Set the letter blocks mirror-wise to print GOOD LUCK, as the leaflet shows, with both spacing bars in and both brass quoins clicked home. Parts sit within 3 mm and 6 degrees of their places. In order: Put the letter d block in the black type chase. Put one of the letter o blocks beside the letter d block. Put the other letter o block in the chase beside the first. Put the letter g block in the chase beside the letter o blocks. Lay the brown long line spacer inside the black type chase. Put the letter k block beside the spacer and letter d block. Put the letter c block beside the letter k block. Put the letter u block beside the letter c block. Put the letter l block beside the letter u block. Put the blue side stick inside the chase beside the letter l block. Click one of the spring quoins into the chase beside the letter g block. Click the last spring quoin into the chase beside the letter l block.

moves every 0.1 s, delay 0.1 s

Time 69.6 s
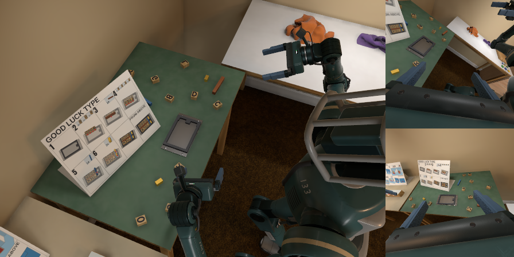C556 R567701455410543512512498599110e650742470 L514734368528550582594471485110e524760278

hold
R500503500 L500502500
R500509500e500509500 L500509500e500509500
R500517500e500517500 L500517500e500518500
R500524500e500524499 L500524500e501523499
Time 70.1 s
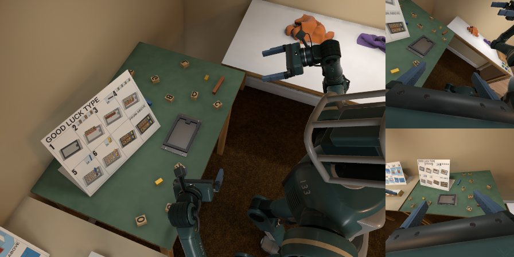C556 R567704455410543512512498599110e650743470 L514736368528550582594471485110e525762278

R500526500e500527498 L500526500e502523498
R500524500e500525499 L500525500e501523499
R500522500e500522500 L500522500e500522500
R500521500e500520500 L500521500e500521501
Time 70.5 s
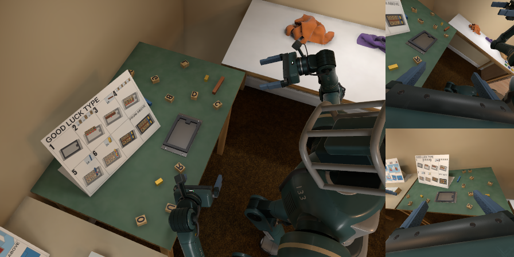C556 R567715455410543512512498599110e650754469 L514747368528550582594471485110e525772277

R500519500e500518501 L500519500e499520501
R500513500e500512504 L500513500e497517502
hold
hold
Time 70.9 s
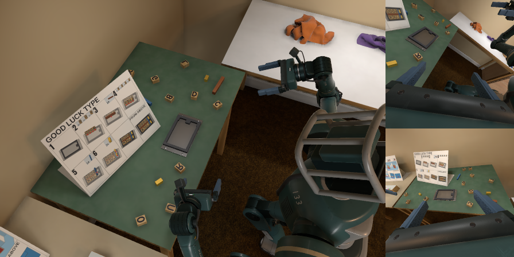C556 R567721455410543512512498599110e650762470 L514754368528550582594471485110e525780278

hold
hold
hold
B501499500
B506495499
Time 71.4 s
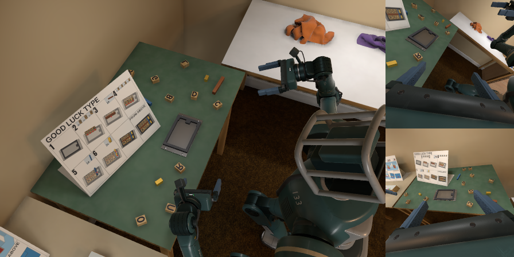C556 R567721455410543512512498599110e650762470 L514754368528549582594471485110e524780278

B515487499
B524479498
B531472497
B534469496
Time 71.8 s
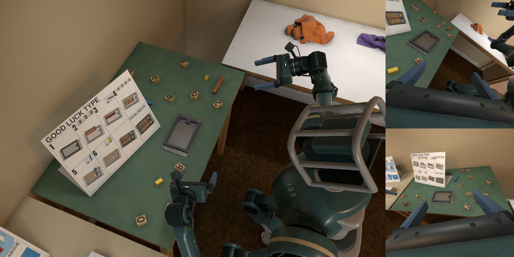C556 R562721466411543512513498599110e645762481 L509754379529549582594471485110e518780289

B535468496
B534470497
B530474497
B523480498
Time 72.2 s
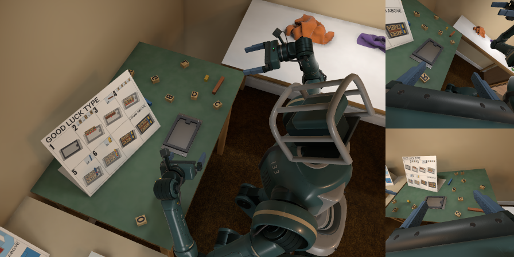C556 R555721482411543513514498599110e639762494 L501754396530550582594471484110e511780303

B514487499
B506495500
hold
hold
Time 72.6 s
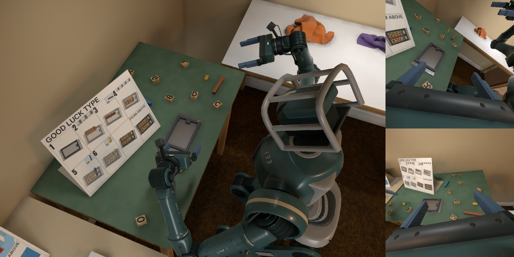C556 R552721489411543513514498599110e635762502 L498754402530550582594471483110e506780312

hold
hold
hold
R496505501500497500460
R492510501500493499460
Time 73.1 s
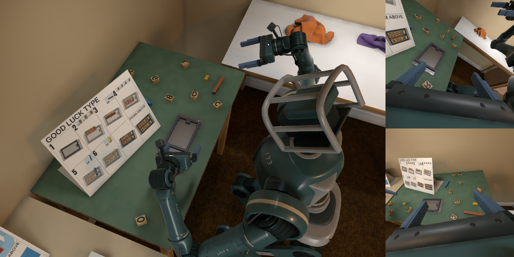C556 R552721488411543513514498599110e635762501 L498754402530549582594471483110e507780311

R487517502499489498460
R483522503500485497460
R481526504500482497463
R480527504500482497500
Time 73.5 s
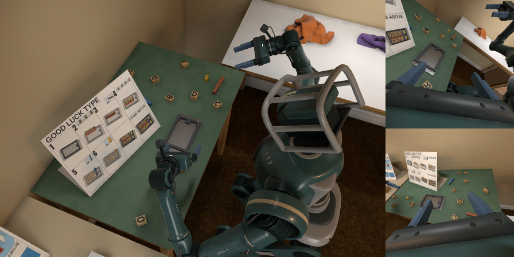C556 R547728489411546499498498600081e635766499 L498754402530550582594471483110e506780312

R480527504500482497500
R480527504500482497500
R481527504501481497500
R481527504501481497500
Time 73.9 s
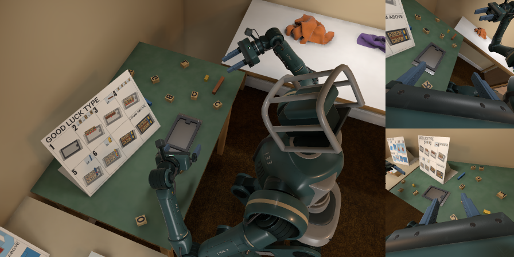C556 R537741491418550473468499595053e634767499 L498754402530550582594471483110e506780312

R481527504501481497500
R481527504502482497500
R482527504502482497500
R482527505502482498500
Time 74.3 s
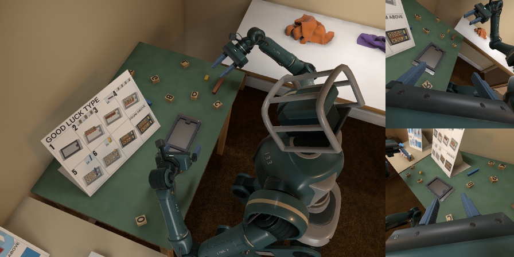C556 R530751493429554455446499584053e631762503 L498754402530550582594471483110e506780312

R482528507502482498500e471494509
R482528507502482498500
R482528506502481498500
R482528505502481498500
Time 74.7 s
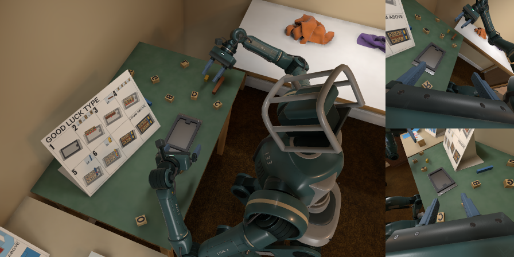C556 R522762495445557439425499567053e619759507 L498754402530550582594471483110e506780312

R482528506503482498500
R482527506503482498500
R483526506503483498500
R485524505503484499500
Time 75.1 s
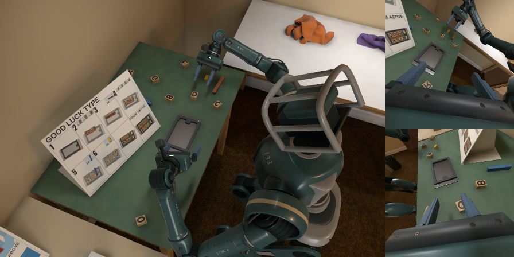C556 R515774498465561428410500543053e598763505 L498754402530550582594471483110e506780312

R489518504503488499500e470491496
R493511503502493499500e481490499
R496505503501497500500
hold
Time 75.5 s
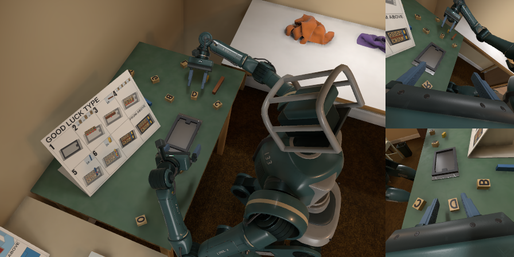C556 R510781500480564425403500526053e585760503 L498754402530550582594471483110e506780312

hold
hold
hold
Re502496502
Re504491505
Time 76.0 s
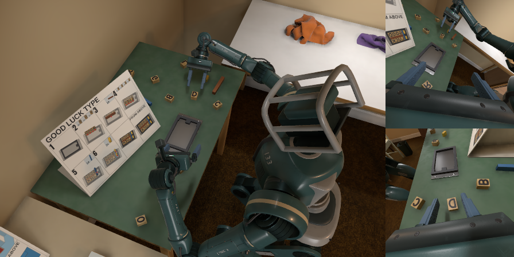C556 R509782500480564425403500525053e584760503 L498754402530550582594471483110e506780312

R500500500e505487507
Re505486507
Re505484507
Re504485506
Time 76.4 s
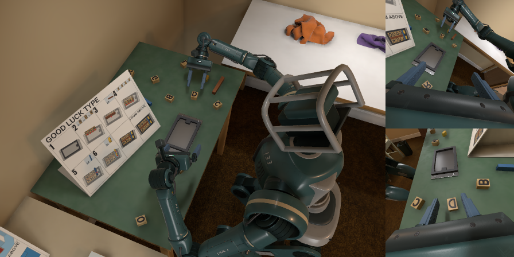C556 R509782500481564425403500525053e586755505 L498754402530550582594471483110e507780312

Re503486505
Re502487504
Re502485504
Re502487503
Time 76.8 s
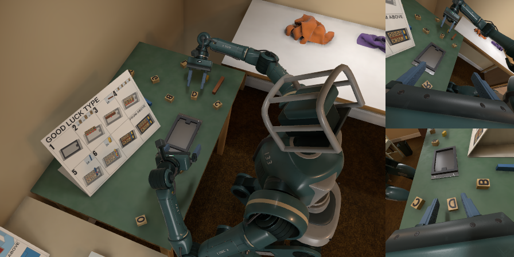C556 R509782500480564425403500525053e587749507 L498754402530550582594471483110e506780312

Re502489502
hold
R500500500
hold
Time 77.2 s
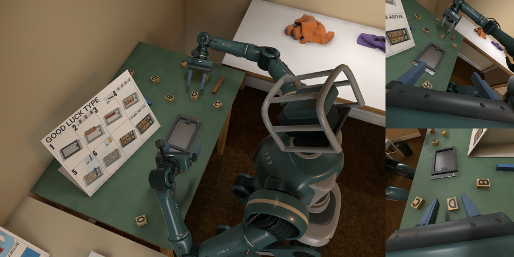C556 R509782500480564426403499525053e588745508 L498754402530550582594471483110e506780312

hold
hold
R500505499
R500510498500499500500
R500514497
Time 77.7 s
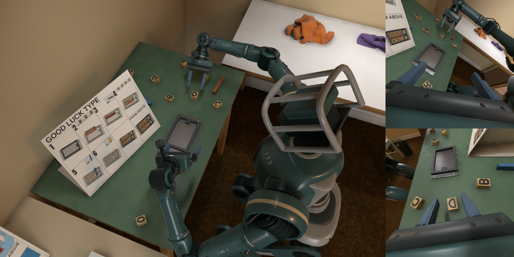C556 R509783500480564425403500525053e588745508 L498754402530550582594471483110e506780312

R499516497501500500491
R499516497501500500500
R499515497
R499512498
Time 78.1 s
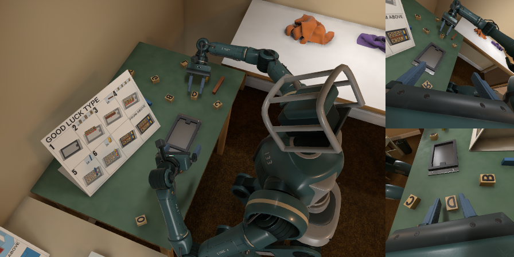C556 R509790498481564426403500524044e588748508 L498754402530550582594471483110e506780312

R500508498
R500505499
R500503500
R500501500
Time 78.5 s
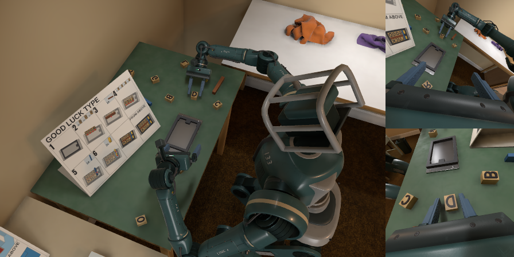C556 R509793498481564426403499524044e587749507 L498754402530550582594471483110e506780312

hold
R500500500500500500472
R500500500
hold
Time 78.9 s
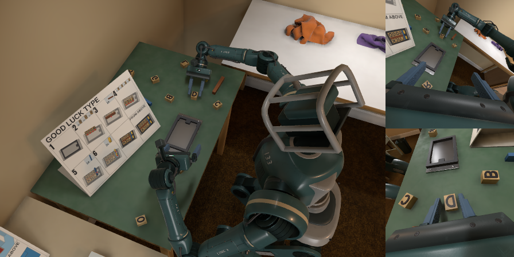C556 R509793498481564426403499525037e587749507 L498754402530550582594471483110e506780312

hold
hold
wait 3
R500494500
R499488500e500491502
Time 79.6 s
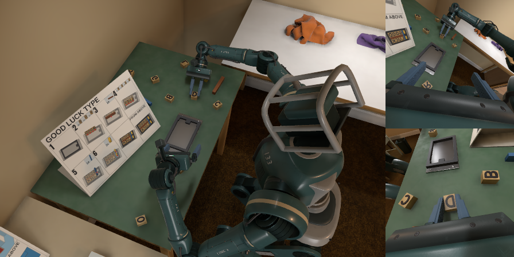C556 R509793498481564426403499524027e587749507 L498754402530550582594471483110e506780312

R497483497500503500500e506491503
R495481493500506500500e511493504
R491482489500511500500e516493505
R486484485500516500500
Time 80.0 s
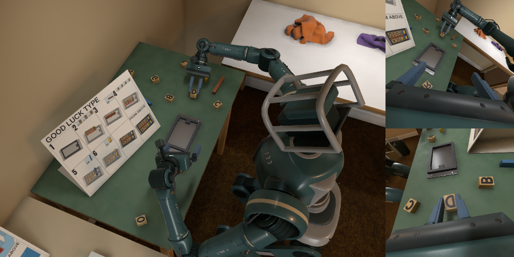C556 R508787496478564427404500529027e589746508 L498754402530550582594471483110e507780312

R484487483500518500500
R484490483500519500500
R485492483500519500500
R486494483500519501500
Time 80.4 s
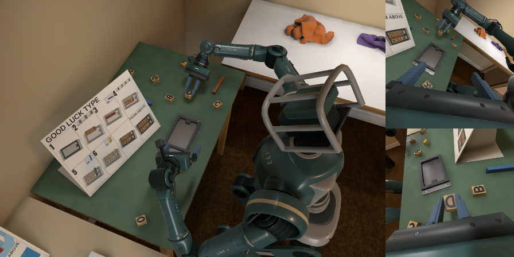C556 R501781490461565435414500551027e597744510 L498754402530550582594471483110e507780312

R485496483500518501500
R485497484500518500500
R485497484500518500500
R486498484500519500500
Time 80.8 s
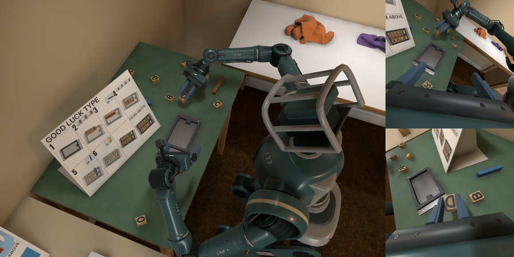C556 R495779482444565448431500573027e601742511 L498754402530550582594471483110e506780312

R486499483500519500500
R487500484499519500500
R487499484499519500500
R487499484500518500500
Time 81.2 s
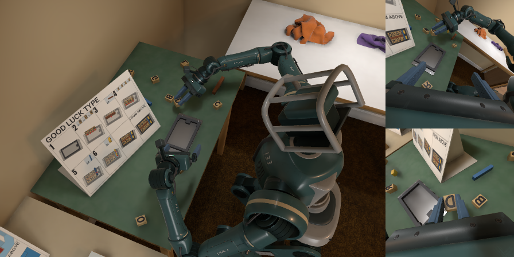C556 R489779475432565465454500589027e600740511 L498754402530550582594471483110e506780312

R487500483500518500500e481496497
R487500484500519500500e478497496
R487499484500519500500e475504494
R487499485500519500500e472506492
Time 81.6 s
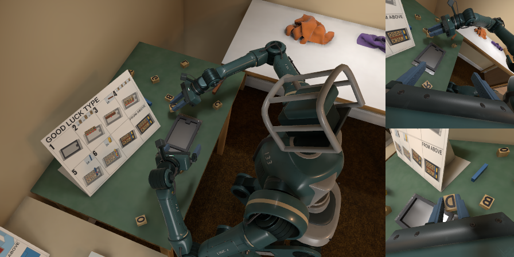C556 R483779468425564484478500598027e592739510 L498754402530550582594471483110e506780312

R487500486500519500500
R487499485500519500500
R487499484500520500500
R488498485500519501500
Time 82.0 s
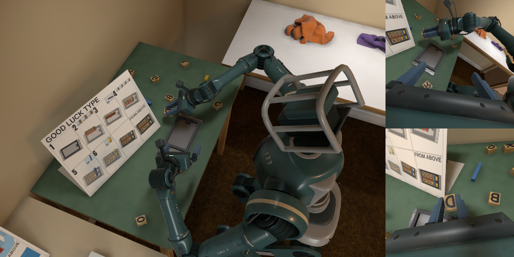C556 R478779462424565504506500600027e579741506 L498754402530550582594471483110e506780312

R490499486500517501500
R492499488500515500500
R494499491500511500500
R496499494500507500500
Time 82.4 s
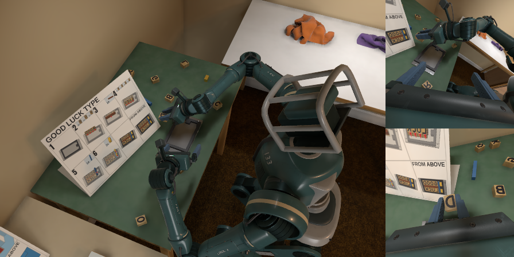C556 R474778456427564524531500595027e565744498 L498754402530550582594471483110e506780312

R498499497
hold
hold
hold
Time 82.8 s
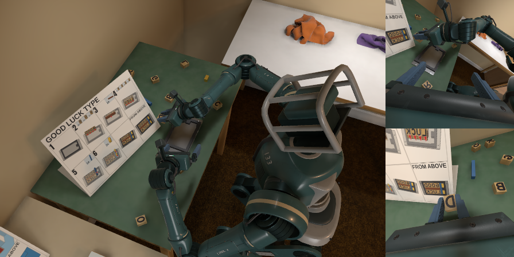C556 R472778454429564528537500593027e562744495 L498754402530550582594471483110e506780312

B496503500
B488509500
B476518500
B468524500
B465526500
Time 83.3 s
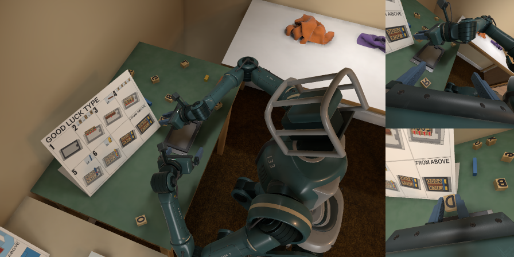C556 R475778450429564528536500593027e565744490 L501754397530550581594471483110e510780307

B470523500
B479516500
hold
hold
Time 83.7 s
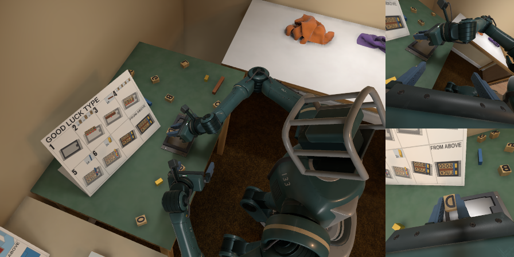C556 R484777435428564528536500593027e573744477 L509753383530549582594471483110e518780293

hold
hold
hold
hold
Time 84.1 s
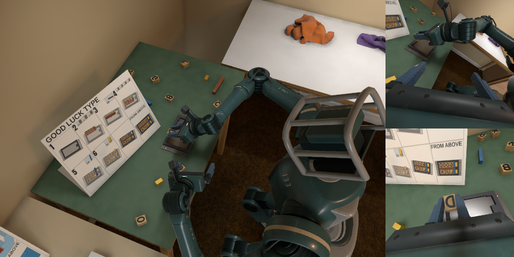C556 R484778436428564528536500593027e573744477 L509754383530550582594471483110e518780293

R500507500
R501514499
R501517499
R501515499
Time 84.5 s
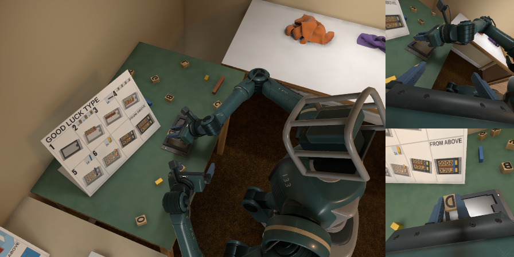C556 R484780436428564528536500593027e573746476 L509754383530550582594471483110e518780293

R500509500
hold
hold
hold
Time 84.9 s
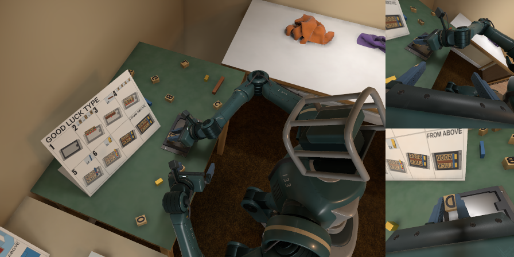C556 R484785435428564528536500593027e574748476 L509754383530550582594471483110e518780293

hold
R500500500
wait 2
R500503501
R500505503499500500500
R500508502
R500509501
R500511500
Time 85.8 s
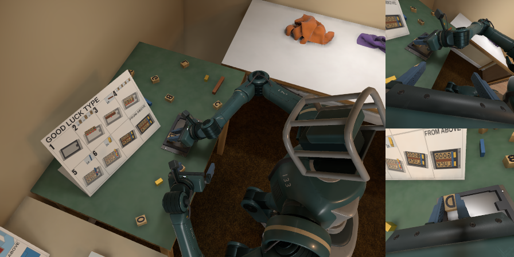C556 R484786436428564527536501593027e574749476 L509754383530550582594471483110e518780293

R500511500
R499508499
R497504498
R496502498
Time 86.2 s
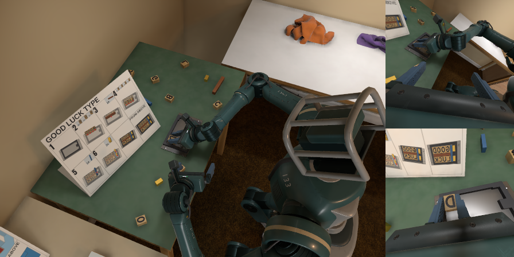C556 R484791436428564527537501593027e575751476 L509754383530550582594471483110e518780293

R496502498
hold
hold
hold
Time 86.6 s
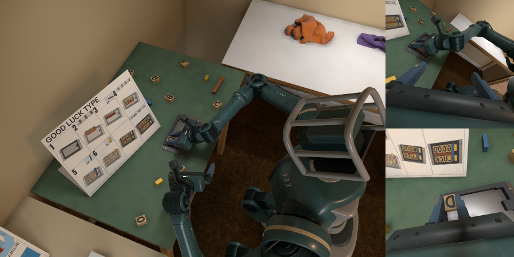C556 R483791436429564528537501593027e573751475 L509754383530550582594471483110e518780293

R500500499500500501510
R501500500500500501506
hold
hold
R500499500 L499501499500500500460
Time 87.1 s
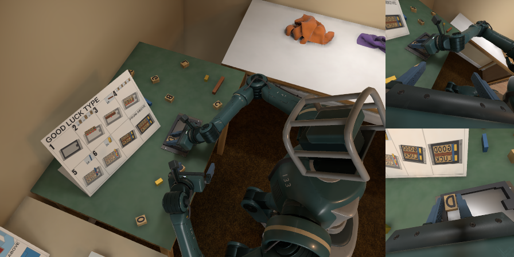C556 R483791435428564528537501593033e574752475 L509754383530550582594471483110e518780293

R500493500 L493505495500498501460
R500486501 L484510489499495503460
R504481503500498500500 L474517482499492505464
R511480507500496500500e512486512 L466522476499490506500
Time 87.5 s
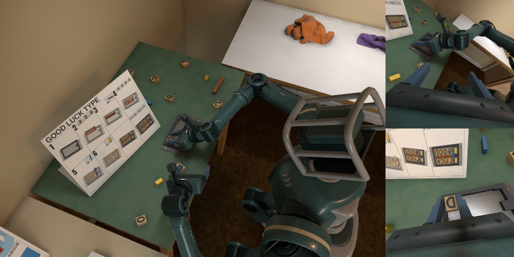C556 R483789436428564528537501593033e574750475 L506756381526550582595473487087e519781290

R522482516500493500500e528485522 L461525472498488507500
R532486523500490500500e545487529 L459526471497487507500
R539489527500488500500e557488530 L459527471497487507500
R541491527500487500500 L459527470497488507500
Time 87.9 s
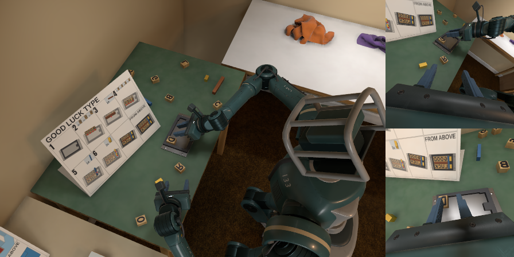C556 R492781442426564521528501596033e585745484 L490766370507554584598482503060e525782279

R541493528500487500500 L458527469496487507500
R541493528500487500500 L458526469496487507500
R541493528500487500500 L460525471496487507500
R540492527500487500500 L464523473496488506500e508503494
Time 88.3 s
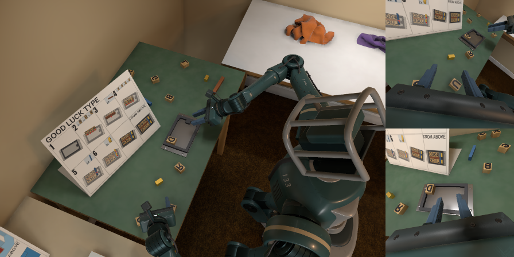C556 R509778453423563507509500600033e613740493 L473777357487558580597492522060e531783272

R538492526500487499500 L472518479497491504500
R534492524500489499500 L481512485498494503500
R525493518500492500500 L490506492498496502500
R517495512500494500500
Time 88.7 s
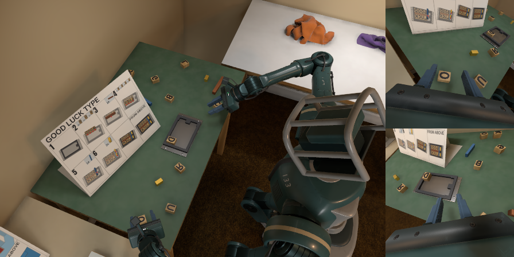C556 R525774464423564493491501600033e639735491 L461785347473560575594500534060e533783269

R508498506
hold
R500500500
hold
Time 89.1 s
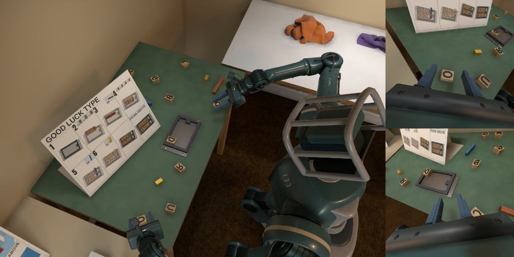C556 R530773467424564489486501599033e645734489 L460786347471561574593501536060e533783269

hold
L499505502
L499511503500500500491
L499516504
L498517504
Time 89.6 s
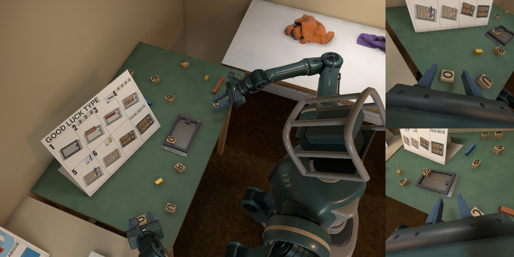C556 R530773467424564489486501599033e646734489 L460788347471561574593501536056e534784270

L498515503
L499512502
L500507501
L500503501
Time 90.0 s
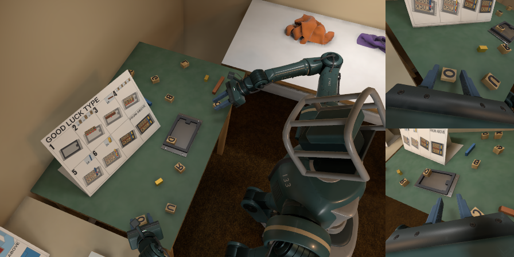C556 R530773467424564489486501599033e645734489 L459794349471561574593501536051e535786271

hold
hold
L500500500501500500473
hold
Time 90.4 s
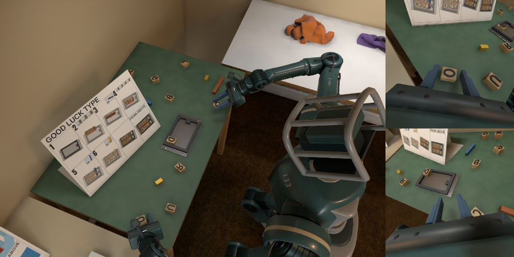C556 R530773467424564489486501599033e645734489 L459795349471561574593501536051e535786271

hold
hold
hold
hold
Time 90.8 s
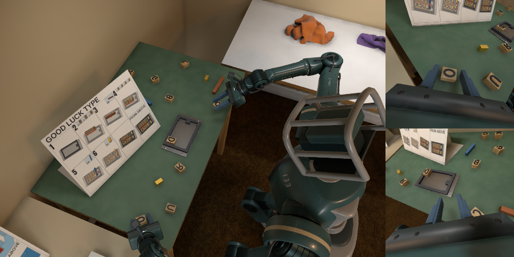C556 R530773467424564489486501599033e645734489 L459795349471560574593500536049e535787271

hold
hold
hold
hold
L500495500
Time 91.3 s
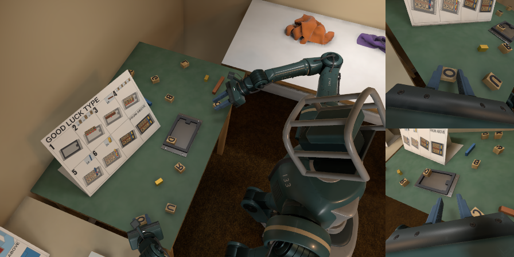C556 R530773467424564489486501599033e645734489 L459795349471560574593500536035e535787271

L500489501
L502481506500501500500
L505477515500503500500
L509475529500507500500
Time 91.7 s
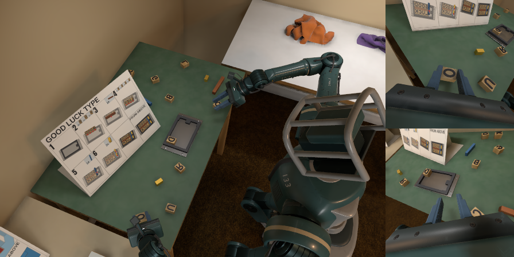C556 R530773467424564489486501599033e645734489 L460789351472560575594500535035e534785271

L513476542500510500500e478496527
L516479549500511500500e478497533
L517483552500512500500e479497536
L517489553500512500500
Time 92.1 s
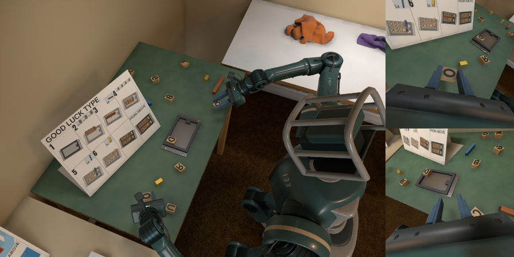C556 R530773467424564489486500599033e645734489 L465780369483560578598500521035e525783281

L517493554500512500500
L517497555501512500500
L517499554501513500500
L517500554500513500500
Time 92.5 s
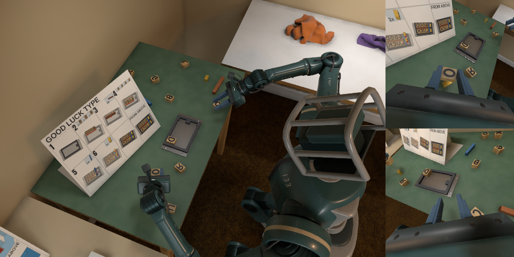C556 R530773467424564489486500599033e645734489 L473777392497560580600500503035e518781297

L517499554500512500500e493493545
L518501554500512500500
L517504553500512500500
L516508552501511501500
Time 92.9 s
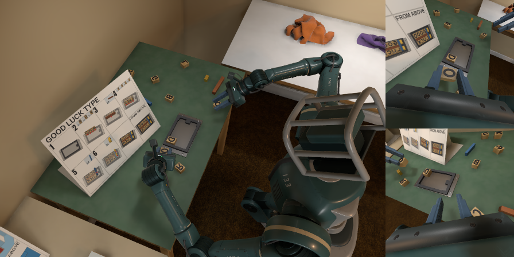C556 R530773467424564489486500599033e645734489 L480778415513560579599499484035e514778316

L516512551501511501500
L514515548500510500500
L512515542500509500500
L508513530501506500500
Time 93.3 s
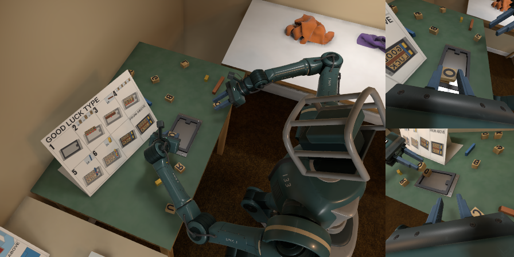C556 R530773467424564489486500599033e645734489 L487783436526560576595500468035e515772334

L505508518501504500500
L502504507
L500501502
hold
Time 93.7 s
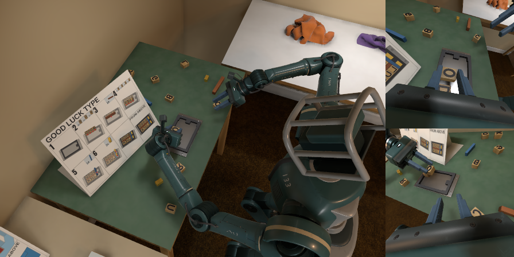C556 R530773467424564489486501599033e645734489 L489786443530559575593500463035e517768343

hold
hold
L500500500
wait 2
L500503499
L499507498
L499510499
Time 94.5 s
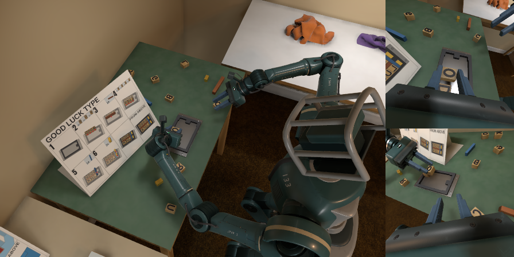C556 R530773467424564489486501599033e645734489 L489787443530559575593500463035e517768343

L500511500
L501511500
L500511499
L498507499
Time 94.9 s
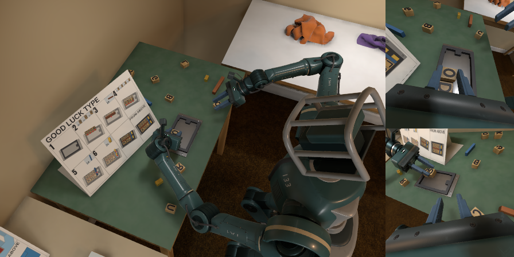C556 R530773467424564489486501599033e645734489 L489791442530559575593500463035e518769342

L496504499
L496502499
L496502498
hold
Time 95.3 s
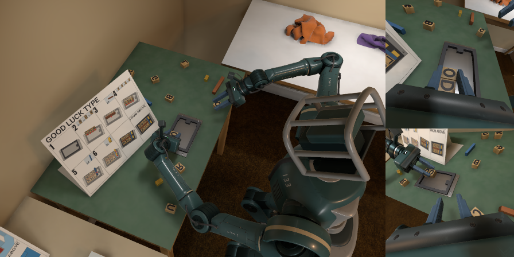C556 R530773467424564489486501599033e645734489 L488793442530559575593500463035e518769342

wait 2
L499500500
L500500500500499500510
L500500500500499500506
L500501500500500500500
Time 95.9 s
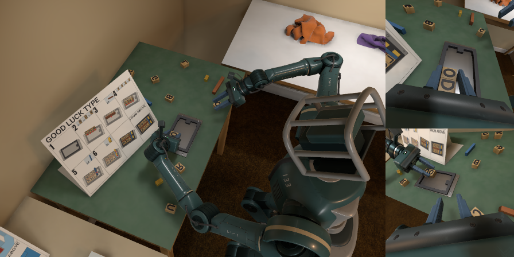C556 R530773467424564489486501599033e645734489 L488793442530559575593499463040e518770342

hold
L501499501
L500492500
L500485499e499498500
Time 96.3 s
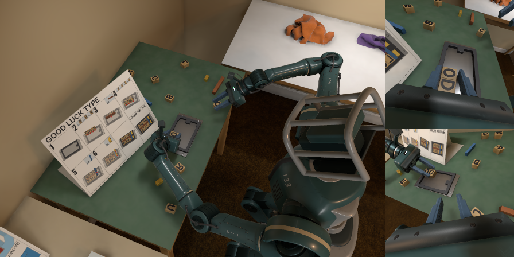C556 R530773467424564489486501599033e645734489 L488792442530559575593500463041e517769342

L501480492500499500500e498503493
L503479483500497500500
L503480468499494500500
L504482455499491500500
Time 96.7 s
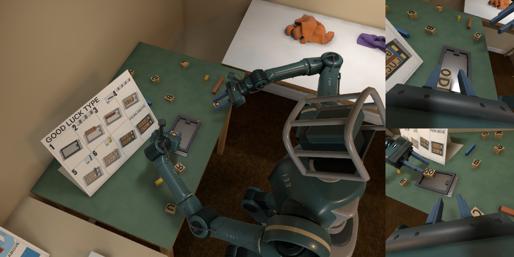C556 R530773467424564489486501599033e645734489 L488785437527559576594500466041e516771339

L505485447499490500500
L505488445499490500500e504520450
L504491444499490500500e507518452
L504494444499490499500
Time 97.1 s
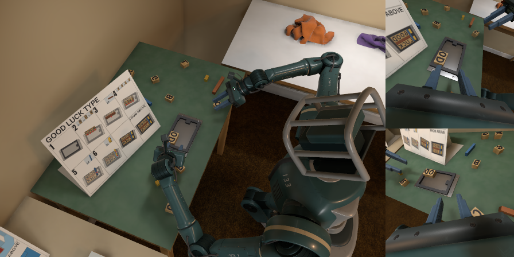C556 R530773467424564489486501599033e645734489 L490778412513561578599501483041e517781313

L504496443499490499500
L504498443499490500500
L505499443499490500500
L504499443499490499500e521504451
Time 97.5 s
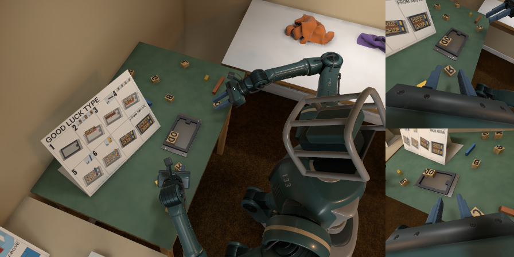C556 R530773467424564489486501599033e645734489 L491777387500562579600501499041e522785291

L504499443499490499500e523501453
L504499443498490500500e526497451
L504498443498490500500e529493451
L503497443499490499500e532490453
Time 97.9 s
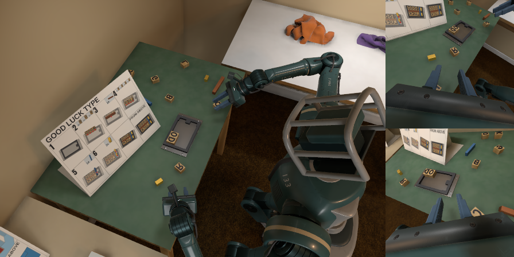C556 R530773467424564489486501599033e645734489 L493776366490563577599501512041e530785276

L503496442499489499500e536490456
L503495443499489499500e538491463
L502494447499490500500e537494472
L502494453499492500500e532499483
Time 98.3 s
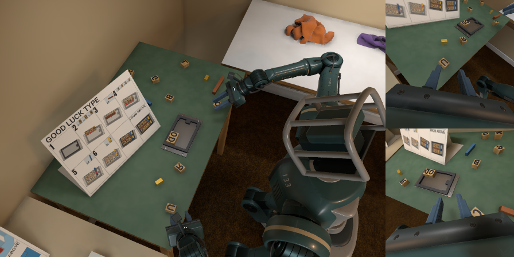C556 R530773467424564489486501599033e645734489 L495774342479564573596500528041e545781257

L501495465499494500500
L500497478499496499500
L499499490
L499500496500499500500
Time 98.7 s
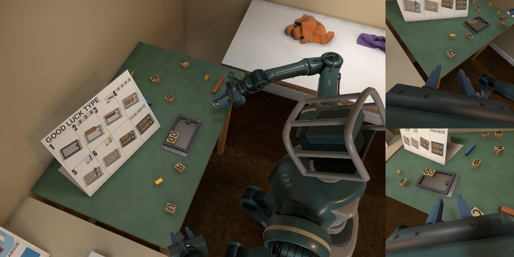C556 R530773467424564489486501599033e645734489 L495772329473565571594500535041e555781252

hold
hold
hold
B503497500
B507492500
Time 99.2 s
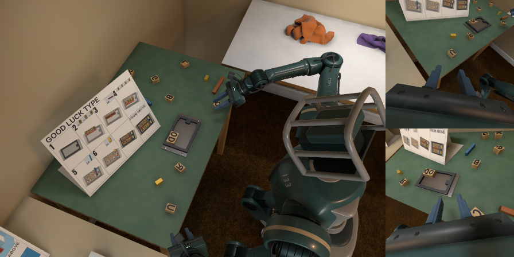C556 R530773467424564489486501599033e645734489 L495772329473565571593501536041e556782252

B511486500
B515481500
B520477500
B524473500
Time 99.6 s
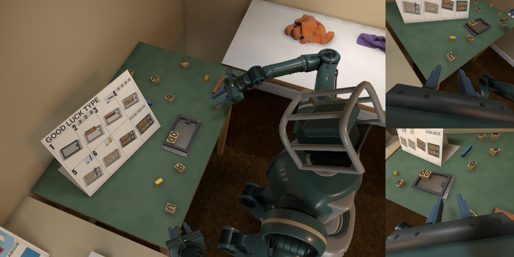C556 R528773473424564489486500599033e643734495 L493772335473565571593501536041e554782258

B527469500
B529466500
B530464500
B531463500
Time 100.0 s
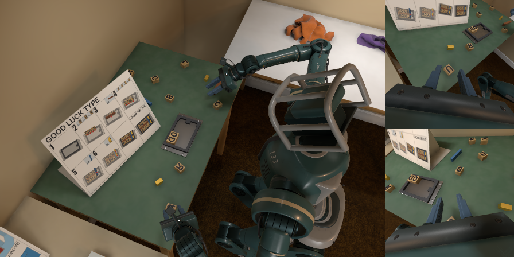C556 R522773489424564489486501599033e638734511 L488772351473565571593501536041e548782274

B531463500
B531463500
B530464500
B528466500
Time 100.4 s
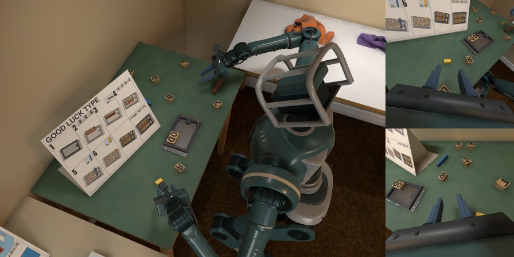C556 R516773509424564489486501599033e631734531 L481772371473565571593501536041e542782294

B526470500
B523473500
B519477500
B515482500
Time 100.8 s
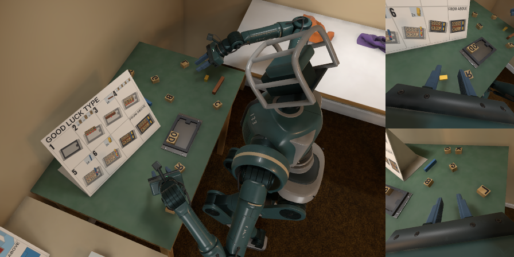C556 R510773525424564489486501599033e626734547 L476772387473565571593501536041e536782310

B511487500
B507493500
hold
hold
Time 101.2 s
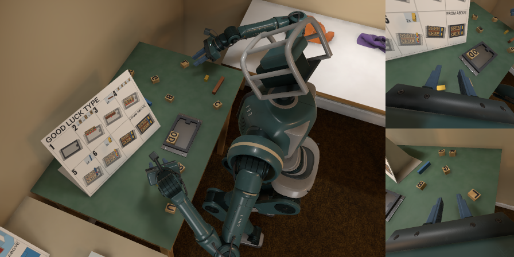C556 R508773533424564489486501599033e623734555 L473772395473565571593501536041e534782318

hold
hold
hold
R492501498500500500527
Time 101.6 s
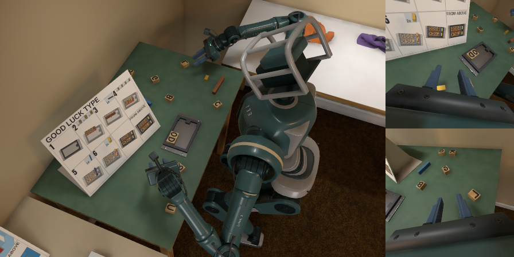C556 R508773533424564489486501599033e623734554 L473772394473565571593501536041e534782318

R482503496500501500500
R469505494
R459505492500502500500
R451506490500502500500
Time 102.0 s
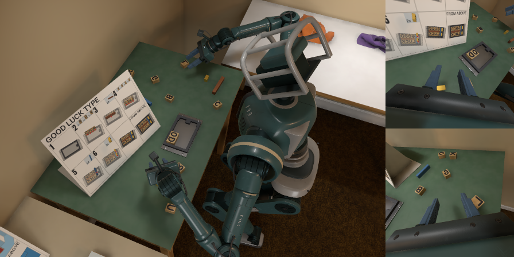C556 R498774531424564490487501599057e615735557 L473772395473565571593501536041e534782318

R449506490500503500500
R448505490500503500500
R448504490500503500500e447505495
R448504490e448503491
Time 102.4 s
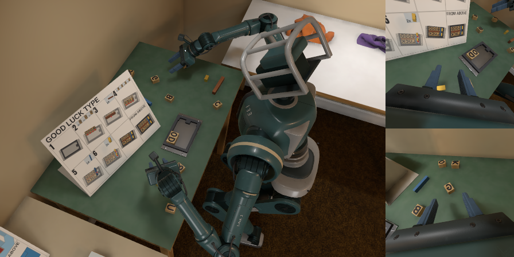C556 R477776527424564492491501600060e592739558 L473772395473565571593501536041e534782318

R448504490501502501500
R448505490501503501500
R448505490500503500500
R448507491500503500500
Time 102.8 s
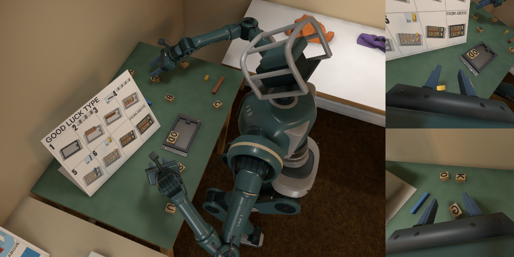C556 R454778522423564495494501600060e570741553 L473772395473565571593501536041e534782318

R449509491
R452511491500502500500
R456511492500502500500e463501469
R467509494501502501500e471501474
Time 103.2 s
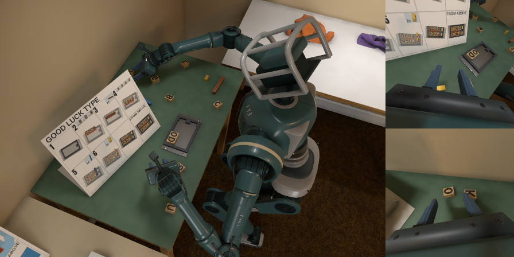C556 R433782518424564497497501600060e550744541 L473772395473565571593501536041e534782318

R478505496
R489504499500501500500
hold
hold
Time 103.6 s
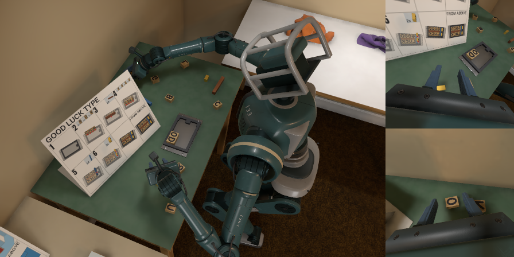C556 R425785517423564498498501600060e541745533 L473772395473565571593501536041e534782318

hold
hold
R499504500
R497509500500500501491
R496514500
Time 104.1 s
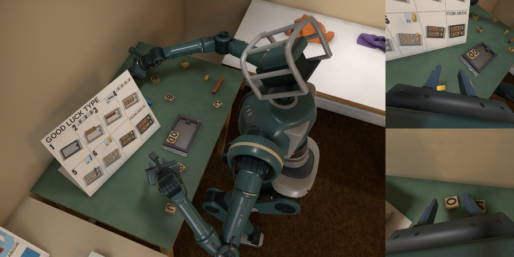C556 R425786517423564498499501600060e541745533 L473772395473565571593501536041e534782318

R495515500
R496513500
R497509500
R498505500
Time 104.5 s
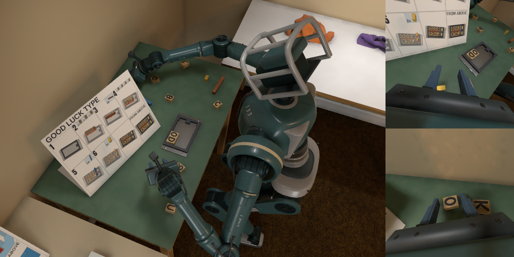C556 R423791517423564498499501600051e540748530 L473772395473565571593501536041e534782318

hold
hold
R500500501501500500473
hold
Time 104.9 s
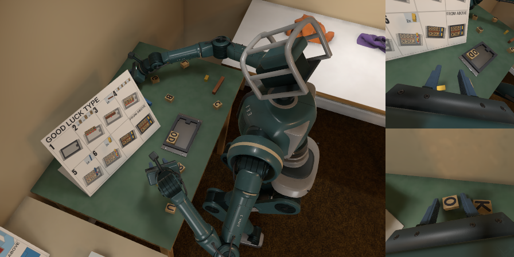C556 R423792517423563498498501600051e539749529 L473772395473565571593501536041e534782318

R500500500
hold
hold
hold
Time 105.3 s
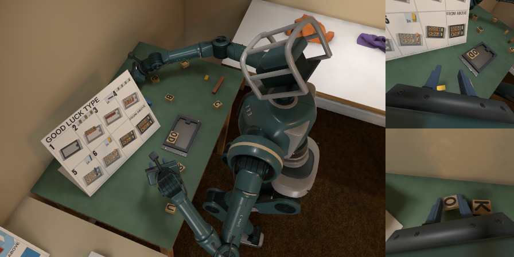C556 R423792517423563499498500600035e539749529 L473772395473565571593501536041e534782318

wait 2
R500495500
R501489499500499500500
R505482495500497500500
R511478488500494500500
R521477477500489500500
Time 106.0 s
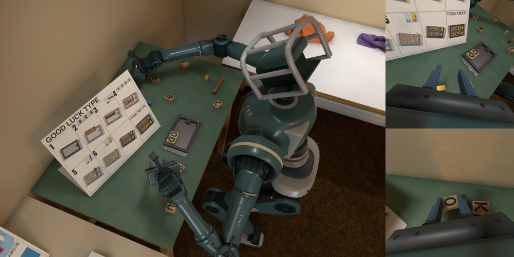C556 R424787515423563497495500600035e541746533 L473772395473565571593501536041e534782318

R531479467499484500500
R538484463499481500500
R542489463500480500500
R545494464500480500500e523495519
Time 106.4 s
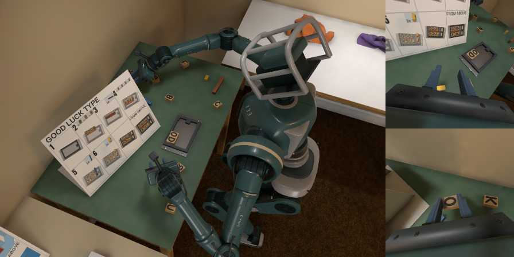C556 R435779504425563482476500597035e548744540 L473772395473565571593501535041e534782318

R546496466500480499500e523497517
R547498467500480499500e523501515
R548500467499480499500e522503513
R548501467499480500500e520502511
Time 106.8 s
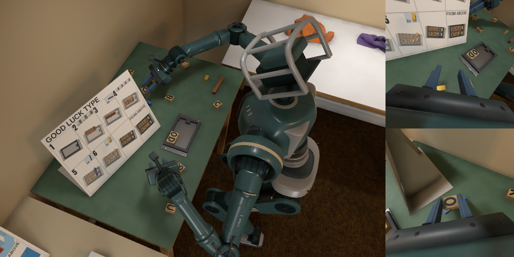C556 R455777490433564462450499587035e558743547 L473772395473565571593501535041e534782318

R547501467500480500500
R546503465500480500500
R542504462500480499500
R536507457500480499500
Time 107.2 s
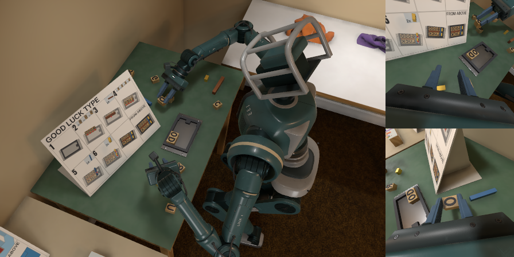C556 R474778475446563445428499569035e565744551 L473772395473565571593501535041e534782318

R531509453499481500500
R524512453499483500500
R516511457500486500500
R509509468500490500500
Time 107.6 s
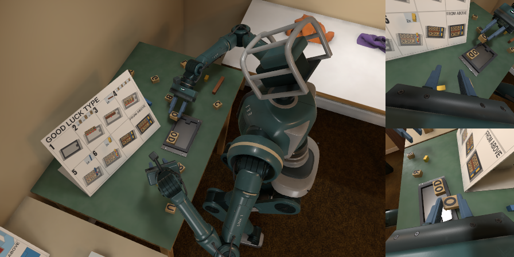C556 R488782454465564431411499545035e558749546 L473772395473565571593501536041e534782318

R505505481500494500500
R502503492500497500500
hold
R500500500
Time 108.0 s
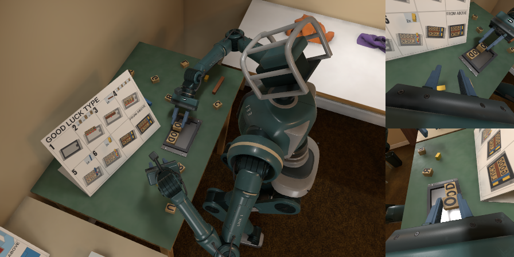C556 R490784447471564429407499537035e555750544 L473772395473565571593501536041e534782318

hold
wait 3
R500503500499500500500
R499506500
R499509501e500501500
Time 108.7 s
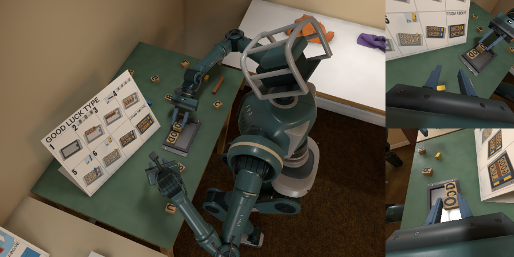C556 R490785447471563428407499537035e555751544 L473772395473565571593501536041e534782318

R500510500
R500511500
R500511500
R499507499
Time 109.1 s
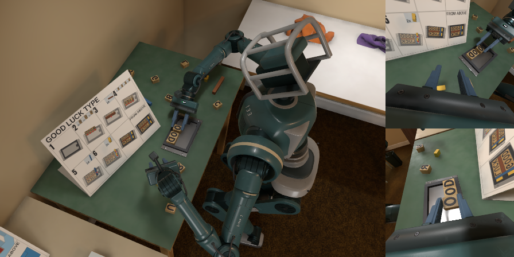C556 R490790447471563428407499537035e555752544 L473772395473565571593501536041e534782318

R497504498
R496503498
R496502498
hold
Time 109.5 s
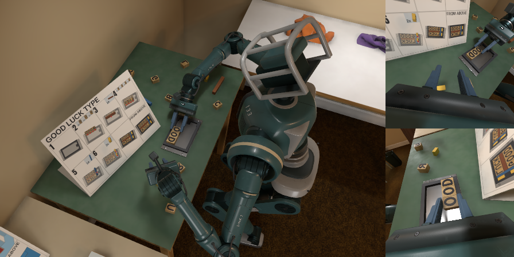C556 R489791447471563428407500537035e555753543 L473772395473565571593501536041e534782318

hold
hold
R500500500500500500510
R500500500500500500506
hold
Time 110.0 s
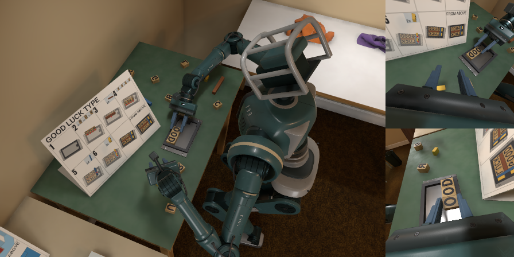C556 R489791447471564428407500537039e554753542 L473772395473565571593501536041e534782318

hold
R500499500
R500493500
R500486501
R497481508500502500500
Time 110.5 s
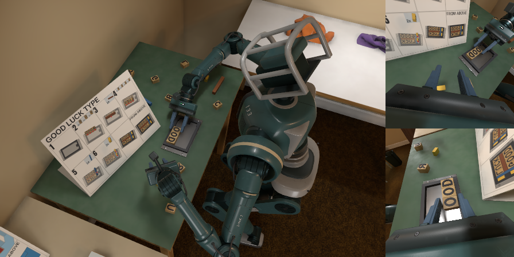C556 R489791446471563428407500537041e554753542 L473772395473565571593501536041e534782318

R494480517500505500500
R488482533500509500500
R483486546500513500511
R480491554500515500500
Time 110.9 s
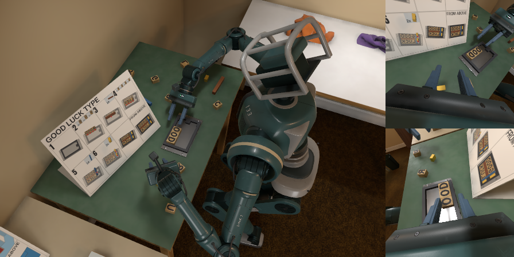C556 R486782454466563431410499544041e558749546 L473772394473565571593501536041e534782318

R479495555500515500500
R480498556500515500500
R480500556500516500500
R480501556500516499500e515494507
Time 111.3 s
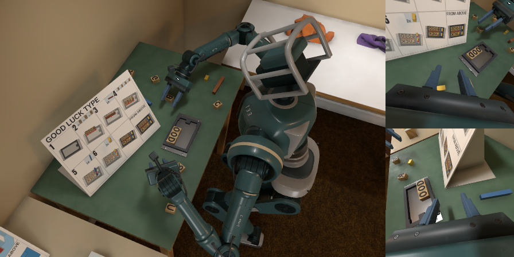C556 R478779477451563440422500562052e568746552 L473772395473565571593501536041e534782318

R480501556500516499500e511494505
R480503557501515500500e510496504
R480507557501515500500
R482510553500515500500
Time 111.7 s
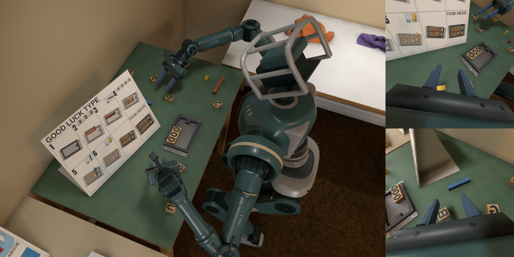C556 R469780501439564452438500579052e573745554 L473772395473565571593501536041e534782318

R484511549500514500500
R487510538501511500500
R491508525501507500500
R496505512
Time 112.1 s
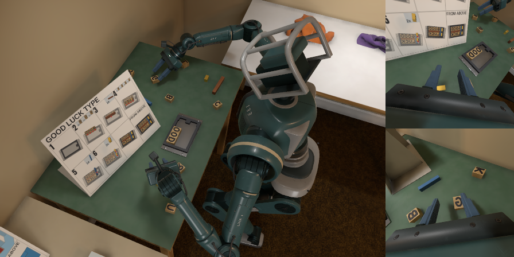C556 R463784521432564465454501589052e574746554 L473772395473565571593501536041e534782318

R499501504
hold
hold
hold
R499505499
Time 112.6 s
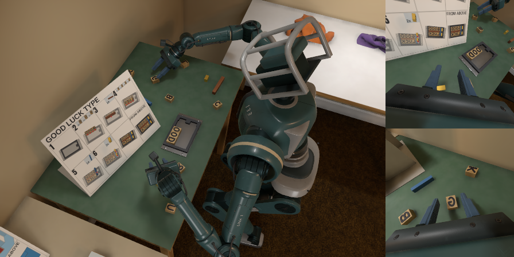C556 R462785525431564467457500590052e574746554 L473772395473565571593501536041e534782318

R497509498500500500491
R496514498
R495515497
R496513498
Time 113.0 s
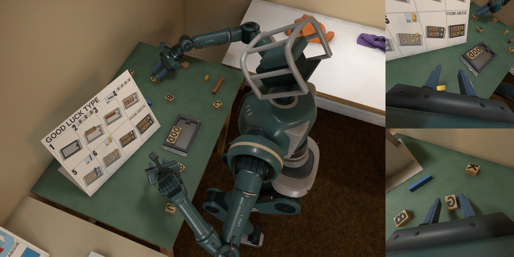C556 R460790524431564467457500590043e572748553 L473772395473565571593501536041e534782318

R497509499500500501500
R499505499
R499502499
hold
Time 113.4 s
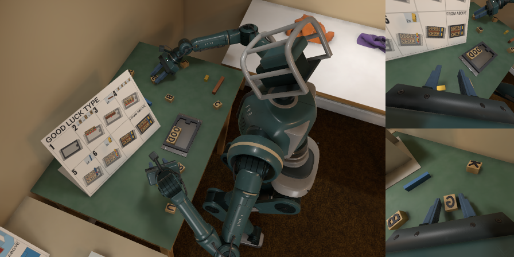C556 R459793523430563467457500590043e572750552 L473772395473565571593501536041e534782318

hold
R500500500500500500473
hold
hold
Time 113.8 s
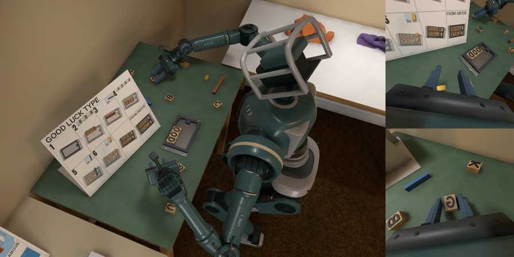C556 R459793523430563467457500590033e572750552 L473772395473565571593501536041e534782318

hold
hold
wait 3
R500495500
R501489499
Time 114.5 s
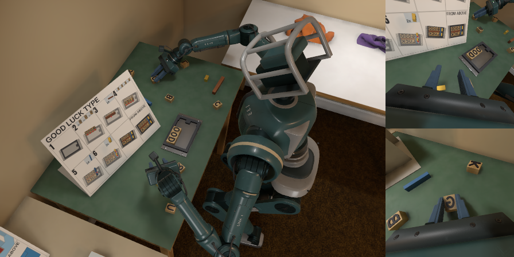C556 R459793523430563467457500590027e572750552 L473772395473565571593501536041e534782318

R503481494500502500500
R506478487500505500500
R512478476500509500500
R517480465500512499500
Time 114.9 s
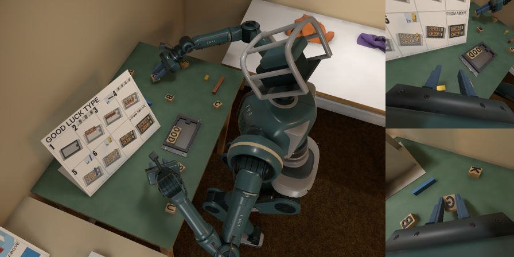C556 R461785520429563470462500592027e573746554 L473772395473565571593501536041e534782318

R520485458500514499500
R522489454499517500500
R523493452499518501500
R523496452499518501500
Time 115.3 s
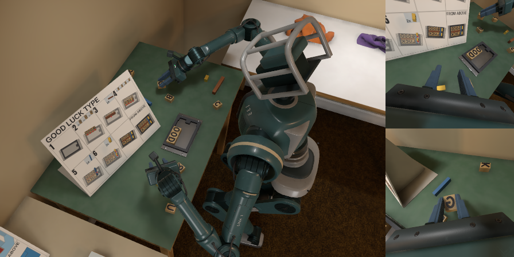C556 R470779501424564486482500598027e573744554 L473772395473565571593501536041e534782318

R523498452500518500500
R523500453500519500500
R524502453500519500500
R525506453499518500500e448512456
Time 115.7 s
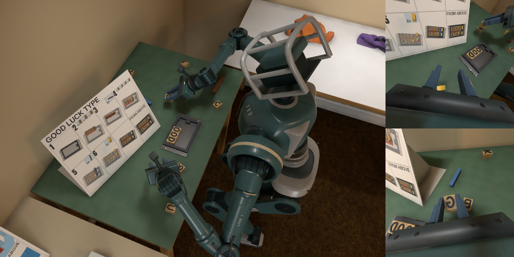C556 R480779481423563507509500600027e559750546 L473772395473565571593501536041e534782318

R524509454499517500500e448499453
R522511457500516500500e450489448
R518511467501513500500e462488455
R512510478500509499500e476490466
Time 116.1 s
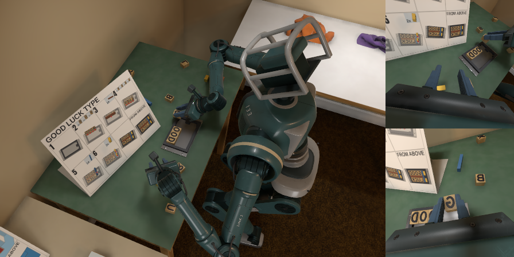C556 R490783462426562524532501595027e537751526 L473772395473565571593501536041e534782318

R507506488500505499500e487492481
hold
hold
hold
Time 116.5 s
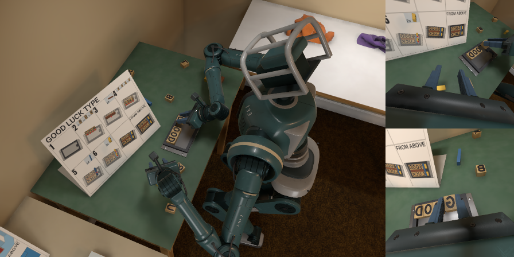C556 R492785458428562529538500593027e530748517 L473772395473565571593501536041e534782318

hold
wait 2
R500504501
R501508501e500497503
R501510501e499495501
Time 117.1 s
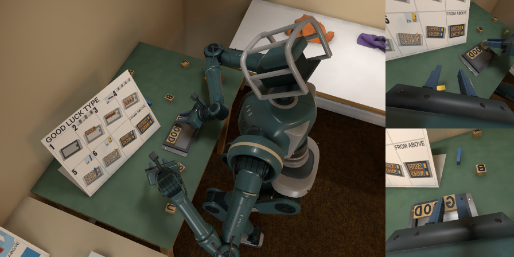C556 R492786458428563529538501593027e531748517 L473772395473565571593501536041e534782318

R500510500500499500500e499494501
R500511500e499496500
R500510500e498494499
R499507500e498494498
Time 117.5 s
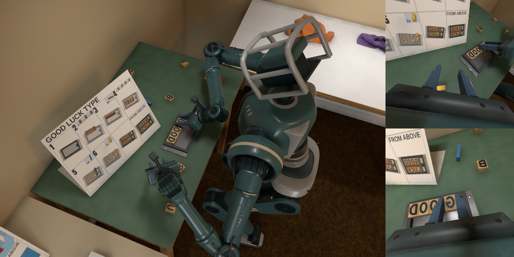C556 R492790458427563529537501593027e530746517 L473772395473565571593501536041e534782318

R498504501e498491499
R497502501e498490499
R497502501e498491498
hold
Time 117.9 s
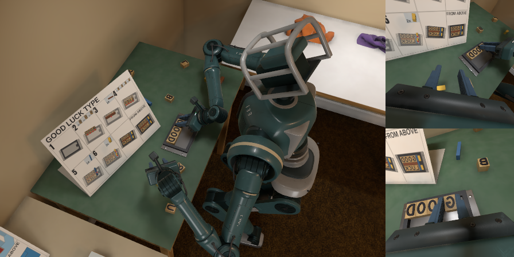C556 R492792459428563529537500593027e529743516 L473772395473565571593501536041e534782318

hold
hold
R499501500e500498501
R499501500500500500510e499495500
R499501500500500500506e499495499
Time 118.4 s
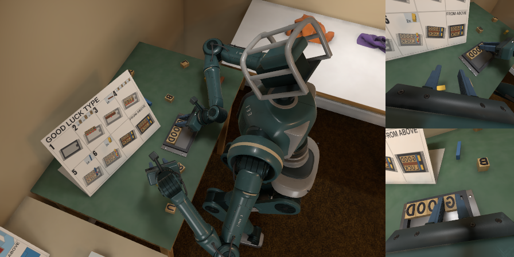C556 R492792459428563529537500593027e529741516 L473772395473565571593501536041e534782318

Re499496499
hold
R500499500
R500493500e499490500
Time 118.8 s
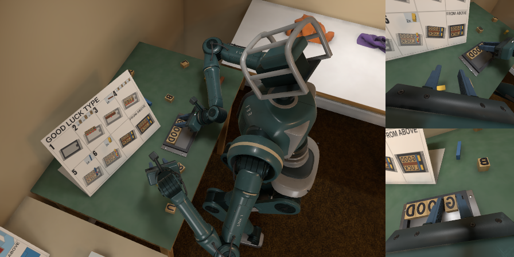C556 R491792459428563529537500593033e529740516 L473772395473565571593501536041e534782318

R500487501e498478499
R501489502e499477499
R503495507e502483505
R509499522e509482516
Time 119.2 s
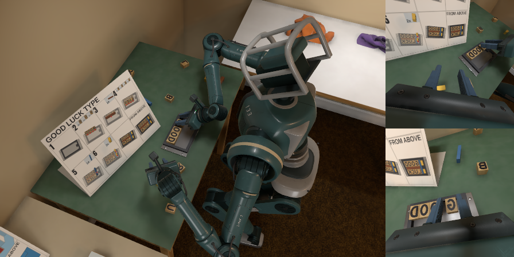C556 R491788459428563529537501593033e528733515 L473772394473565571593501536041e534782318

R513501533e516486527
R510502525
R504505509
R500508500
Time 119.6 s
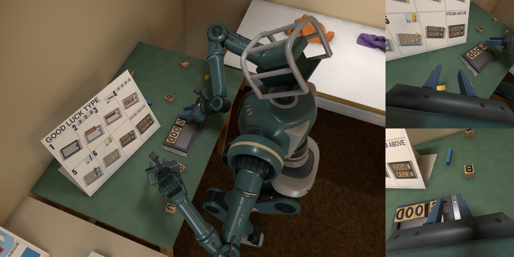C556 R496789469428563529537501593033e533728524 L473772395473565571593501535041e534782318

R500511499
R499508497
R497503493
R497500492
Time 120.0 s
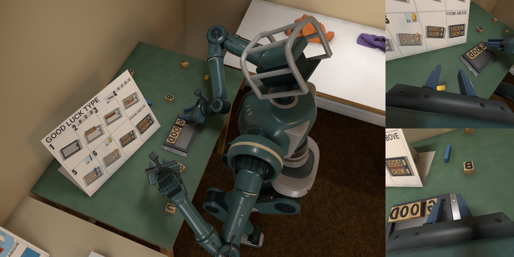C556 R495792469428563529537500593033e532730523 L473772395473565571593501536041e534782318

R497500493
R497500493
R497500493
R498500495
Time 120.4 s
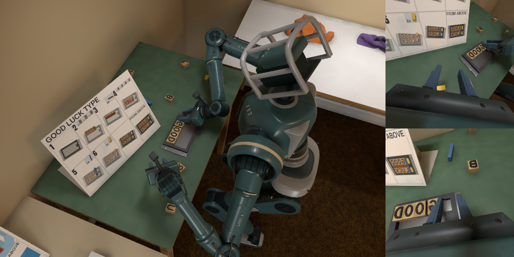C556 R494792465428563529537500593033e530732519 L473772395473565571593501536041e534782318

hold
R500500499
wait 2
R500499501
R501497502
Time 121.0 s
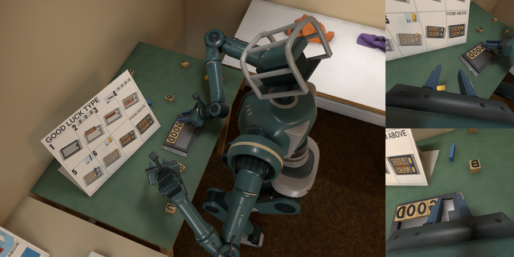C556 R494792465428563529538500593033e530732519 L473772395473565571593501536041e534782318

R501492502
R501486501
R499479500e503486504
R499477500500500500507e503483502
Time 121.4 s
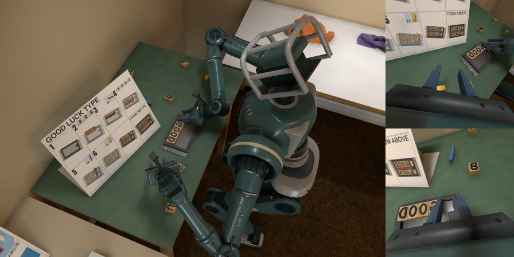C556 R494789465428563529537501593033e531730520 L473772395473565571593501536041e534782318

R498478499500501501500e502485502
R498482499e501489500
R499491499
R499496499
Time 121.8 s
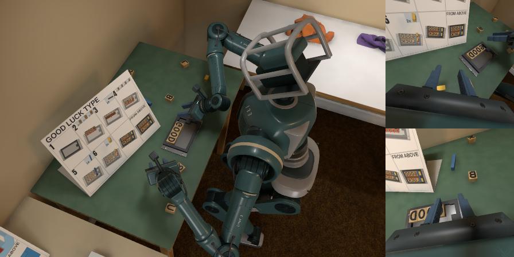C556 R494780465428562529538501592040e532724521 L473772395473565571593501536041e534782318

hold
R500500500
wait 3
B499501499
B498505497
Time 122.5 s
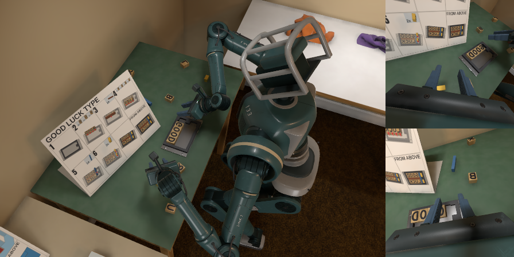C556 R493779465427562529538501592040e532723520 L473772395473565571593501536041e534782318

B496509495
B493514492
B491519489
B489523486
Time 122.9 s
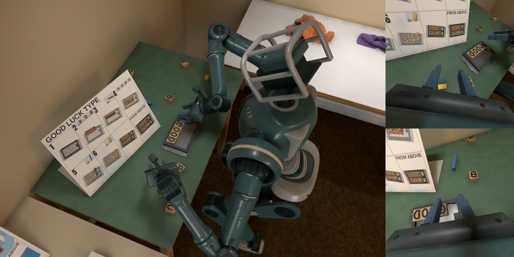C556 R494779462428562530539501592040e533723517 L473772392474565571594501534041e532782315

B488527484
B486531482
B485533481
B484536479
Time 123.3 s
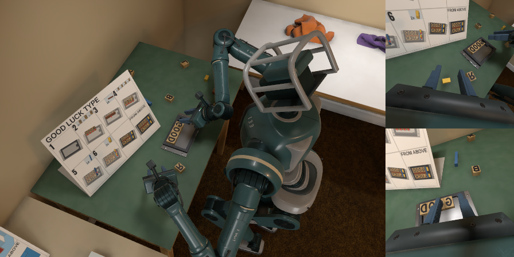C556 R497779453430562534544501590040e540723504 L472772384477565572596501529041e527782302

B483537478
B482538477
B483538477
B483539477
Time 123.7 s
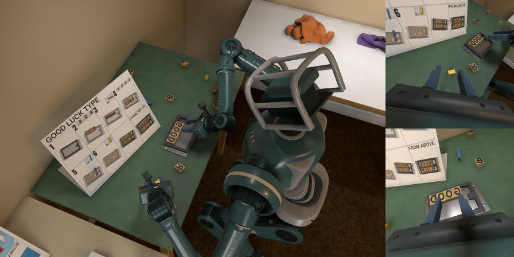C556 R500779443432562538549501587040e545723494 L471772376482565574597501524041e521782292

B483538478
B483536479
B485534480
B486531481
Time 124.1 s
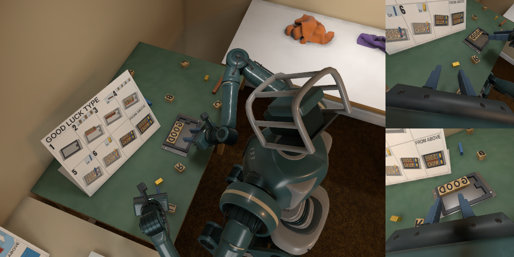C556 R502779431434562543555501584040e550723479 L468772366487565575599501517041e513782279

B487528483
B489524485
B491520488
B493516491
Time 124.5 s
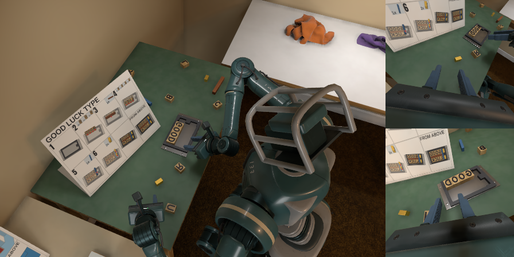C556 R503779422437562546559501581040e553723467 L466772359490565575599501512041e507782270

B494511494
B497506496
hold
hold
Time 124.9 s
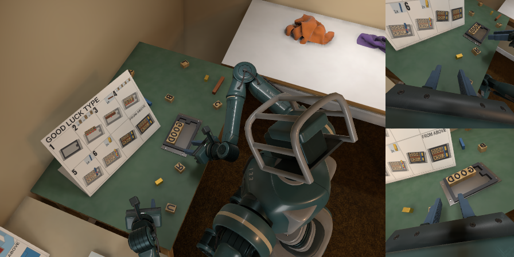C556 R503779418438562547561501579040e555723462 L465772356492565576599501510041e504782266

hold
hold
hold
R502500506500502500500
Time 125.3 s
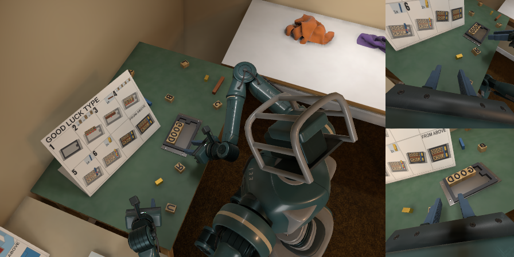C556 R503779419438562547561501579040e554723462 L465772356492565575599501510041e504782266

R505500514500506500500
R509500526500510499500e511488508
R511499535499514499500e516484511
R513498542499517500500e521490516
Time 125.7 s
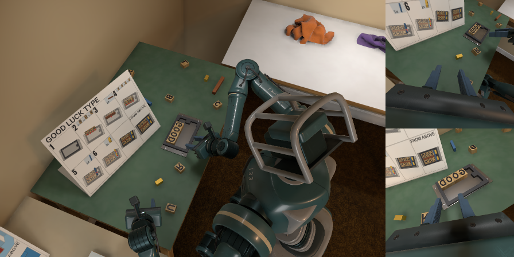C556 R506779426443563553569501573040e557722464 L465772356492565575599501510041e504782266

R515499545499518499500e523498517
R516500547500518499500e525500518
R516500546500519499500e524500516
R517500546499519499500
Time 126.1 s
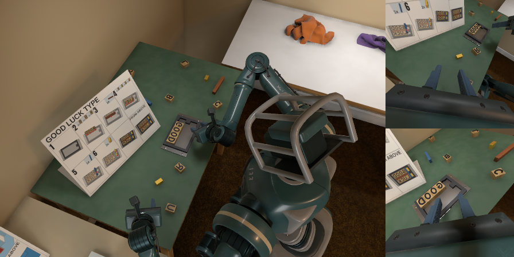C556 R512779445459564565585501552040e567719471 L465772356492565576599501510041e504782266

R516499546499519500500
R516500546500519500500
R516501545500519500500
R517500544499518499500e521500508
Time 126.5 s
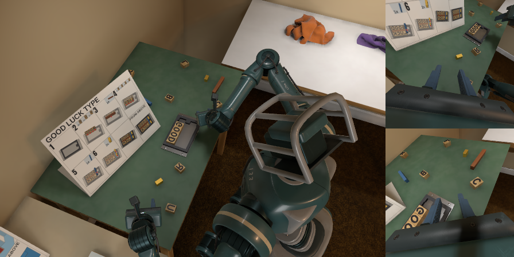C556 R519778465479565573596501527040e578720477 L465772356492565576599501510041e504782266

R517500545499518499500e522498508
R516500544499518500500
R516502544500519500500
R517503544500519500500
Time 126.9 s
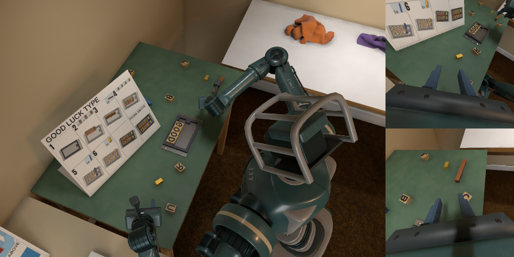C556 R526779484499567575600501500040e587721481 L465772356492565575599501510041e504782266

R517505543499518500500
R516508543499518500500
R516510543500518500500
R515511540500517501500e502505501
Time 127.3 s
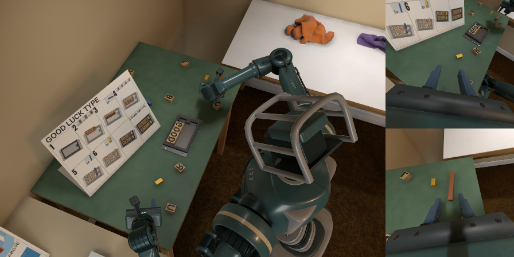C556 R533781502520567571596501473040e592724482 L465772356492565575599501510041e504782266

R513511533500514501500
R509508524500510500500
R506506515500507500500
hold
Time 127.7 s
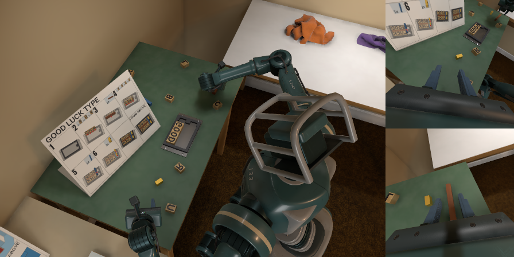C556 R538785515532568566589501455040e592726483 L465772356492565575599501510041e504782266

R500500502
hold
R500500500
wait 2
R500505501
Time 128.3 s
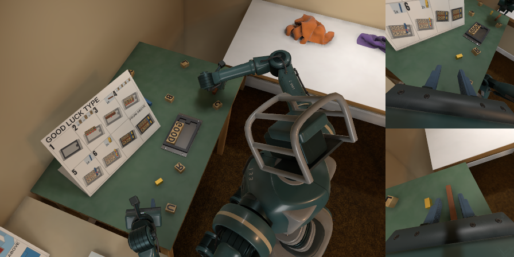C556 R539786516533568565589502453040e592727483 L465772356492565575599501510041e504782266

R500510503499500500491
R501515504
R501515504
R501513503
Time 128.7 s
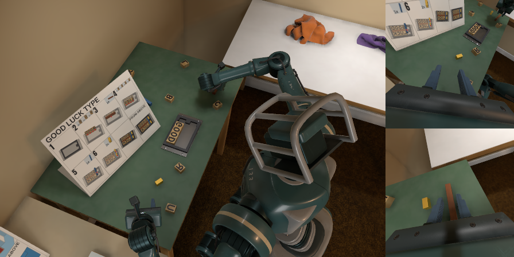C556 R539790517533568565588501453031e592729483 L465772356492565575599501510041e504782266

R501509502
R501506501
R500503501
R500501501
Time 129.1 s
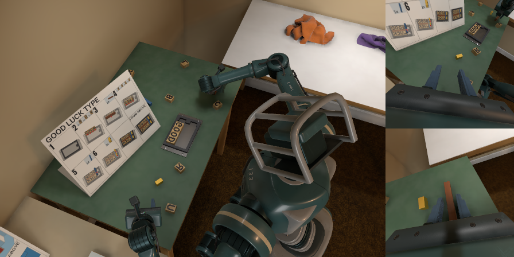C556 R539794518533569565588501453031e591731483 L465772356492565575599501510041e504782266

hold
R500500500500500500476
hold
hold
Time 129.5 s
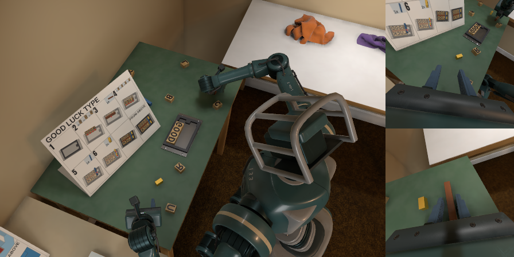C556 R539794518533568565588501453025e591731483 L465772356492565575599501510041e504782266

hold
hold
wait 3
R500495500
R500489500
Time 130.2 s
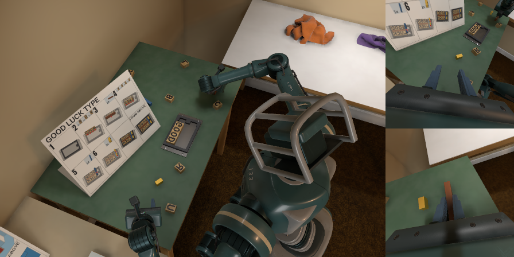C556 R539794518533568565588501453015e591731483 L465772356492565575599501510041e504782266

R500484500
R500481500
R499477500
R499475500500500501500
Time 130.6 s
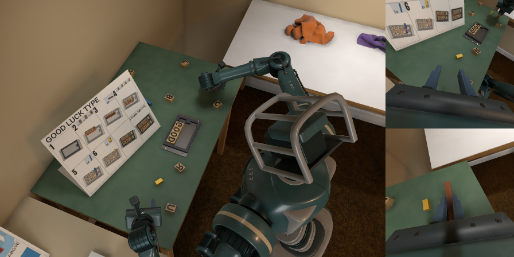C556 R539788518533568565589501453015e593728483 L465772356492565575599501510041e504782266

R500479501
R500485501
R500492500501501500500
R500497500
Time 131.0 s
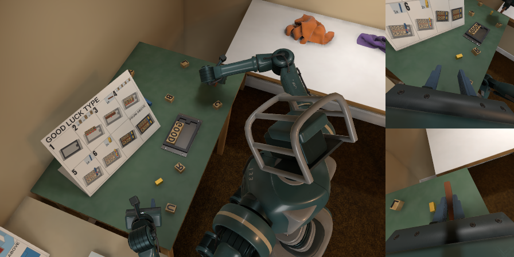C556 R539779518532569565589502454015e594725483 L465772356492565575599501510041e504782266

hold
hold
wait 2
B503496504
B507490510
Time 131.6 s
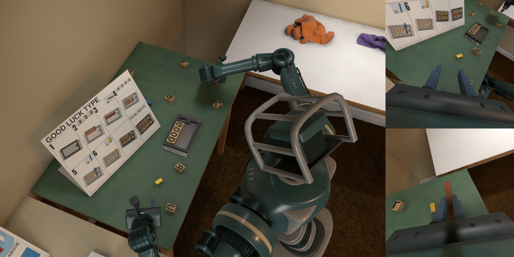C556 R539779518533568565588503453015e594725483 L465772356492565575599501510041e504782266

B512484517
B516478522
B520473528
B523469532
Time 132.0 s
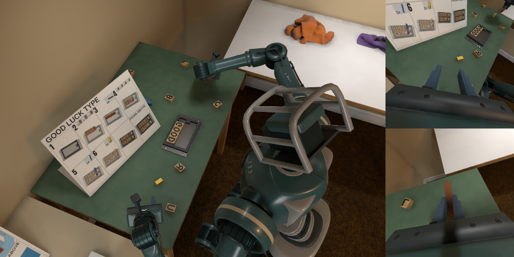C556 R530778525529568567591503458015e589725491 L465772359488565575599501515041e507782270

B525467535
B527466536
B526466536
B524468534
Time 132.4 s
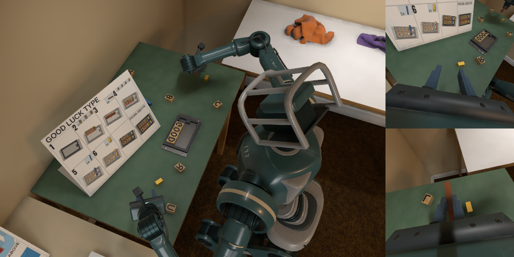C556 R512779536522568569594503467015e574725508 L465772364480565573597501526041e516782280

B522470531
B519475526
B515480521
B510486514
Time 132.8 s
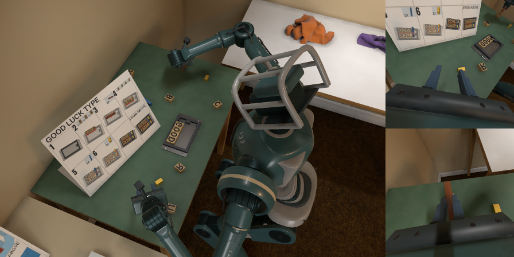C556 R496779545516568571597502476015e560725522 L464772369474565571594501534041e523782290

B505493507
hold
R500499499
hold
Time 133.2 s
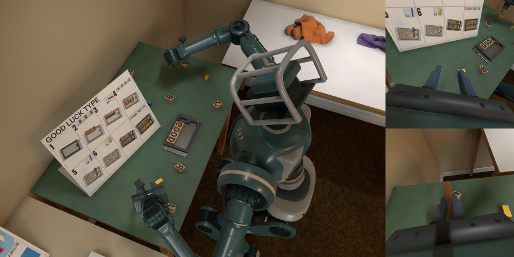C556 R493779546515568571597503478015e555725526 L464772370473565571593501536041e524782293

hold
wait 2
R500500498500498500500
R500500495500496500500
R499500491500491500500
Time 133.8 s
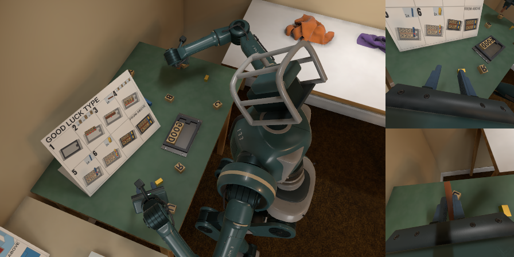C556 R493779545514568572598503478015e555725526 L464772370473565571593501536041e524782293

R498500486500487500500
R498500482500484500500
R499499480500482500500
R499500478499481499500
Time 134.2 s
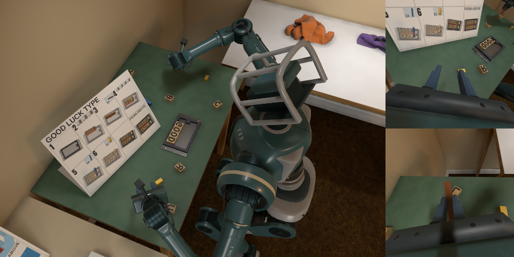C556 R492779540501568573600503496015e559724528 L464772370473565571593501536041e524782293

R498500478499481499500
R498500478500481500500
R498500478500481500500
R498500477500480500500
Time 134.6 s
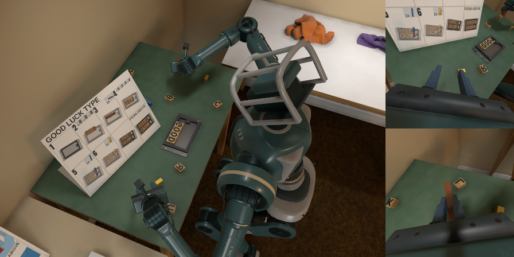C556 R491779530479568570596502527015e566724530 L464772370473565571593501536041e524782293

R498500477500480500500e512497503
R499500477500481500500
R499500476499481500500
R499500476499481500500
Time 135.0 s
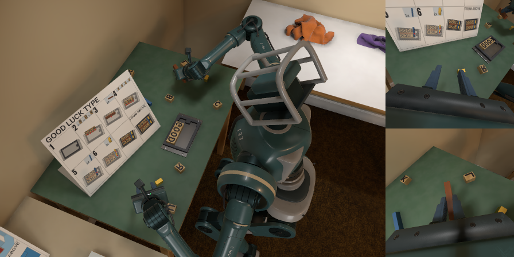C556 R491779521462568563586502550015e569723531 L464772370473565571593501536041e524782293

R499500477500480500500
R499500477500480500500
R500500476500481500500
R500500475500481500500e511499502
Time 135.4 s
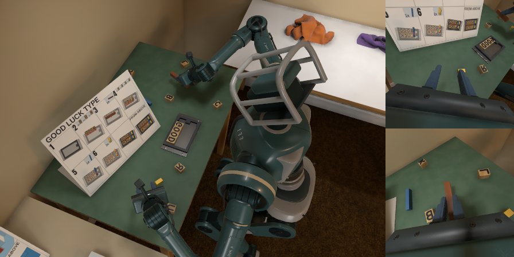C556 R490779511446568549568502573015e575724532 L464772370473565571593501536041e524782293

R500500475500481500500
R500500476500481500500
R500500475500480500500
R500500475500480500500
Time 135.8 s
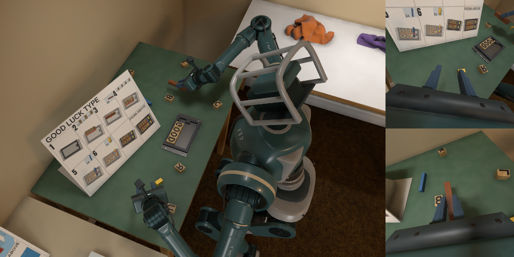C556 R490779500435568533546501589015e579725533 L464772370473565571593501536041e524782293

R501500475500481500500
R501500475500481500500
R501500475499480500500e506498499
R501500475500480500500
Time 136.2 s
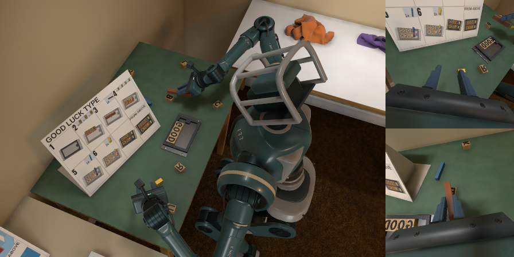C556 R490779490428568513518501598015e583726534 L464772370473565571593501536041e524782293

R502500475500481500500
R503500475500481500500
R503500476500481500500
R502501476500481500500
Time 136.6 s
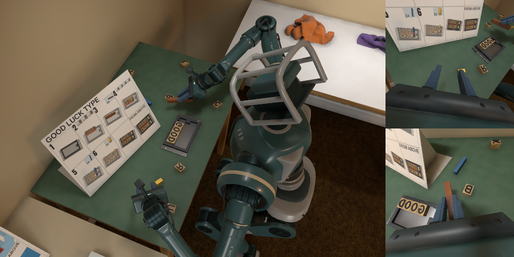C556 R491779479427568492490500599015e584725534 L464772370473565571593501536041e524782293

R502502475499480500500
R503502475499480500500e493492498
R504502475500480500500e491490498
R503502475501481500500e489496499
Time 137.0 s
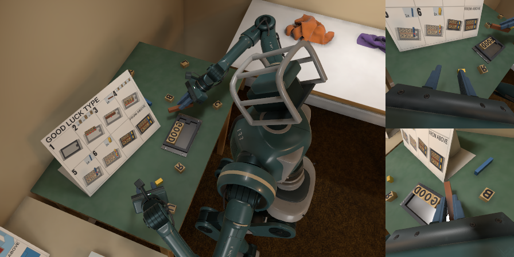C556 R492780469433568472462501592015e583723533 L464772370473565571593501536041e524782293

R503503475500481500500e486500498
R504504475500480500500e484496497
R505505476500480500500
R505505476500481500500
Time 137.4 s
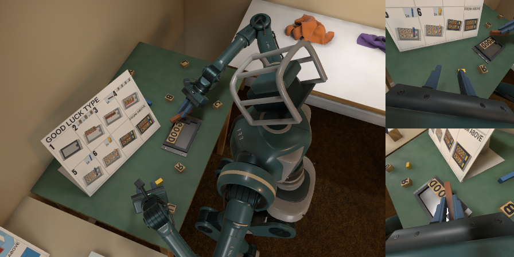C556 R493781458443569454437500578015e577721532 L464772370473565571593501536041e524782293

R504505477500481501500
R505506476500480501500
R505507477499481500500
R505506480500483500500
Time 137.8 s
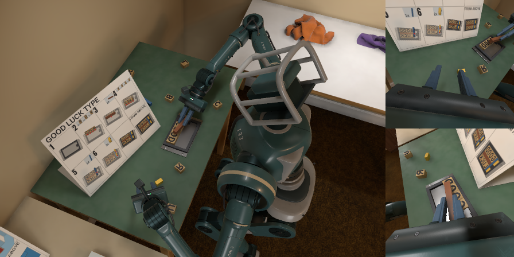C556 R496784447460569439416500554015e567723530 L464772370473565571593501536041e524782293

R504505484500486501500
R503503489500491501500
R501502494500495500500
hold
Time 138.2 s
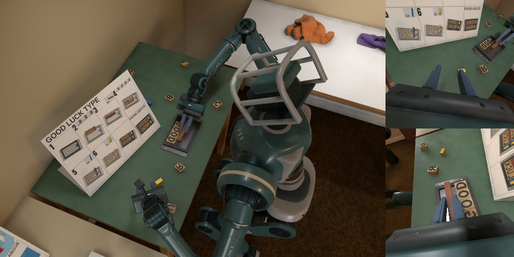C556 R497785441471568433408499540015e563726529 L464772370473565571593501536041e524782293

hold
hold
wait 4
R501502501
R501505501
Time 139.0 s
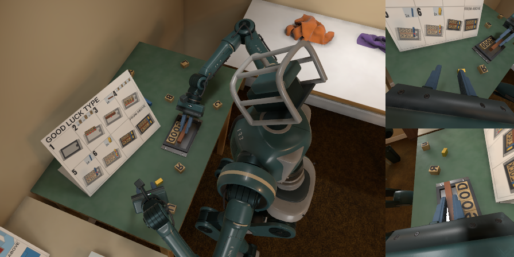C556 R497786440472569433407500538015e562726529 L464772370473565571593501536041e524782293

R501508501
R500509500
R500510500
R500510500
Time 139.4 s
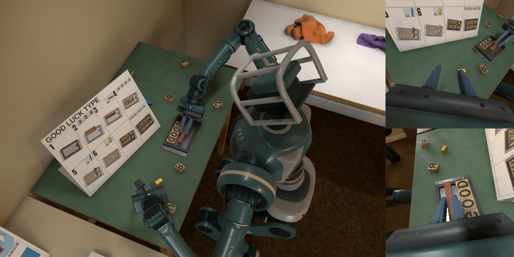C556 R497788441472568433407500538015e562728529 L464772370473565571593501536041e524782293

R500509499
R499507497
hold
hold
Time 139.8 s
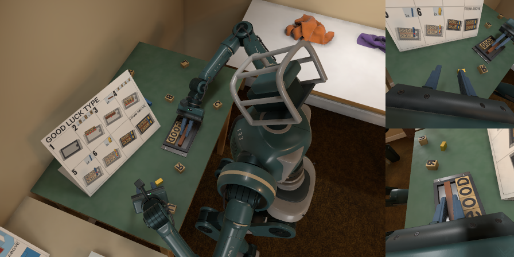C556 R497792440472569433407500538015e560729529 L464772370473565571593501536041e524782293

R500500500
hold
R500500500500500500510
R500500500500500500506
R500499500
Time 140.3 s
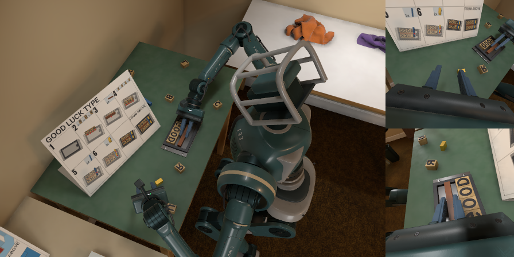C556 R497792440472569433407500538021e560729529 L464772370473565571593501536041e524782293

R500493500
R499486501
R495481506500502500500e504488500
R490480513501506499500e507486501
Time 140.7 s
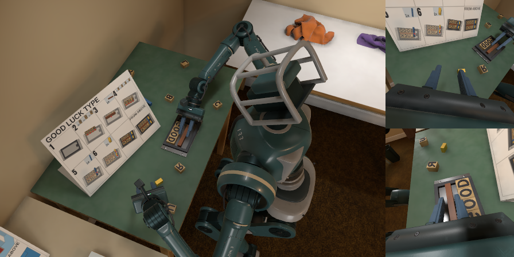C556 R497790440472569433407500538025e561728529 L464772370473565571593501536041e524782293

R481483525501511499500e512489503
R473487535501516499539
R469490540501518499500
R468491542502519499500
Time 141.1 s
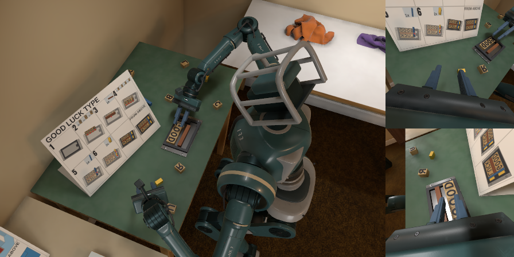C556 R490782450463570438414500551027e565723530 L464772370473565571593501536041e524782293

R468494542502518499500
R468497542501518499500
R468499542501519499500e496491497
R469500542501519499500
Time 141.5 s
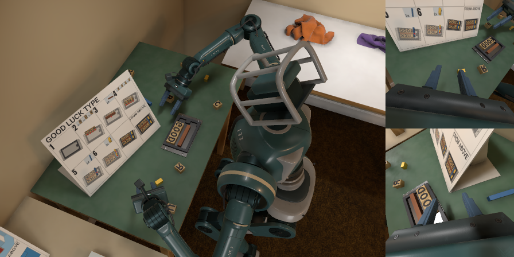C556 R476779467450571451431500572060e567721530 L464772370473565571593501536041e524782293

R469500542502519499500
R470501543502519498500
R470500542501519498500
R470501542501519499500
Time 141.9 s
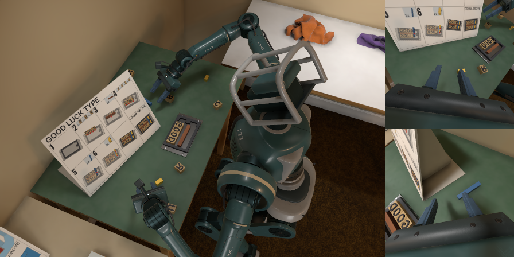C556 R463779485440573468454501589060e563718528 L464772370473565571593501536041e524782293

R470501543501519499500e482493491
R470501543501519499500e481497491
R470502543501519499500e481505492
R471505542500519498500
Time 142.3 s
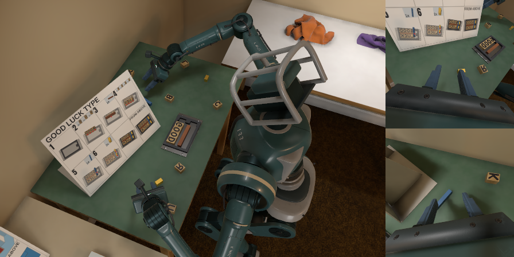C556 R449780506435575488483501599060e554717524 L464772370473565571593501536041e524782293

R471506543500519498500
R472506541501518498500
R475507538501517499500
R477508534500515499500
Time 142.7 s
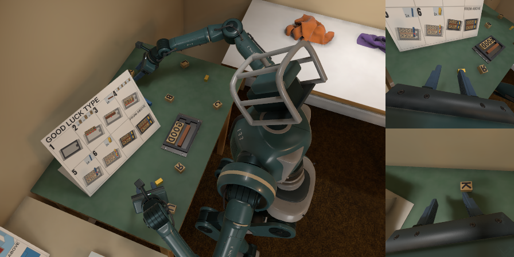C556 R438781522436576504507501600060e546720520 L464772370473565571593501536041e524782293

R483507525500511499500
R490504515501507499500
R496501506
R499501502
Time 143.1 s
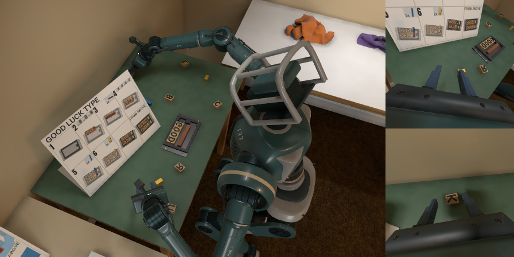C556 R431784533438577514524501597060e537725514 L464772370473565571593501536041e524782293

hold
hold
hold
R498505500
R497510500500500501491
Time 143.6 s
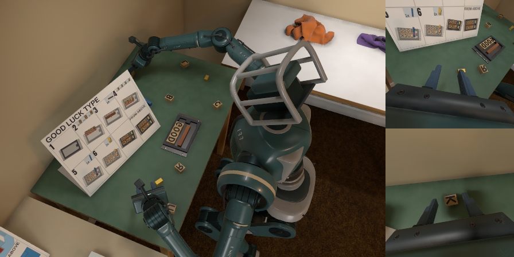C556 R431784533438577515524500597060e537726514 L464772370473565571593501536041e524782293

R496514500
R495514501
R496512501
R497509501
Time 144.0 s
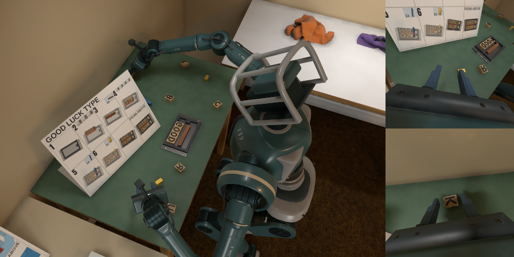C556 R429789533438577515524501597051e535729513 L464772370473565571593501536041e524782293

R498505500
R499502500500499500500
R500501500
hold
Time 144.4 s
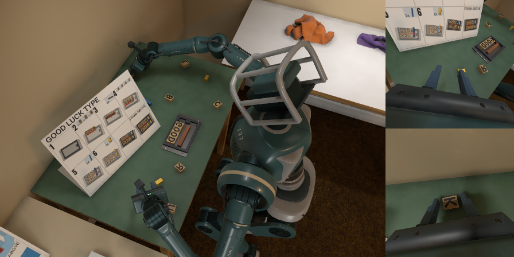C556 R428791534438577515524501597051e534731512 L464772370473565571593501536041e524782293

hold
R500500500500500500473
hold
hold
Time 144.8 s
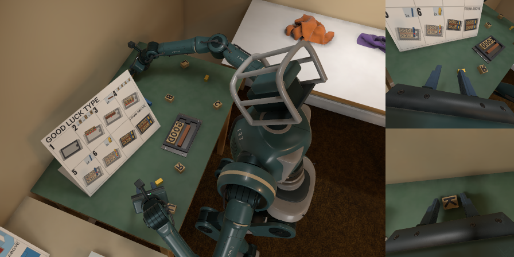C556 R428792534438577515524501597046e534732512 L464772370473565571593501536041e524782293

hold
hold
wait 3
R500495500
R500489500
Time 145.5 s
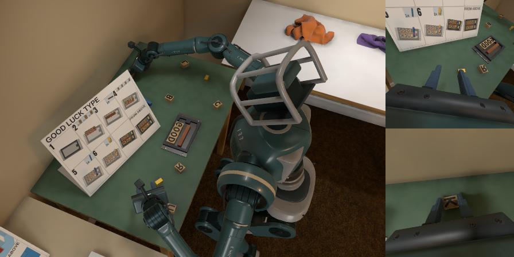C556 R428792534438577515524501597035e534732512 L464772370473565571593501536041e524782293

R500483500
R499480500
R499477500
R499475501499501501500
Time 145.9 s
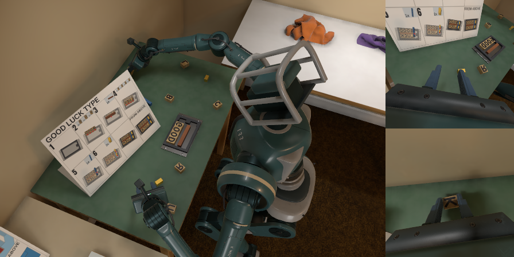C556 R428786534438577514523501597035e535728512 L464772370473565571593501536041e524782293

R500479501
R500484501
R500492500
hold
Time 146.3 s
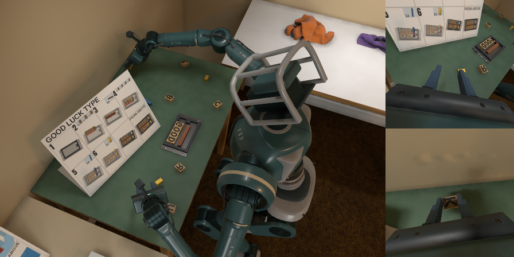C556 R428777534437576514524502597035e536724512 L464772370473565571593501536041e524782293

hold
hold
B496504500
B489509500
R500499499 B482516500
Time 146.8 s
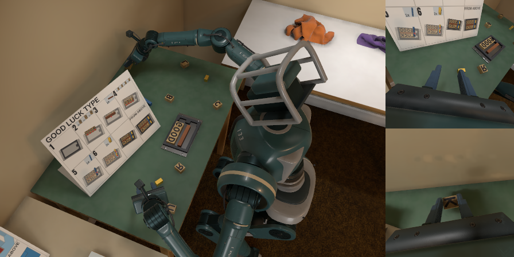C556 R428777533437577514524502597035e536724512 L464772369473565571593501536041e525782293

B475522500
B470527500
B465531500
B461534500
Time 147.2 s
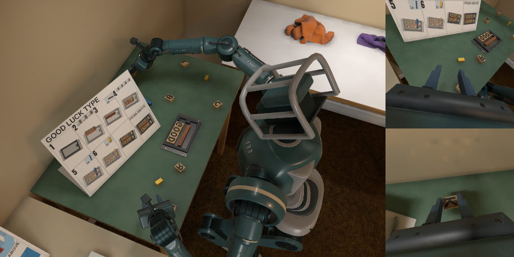C556 R435776520437576514524502597035e542724500 L471772356473565571593501536041e530782281

B459535499
B460535499
B462534500
B464532500
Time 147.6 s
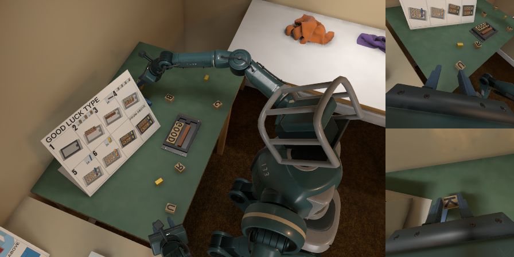C556 R446776500437576514524502597035e552724480 L481772336473565571594501535041e540782261

B467529500
B472524500
B479518500
B486512500
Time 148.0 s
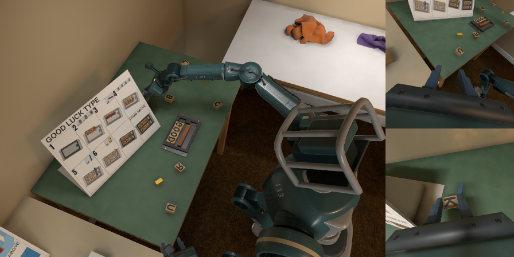C556 R454776483437576515524502597035e562724461 L490772319473565571594501535041e550782242

hold
hold
hold
hold
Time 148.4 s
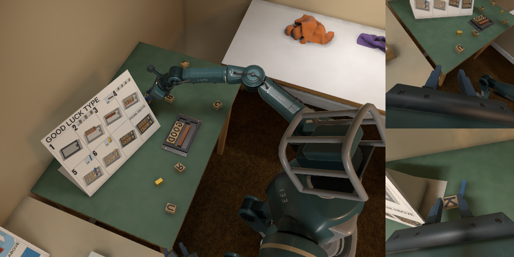C556 R455776481437576514524502597035e563724459 L491772317473565571594501535041e551782240

hold
hold
R507500502500503500500
R516500503500506500500
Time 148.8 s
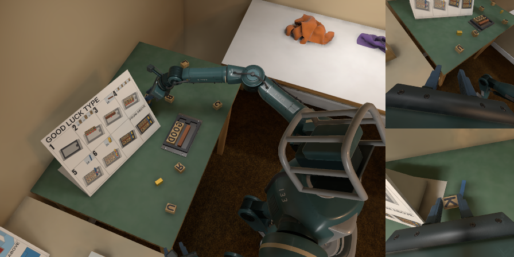C556 R455776481437576515525502597035e563724460 L491772317473565571594501535041e551782240

R530501506500510500500e525483518
R540503507500513499500e532487522
R544503506499516500500e535491522
R543502503499518500500e532494518
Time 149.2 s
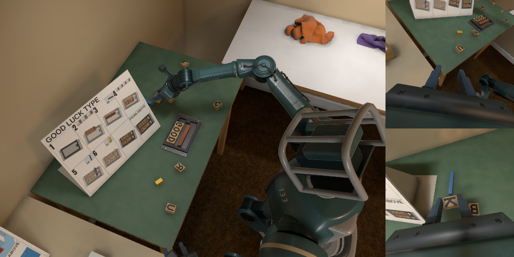C556 R469777484440576525540502592035e573718466 L491772317473565571594501535041e551782240

R538501498500519499500e523497512
R532501493500519499500
R525501488500519499500
R521501485500519499500
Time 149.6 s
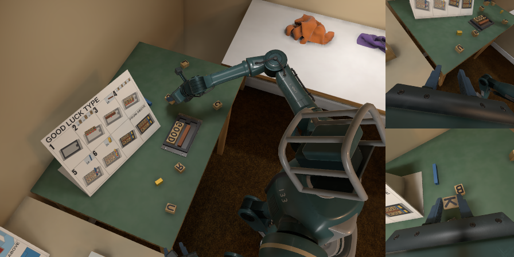C556 R484778482449577539563502578035e583716472 L491772317473565571594501535041e551782240

R516501481500519499500
R514501479500519499500
R512500476500519500500
R510500475500519500500
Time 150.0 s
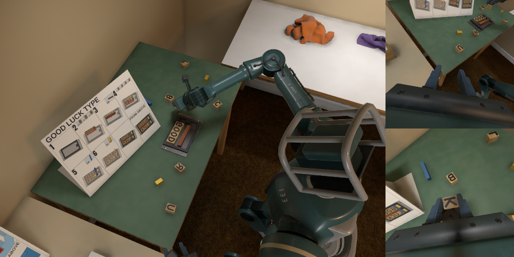C556 R491778474462577551582502557035e580714470 L491772317473565571594501535041e551782240

R509501475500519499500e477493483
R509501474500519499500
R509500474500519499500
R508502473499519500500
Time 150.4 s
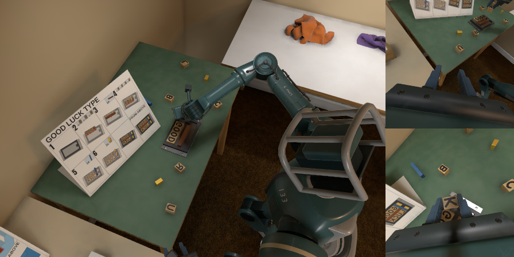C556 R495778463478577560595502533035e571712463 L491772317473565571594501535041e551782240

R508502472500519500500
R508502472500519500500
R507503471500519499500
R506505471500518499500e479501476
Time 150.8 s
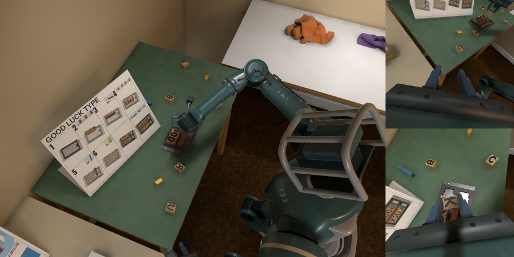C556 R499779450498577563600502501035e560713453 L491772317473565571594501535041e551782240

R506505470500518500500e480501475
R506506470500519500500e481506476
R505507471499518500500e483510479
R503507473499516500500e485510480
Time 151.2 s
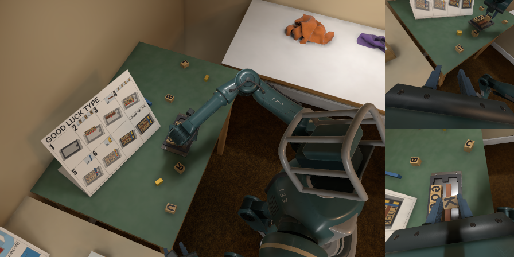C556 R501781438513578562597501478035e553714445 L491772317473565571593501535041e551782240

R502505479500512500500
R501503487500507500500
R501502494500503500500
hold
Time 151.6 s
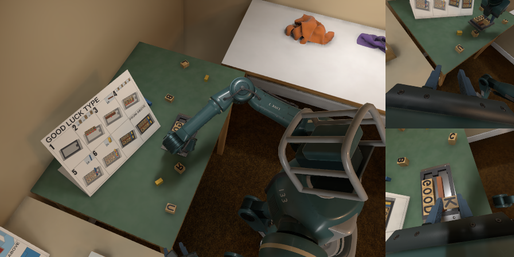C556 R501783431522578559593501463035e548717439 L491772317473565571594501535041e551782240

hold
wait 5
R500500500500501500500
R499500501
hold
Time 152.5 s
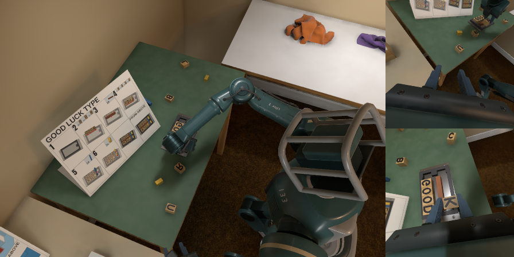C556 R501784431523578559593501462035e548718438 L491772317473565571594501535041e551782240

hold
hold
R500503500
R500506500501499499500
R500508501
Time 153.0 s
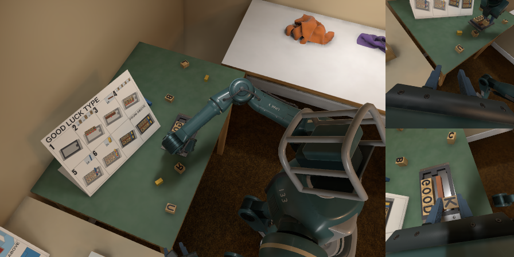C556 R501784431523578559593501462035e548718438 L491772317473565571594501535041e551782240

R499508501
R497505502
R494502502
R493501502
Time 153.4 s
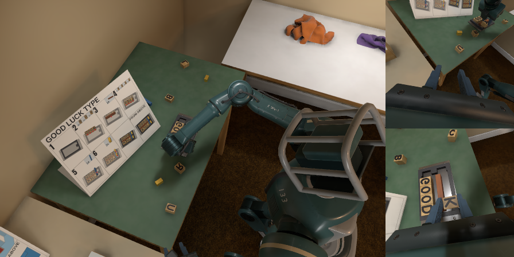C556 R500787431523577559593501463035e547720437 L491772317473565571594501535041e551782240

R493501502
R493501503
R494501503
R497504502
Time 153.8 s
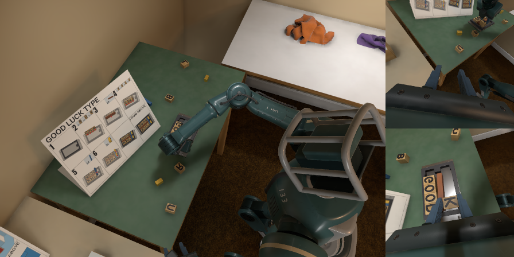C556 R497787432523577559593501463035e546721436 L491772317473565571594501535041e551782240

R499506500
R498507499
R498505498
R498503498
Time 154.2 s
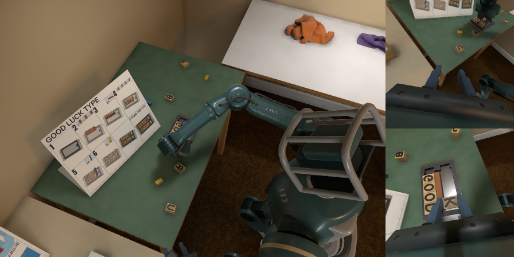C556 R497789432524577559593500463035e546723435 L491772317473565571594501535041e551782240

R498502497
hold
hold
hold
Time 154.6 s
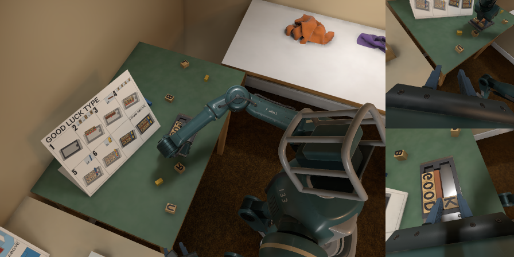C556 R497790431523577559593500463035e545723434 L491772317473565571594501535041e551782240

R499500500
R500500501500500501510
R500500501500500501506
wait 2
R500499500
R500493500
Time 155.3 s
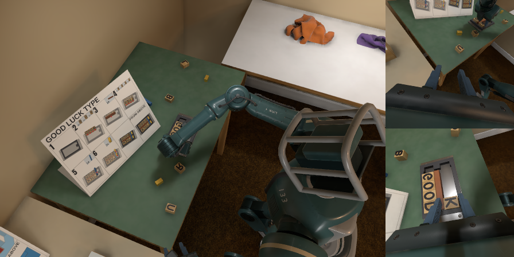C556 R497790432523577559593501463041e545723435 L491772317473565571594501535041e551782240

R500486500
R499482499
R499482499500500500511
R498483499
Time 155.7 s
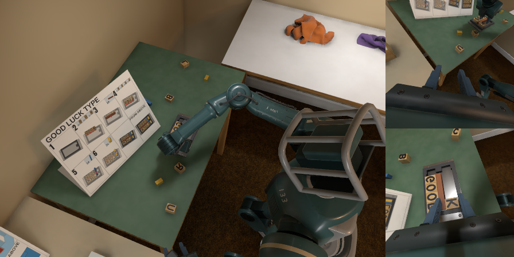C556 R497785432523577559593501463041e546720435 L491772317473565571594501535041e551782240

R498485500500500501500
R499492500
hold
hold
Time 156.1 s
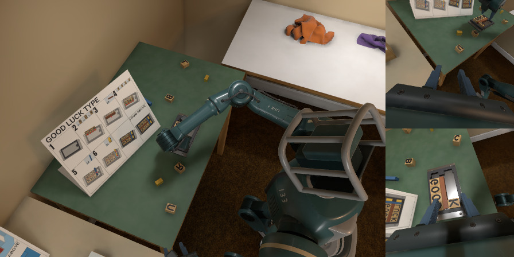C556 R496779431522577559593502463052e547717435 L491772317473565571594501535041e551782240

R500500500
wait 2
B500499500
B500496501
B500493503
B500490505
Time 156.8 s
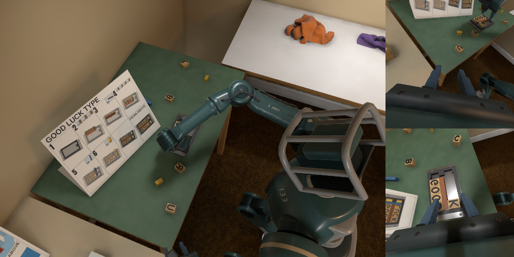C556 R496779432522577560593502463052e547717435 L491772318473565571593501536041e551782241

B500486506
B500482507
B499479508
B499476510
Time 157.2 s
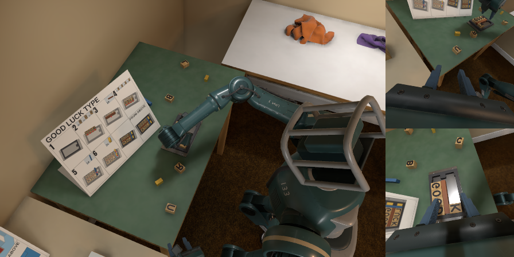C556 R497779436521577560594502465052e547717440 L494772322471565570593501537041e555782245

B499473511
B500471512
B499469513
B499466514
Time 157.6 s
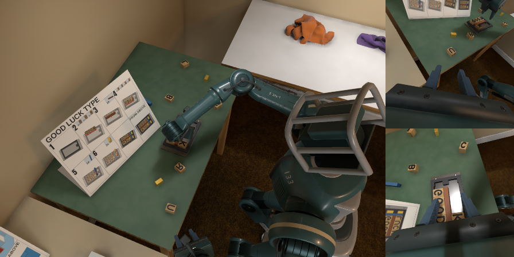C556 R499779443519577561595502468052e549717448 L499772329469565569591501540041e563782254

B499464515
B500463516
B499462516
B499461516
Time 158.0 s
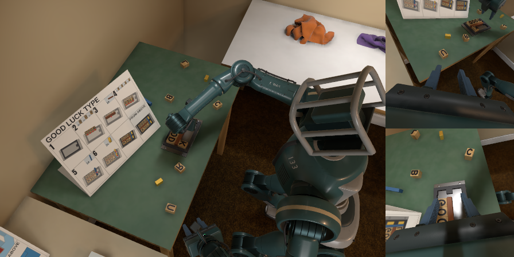C556 R500779452516577561596502472052e550717459 L506772338466565568590501545041e573782266

B499460516
B500460517
B499460517
B499461516
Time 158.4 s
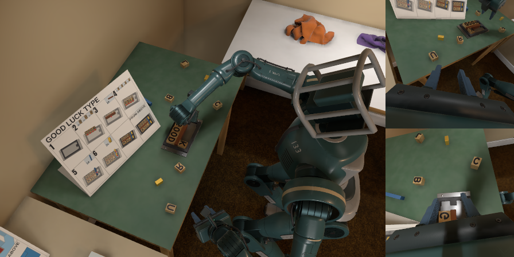C556 R502779462513577562597502477052e551717472 L513772349462565566587501549041e583782280

B499462516
B500463516
B499464515
B499466514
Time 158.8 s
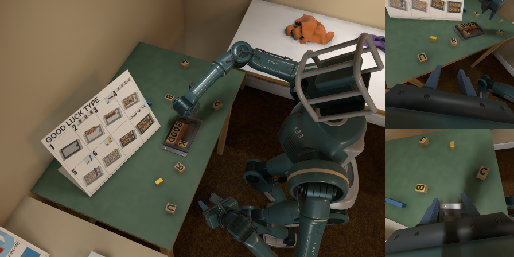C556 R502779474510577563598502482052e551717487 L520772361459565564585501553041e595782297

B499468513
B500471512
B499473511
R500500500 B499476510
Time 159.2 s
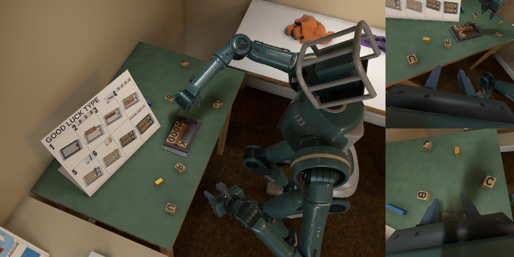C556 R503779481508577563599502485052e551717495 L524772368457565563583501556041e600782306

B499479509
B500483507
B500486506
B500489504
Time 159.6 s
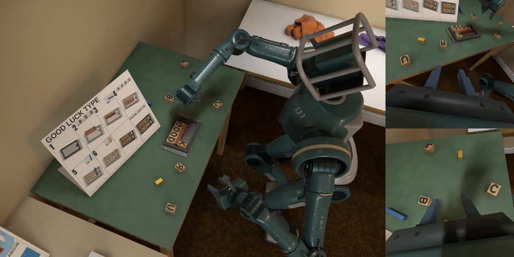C556 R503779486506577563599502488052e551717502 L527772374456565561581501558041e604782314

B500493503
B500496502
hold
hold
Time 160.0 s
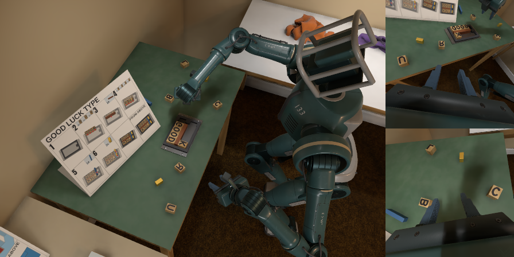C556 R503779487506577563599502489052e551717504 L528772376455565561581501559041e606782317

R501500500500497500500
R503501501500493500500
R505501502501488500500
R506501502501484500500
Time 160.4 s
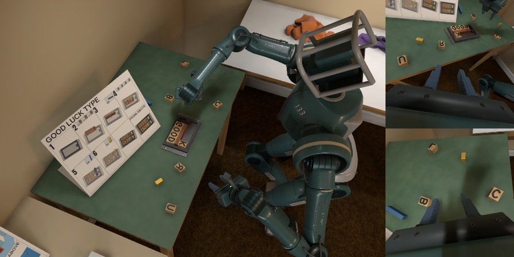C556 R504780488501577564600502496052e551716506 L528772376455565561581501559041e606782318

R507501501501482500500
R508502502501481500500
R508502502501481500500
R508501501501480500500
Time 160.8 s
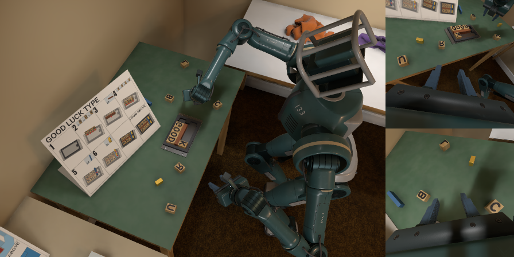C556 R507780489484576563597502522052e553713512 L528772376455565561581501559041e606782318

R508501500501480500500
R508501500501481500500
R508501501501481500500
R508501501501480500500
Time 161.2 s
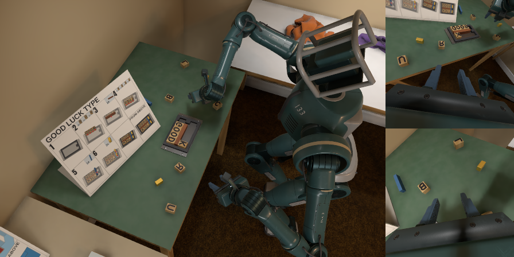C556 R510781489466575557587502549052e557709519 L528772376455565561581501559041e606782318

R508501500500480500500
R508501499500481500500
R508500499501481501500e511494516
R509501500501480501500e513493517
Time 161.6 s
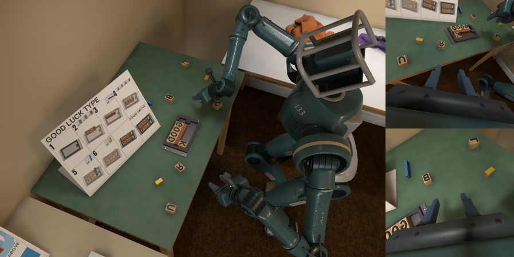C556 R513781489451574546569502572052e561707526 L528772376455565561581501559041e606782318

R509500500501480501500
R509500499500480501500
R509500499500480501500
R509501499500481501500
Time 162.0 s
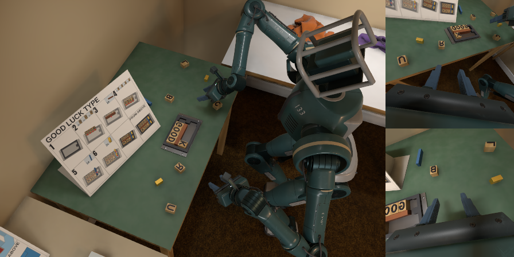C556 R518781488437572527541502591052e569705537 L528772376455565561581501559041e606782318

R510501499501481501500e518509526
R510501498501480501500e520514529
R510501498500480501500e523520531
R510501498500481501500e526525533
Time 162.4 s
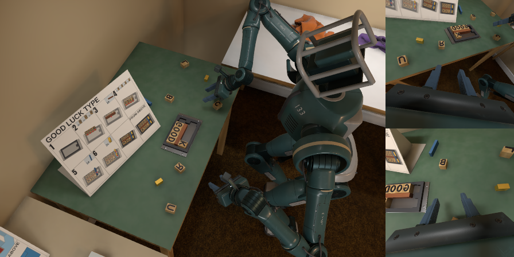C556 R521782488431571511517501599052e575709545 L528772376455565561581501559041e606782318

R510502499500481501500e529525530
R511502499500480501500e532523527
R511502499500480501500e533521524
R511503498500480501500e532520520
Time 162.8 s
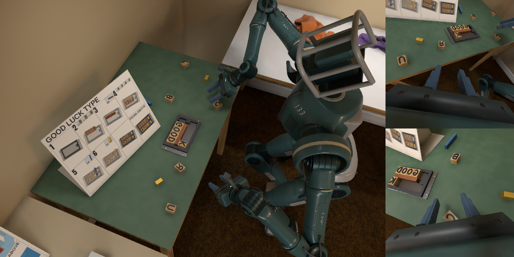C556 R526782487429570491488500599052e587719558 L528772376455565561581501559041e606782318

R511504498499480501500e533517517
R512504499499480501500e535517516
R512504499499481502500e531515511
R513505499500481501500e528511509
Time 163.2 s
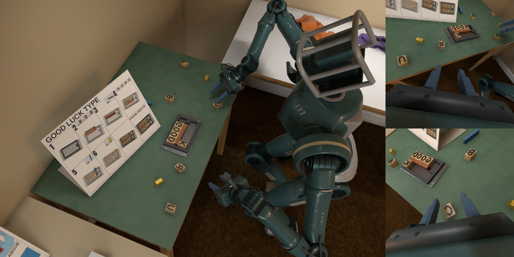C556 R531784487434569471460501592052e601726565 L528772376455565561581501559041e606782318

R512506499500481501500
R511505499499483501500
R508504499499487501500
R505502500500492501500
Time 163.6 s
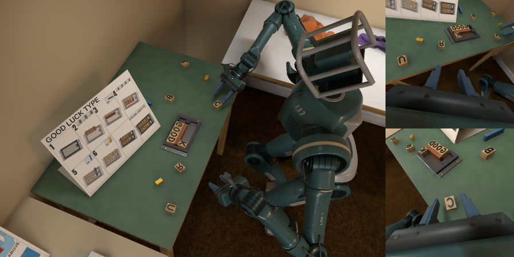C556 R536786486442568454438501579052e611730568 L528772376455565561581501559041e606782317

R502501500500496500500
hold
hold
hold
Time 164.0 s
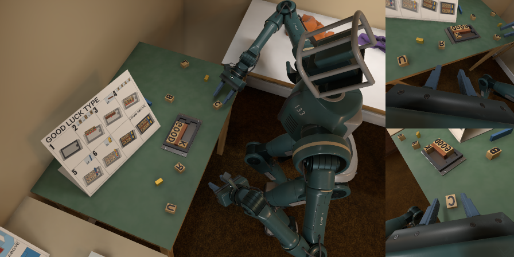C556 R536787486445568451434500575052e613730569 L528772376455565561581501559041e606782317

hold
R499505499
R498511498501500500491
R497515497
R496515496
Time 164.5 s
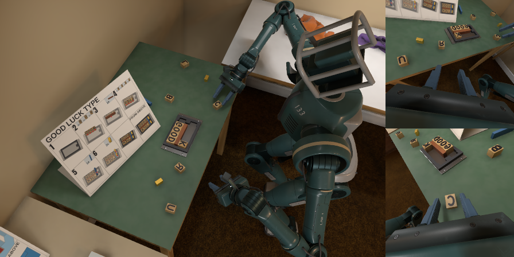C556 R536790485445568452434500575043e611730568 L528772376455565561581501559041e606782317

R497513497
R498509498500501500500
R499505499
R499503499
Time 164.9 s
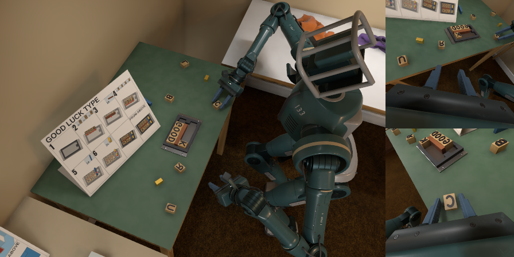C556 R535795484444568452435500576043e607732567 L528772376455565561581501559041e606782317

hold
R500500500
R501500500500500500473
hold
R500500500
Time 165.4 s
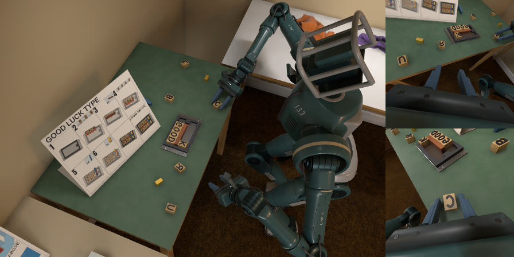C556 R534795484444568452435500576042e607732567 L528772376455565561581501559041e606782317

hold
hold
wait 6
R501500500
hold
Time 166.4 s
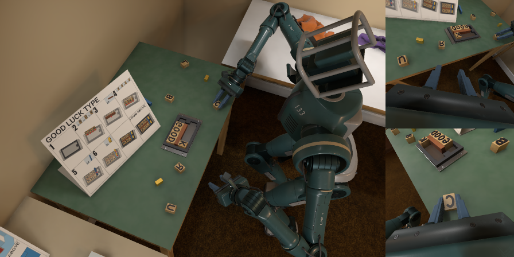C556 R534795484444568452435500576027e607732567 L528772376455565561581501559041e606782317

hold
hold
R500495500
R499489499
R496482495500503500500
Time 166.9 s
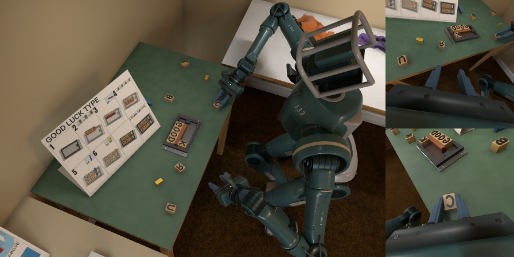C556 R535794484444568452435500576027e607732568 L528772376455565561581501559041e606782317

R492478491500507500500
R486478483500512500500
R480481476501516500500
R477487473500519500500
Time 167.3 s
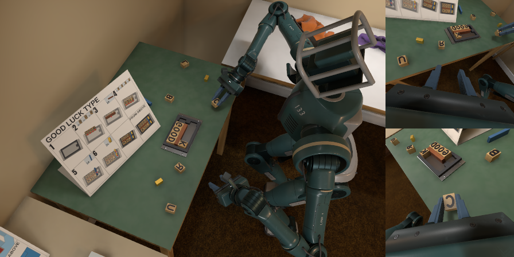C556 R531786480440568458442500582027e602730566 L528772376455565561581501559041e606782317

R477490473500520501500
R477494473500520501500
R478497472500520501500e446497457
R478499473499519500500
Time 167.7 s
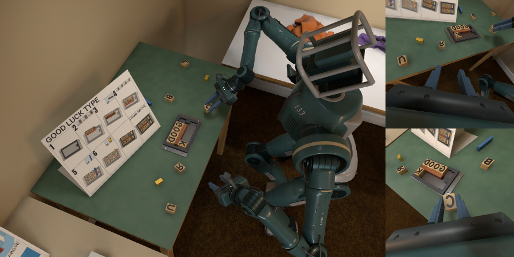C556 R522781469431568477467499595027e578729553 L528772376455565561581501559041e606782317

R479500473500519500500
R479502473500520500500
R479502473500520501500
R479503474500519501500e475505448
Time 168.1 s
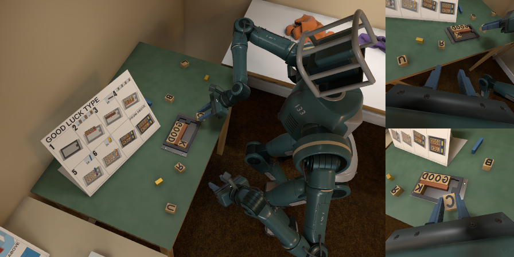C556 R511781456426568500500500600027e556730527 L528772376455565561581501559041e606782318

R480506474500519500500e480504448
R481507474500519500500e484508448 Le500500500
R483508476500517500500
R488508482500513501500
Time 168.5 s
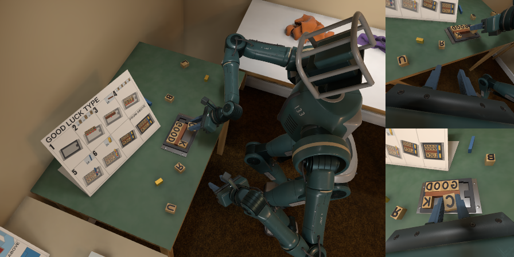C556 R504783446429568518524500597027e550732510 L528772376455565561581501559041e605782317

R492507488500508501500
R495503494
R498501498500501500500
hold
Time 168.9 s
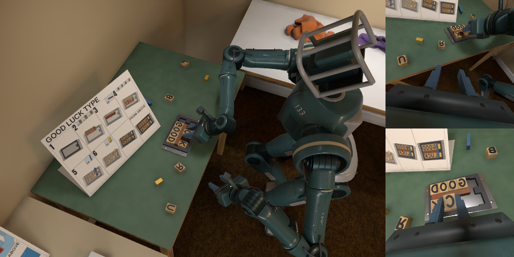C556 R500786440431567527537500593027e548736498 L528772376455565561581501559041e606782317

hold
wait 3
R500502501
R500505501
R500507500
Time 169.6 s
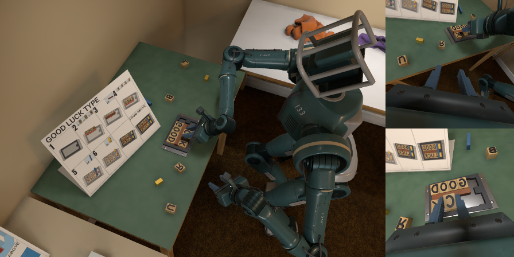C556 R500786440431567528538500593027e548736498 L528772376455565561581501559041e606782317

R499507500
R498506501
R496505502
R497506501
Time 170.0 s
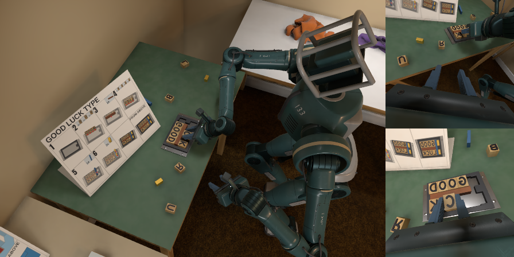C556 R499789440431567528537500593027e548737498 L528772376455565561581501559041e606782317

R499508500
R499508500
R500505501
R500503501
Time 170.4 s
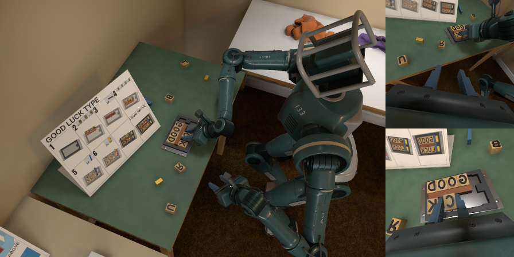C556 R499792440431567528537500593027e548739498 L528772376455565561581501559041e606782317

hold
R499501500
hold
hold
R500501500500500500510
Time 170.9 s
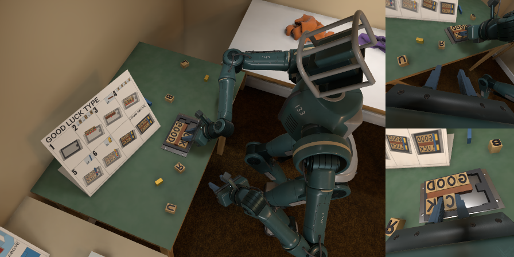C556 R499793441431567528538500593027e548739498 L528772376455565561581501559041e606782317

R500501500500500500506
hold
hold
R500496500 L499500500500498500519
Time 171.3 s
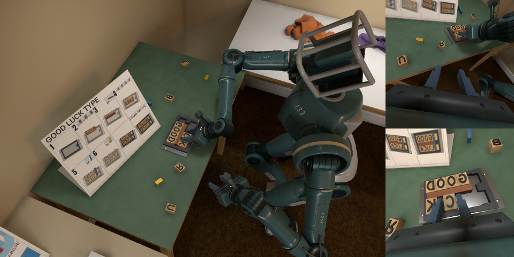C556 R499793441431567528538500593033e548739498 L528772376455565561581501559041e606782318

R500489500 L496501499500496500500
R502482503500498500500 L493502498500492500500
R505478509500496500500 L489502497500487500500
R511478520500492500500 L487503497500483500500
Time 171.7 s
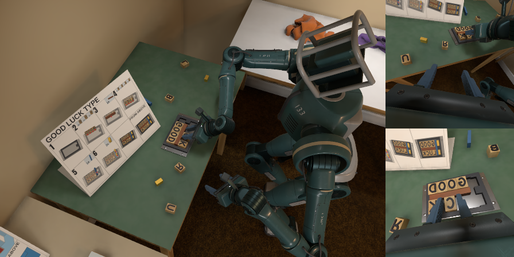C556 R499788441431567526536500593033e548737499 L525772375450565557575501566060e606782318

R518481533500486501500 L486504496500481500500
R523485542500482501500 L485503496500481500500
R525488545500480501500e529484570 L485503496500481500500
R526490545500480500500 L485504495500481500500
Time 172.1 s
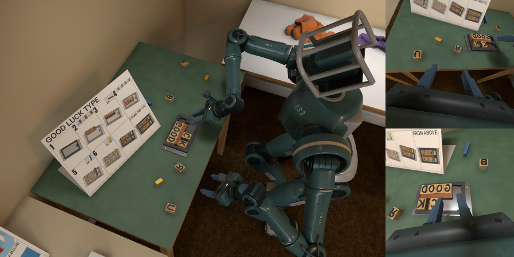C556 R507780456426566511515501599033e553731520 L519774373436565541555501584060e605783318

R527492544500480500500 L486504495500481500500
R527495545500480500500 L486504495500481499500
R527495545500480501500 L487503495500481499500
R528496545500481501500 L487503494500481500500
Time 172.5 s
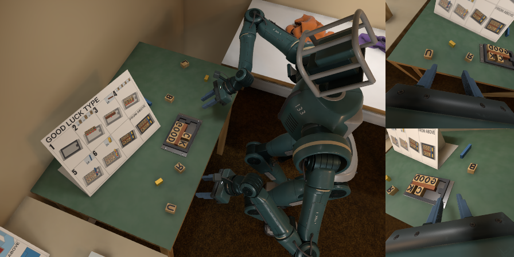C556 R519777475426566489486500599033e573728549 L513775371428566522529500596060e600783319

R528495545500481500500 L487503494500481500500
R527495543500481500500 L487503495500482500500
R523494538500483501500 L489503495500483500500
R521494536500485501500 L490503495500484499500e478501508
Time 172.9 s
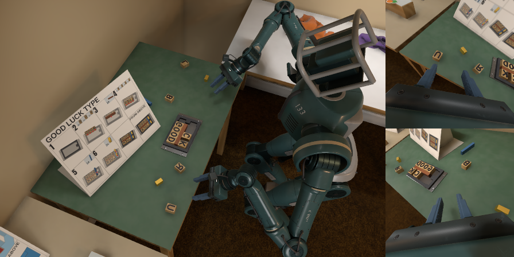C556 R531775493431565469459500591033e610730568 L508777369425566502503500600060e592784323

R520494535500485501500 L490503496500485499500e478493502
R521493534500485500500 L490503496500485499500e478488499
R519493530500486500500 L490503495500484499500e478487500
R515495522500489500500e527513494 L489504495500482500500e476487503
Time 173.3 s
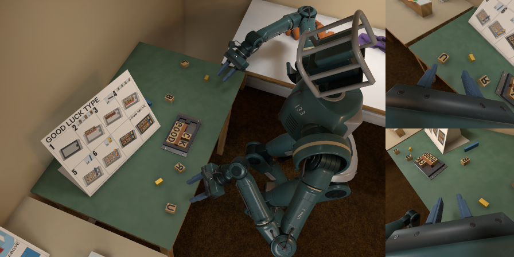C556 R540772508438564455441500581033e637737569 L504778367427566484479500598060e583783325

R509497514500493500500 L488504494500481500500e475486505
R504499506500496500500 L488504494500481499500e474482504
L489504495500481499500e474479503
L490504495500481500500e475480505
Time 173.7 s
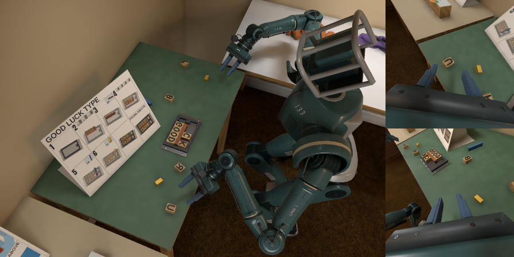C556 R543771513442564449434500575033e645740567 L499779365434567465453501588060e572776327

L490504495501481500500e477485509
L490505496501482499500e478483510
L490505497501482499500e475468506
L490505496500481499500e474455502
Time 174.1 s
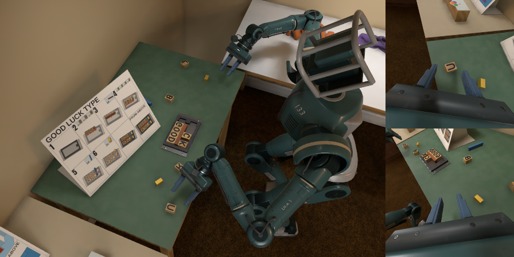C556 R543771512442564449434500575033e645740567 L494781363447567448431501572060e562769330

L490505494500480499500e475454505
L491506495501481499500e479463510
L492506496501482500500e482470513
L492505497501483500500e484478516
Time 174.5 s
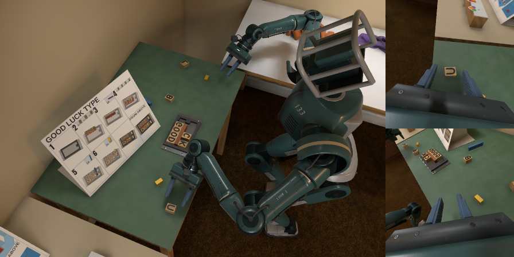C556 R543771512443564449434500575033e645740567 L490783361464567435413501550060e552751333

L493504498501486500500e488486514
L495503499501490500500e492491510
L497501499500495500500
L499500500500498500500
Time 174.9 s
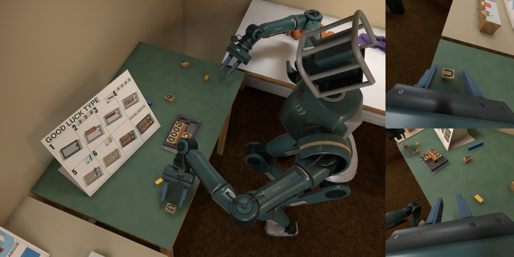C556 R543771512443564449434500575033e645740567 L488785361476567430405500533060e546744339

hold
hold
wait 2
L500505499
L499511497500500500491e500499500
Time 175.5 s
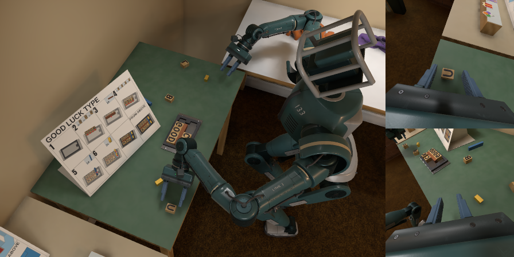C556 R543771512443564449434500575033e645741567 L487785361477567430405500532060e546744339

L498515495500499499500e499496501
L498515495e500495499
L499514497e499498501
R500499500 L499510498e499497501
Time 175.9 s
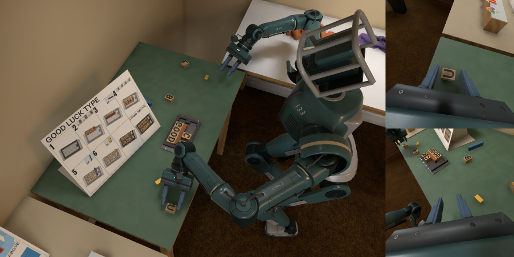C556 R543771512443564449434500575033e645740567 L487790359478568430405501531051e546743340

L499506499e499496501
L500503499e500496499
Le500496499
hold
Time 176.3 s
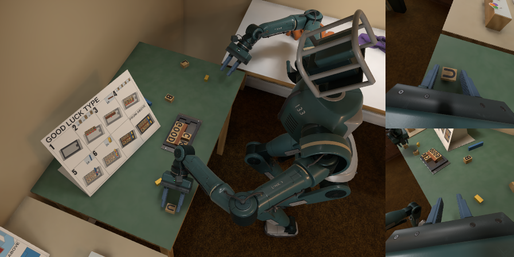C556 R543771512443564449434500575033e645740567 L487793358478568430405501531051e546742340

hold
L500501500500499500473
hold
hold
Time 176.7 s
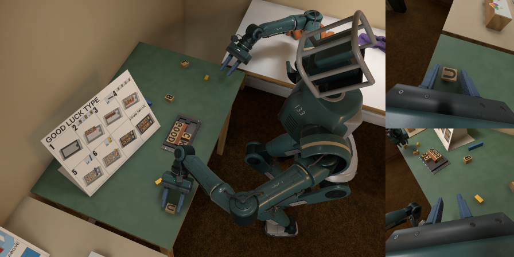C556 R543771512443564449434500575033e645741567 L487793358478568430405501531046e545741340

hold
hold
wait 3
L500494500
L500488500e500491499
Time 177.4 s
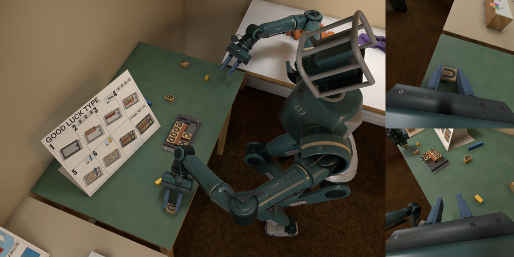C556 R543771512443564449434500575033e645741567 L487794358478568430405501530035e545741340

L500483500e499483500
L500481499e499478499
L500477499e500477500
L501475499500500499500e502478498
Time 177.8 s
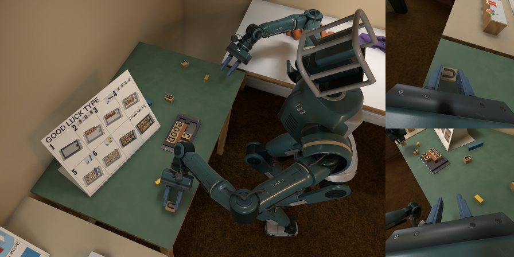C556 R543771512443564449434500575033e645740567 L487787358478568430405501531035e545735340

L501478498e501480500
L500485498500499499500e501487500
L500493499e500494501
hold
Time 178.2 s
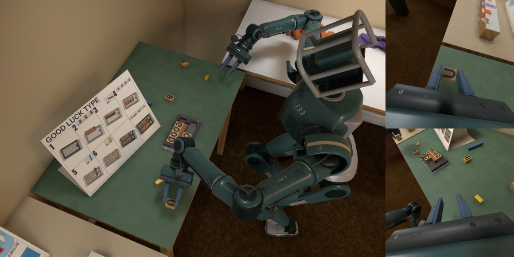C556 R543771512443564449434500575033e645740567 L487778357479568430405502530035e546727339

hold
hold
hold
B503503496
B508509490
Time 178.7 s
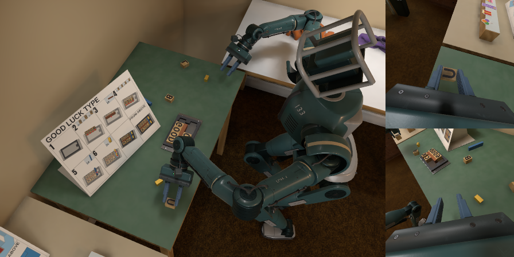C556 R543771512442564449434500575033e645740567 L487778358479568430405502530035e546727339

B514517482
B519523476
B523528470
B526531466
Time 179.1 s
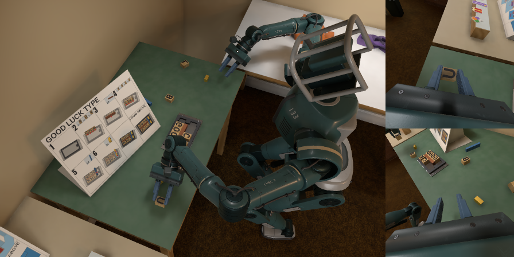C556 R540771511440564452438500579033e645740561 L476778359475568431407502535035e536727338

B528533463
B529534463
B529533463
B527531465
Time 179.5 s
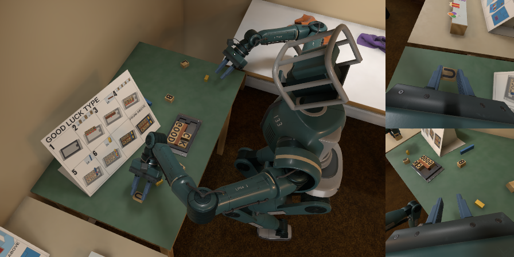C556 R535771508435564459447500585033e645740547 L455778364468568434411502545035e513727337

B523527469
B519523475
B514517481
B509511489
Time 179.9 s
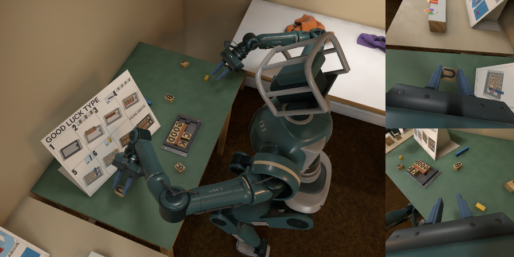C556 R531771506432564465454500589033e644740534 L438778370463568437415502553035e492727338

B504504495
hold
hold
hold
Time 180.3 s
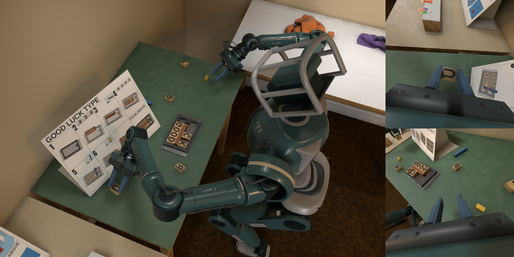C556 R531771506431564466456500590033e643740531 L436778371461568437416502554035e488727338

hold
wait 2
L501500502500502500500
L503500504500504500500e501494499
L505499508500508500500e502489498
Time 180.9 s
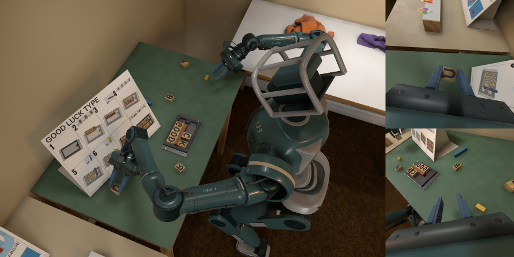C556 R531771506431564466456500590033e643740532 L436778371461568438416502555035e488727338

L508499512500513500500e503490494
L511499514500516500500e503494492
L512500516501518500500e503497492
L512499518501519500500e504495490
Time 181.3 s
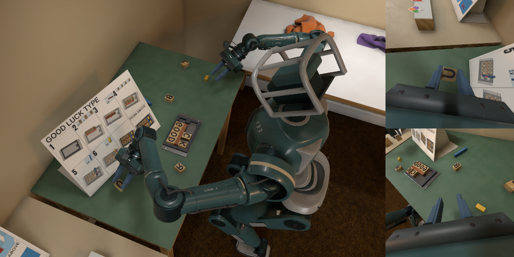C556 R531771506431564466456500590033e643740532 L439778376451568445427502568035e489723336

L512499518500519500500e504496490
L512499518500519500500
L513500519500519499500
L513499519500520499500
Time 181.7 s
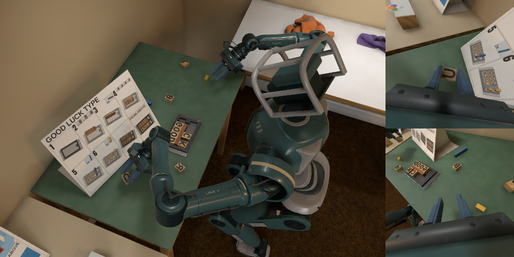C556 R531771506431564466456500590033e643741532 L444777383437568461449501586035e490722332

L513499518500519500500
L514500518501519500500
L514500519501519500500
L514499519500519500500
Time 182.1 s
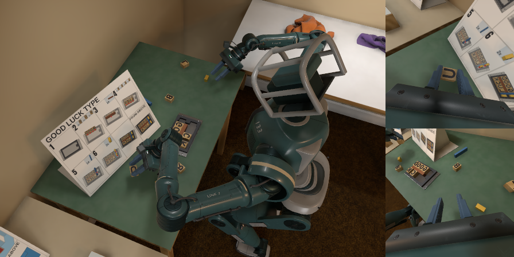C556 R531771506431564466456500590033e643741532 L451777392429568484479501598035e492722328

L514499519500519500500
L514500519501520500500
L514500519501520500500
L515500519500519500500
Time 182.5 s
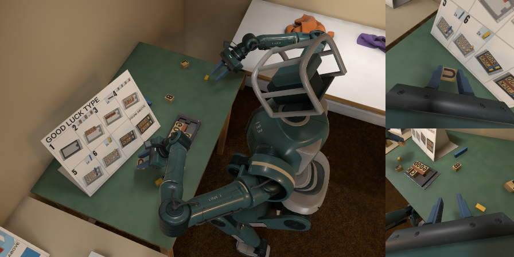C556 R531771506431564466456500590033e643741532 L456777399427568502503501600035e493722325

L516500519500519500500
L516500519501519500500
L516500518501519500500
L515500518500519500500
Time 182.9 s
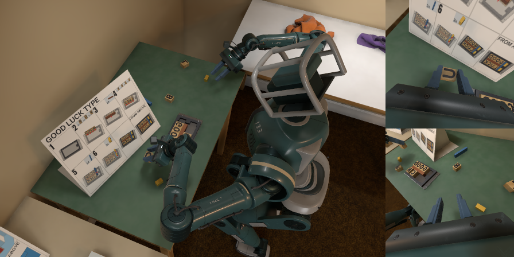C556 R531771506431564466456500590033e643741532 L462777407430568522531501595035e495723322

L516499519500520500500e503499494
L516499519501520499500e504496495
L517500518501519500500
L517500518500519500500
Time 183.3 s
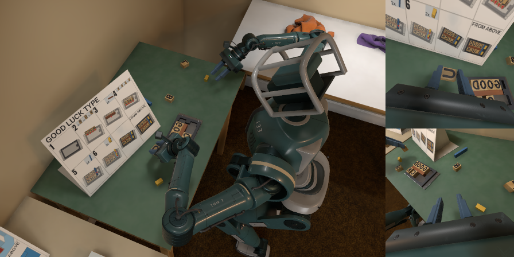C556 R531771506431564466456500590033e643740532 L469776415440568541557501582035e496722320

L517499518500519500500
L517500517501519500500
L518501517501519500500
L518501517500520499500
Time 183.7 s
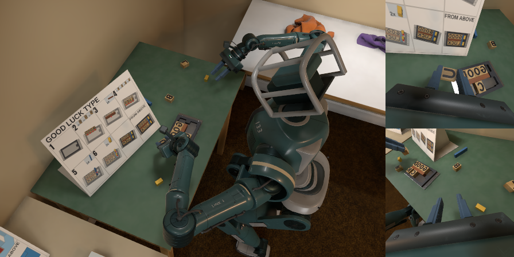C556 R531771506431564466456500590033e643741532 L476776423453568557577501563035e496723319

L518501517500520500500e499491505
L517502517501519500500e498491507
L517503517501519500500
L517503516500519500500
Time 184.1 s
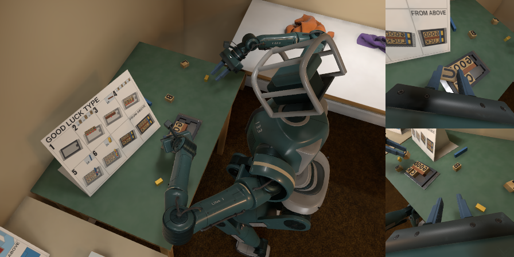C556 R531771506431564466456500590033e643741532 L484777430471568568592500539035e496720321

L518503515500519500500
L518504515500519500500
L518506515500519500500
L517506516500519500500
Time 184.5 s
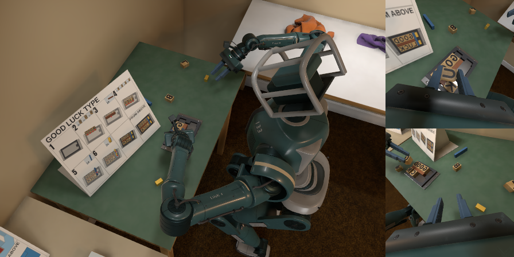C556 R531771506431564466456500590033e643741532 L491779437492568573599500511035e494717326

L517507515500519500500
L518508515501519500500
L518508514501519500500
L516507512500517501500
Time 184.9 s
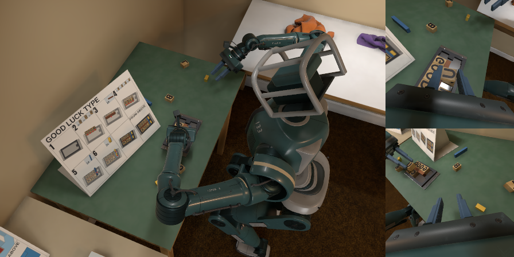C556 R531771506431564466456500590033e643741532 L499782444512568572599500484035e491718333

L512505510500514501500
L508504506501509500500
L504503503500505500500
L502501501500502500500
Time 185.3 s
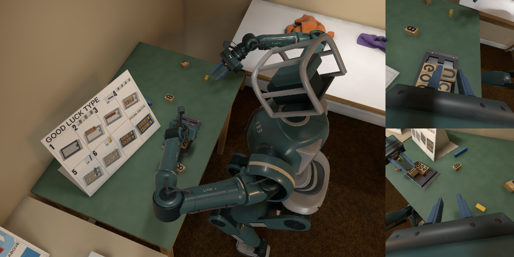C556 R531771506431564466456500590033e643741532 L504784448527568569593500464035e488727338

hold
hold
hold
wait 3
L500504501
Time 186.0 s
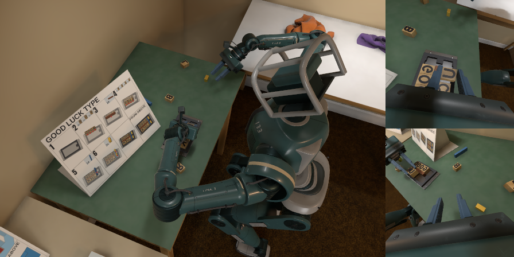C556 R531771506431564466456500590033e643741532 L505785448528568568593500462035e488727338

L500508501500499501500e499499503
L499509501e499498504
L499508500
L497506501
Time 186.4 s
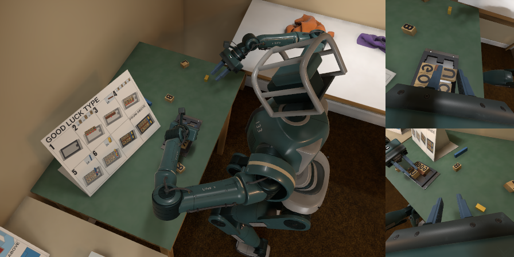C556 R531771506431564466456500590033e643740532 L505788449527568568593501463035e487727339

L496504501
L497504501
L499505500
L498504497
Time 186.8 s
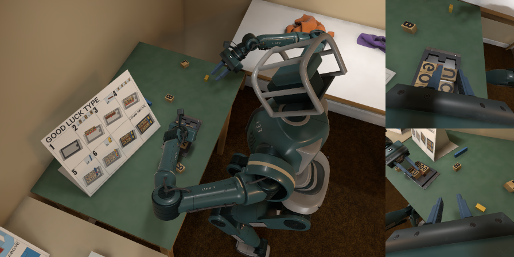C556 R531771506431564466456500590033e643740532 L504790449527568568593501463035e487729340

L497503494
L496502492
L496502492
L497501493
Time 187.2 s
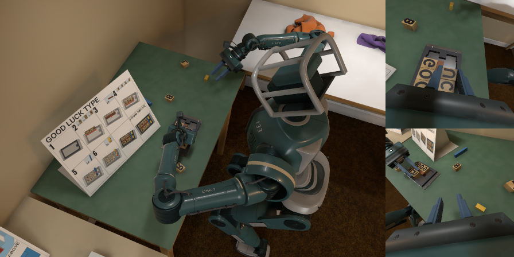C556 R531771506431564466456500590033e643740532 L503791446527568568593501463035e488730338

L497501493
hold
hold
L499500499
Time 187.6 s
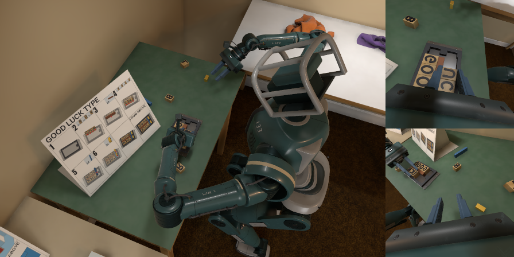C556 R531771506431564466456500590033e643740532 L502791444527568568593501463035e488731335

hold
hold
L500500500
L500500500500500500510
L500500500500500500506
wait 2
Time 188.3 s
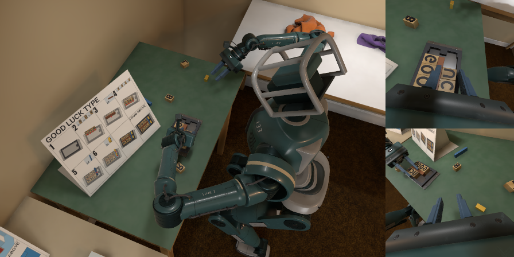C556 R531771506431564466456500590033e643740532 L502791444527568568593501463041e488731335

R499500501500500500519 L500499500
R495502507500499500500 L500493500
R490505514500498500500 L500486499
R483508524500496499500 L499481495500498500500
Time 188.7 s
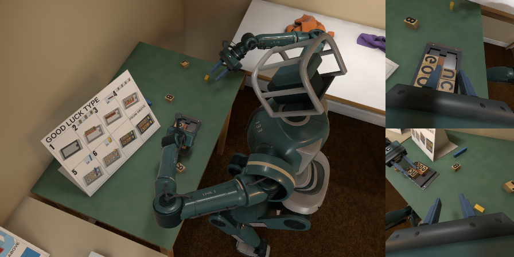C556 R529771508432564465455500589047e643740532 L502789444527568568593501463041e488730335

R477509532501495499500 L496481487500496500500
R473510537501495499500 L491484474500492500500
R472511538501495499500 L487487462500488500500
R471511539501495499500 L486489455501485499500e529493450
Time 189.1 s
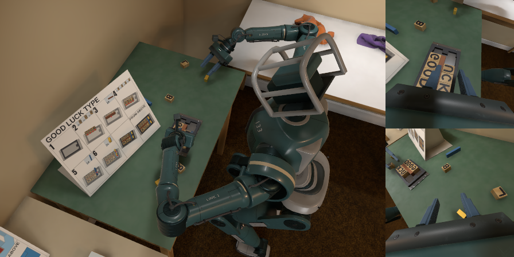C556 R519775521435565461449500586052e632735537 L499782436520568571596501471041e492726327

R471511540501495499500 L485491454501485499500
R471512540501495499500 L484492453501485500500
R471512539501495499500e451492505 L484493452501485500500
R474513537501495499500e451495502 L484494452501485500500
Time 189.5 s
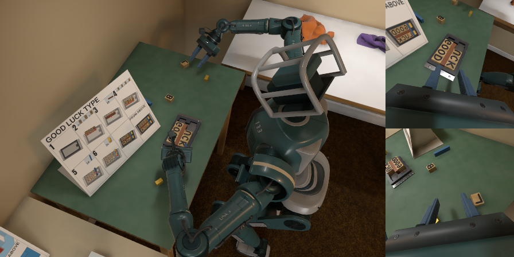C556 R507780538440567456442501581052e614731541 L492778416504567575600501494041e505726306

R477513534502495499500 L484494452500485500500
R483511525 L484494452500484500500
R488507516501499500500 L484492452500484500500
R494503509 L485492454500486500500
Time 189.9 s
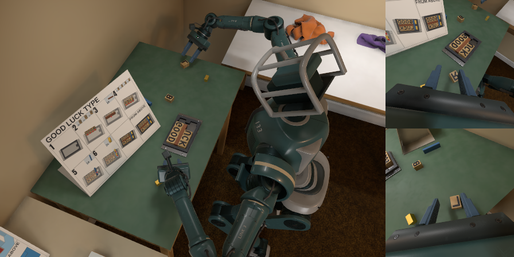C556 R498785551443568453437500577052e593732541 L485775393484566574598501520041e531735287

R498501504500500500500 L486492459500488500500
L489494469500490500500
L493496479500493500500e518510496
L496498490e509509498
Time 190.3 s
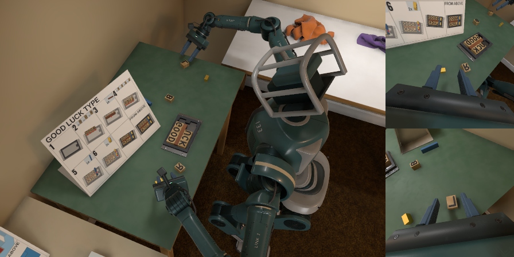C556 R497785552443568453436500577052e592732541 L481772380474565571594501533041e542740283

Le503505499
L499500500
L500501500500500500500
R500501499
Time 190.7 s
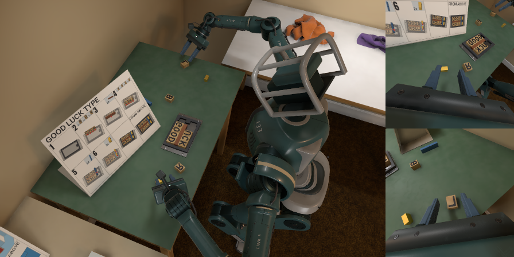C556 R497785552443568453437500577052e592732541 L480772378473565571594501535041e544742283

R499505499
R498510498500500500491
R496514498
R496515497
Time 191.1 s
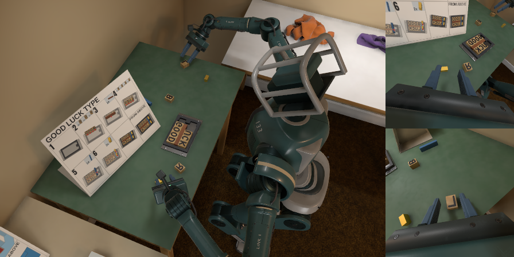C556 R497788551443568453437500577043e592733541 L480772378473565571594501535041e544742283

R497513498
R498509498
R499505499
R499503500
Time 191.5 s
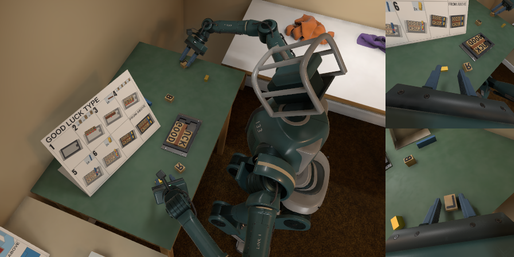C556 R495793550443568453437500577043e590735541 L480772378473565571594501535041e544742283

hold
hold
hold
R500500499500500501473
hold
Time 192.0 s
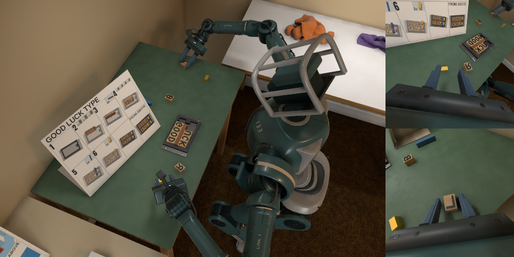C556 R495793550443568453437500577043e589735540 L480772378473565571594501535041e544742283

R500500500500500500500
hold
hold
hold
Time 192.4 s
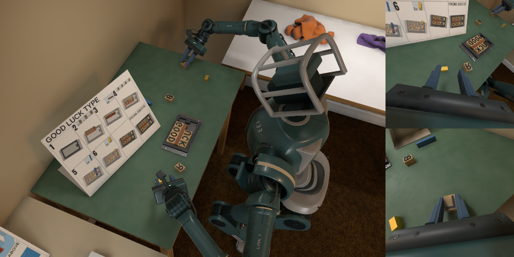C556 R495793550443567453437500577027e590735540 L480772378473565571594501535041e544742283

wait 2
R500495500
R500489499
R501482494500502500500
R501479487500504500500
R502479474500508500500
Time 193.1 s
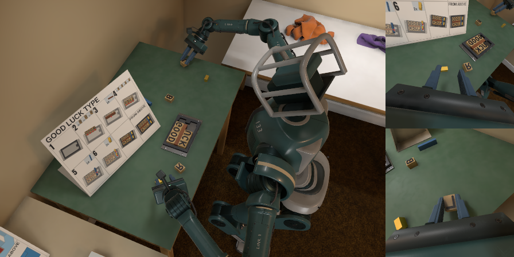C556 R495788548442568454438500579027e594732541 L480772378473565571594501535041e544742283

R503481461500512500500
R504483454500514500500e530486501
R504486451500515500500e525487499
R504490452499515500500e518494499 Le500500500
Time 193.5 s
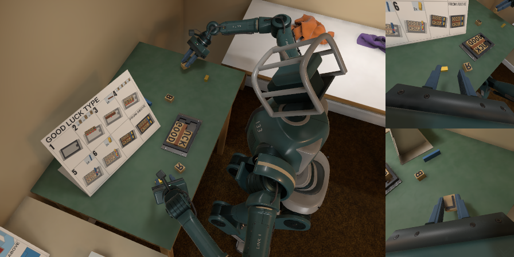C556 R496781535436568464451499587027e604728542 L480772378473565571594501535041e544742283

R504493454499514500500e510494499
R504496457499513500500e501493499
R504499458499512500500e497498500
R504500459500513500500e490500500
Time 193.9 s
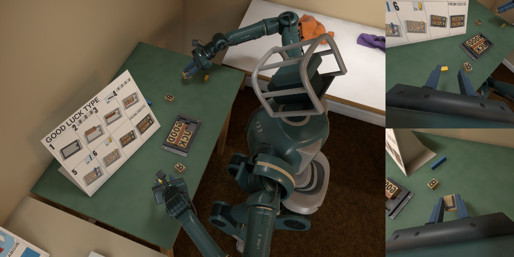C556 R498778513429568479472500596027e608725541 L480772378473565571594501535041e544742283

R504500459500514500500
R503499457500514500500
R504499455499515500500
R504500452499516501500
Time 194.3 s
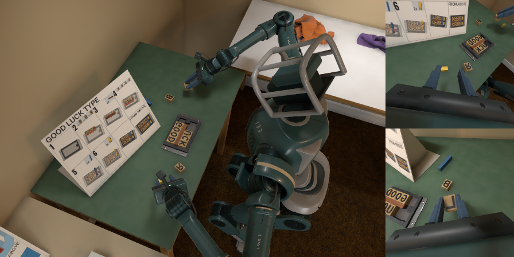C556 R500778497427568492488499599027e602724541 L480772378473565571594501535041e544742283

R505502451500517501500e436494485
R505504451500517500500e427494477
R505507451499516500500e424499467
R506510452499516500500e424505456
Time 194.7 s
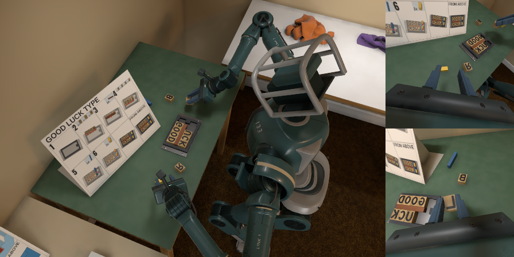C556 R502779477427567509512499599027e577722536 L480772378473565571594501535041e544742283

R506512456500514500500e433510452
R505512462500512500500e447513454
R503510473500509500500
R502506483500506500500
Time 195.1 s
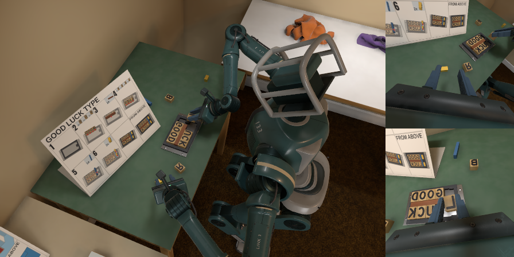C556 R504784458430567523532500595027e549726517 L480772378473565571594501535041e544742283

R502503492500503500500
hold
hold
hold
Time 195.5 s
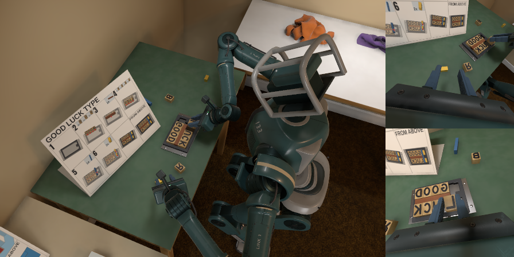C556 R505785453431567527537500593027e543728511 L480772378473565571594501535041e544742283

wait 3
R499503500
R498505500501501501500
R499507500
R499507500500500500500
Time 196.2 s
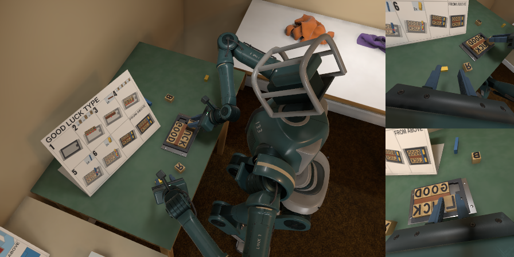C556 R504786453431566528538500593027e542729510 L480772378473565571594501535041e544742283

R498506501
R496504502
R497506501
R499509501
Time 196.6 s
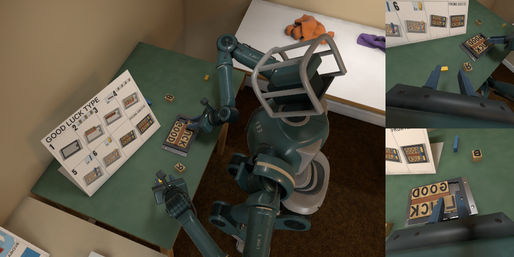C556 R503789454431566528538500593027e542731510 L480772378473565571594501535041e544742283

R499508501
R499505500
R499503500
hold
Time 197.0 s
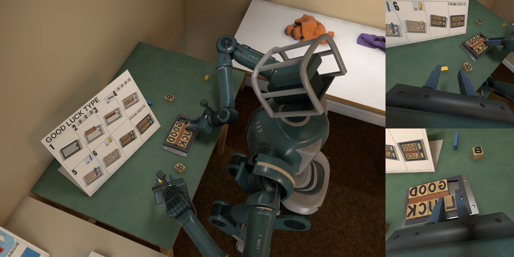C556 R503791454431567528537500593027e542732510 L480772378473565571594501535041e544742283

R499501501
hold
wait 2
R499501500500500500510
R500501500500500500506
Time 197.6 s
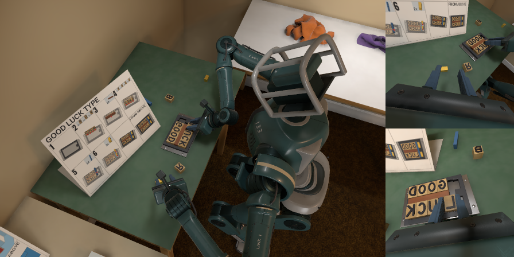C556 R503792454431567528537500593027e542733510 L480772378473565571594501535041e544742283

hold
hold
R500496500
R500489500501500501500
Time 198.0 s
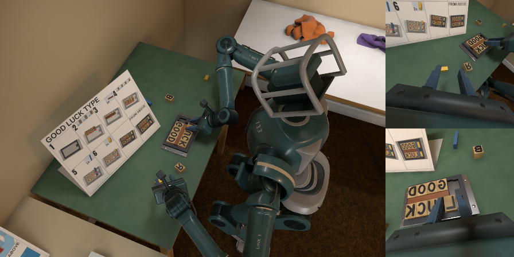C556 R503792454431567528537500593033e542733510 L480772378473565571594501535041e544742283

R501487502
R502491504
R505497514e510493513
R511500529e523493528
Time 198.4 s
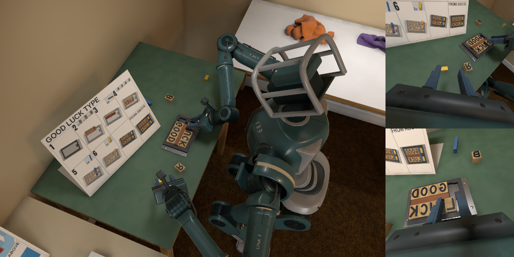C556 R504788455430566528537500593033e543731511 L480772378473565571594501535041e544742283

R512502531e525495527
R508504517
R502506504
R500510499
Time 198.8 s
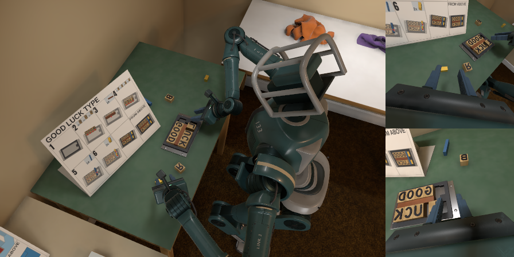C556 R508789465430566528537500593033e551729520 L480772378473565571594501535041e544742283

R499510497
R498505495
R497501493
R497500493
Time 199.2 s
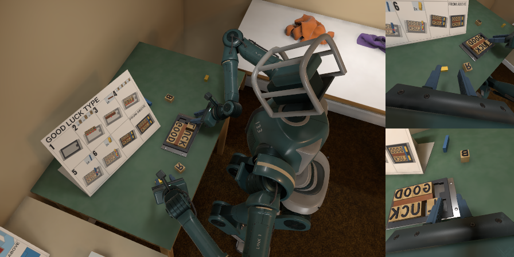C556 R507792463430566529537500593033e549731518 L480772378473565571594501535041e544742283

R497500492
R497500493
R497500494
hold
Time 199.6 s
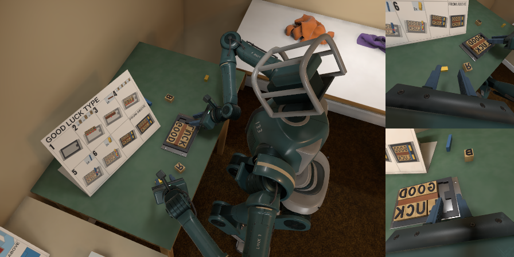C556 R506792460430566528537500593033e547732516 L480772378473565571594501535041e544742283

R500500499
hold
hold
R500500501
R501498503
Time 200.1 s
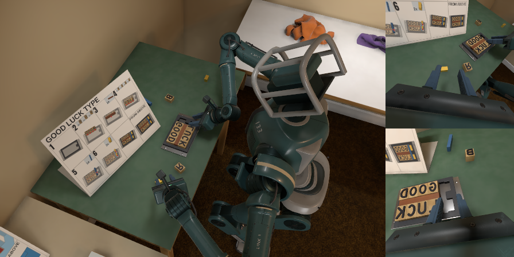C556 R506792460430566529538499593033e546732515 L480772378473565571594501535041e544742283

R501492502
R500485501
R495481503500497500500e508483507
R490481506499494499500
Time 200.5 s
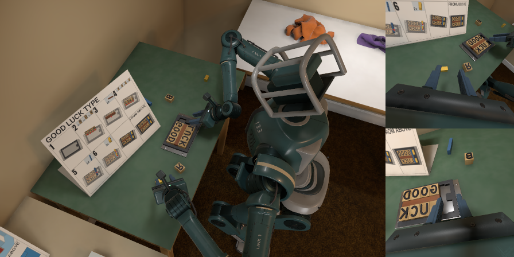C556 R506788460430566528537500593033e547730516 L480772378473565571594501535041e544742283

R482485510499489498500
R475490513499485498540
R472493515500482498540
R472495516500481498540e531491521
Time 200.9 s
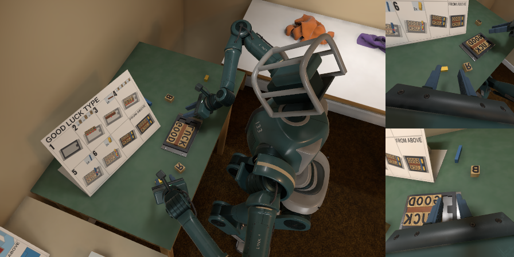C556 R498782465428568515520500598033e557724524 L480772378473565571594501535041e544742283

R472497516500481498540e527492517
R472498516500482498540e520494511
R473499516500482498540e515492507
R473500515500481498540e509491503
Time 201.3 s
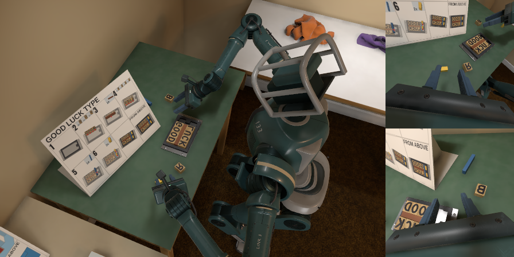C556 R486781472429570496493499600058e567721531 L480772378473565571594501535041e544742283

R473500516500481498540
R473500516500481497539
R474500515501482498500
R475500515501483499500e492510498
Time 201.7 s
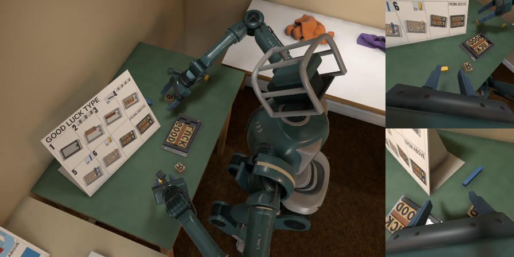C556 R474781479436573477466500594094e569716531 L480772378473565571594501535041e544742283

R475503516501483498500e491528501
R475503517501482498500
R474505516502481498500
R474505516502481499500
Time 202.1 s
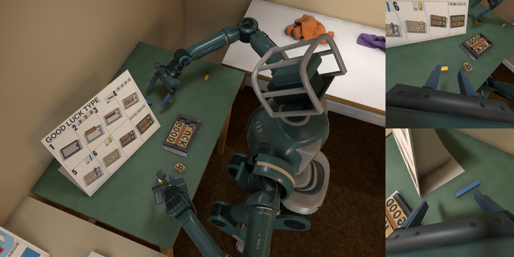C556 R463781486446575463444500583110e564725530 L480772378473565571594501535041e544742283

R476506516502482499500
R477507516502484499500
R482506512501488500500
R488505508501492500500
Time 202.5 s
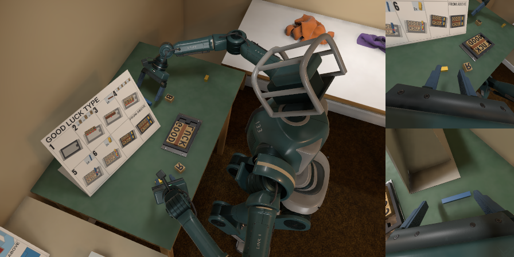C556 R453784492458577452425500566110e553735522 L480772378473565571594501535041e544742283

R493502506501495500500
hold
hold
hold
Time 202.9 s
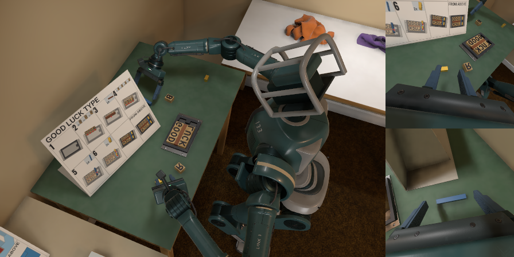C556 R451785494461577450421500561110e547737516 L480772378473565571594501535041e544742283

hold
R499505499
R499510498500501500494
R498515496
R497515496
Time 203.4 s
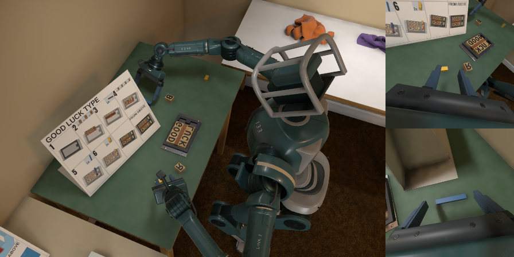C556 R451787493461578451421500562110e547738516 L480772378473565571594501535041e544742283

R497513496
R498509498
R499505499
R500503499
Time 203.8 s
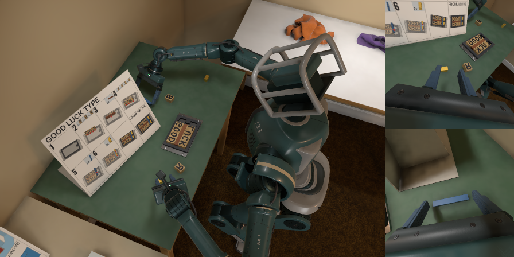C556 R449792492461578451421500562104e546741514 L480772378473565571594501535041e544742283

R500502499
hold
R500500500500500500472
hold
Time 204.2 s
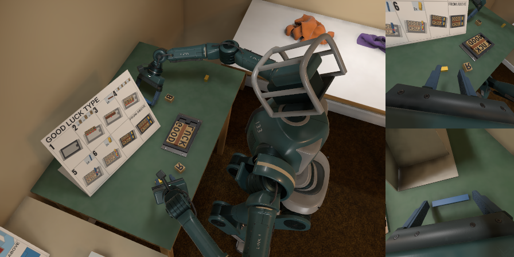C556 R449793492461578451422500562104e546741514 L480772378473565571594501535041e544742283

hold
hold
hold
hold
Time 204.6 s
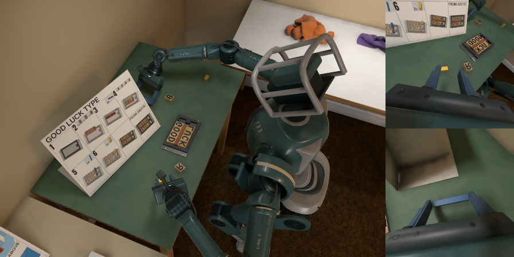C556 R449793492461578451421500562088e546741514 L480772378473565571594501535041e544742283

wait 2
R500495500
R501489499
R505482497
R511478494500498500500
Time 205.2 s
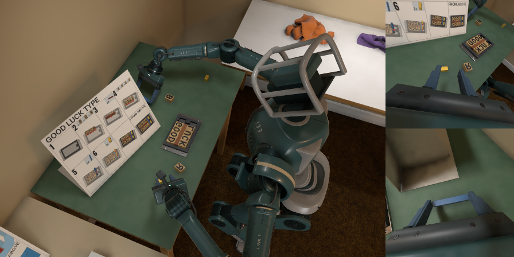C556 R450790491461578451421500562088e546740515 L480772378473565571594501535041e544742283

R523477486500496500500
R535480478500494500500
R543486473499493500500
R546492471499493500500e528488522
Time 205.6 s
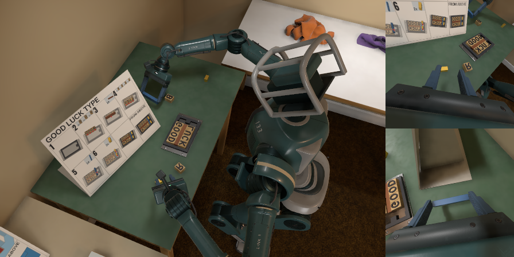C556 R461781484463578449418499557088e554734523 L480772378473565571594501535041e544742283

R546497471499493500500
R546499471500493499500
R547502471500492499500
R547504471500492500500
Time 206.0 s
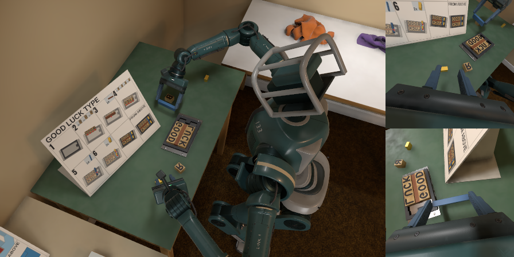C556 R480780472469578445413499549088e565730531 L480772378473565571594501535041e544742283

R544507473499493500500
R539509475499494499500
R529509481500495499500e507498503
R520507488
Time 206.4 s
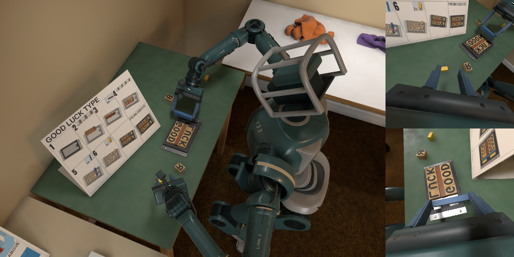C556 R498783461474577442408499540088e573731535 L480772378473565571594501535041e544742283

R510503494500498500500
R504502498
hold
hold
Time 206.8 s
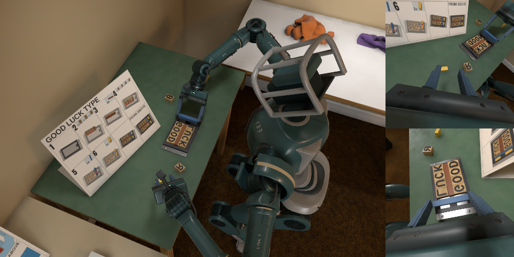C556 R502785459475578442408499538088e574730536 L480772378473565571594501535041e544742283

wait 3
R499502501498500497500
R499505501497500495500
R499507501498500496500
R499508499
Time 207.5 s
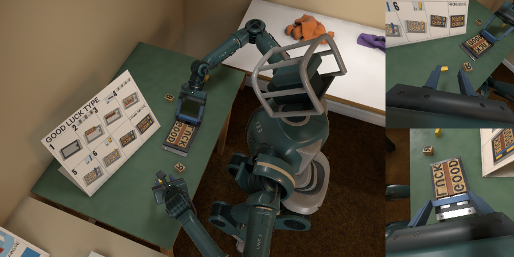C556 R501786459479577440408504538088e573731535 L480772378473565571594501535041e544742283

R499506497500500499500
R498503495
R497500493500500499500
R497501493499500499500
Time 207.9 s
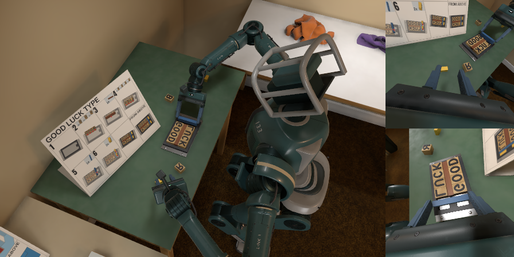C556 R501788458480577440408506538088e572732535 L480772378473565571594501535041e544742283

R498503496499500499500
R499506499499500498500
R498505499
R497502500
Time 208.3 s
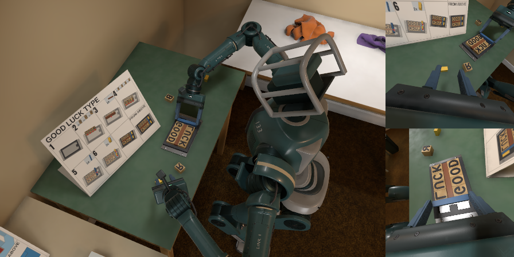C556 R500789456482577439408508538088e570733534 L480772378473565571594501535041e544742283

R497500500
R497500500
R498501500500501503500
R499502499501501505500
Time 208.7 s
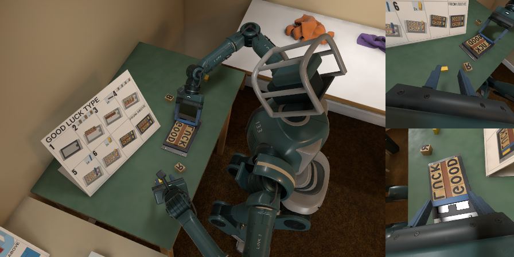C556 R499790457483577439408509537088e569734533 L480772378473565571594501535041e544742283

R499503499502500506500
R499503499502500506500
R499503499
R499504500
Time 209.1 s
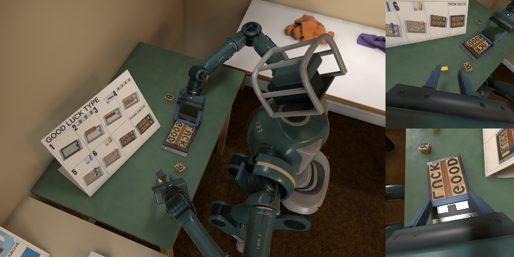C556 R500791456477577441407502538088e570733534 L480772378473565571594501535041e544742283

hold
R499502499
hold
hold
R500500500500500500500
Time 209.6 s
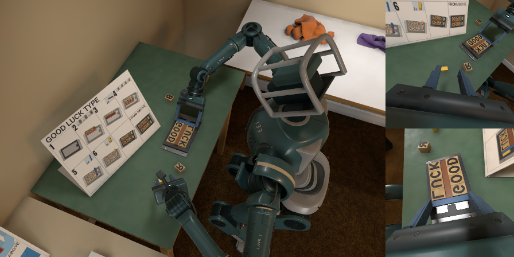C556 R500792456476577441407501538088e571734534 L480772378473565571594501535041e544742283

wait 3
R500500500500500500510
R500500500500500500506
R500500500500500501500
hold
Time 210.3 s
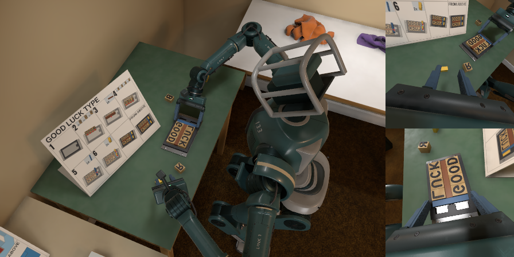C556 R500792456476577441407500538098e571734534 L480772378473565571594501535041e544742283

R500497500 L499502501500499500513
R500491500 L497506503499496500500
R502484501500501500500 L495512507499493500500
R506481505 L492518511498489499500
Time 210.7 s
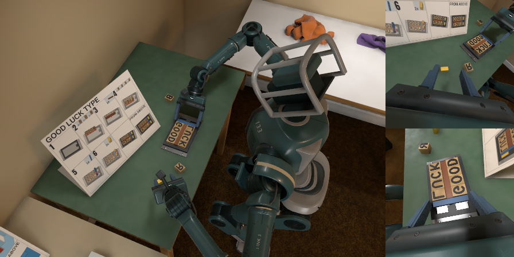C556 R500790456476577441407500538094e571733534 L479773379471566570593501537053e544742283

R514481510499502500500 L490522513498486499500
R526485519497504501500 L489523514498486499500
R536489525496506502500 L491521513499487499500
R540493528496506502500 L493516509499490499500
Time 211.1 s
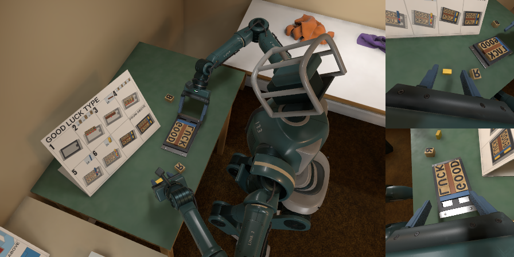C556 R506783461473576441409500541094e581731538 L475782384460568562585502553054e535737285

R541496529497506501500 L496511506499493499500
R541498529497506501500
R541499529496506502500
R542499529496506502500
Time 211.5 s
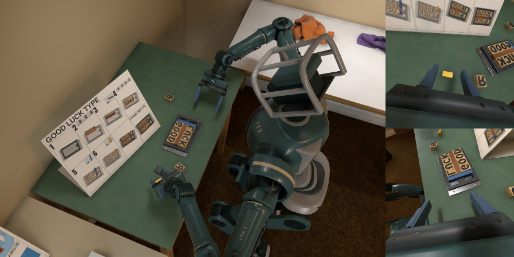C556 R523780473465572440413500550094e608733542 L473787387455569556579502562054e528735288

R542499530497506501500
R541499530497506501500
R540498529497506502500e562506470
R538498527497506502500e555509467
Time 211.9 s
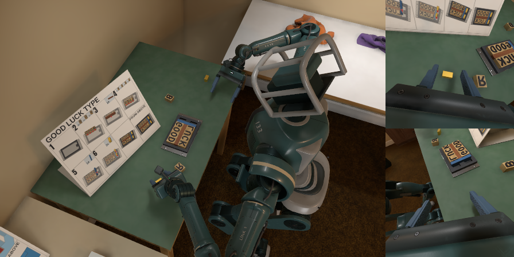C556 R541780485457568440418500558094e637735535 L473787387454569556579502562054e528735288

R533498523497505501500
R524498518498503501500
R515499512499502501500
hold
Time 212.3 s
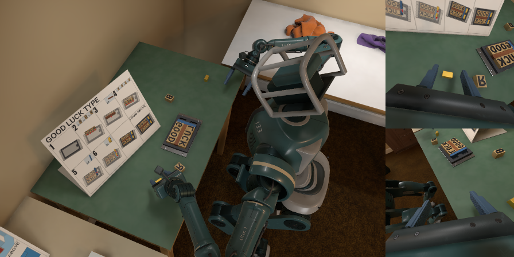C556 R555779495451564441423500564094e656738522 L473786387454569556579502562054e529735288

hold
R500500500
hold
L499502500
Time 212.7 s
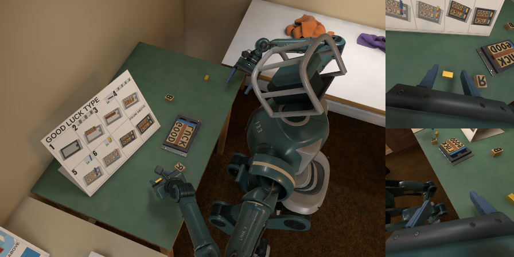C556 R556779496450563441423500564094e658738521 L473787387454569556579502562054e528735288

L499506501
L498511502500500500491
L497515503
L497515503
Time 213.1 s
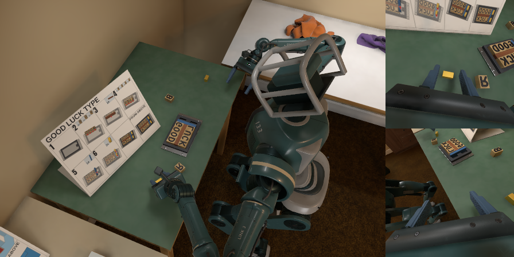C556 R556779496450563441423500564094e658738521 L472791387454569556579502562045e526735289

L498512503
L498508502
L499505501
hold
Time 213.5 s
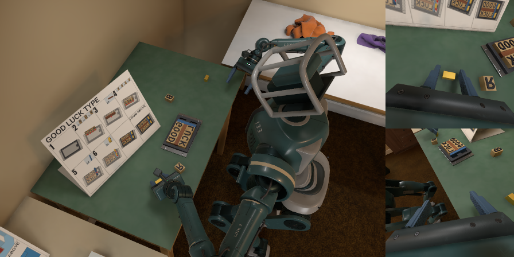C556 R556779496450563441423500564094e658738521 L471794388454569556579502562045e524735291

hold
L500500500500500500473
hold
hold
hold
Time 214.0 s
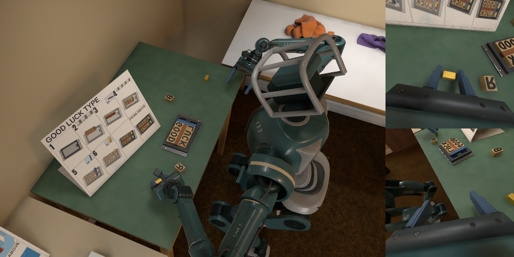C556 R556779496450563441423500564094e658738521 L472795388454569556579502562034e524735291

hold
hold
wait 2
L500495500
L500489501500501501500
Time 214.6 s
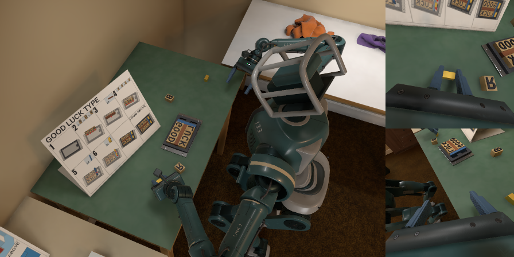C556 R556779496450563441423500564094e658738521 L472794388454569556579502562029e524735291

L502482506500503501500
L505477513500505500500
L509475527500510500500
L513477540500515500500
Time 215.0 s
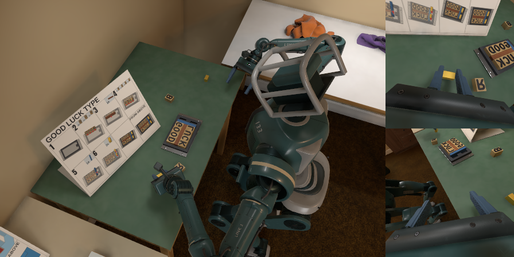C556 R556779496450563441423500564094e658738521 L473786392457569559582502557029e524734291

L515482548500518500500
L515487549501519500500
L516492548501519500500
L516495548500519500500
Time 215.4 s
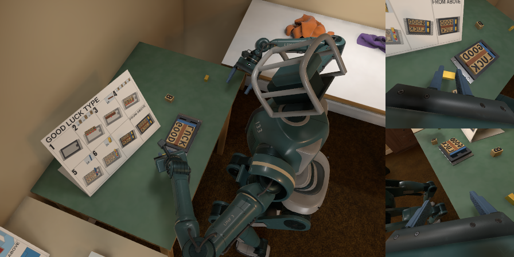C556 R556779496450563441423500564094e658738521 L479779413474568568594502534029e510728301

L516498548500519500500
L516499548500518500500e471490544
L516501548501518500500e474492545
L515502547500519500500
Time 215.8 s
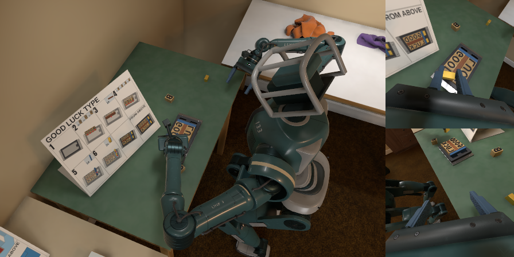C556 R556779496450564441423500564094e658738521 L486779433494569572600502507029e497724318

L516505547500519500500
L516508546500518500500
L515512545501518500500
L513513540501516500500
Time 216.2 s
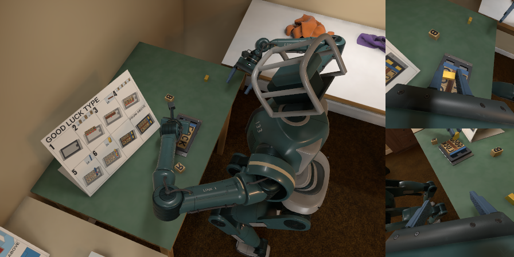C556 R556779496450564441423500564094e658738521 L494782456517569570597501476029e486729343

L510511531500512500500
L507508521500508501500
L503505510501504501500
hold
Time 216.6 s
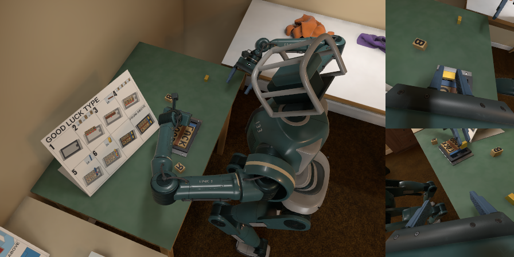C556 R556779497450563441423500564094e658738521 L497786465526569568593501463029e485734353

L500500500500500500500
hold
hold
hold
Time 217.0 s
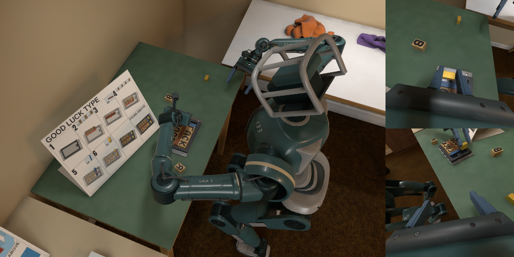C556 R556779496450563441423500564094e658738521 L497786465526569568593501463029e485735354

hold
L498503500498500494500
L497506500496500489500
L498509500497500490500
L499508500499500495500
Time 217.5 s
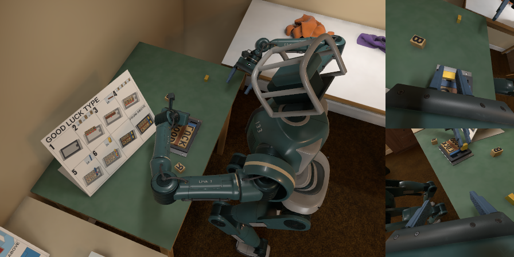C556 R556779496450563441423500564094e658738521 L497788465533568565593491463029e485737355

L499505498499500498500
L498502497499500498500
L498503498499500498500
L499506499499500498500
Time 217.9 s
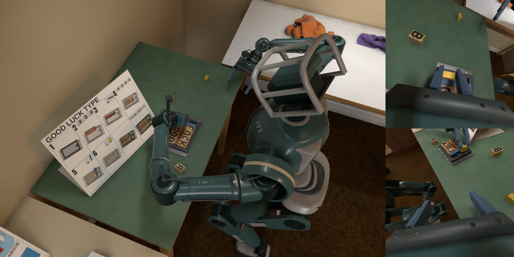C556 R556779496450563441423500564094e658738521 L496790465536567565592486463029e485741355

L498505500
L497502500
L496500501
L497500501500500501500
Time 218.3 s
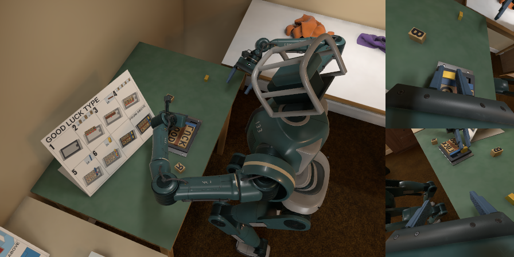C556 R556779497450563441423500564094e658738521 L496791465537567564592485463029e485742356

L498500500502500504500
L499501499503500508500
L500502499504500510500e499489495
L500502499504500510500
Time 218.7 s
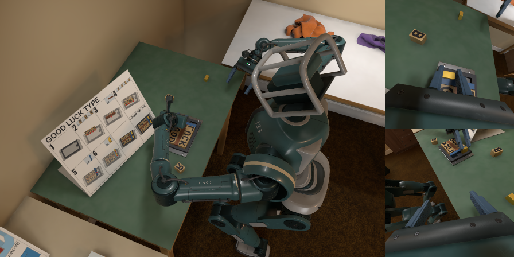C556 R556779496450563441423500564094e658738521 L496792465533568566592492463029e485741355

L500502499502500507500
L500502500501500503500
hold
hold
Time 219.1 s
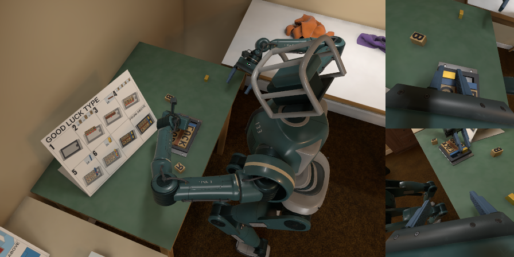C556 R556779496450563441423500564094e658739520 L496793465527568568593500462029e485738354

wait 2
L499502500
L500505500
L500507499
L499509499
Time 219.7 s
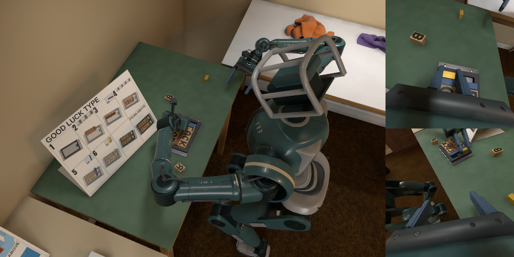C556 R556779496450563441423500564094e658739520 L496793465527568568593501463029e485739354

L499512499
L499514499
L499501500499500500500
hold
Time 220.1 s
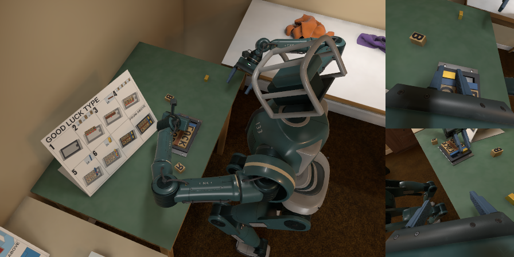C556 R557779496450563441423499564094e658739520 L496793465528567569593501462029e485740354

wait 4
L500500500500500500500
hold
hold
hold
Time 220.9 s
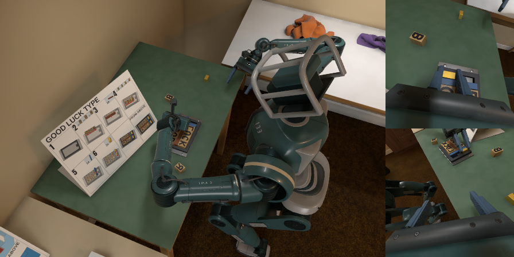C556 R556779496450563441423500564094e658739520 L496793465528567569593500462029e485740354

L500500500500500500510
L500500500500500500506
hold
hold
R500500500500500500461
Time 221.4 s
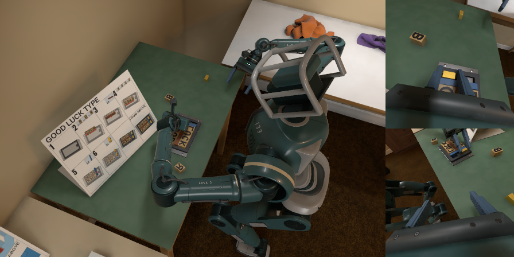C556 R556779496450563441423500564094e658739520 L496793465528567569593501462035e485739354

R498501502500502500500 L500495500499500500500
R494501505500506500500 L499488499498500500500
R490502509500511500500 L499481494499499501500
R486502512501515499500 L498479487500497500500
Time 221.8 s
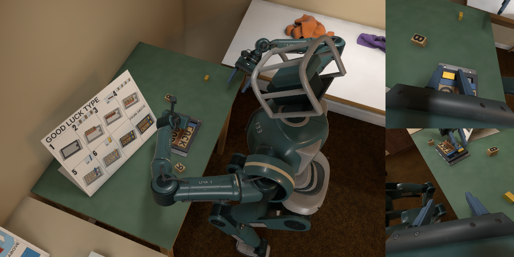C556 R555779498447563444427500569070e658739520 L496790465527568568593500463035e485738354

R483503515501517499500 L495479473500493500500
R482503516501518499500 L492481459500490500500
R482502516500519499500 L491484450501488500500
R482501516501520500500 L491488447501487500500
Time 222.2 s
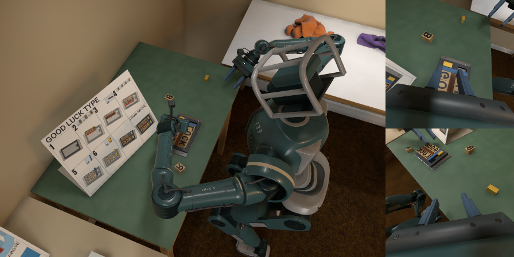C556 R547780504436565459447500585055e658737521 L493781451519568571596501474035e487730341

R482502517501520500500e494496505 L491491446500487500500e525489443
R483502517500519499500 L491493446500487500500
R483502517500519499500 L491495447500487500500
R484502517500520499500 L490496446500487500500
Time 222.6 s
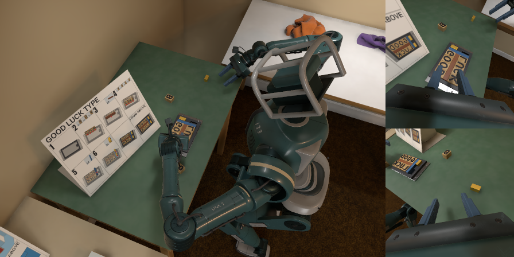C556 R540781512427566479473500596055e655735524 L489777428504567574600502493035e497727317

R484502517500520499500 L490496445500487500500
R484503517500519499500 L490496445500487500500
R484504518500520499500 L490495445500487500500
R484505518500520499500 L489493445500487500500
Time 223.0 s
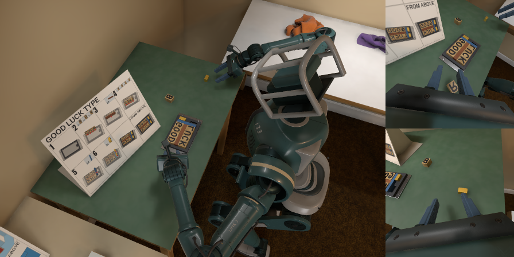C556 R533782519426567500500501600055e649734528 L485775405489567574599502513035e515731297

R485506517500519499500 L490492447500487500500
R486507516500518499500 L490492450500488500500
R490506512500514500500 L492494461500491500500
R493504508500509500500 L494496472500494500500
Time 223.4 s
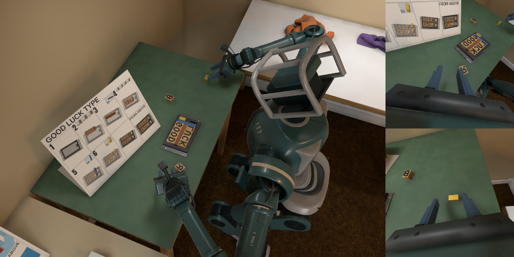C556 R527785525429568519527501596055e639736534 L481772383476566571595502531035e537738285

R497502504500505500500 L497498485500496500500
L499499494
hold
hold
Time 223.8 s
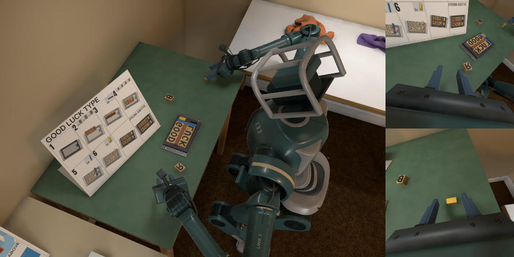C556 R526786527430568523533501594055e635736536 L480771378473566570594502535035e544740283

hold
R498505501e495493502 Le500492500
R497510501500501500491
R496515501500502500500
R496517501
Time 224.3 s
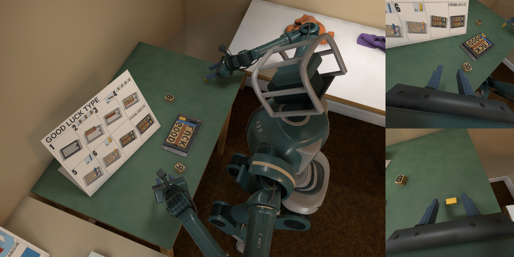C556 R525787527430568524533501594053e633734537 L480771378473566570594502535035e544738283

R496513502500501500500
R497509502
R499505501500501500500
R499503500
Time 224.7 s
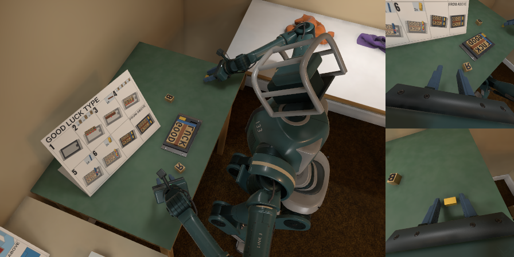C556 R523793528431568525535501594046e630735538 L480771378473566570594502535035e544738283

hold
hold
hold
R500499500500500500472
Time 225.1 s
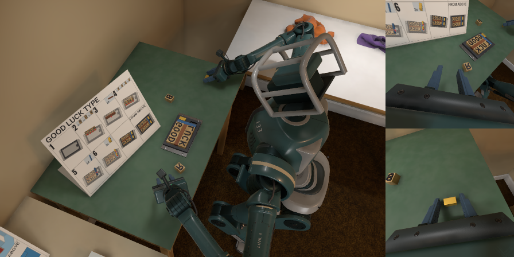C556 R523794528431568526535501594046e629736538 L480771378473566570594502535035e544738283

hold
R500500500
hold
hold
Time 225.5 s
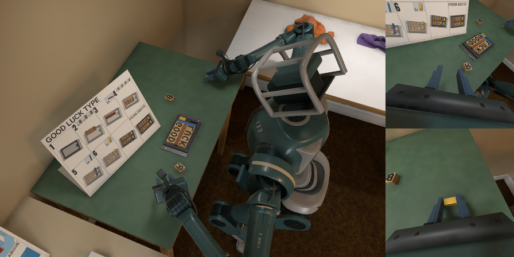C556 R523794528431568526535501594030e629736538 L480771378473566570594502535035e544738283

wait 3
R500495500
R500489499
R498482495501497500500
R497479488501493500500
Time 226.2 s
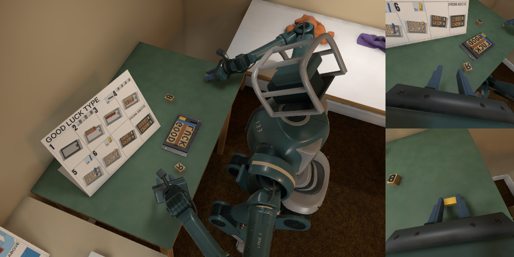C556 R523792528431568526535501594029e630735538 L480771378473566570594502535035e544738283

R494480480500487500500
R492483473500483500500
R491487469500481500500
R492490468500480500500
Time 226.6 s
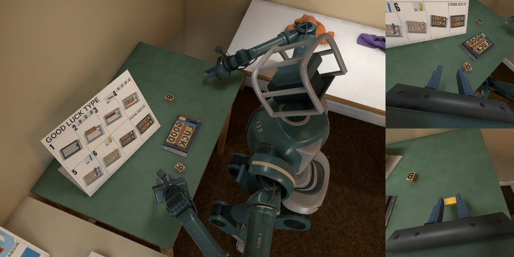C556 R520783518427568512516500599029e630735538 L480771378473566570594502535035e544738283

R492493469499480500500
R492494469499480500500
R493496468500480500500
R493498468500480500500
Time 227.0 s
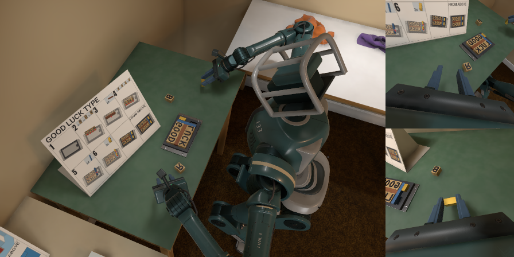C556 R517780506427568492490500599029e627735539 L480771378473566570594502535035e544738283

R493499468500480500500
R494500469500480500500
R494500469500480500500e478498504 Le499500500
R494500469500480500500e476497504
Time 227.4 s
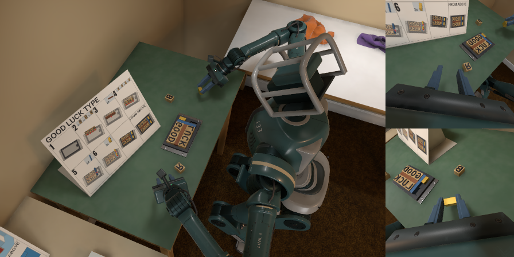C556 R515780493432568472462500592029e619735541 L480771378473566570594502535035e544738283

R494501469500480500500
R495503469500480500500
R495503470500481500500
R495504469500480500500
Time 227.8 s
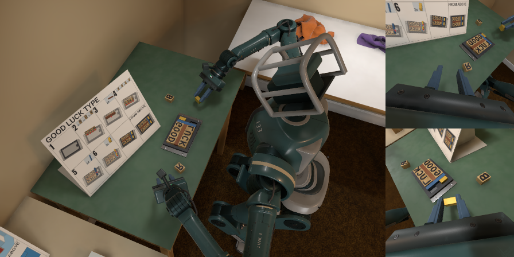C556 R512780480444568454436500577029e608735542 L480771378473566570594502535035e544738283

R495505469499480500500
R495506470499481500500
R496507472500481501500
R497508474500483501500
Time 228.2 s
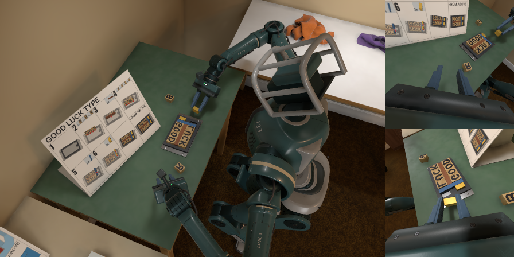C556 R509782465461568438415500553029e591738541 L480771378473566570594502535035e544738283

R497507480500487500500
R498505487500491500500
hold
R500501499e499498500
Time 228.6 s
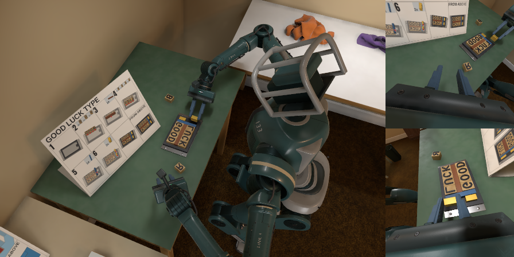C556 R508785458473568432407500537029e584740539 L480771378473566570594502535035e544738283

Re499495500
hold
hold
hold
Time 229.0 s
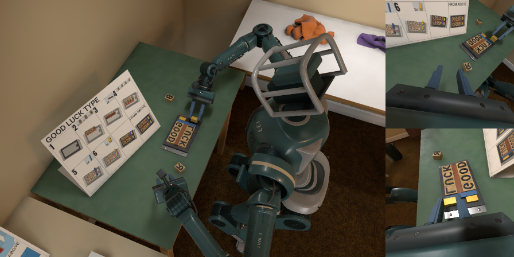C556 R508785458473568432407500537029e584739539 L480771378473566570594502535035e544738283

hold
R499502501497500495500
R498504501494500491500
R498507500495500492500
R499508499498500496500
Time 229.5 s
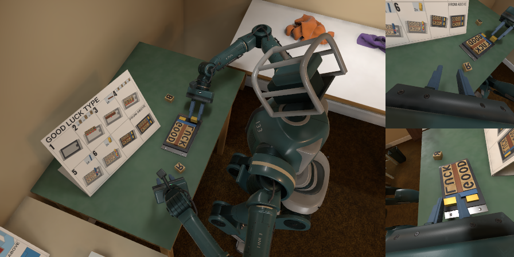C556 R508786458477567429407507537029e583740538 L480771378473566570594502535035e544738283

R499506498499500497500 L500500500
R498503497
R498503498499500498500
R499505500499500498500
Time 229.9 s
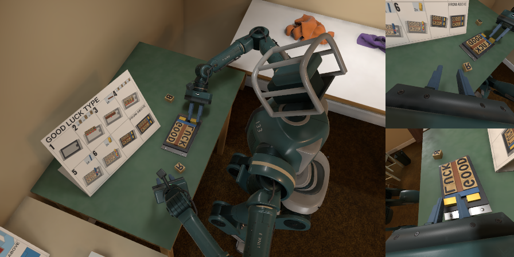C556 R507789457481566427408513537029e581742538 L480771378473566570594502535035e544738283

R498504500
R498501500
R497500501
R497500501
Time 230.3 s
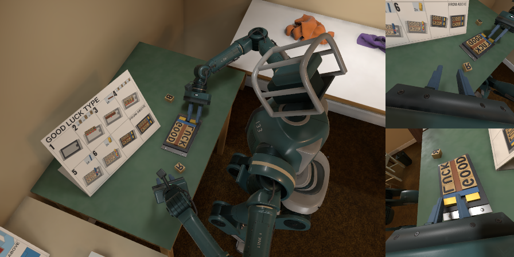C556 R507790457482566427408515536029e580743537 L480771378473566570594502535035e544738283

R499501500501500504500
R500502499503500508500
R501502499504500510500
R501502500504500510500
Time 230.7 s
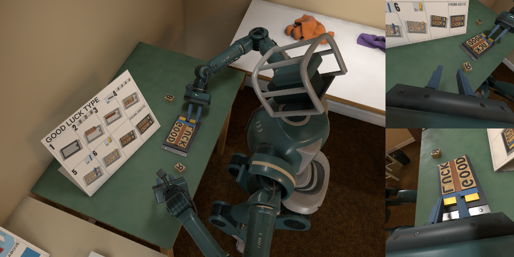C556 R507790457477566429407508537029e582743538 L480771378473566570594502535035e544738283

R501503500
R501503500
R501503500500500501500
hold
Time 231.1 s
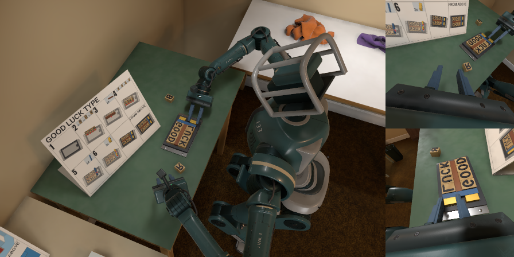C556 R507791457473567431407500537029e583743538 L480771378473566570594502535035e544738283

R500500500500500500500
hold
R500500500
R500502500
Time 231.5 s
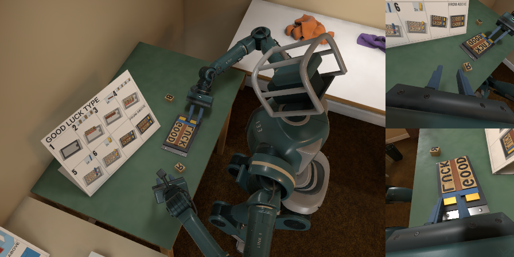C556 R507791457472567431407500537029e583743538 L480771378473566570594502535035e544738283

R500505500
R500506500
R500508500
R500510500
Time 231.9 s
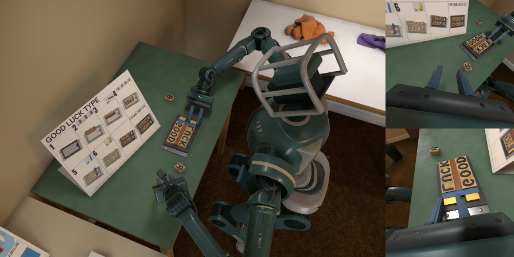C556 R507792457472566430407499537029e583743538 L480771378473566570594502535035e544738283

R500513500
R499501500500500500500
R500500500501500499500
hold
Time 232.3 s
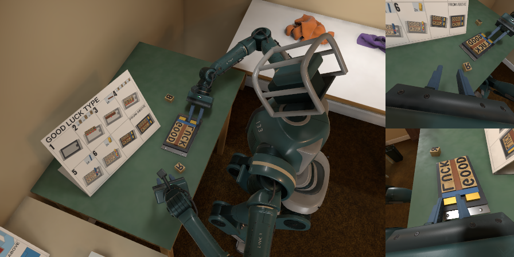C556 R507792457472565430407499537029e584744538 L480771378473566570594502535035e544738283

hold
hold
hold
R500500500500500500510
R500501500500500499506
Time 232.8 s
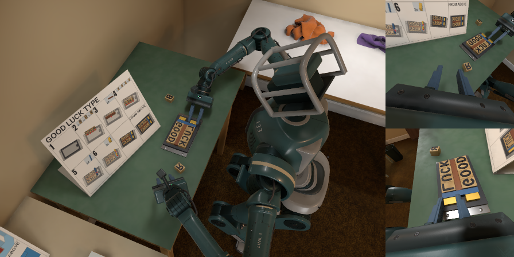C556 R507792457472566430407499537029e583744538 L480771378473566570594502535035e544738283

hold
R500496500
R499488500
R501481503
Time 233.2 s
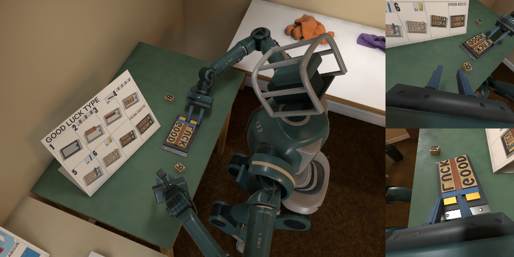C556 R507792457473566430407500537035e583743538 L480771378473566570594502535035e544738283

R503479509
R507475519
R511471529500500500540
R513467535500500501540
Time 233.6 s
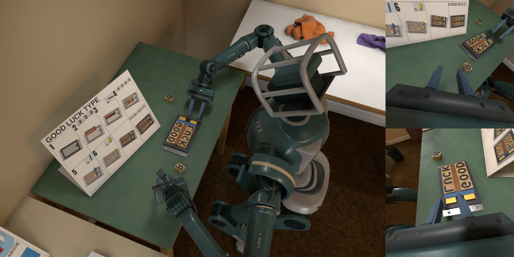C556 R509783461473566430407500537035e587740540 L480771378473566570594502535035e544738283

R513464536500500500540
R513465534
R512466532500500500500
R510472526
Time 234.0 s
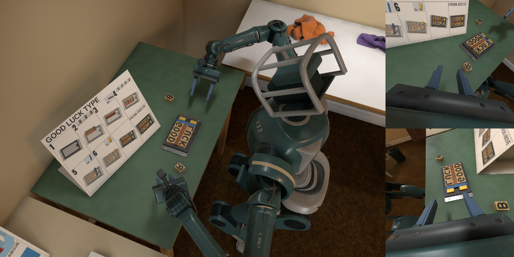C556 R515768476472566431407500537067e600736542 L480771378473566570594502535035e544738283

R507480519
R503489511
hold
R500499501
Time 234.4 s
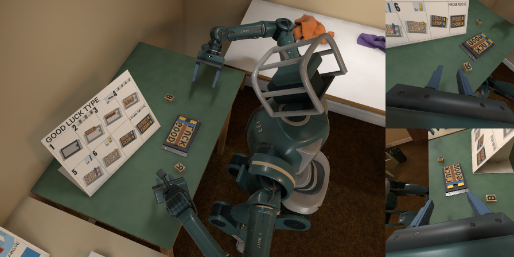C556 R518759485472566431407499537080e605734542 L480771378473566570594502535035e544738283

hold
hold
hold
hold
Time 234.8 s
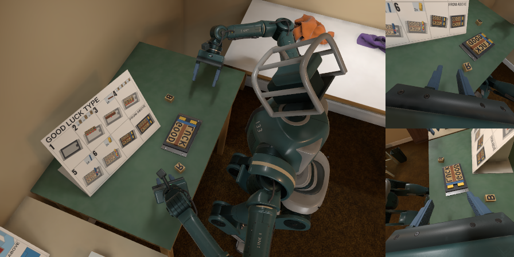C556 R518759485472566430407500537080e605734542 L480771378473566570594502535035e544738283

hold
hold
hold
hold
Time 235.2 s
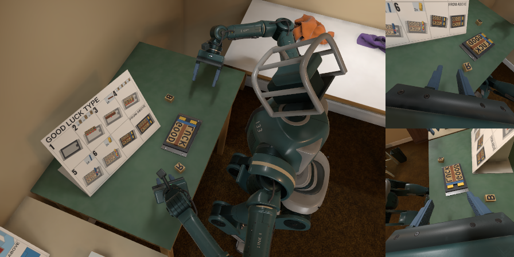C556 R518759485472566431407500537080e605734542 L480771378473566570594502535035e544738283

done
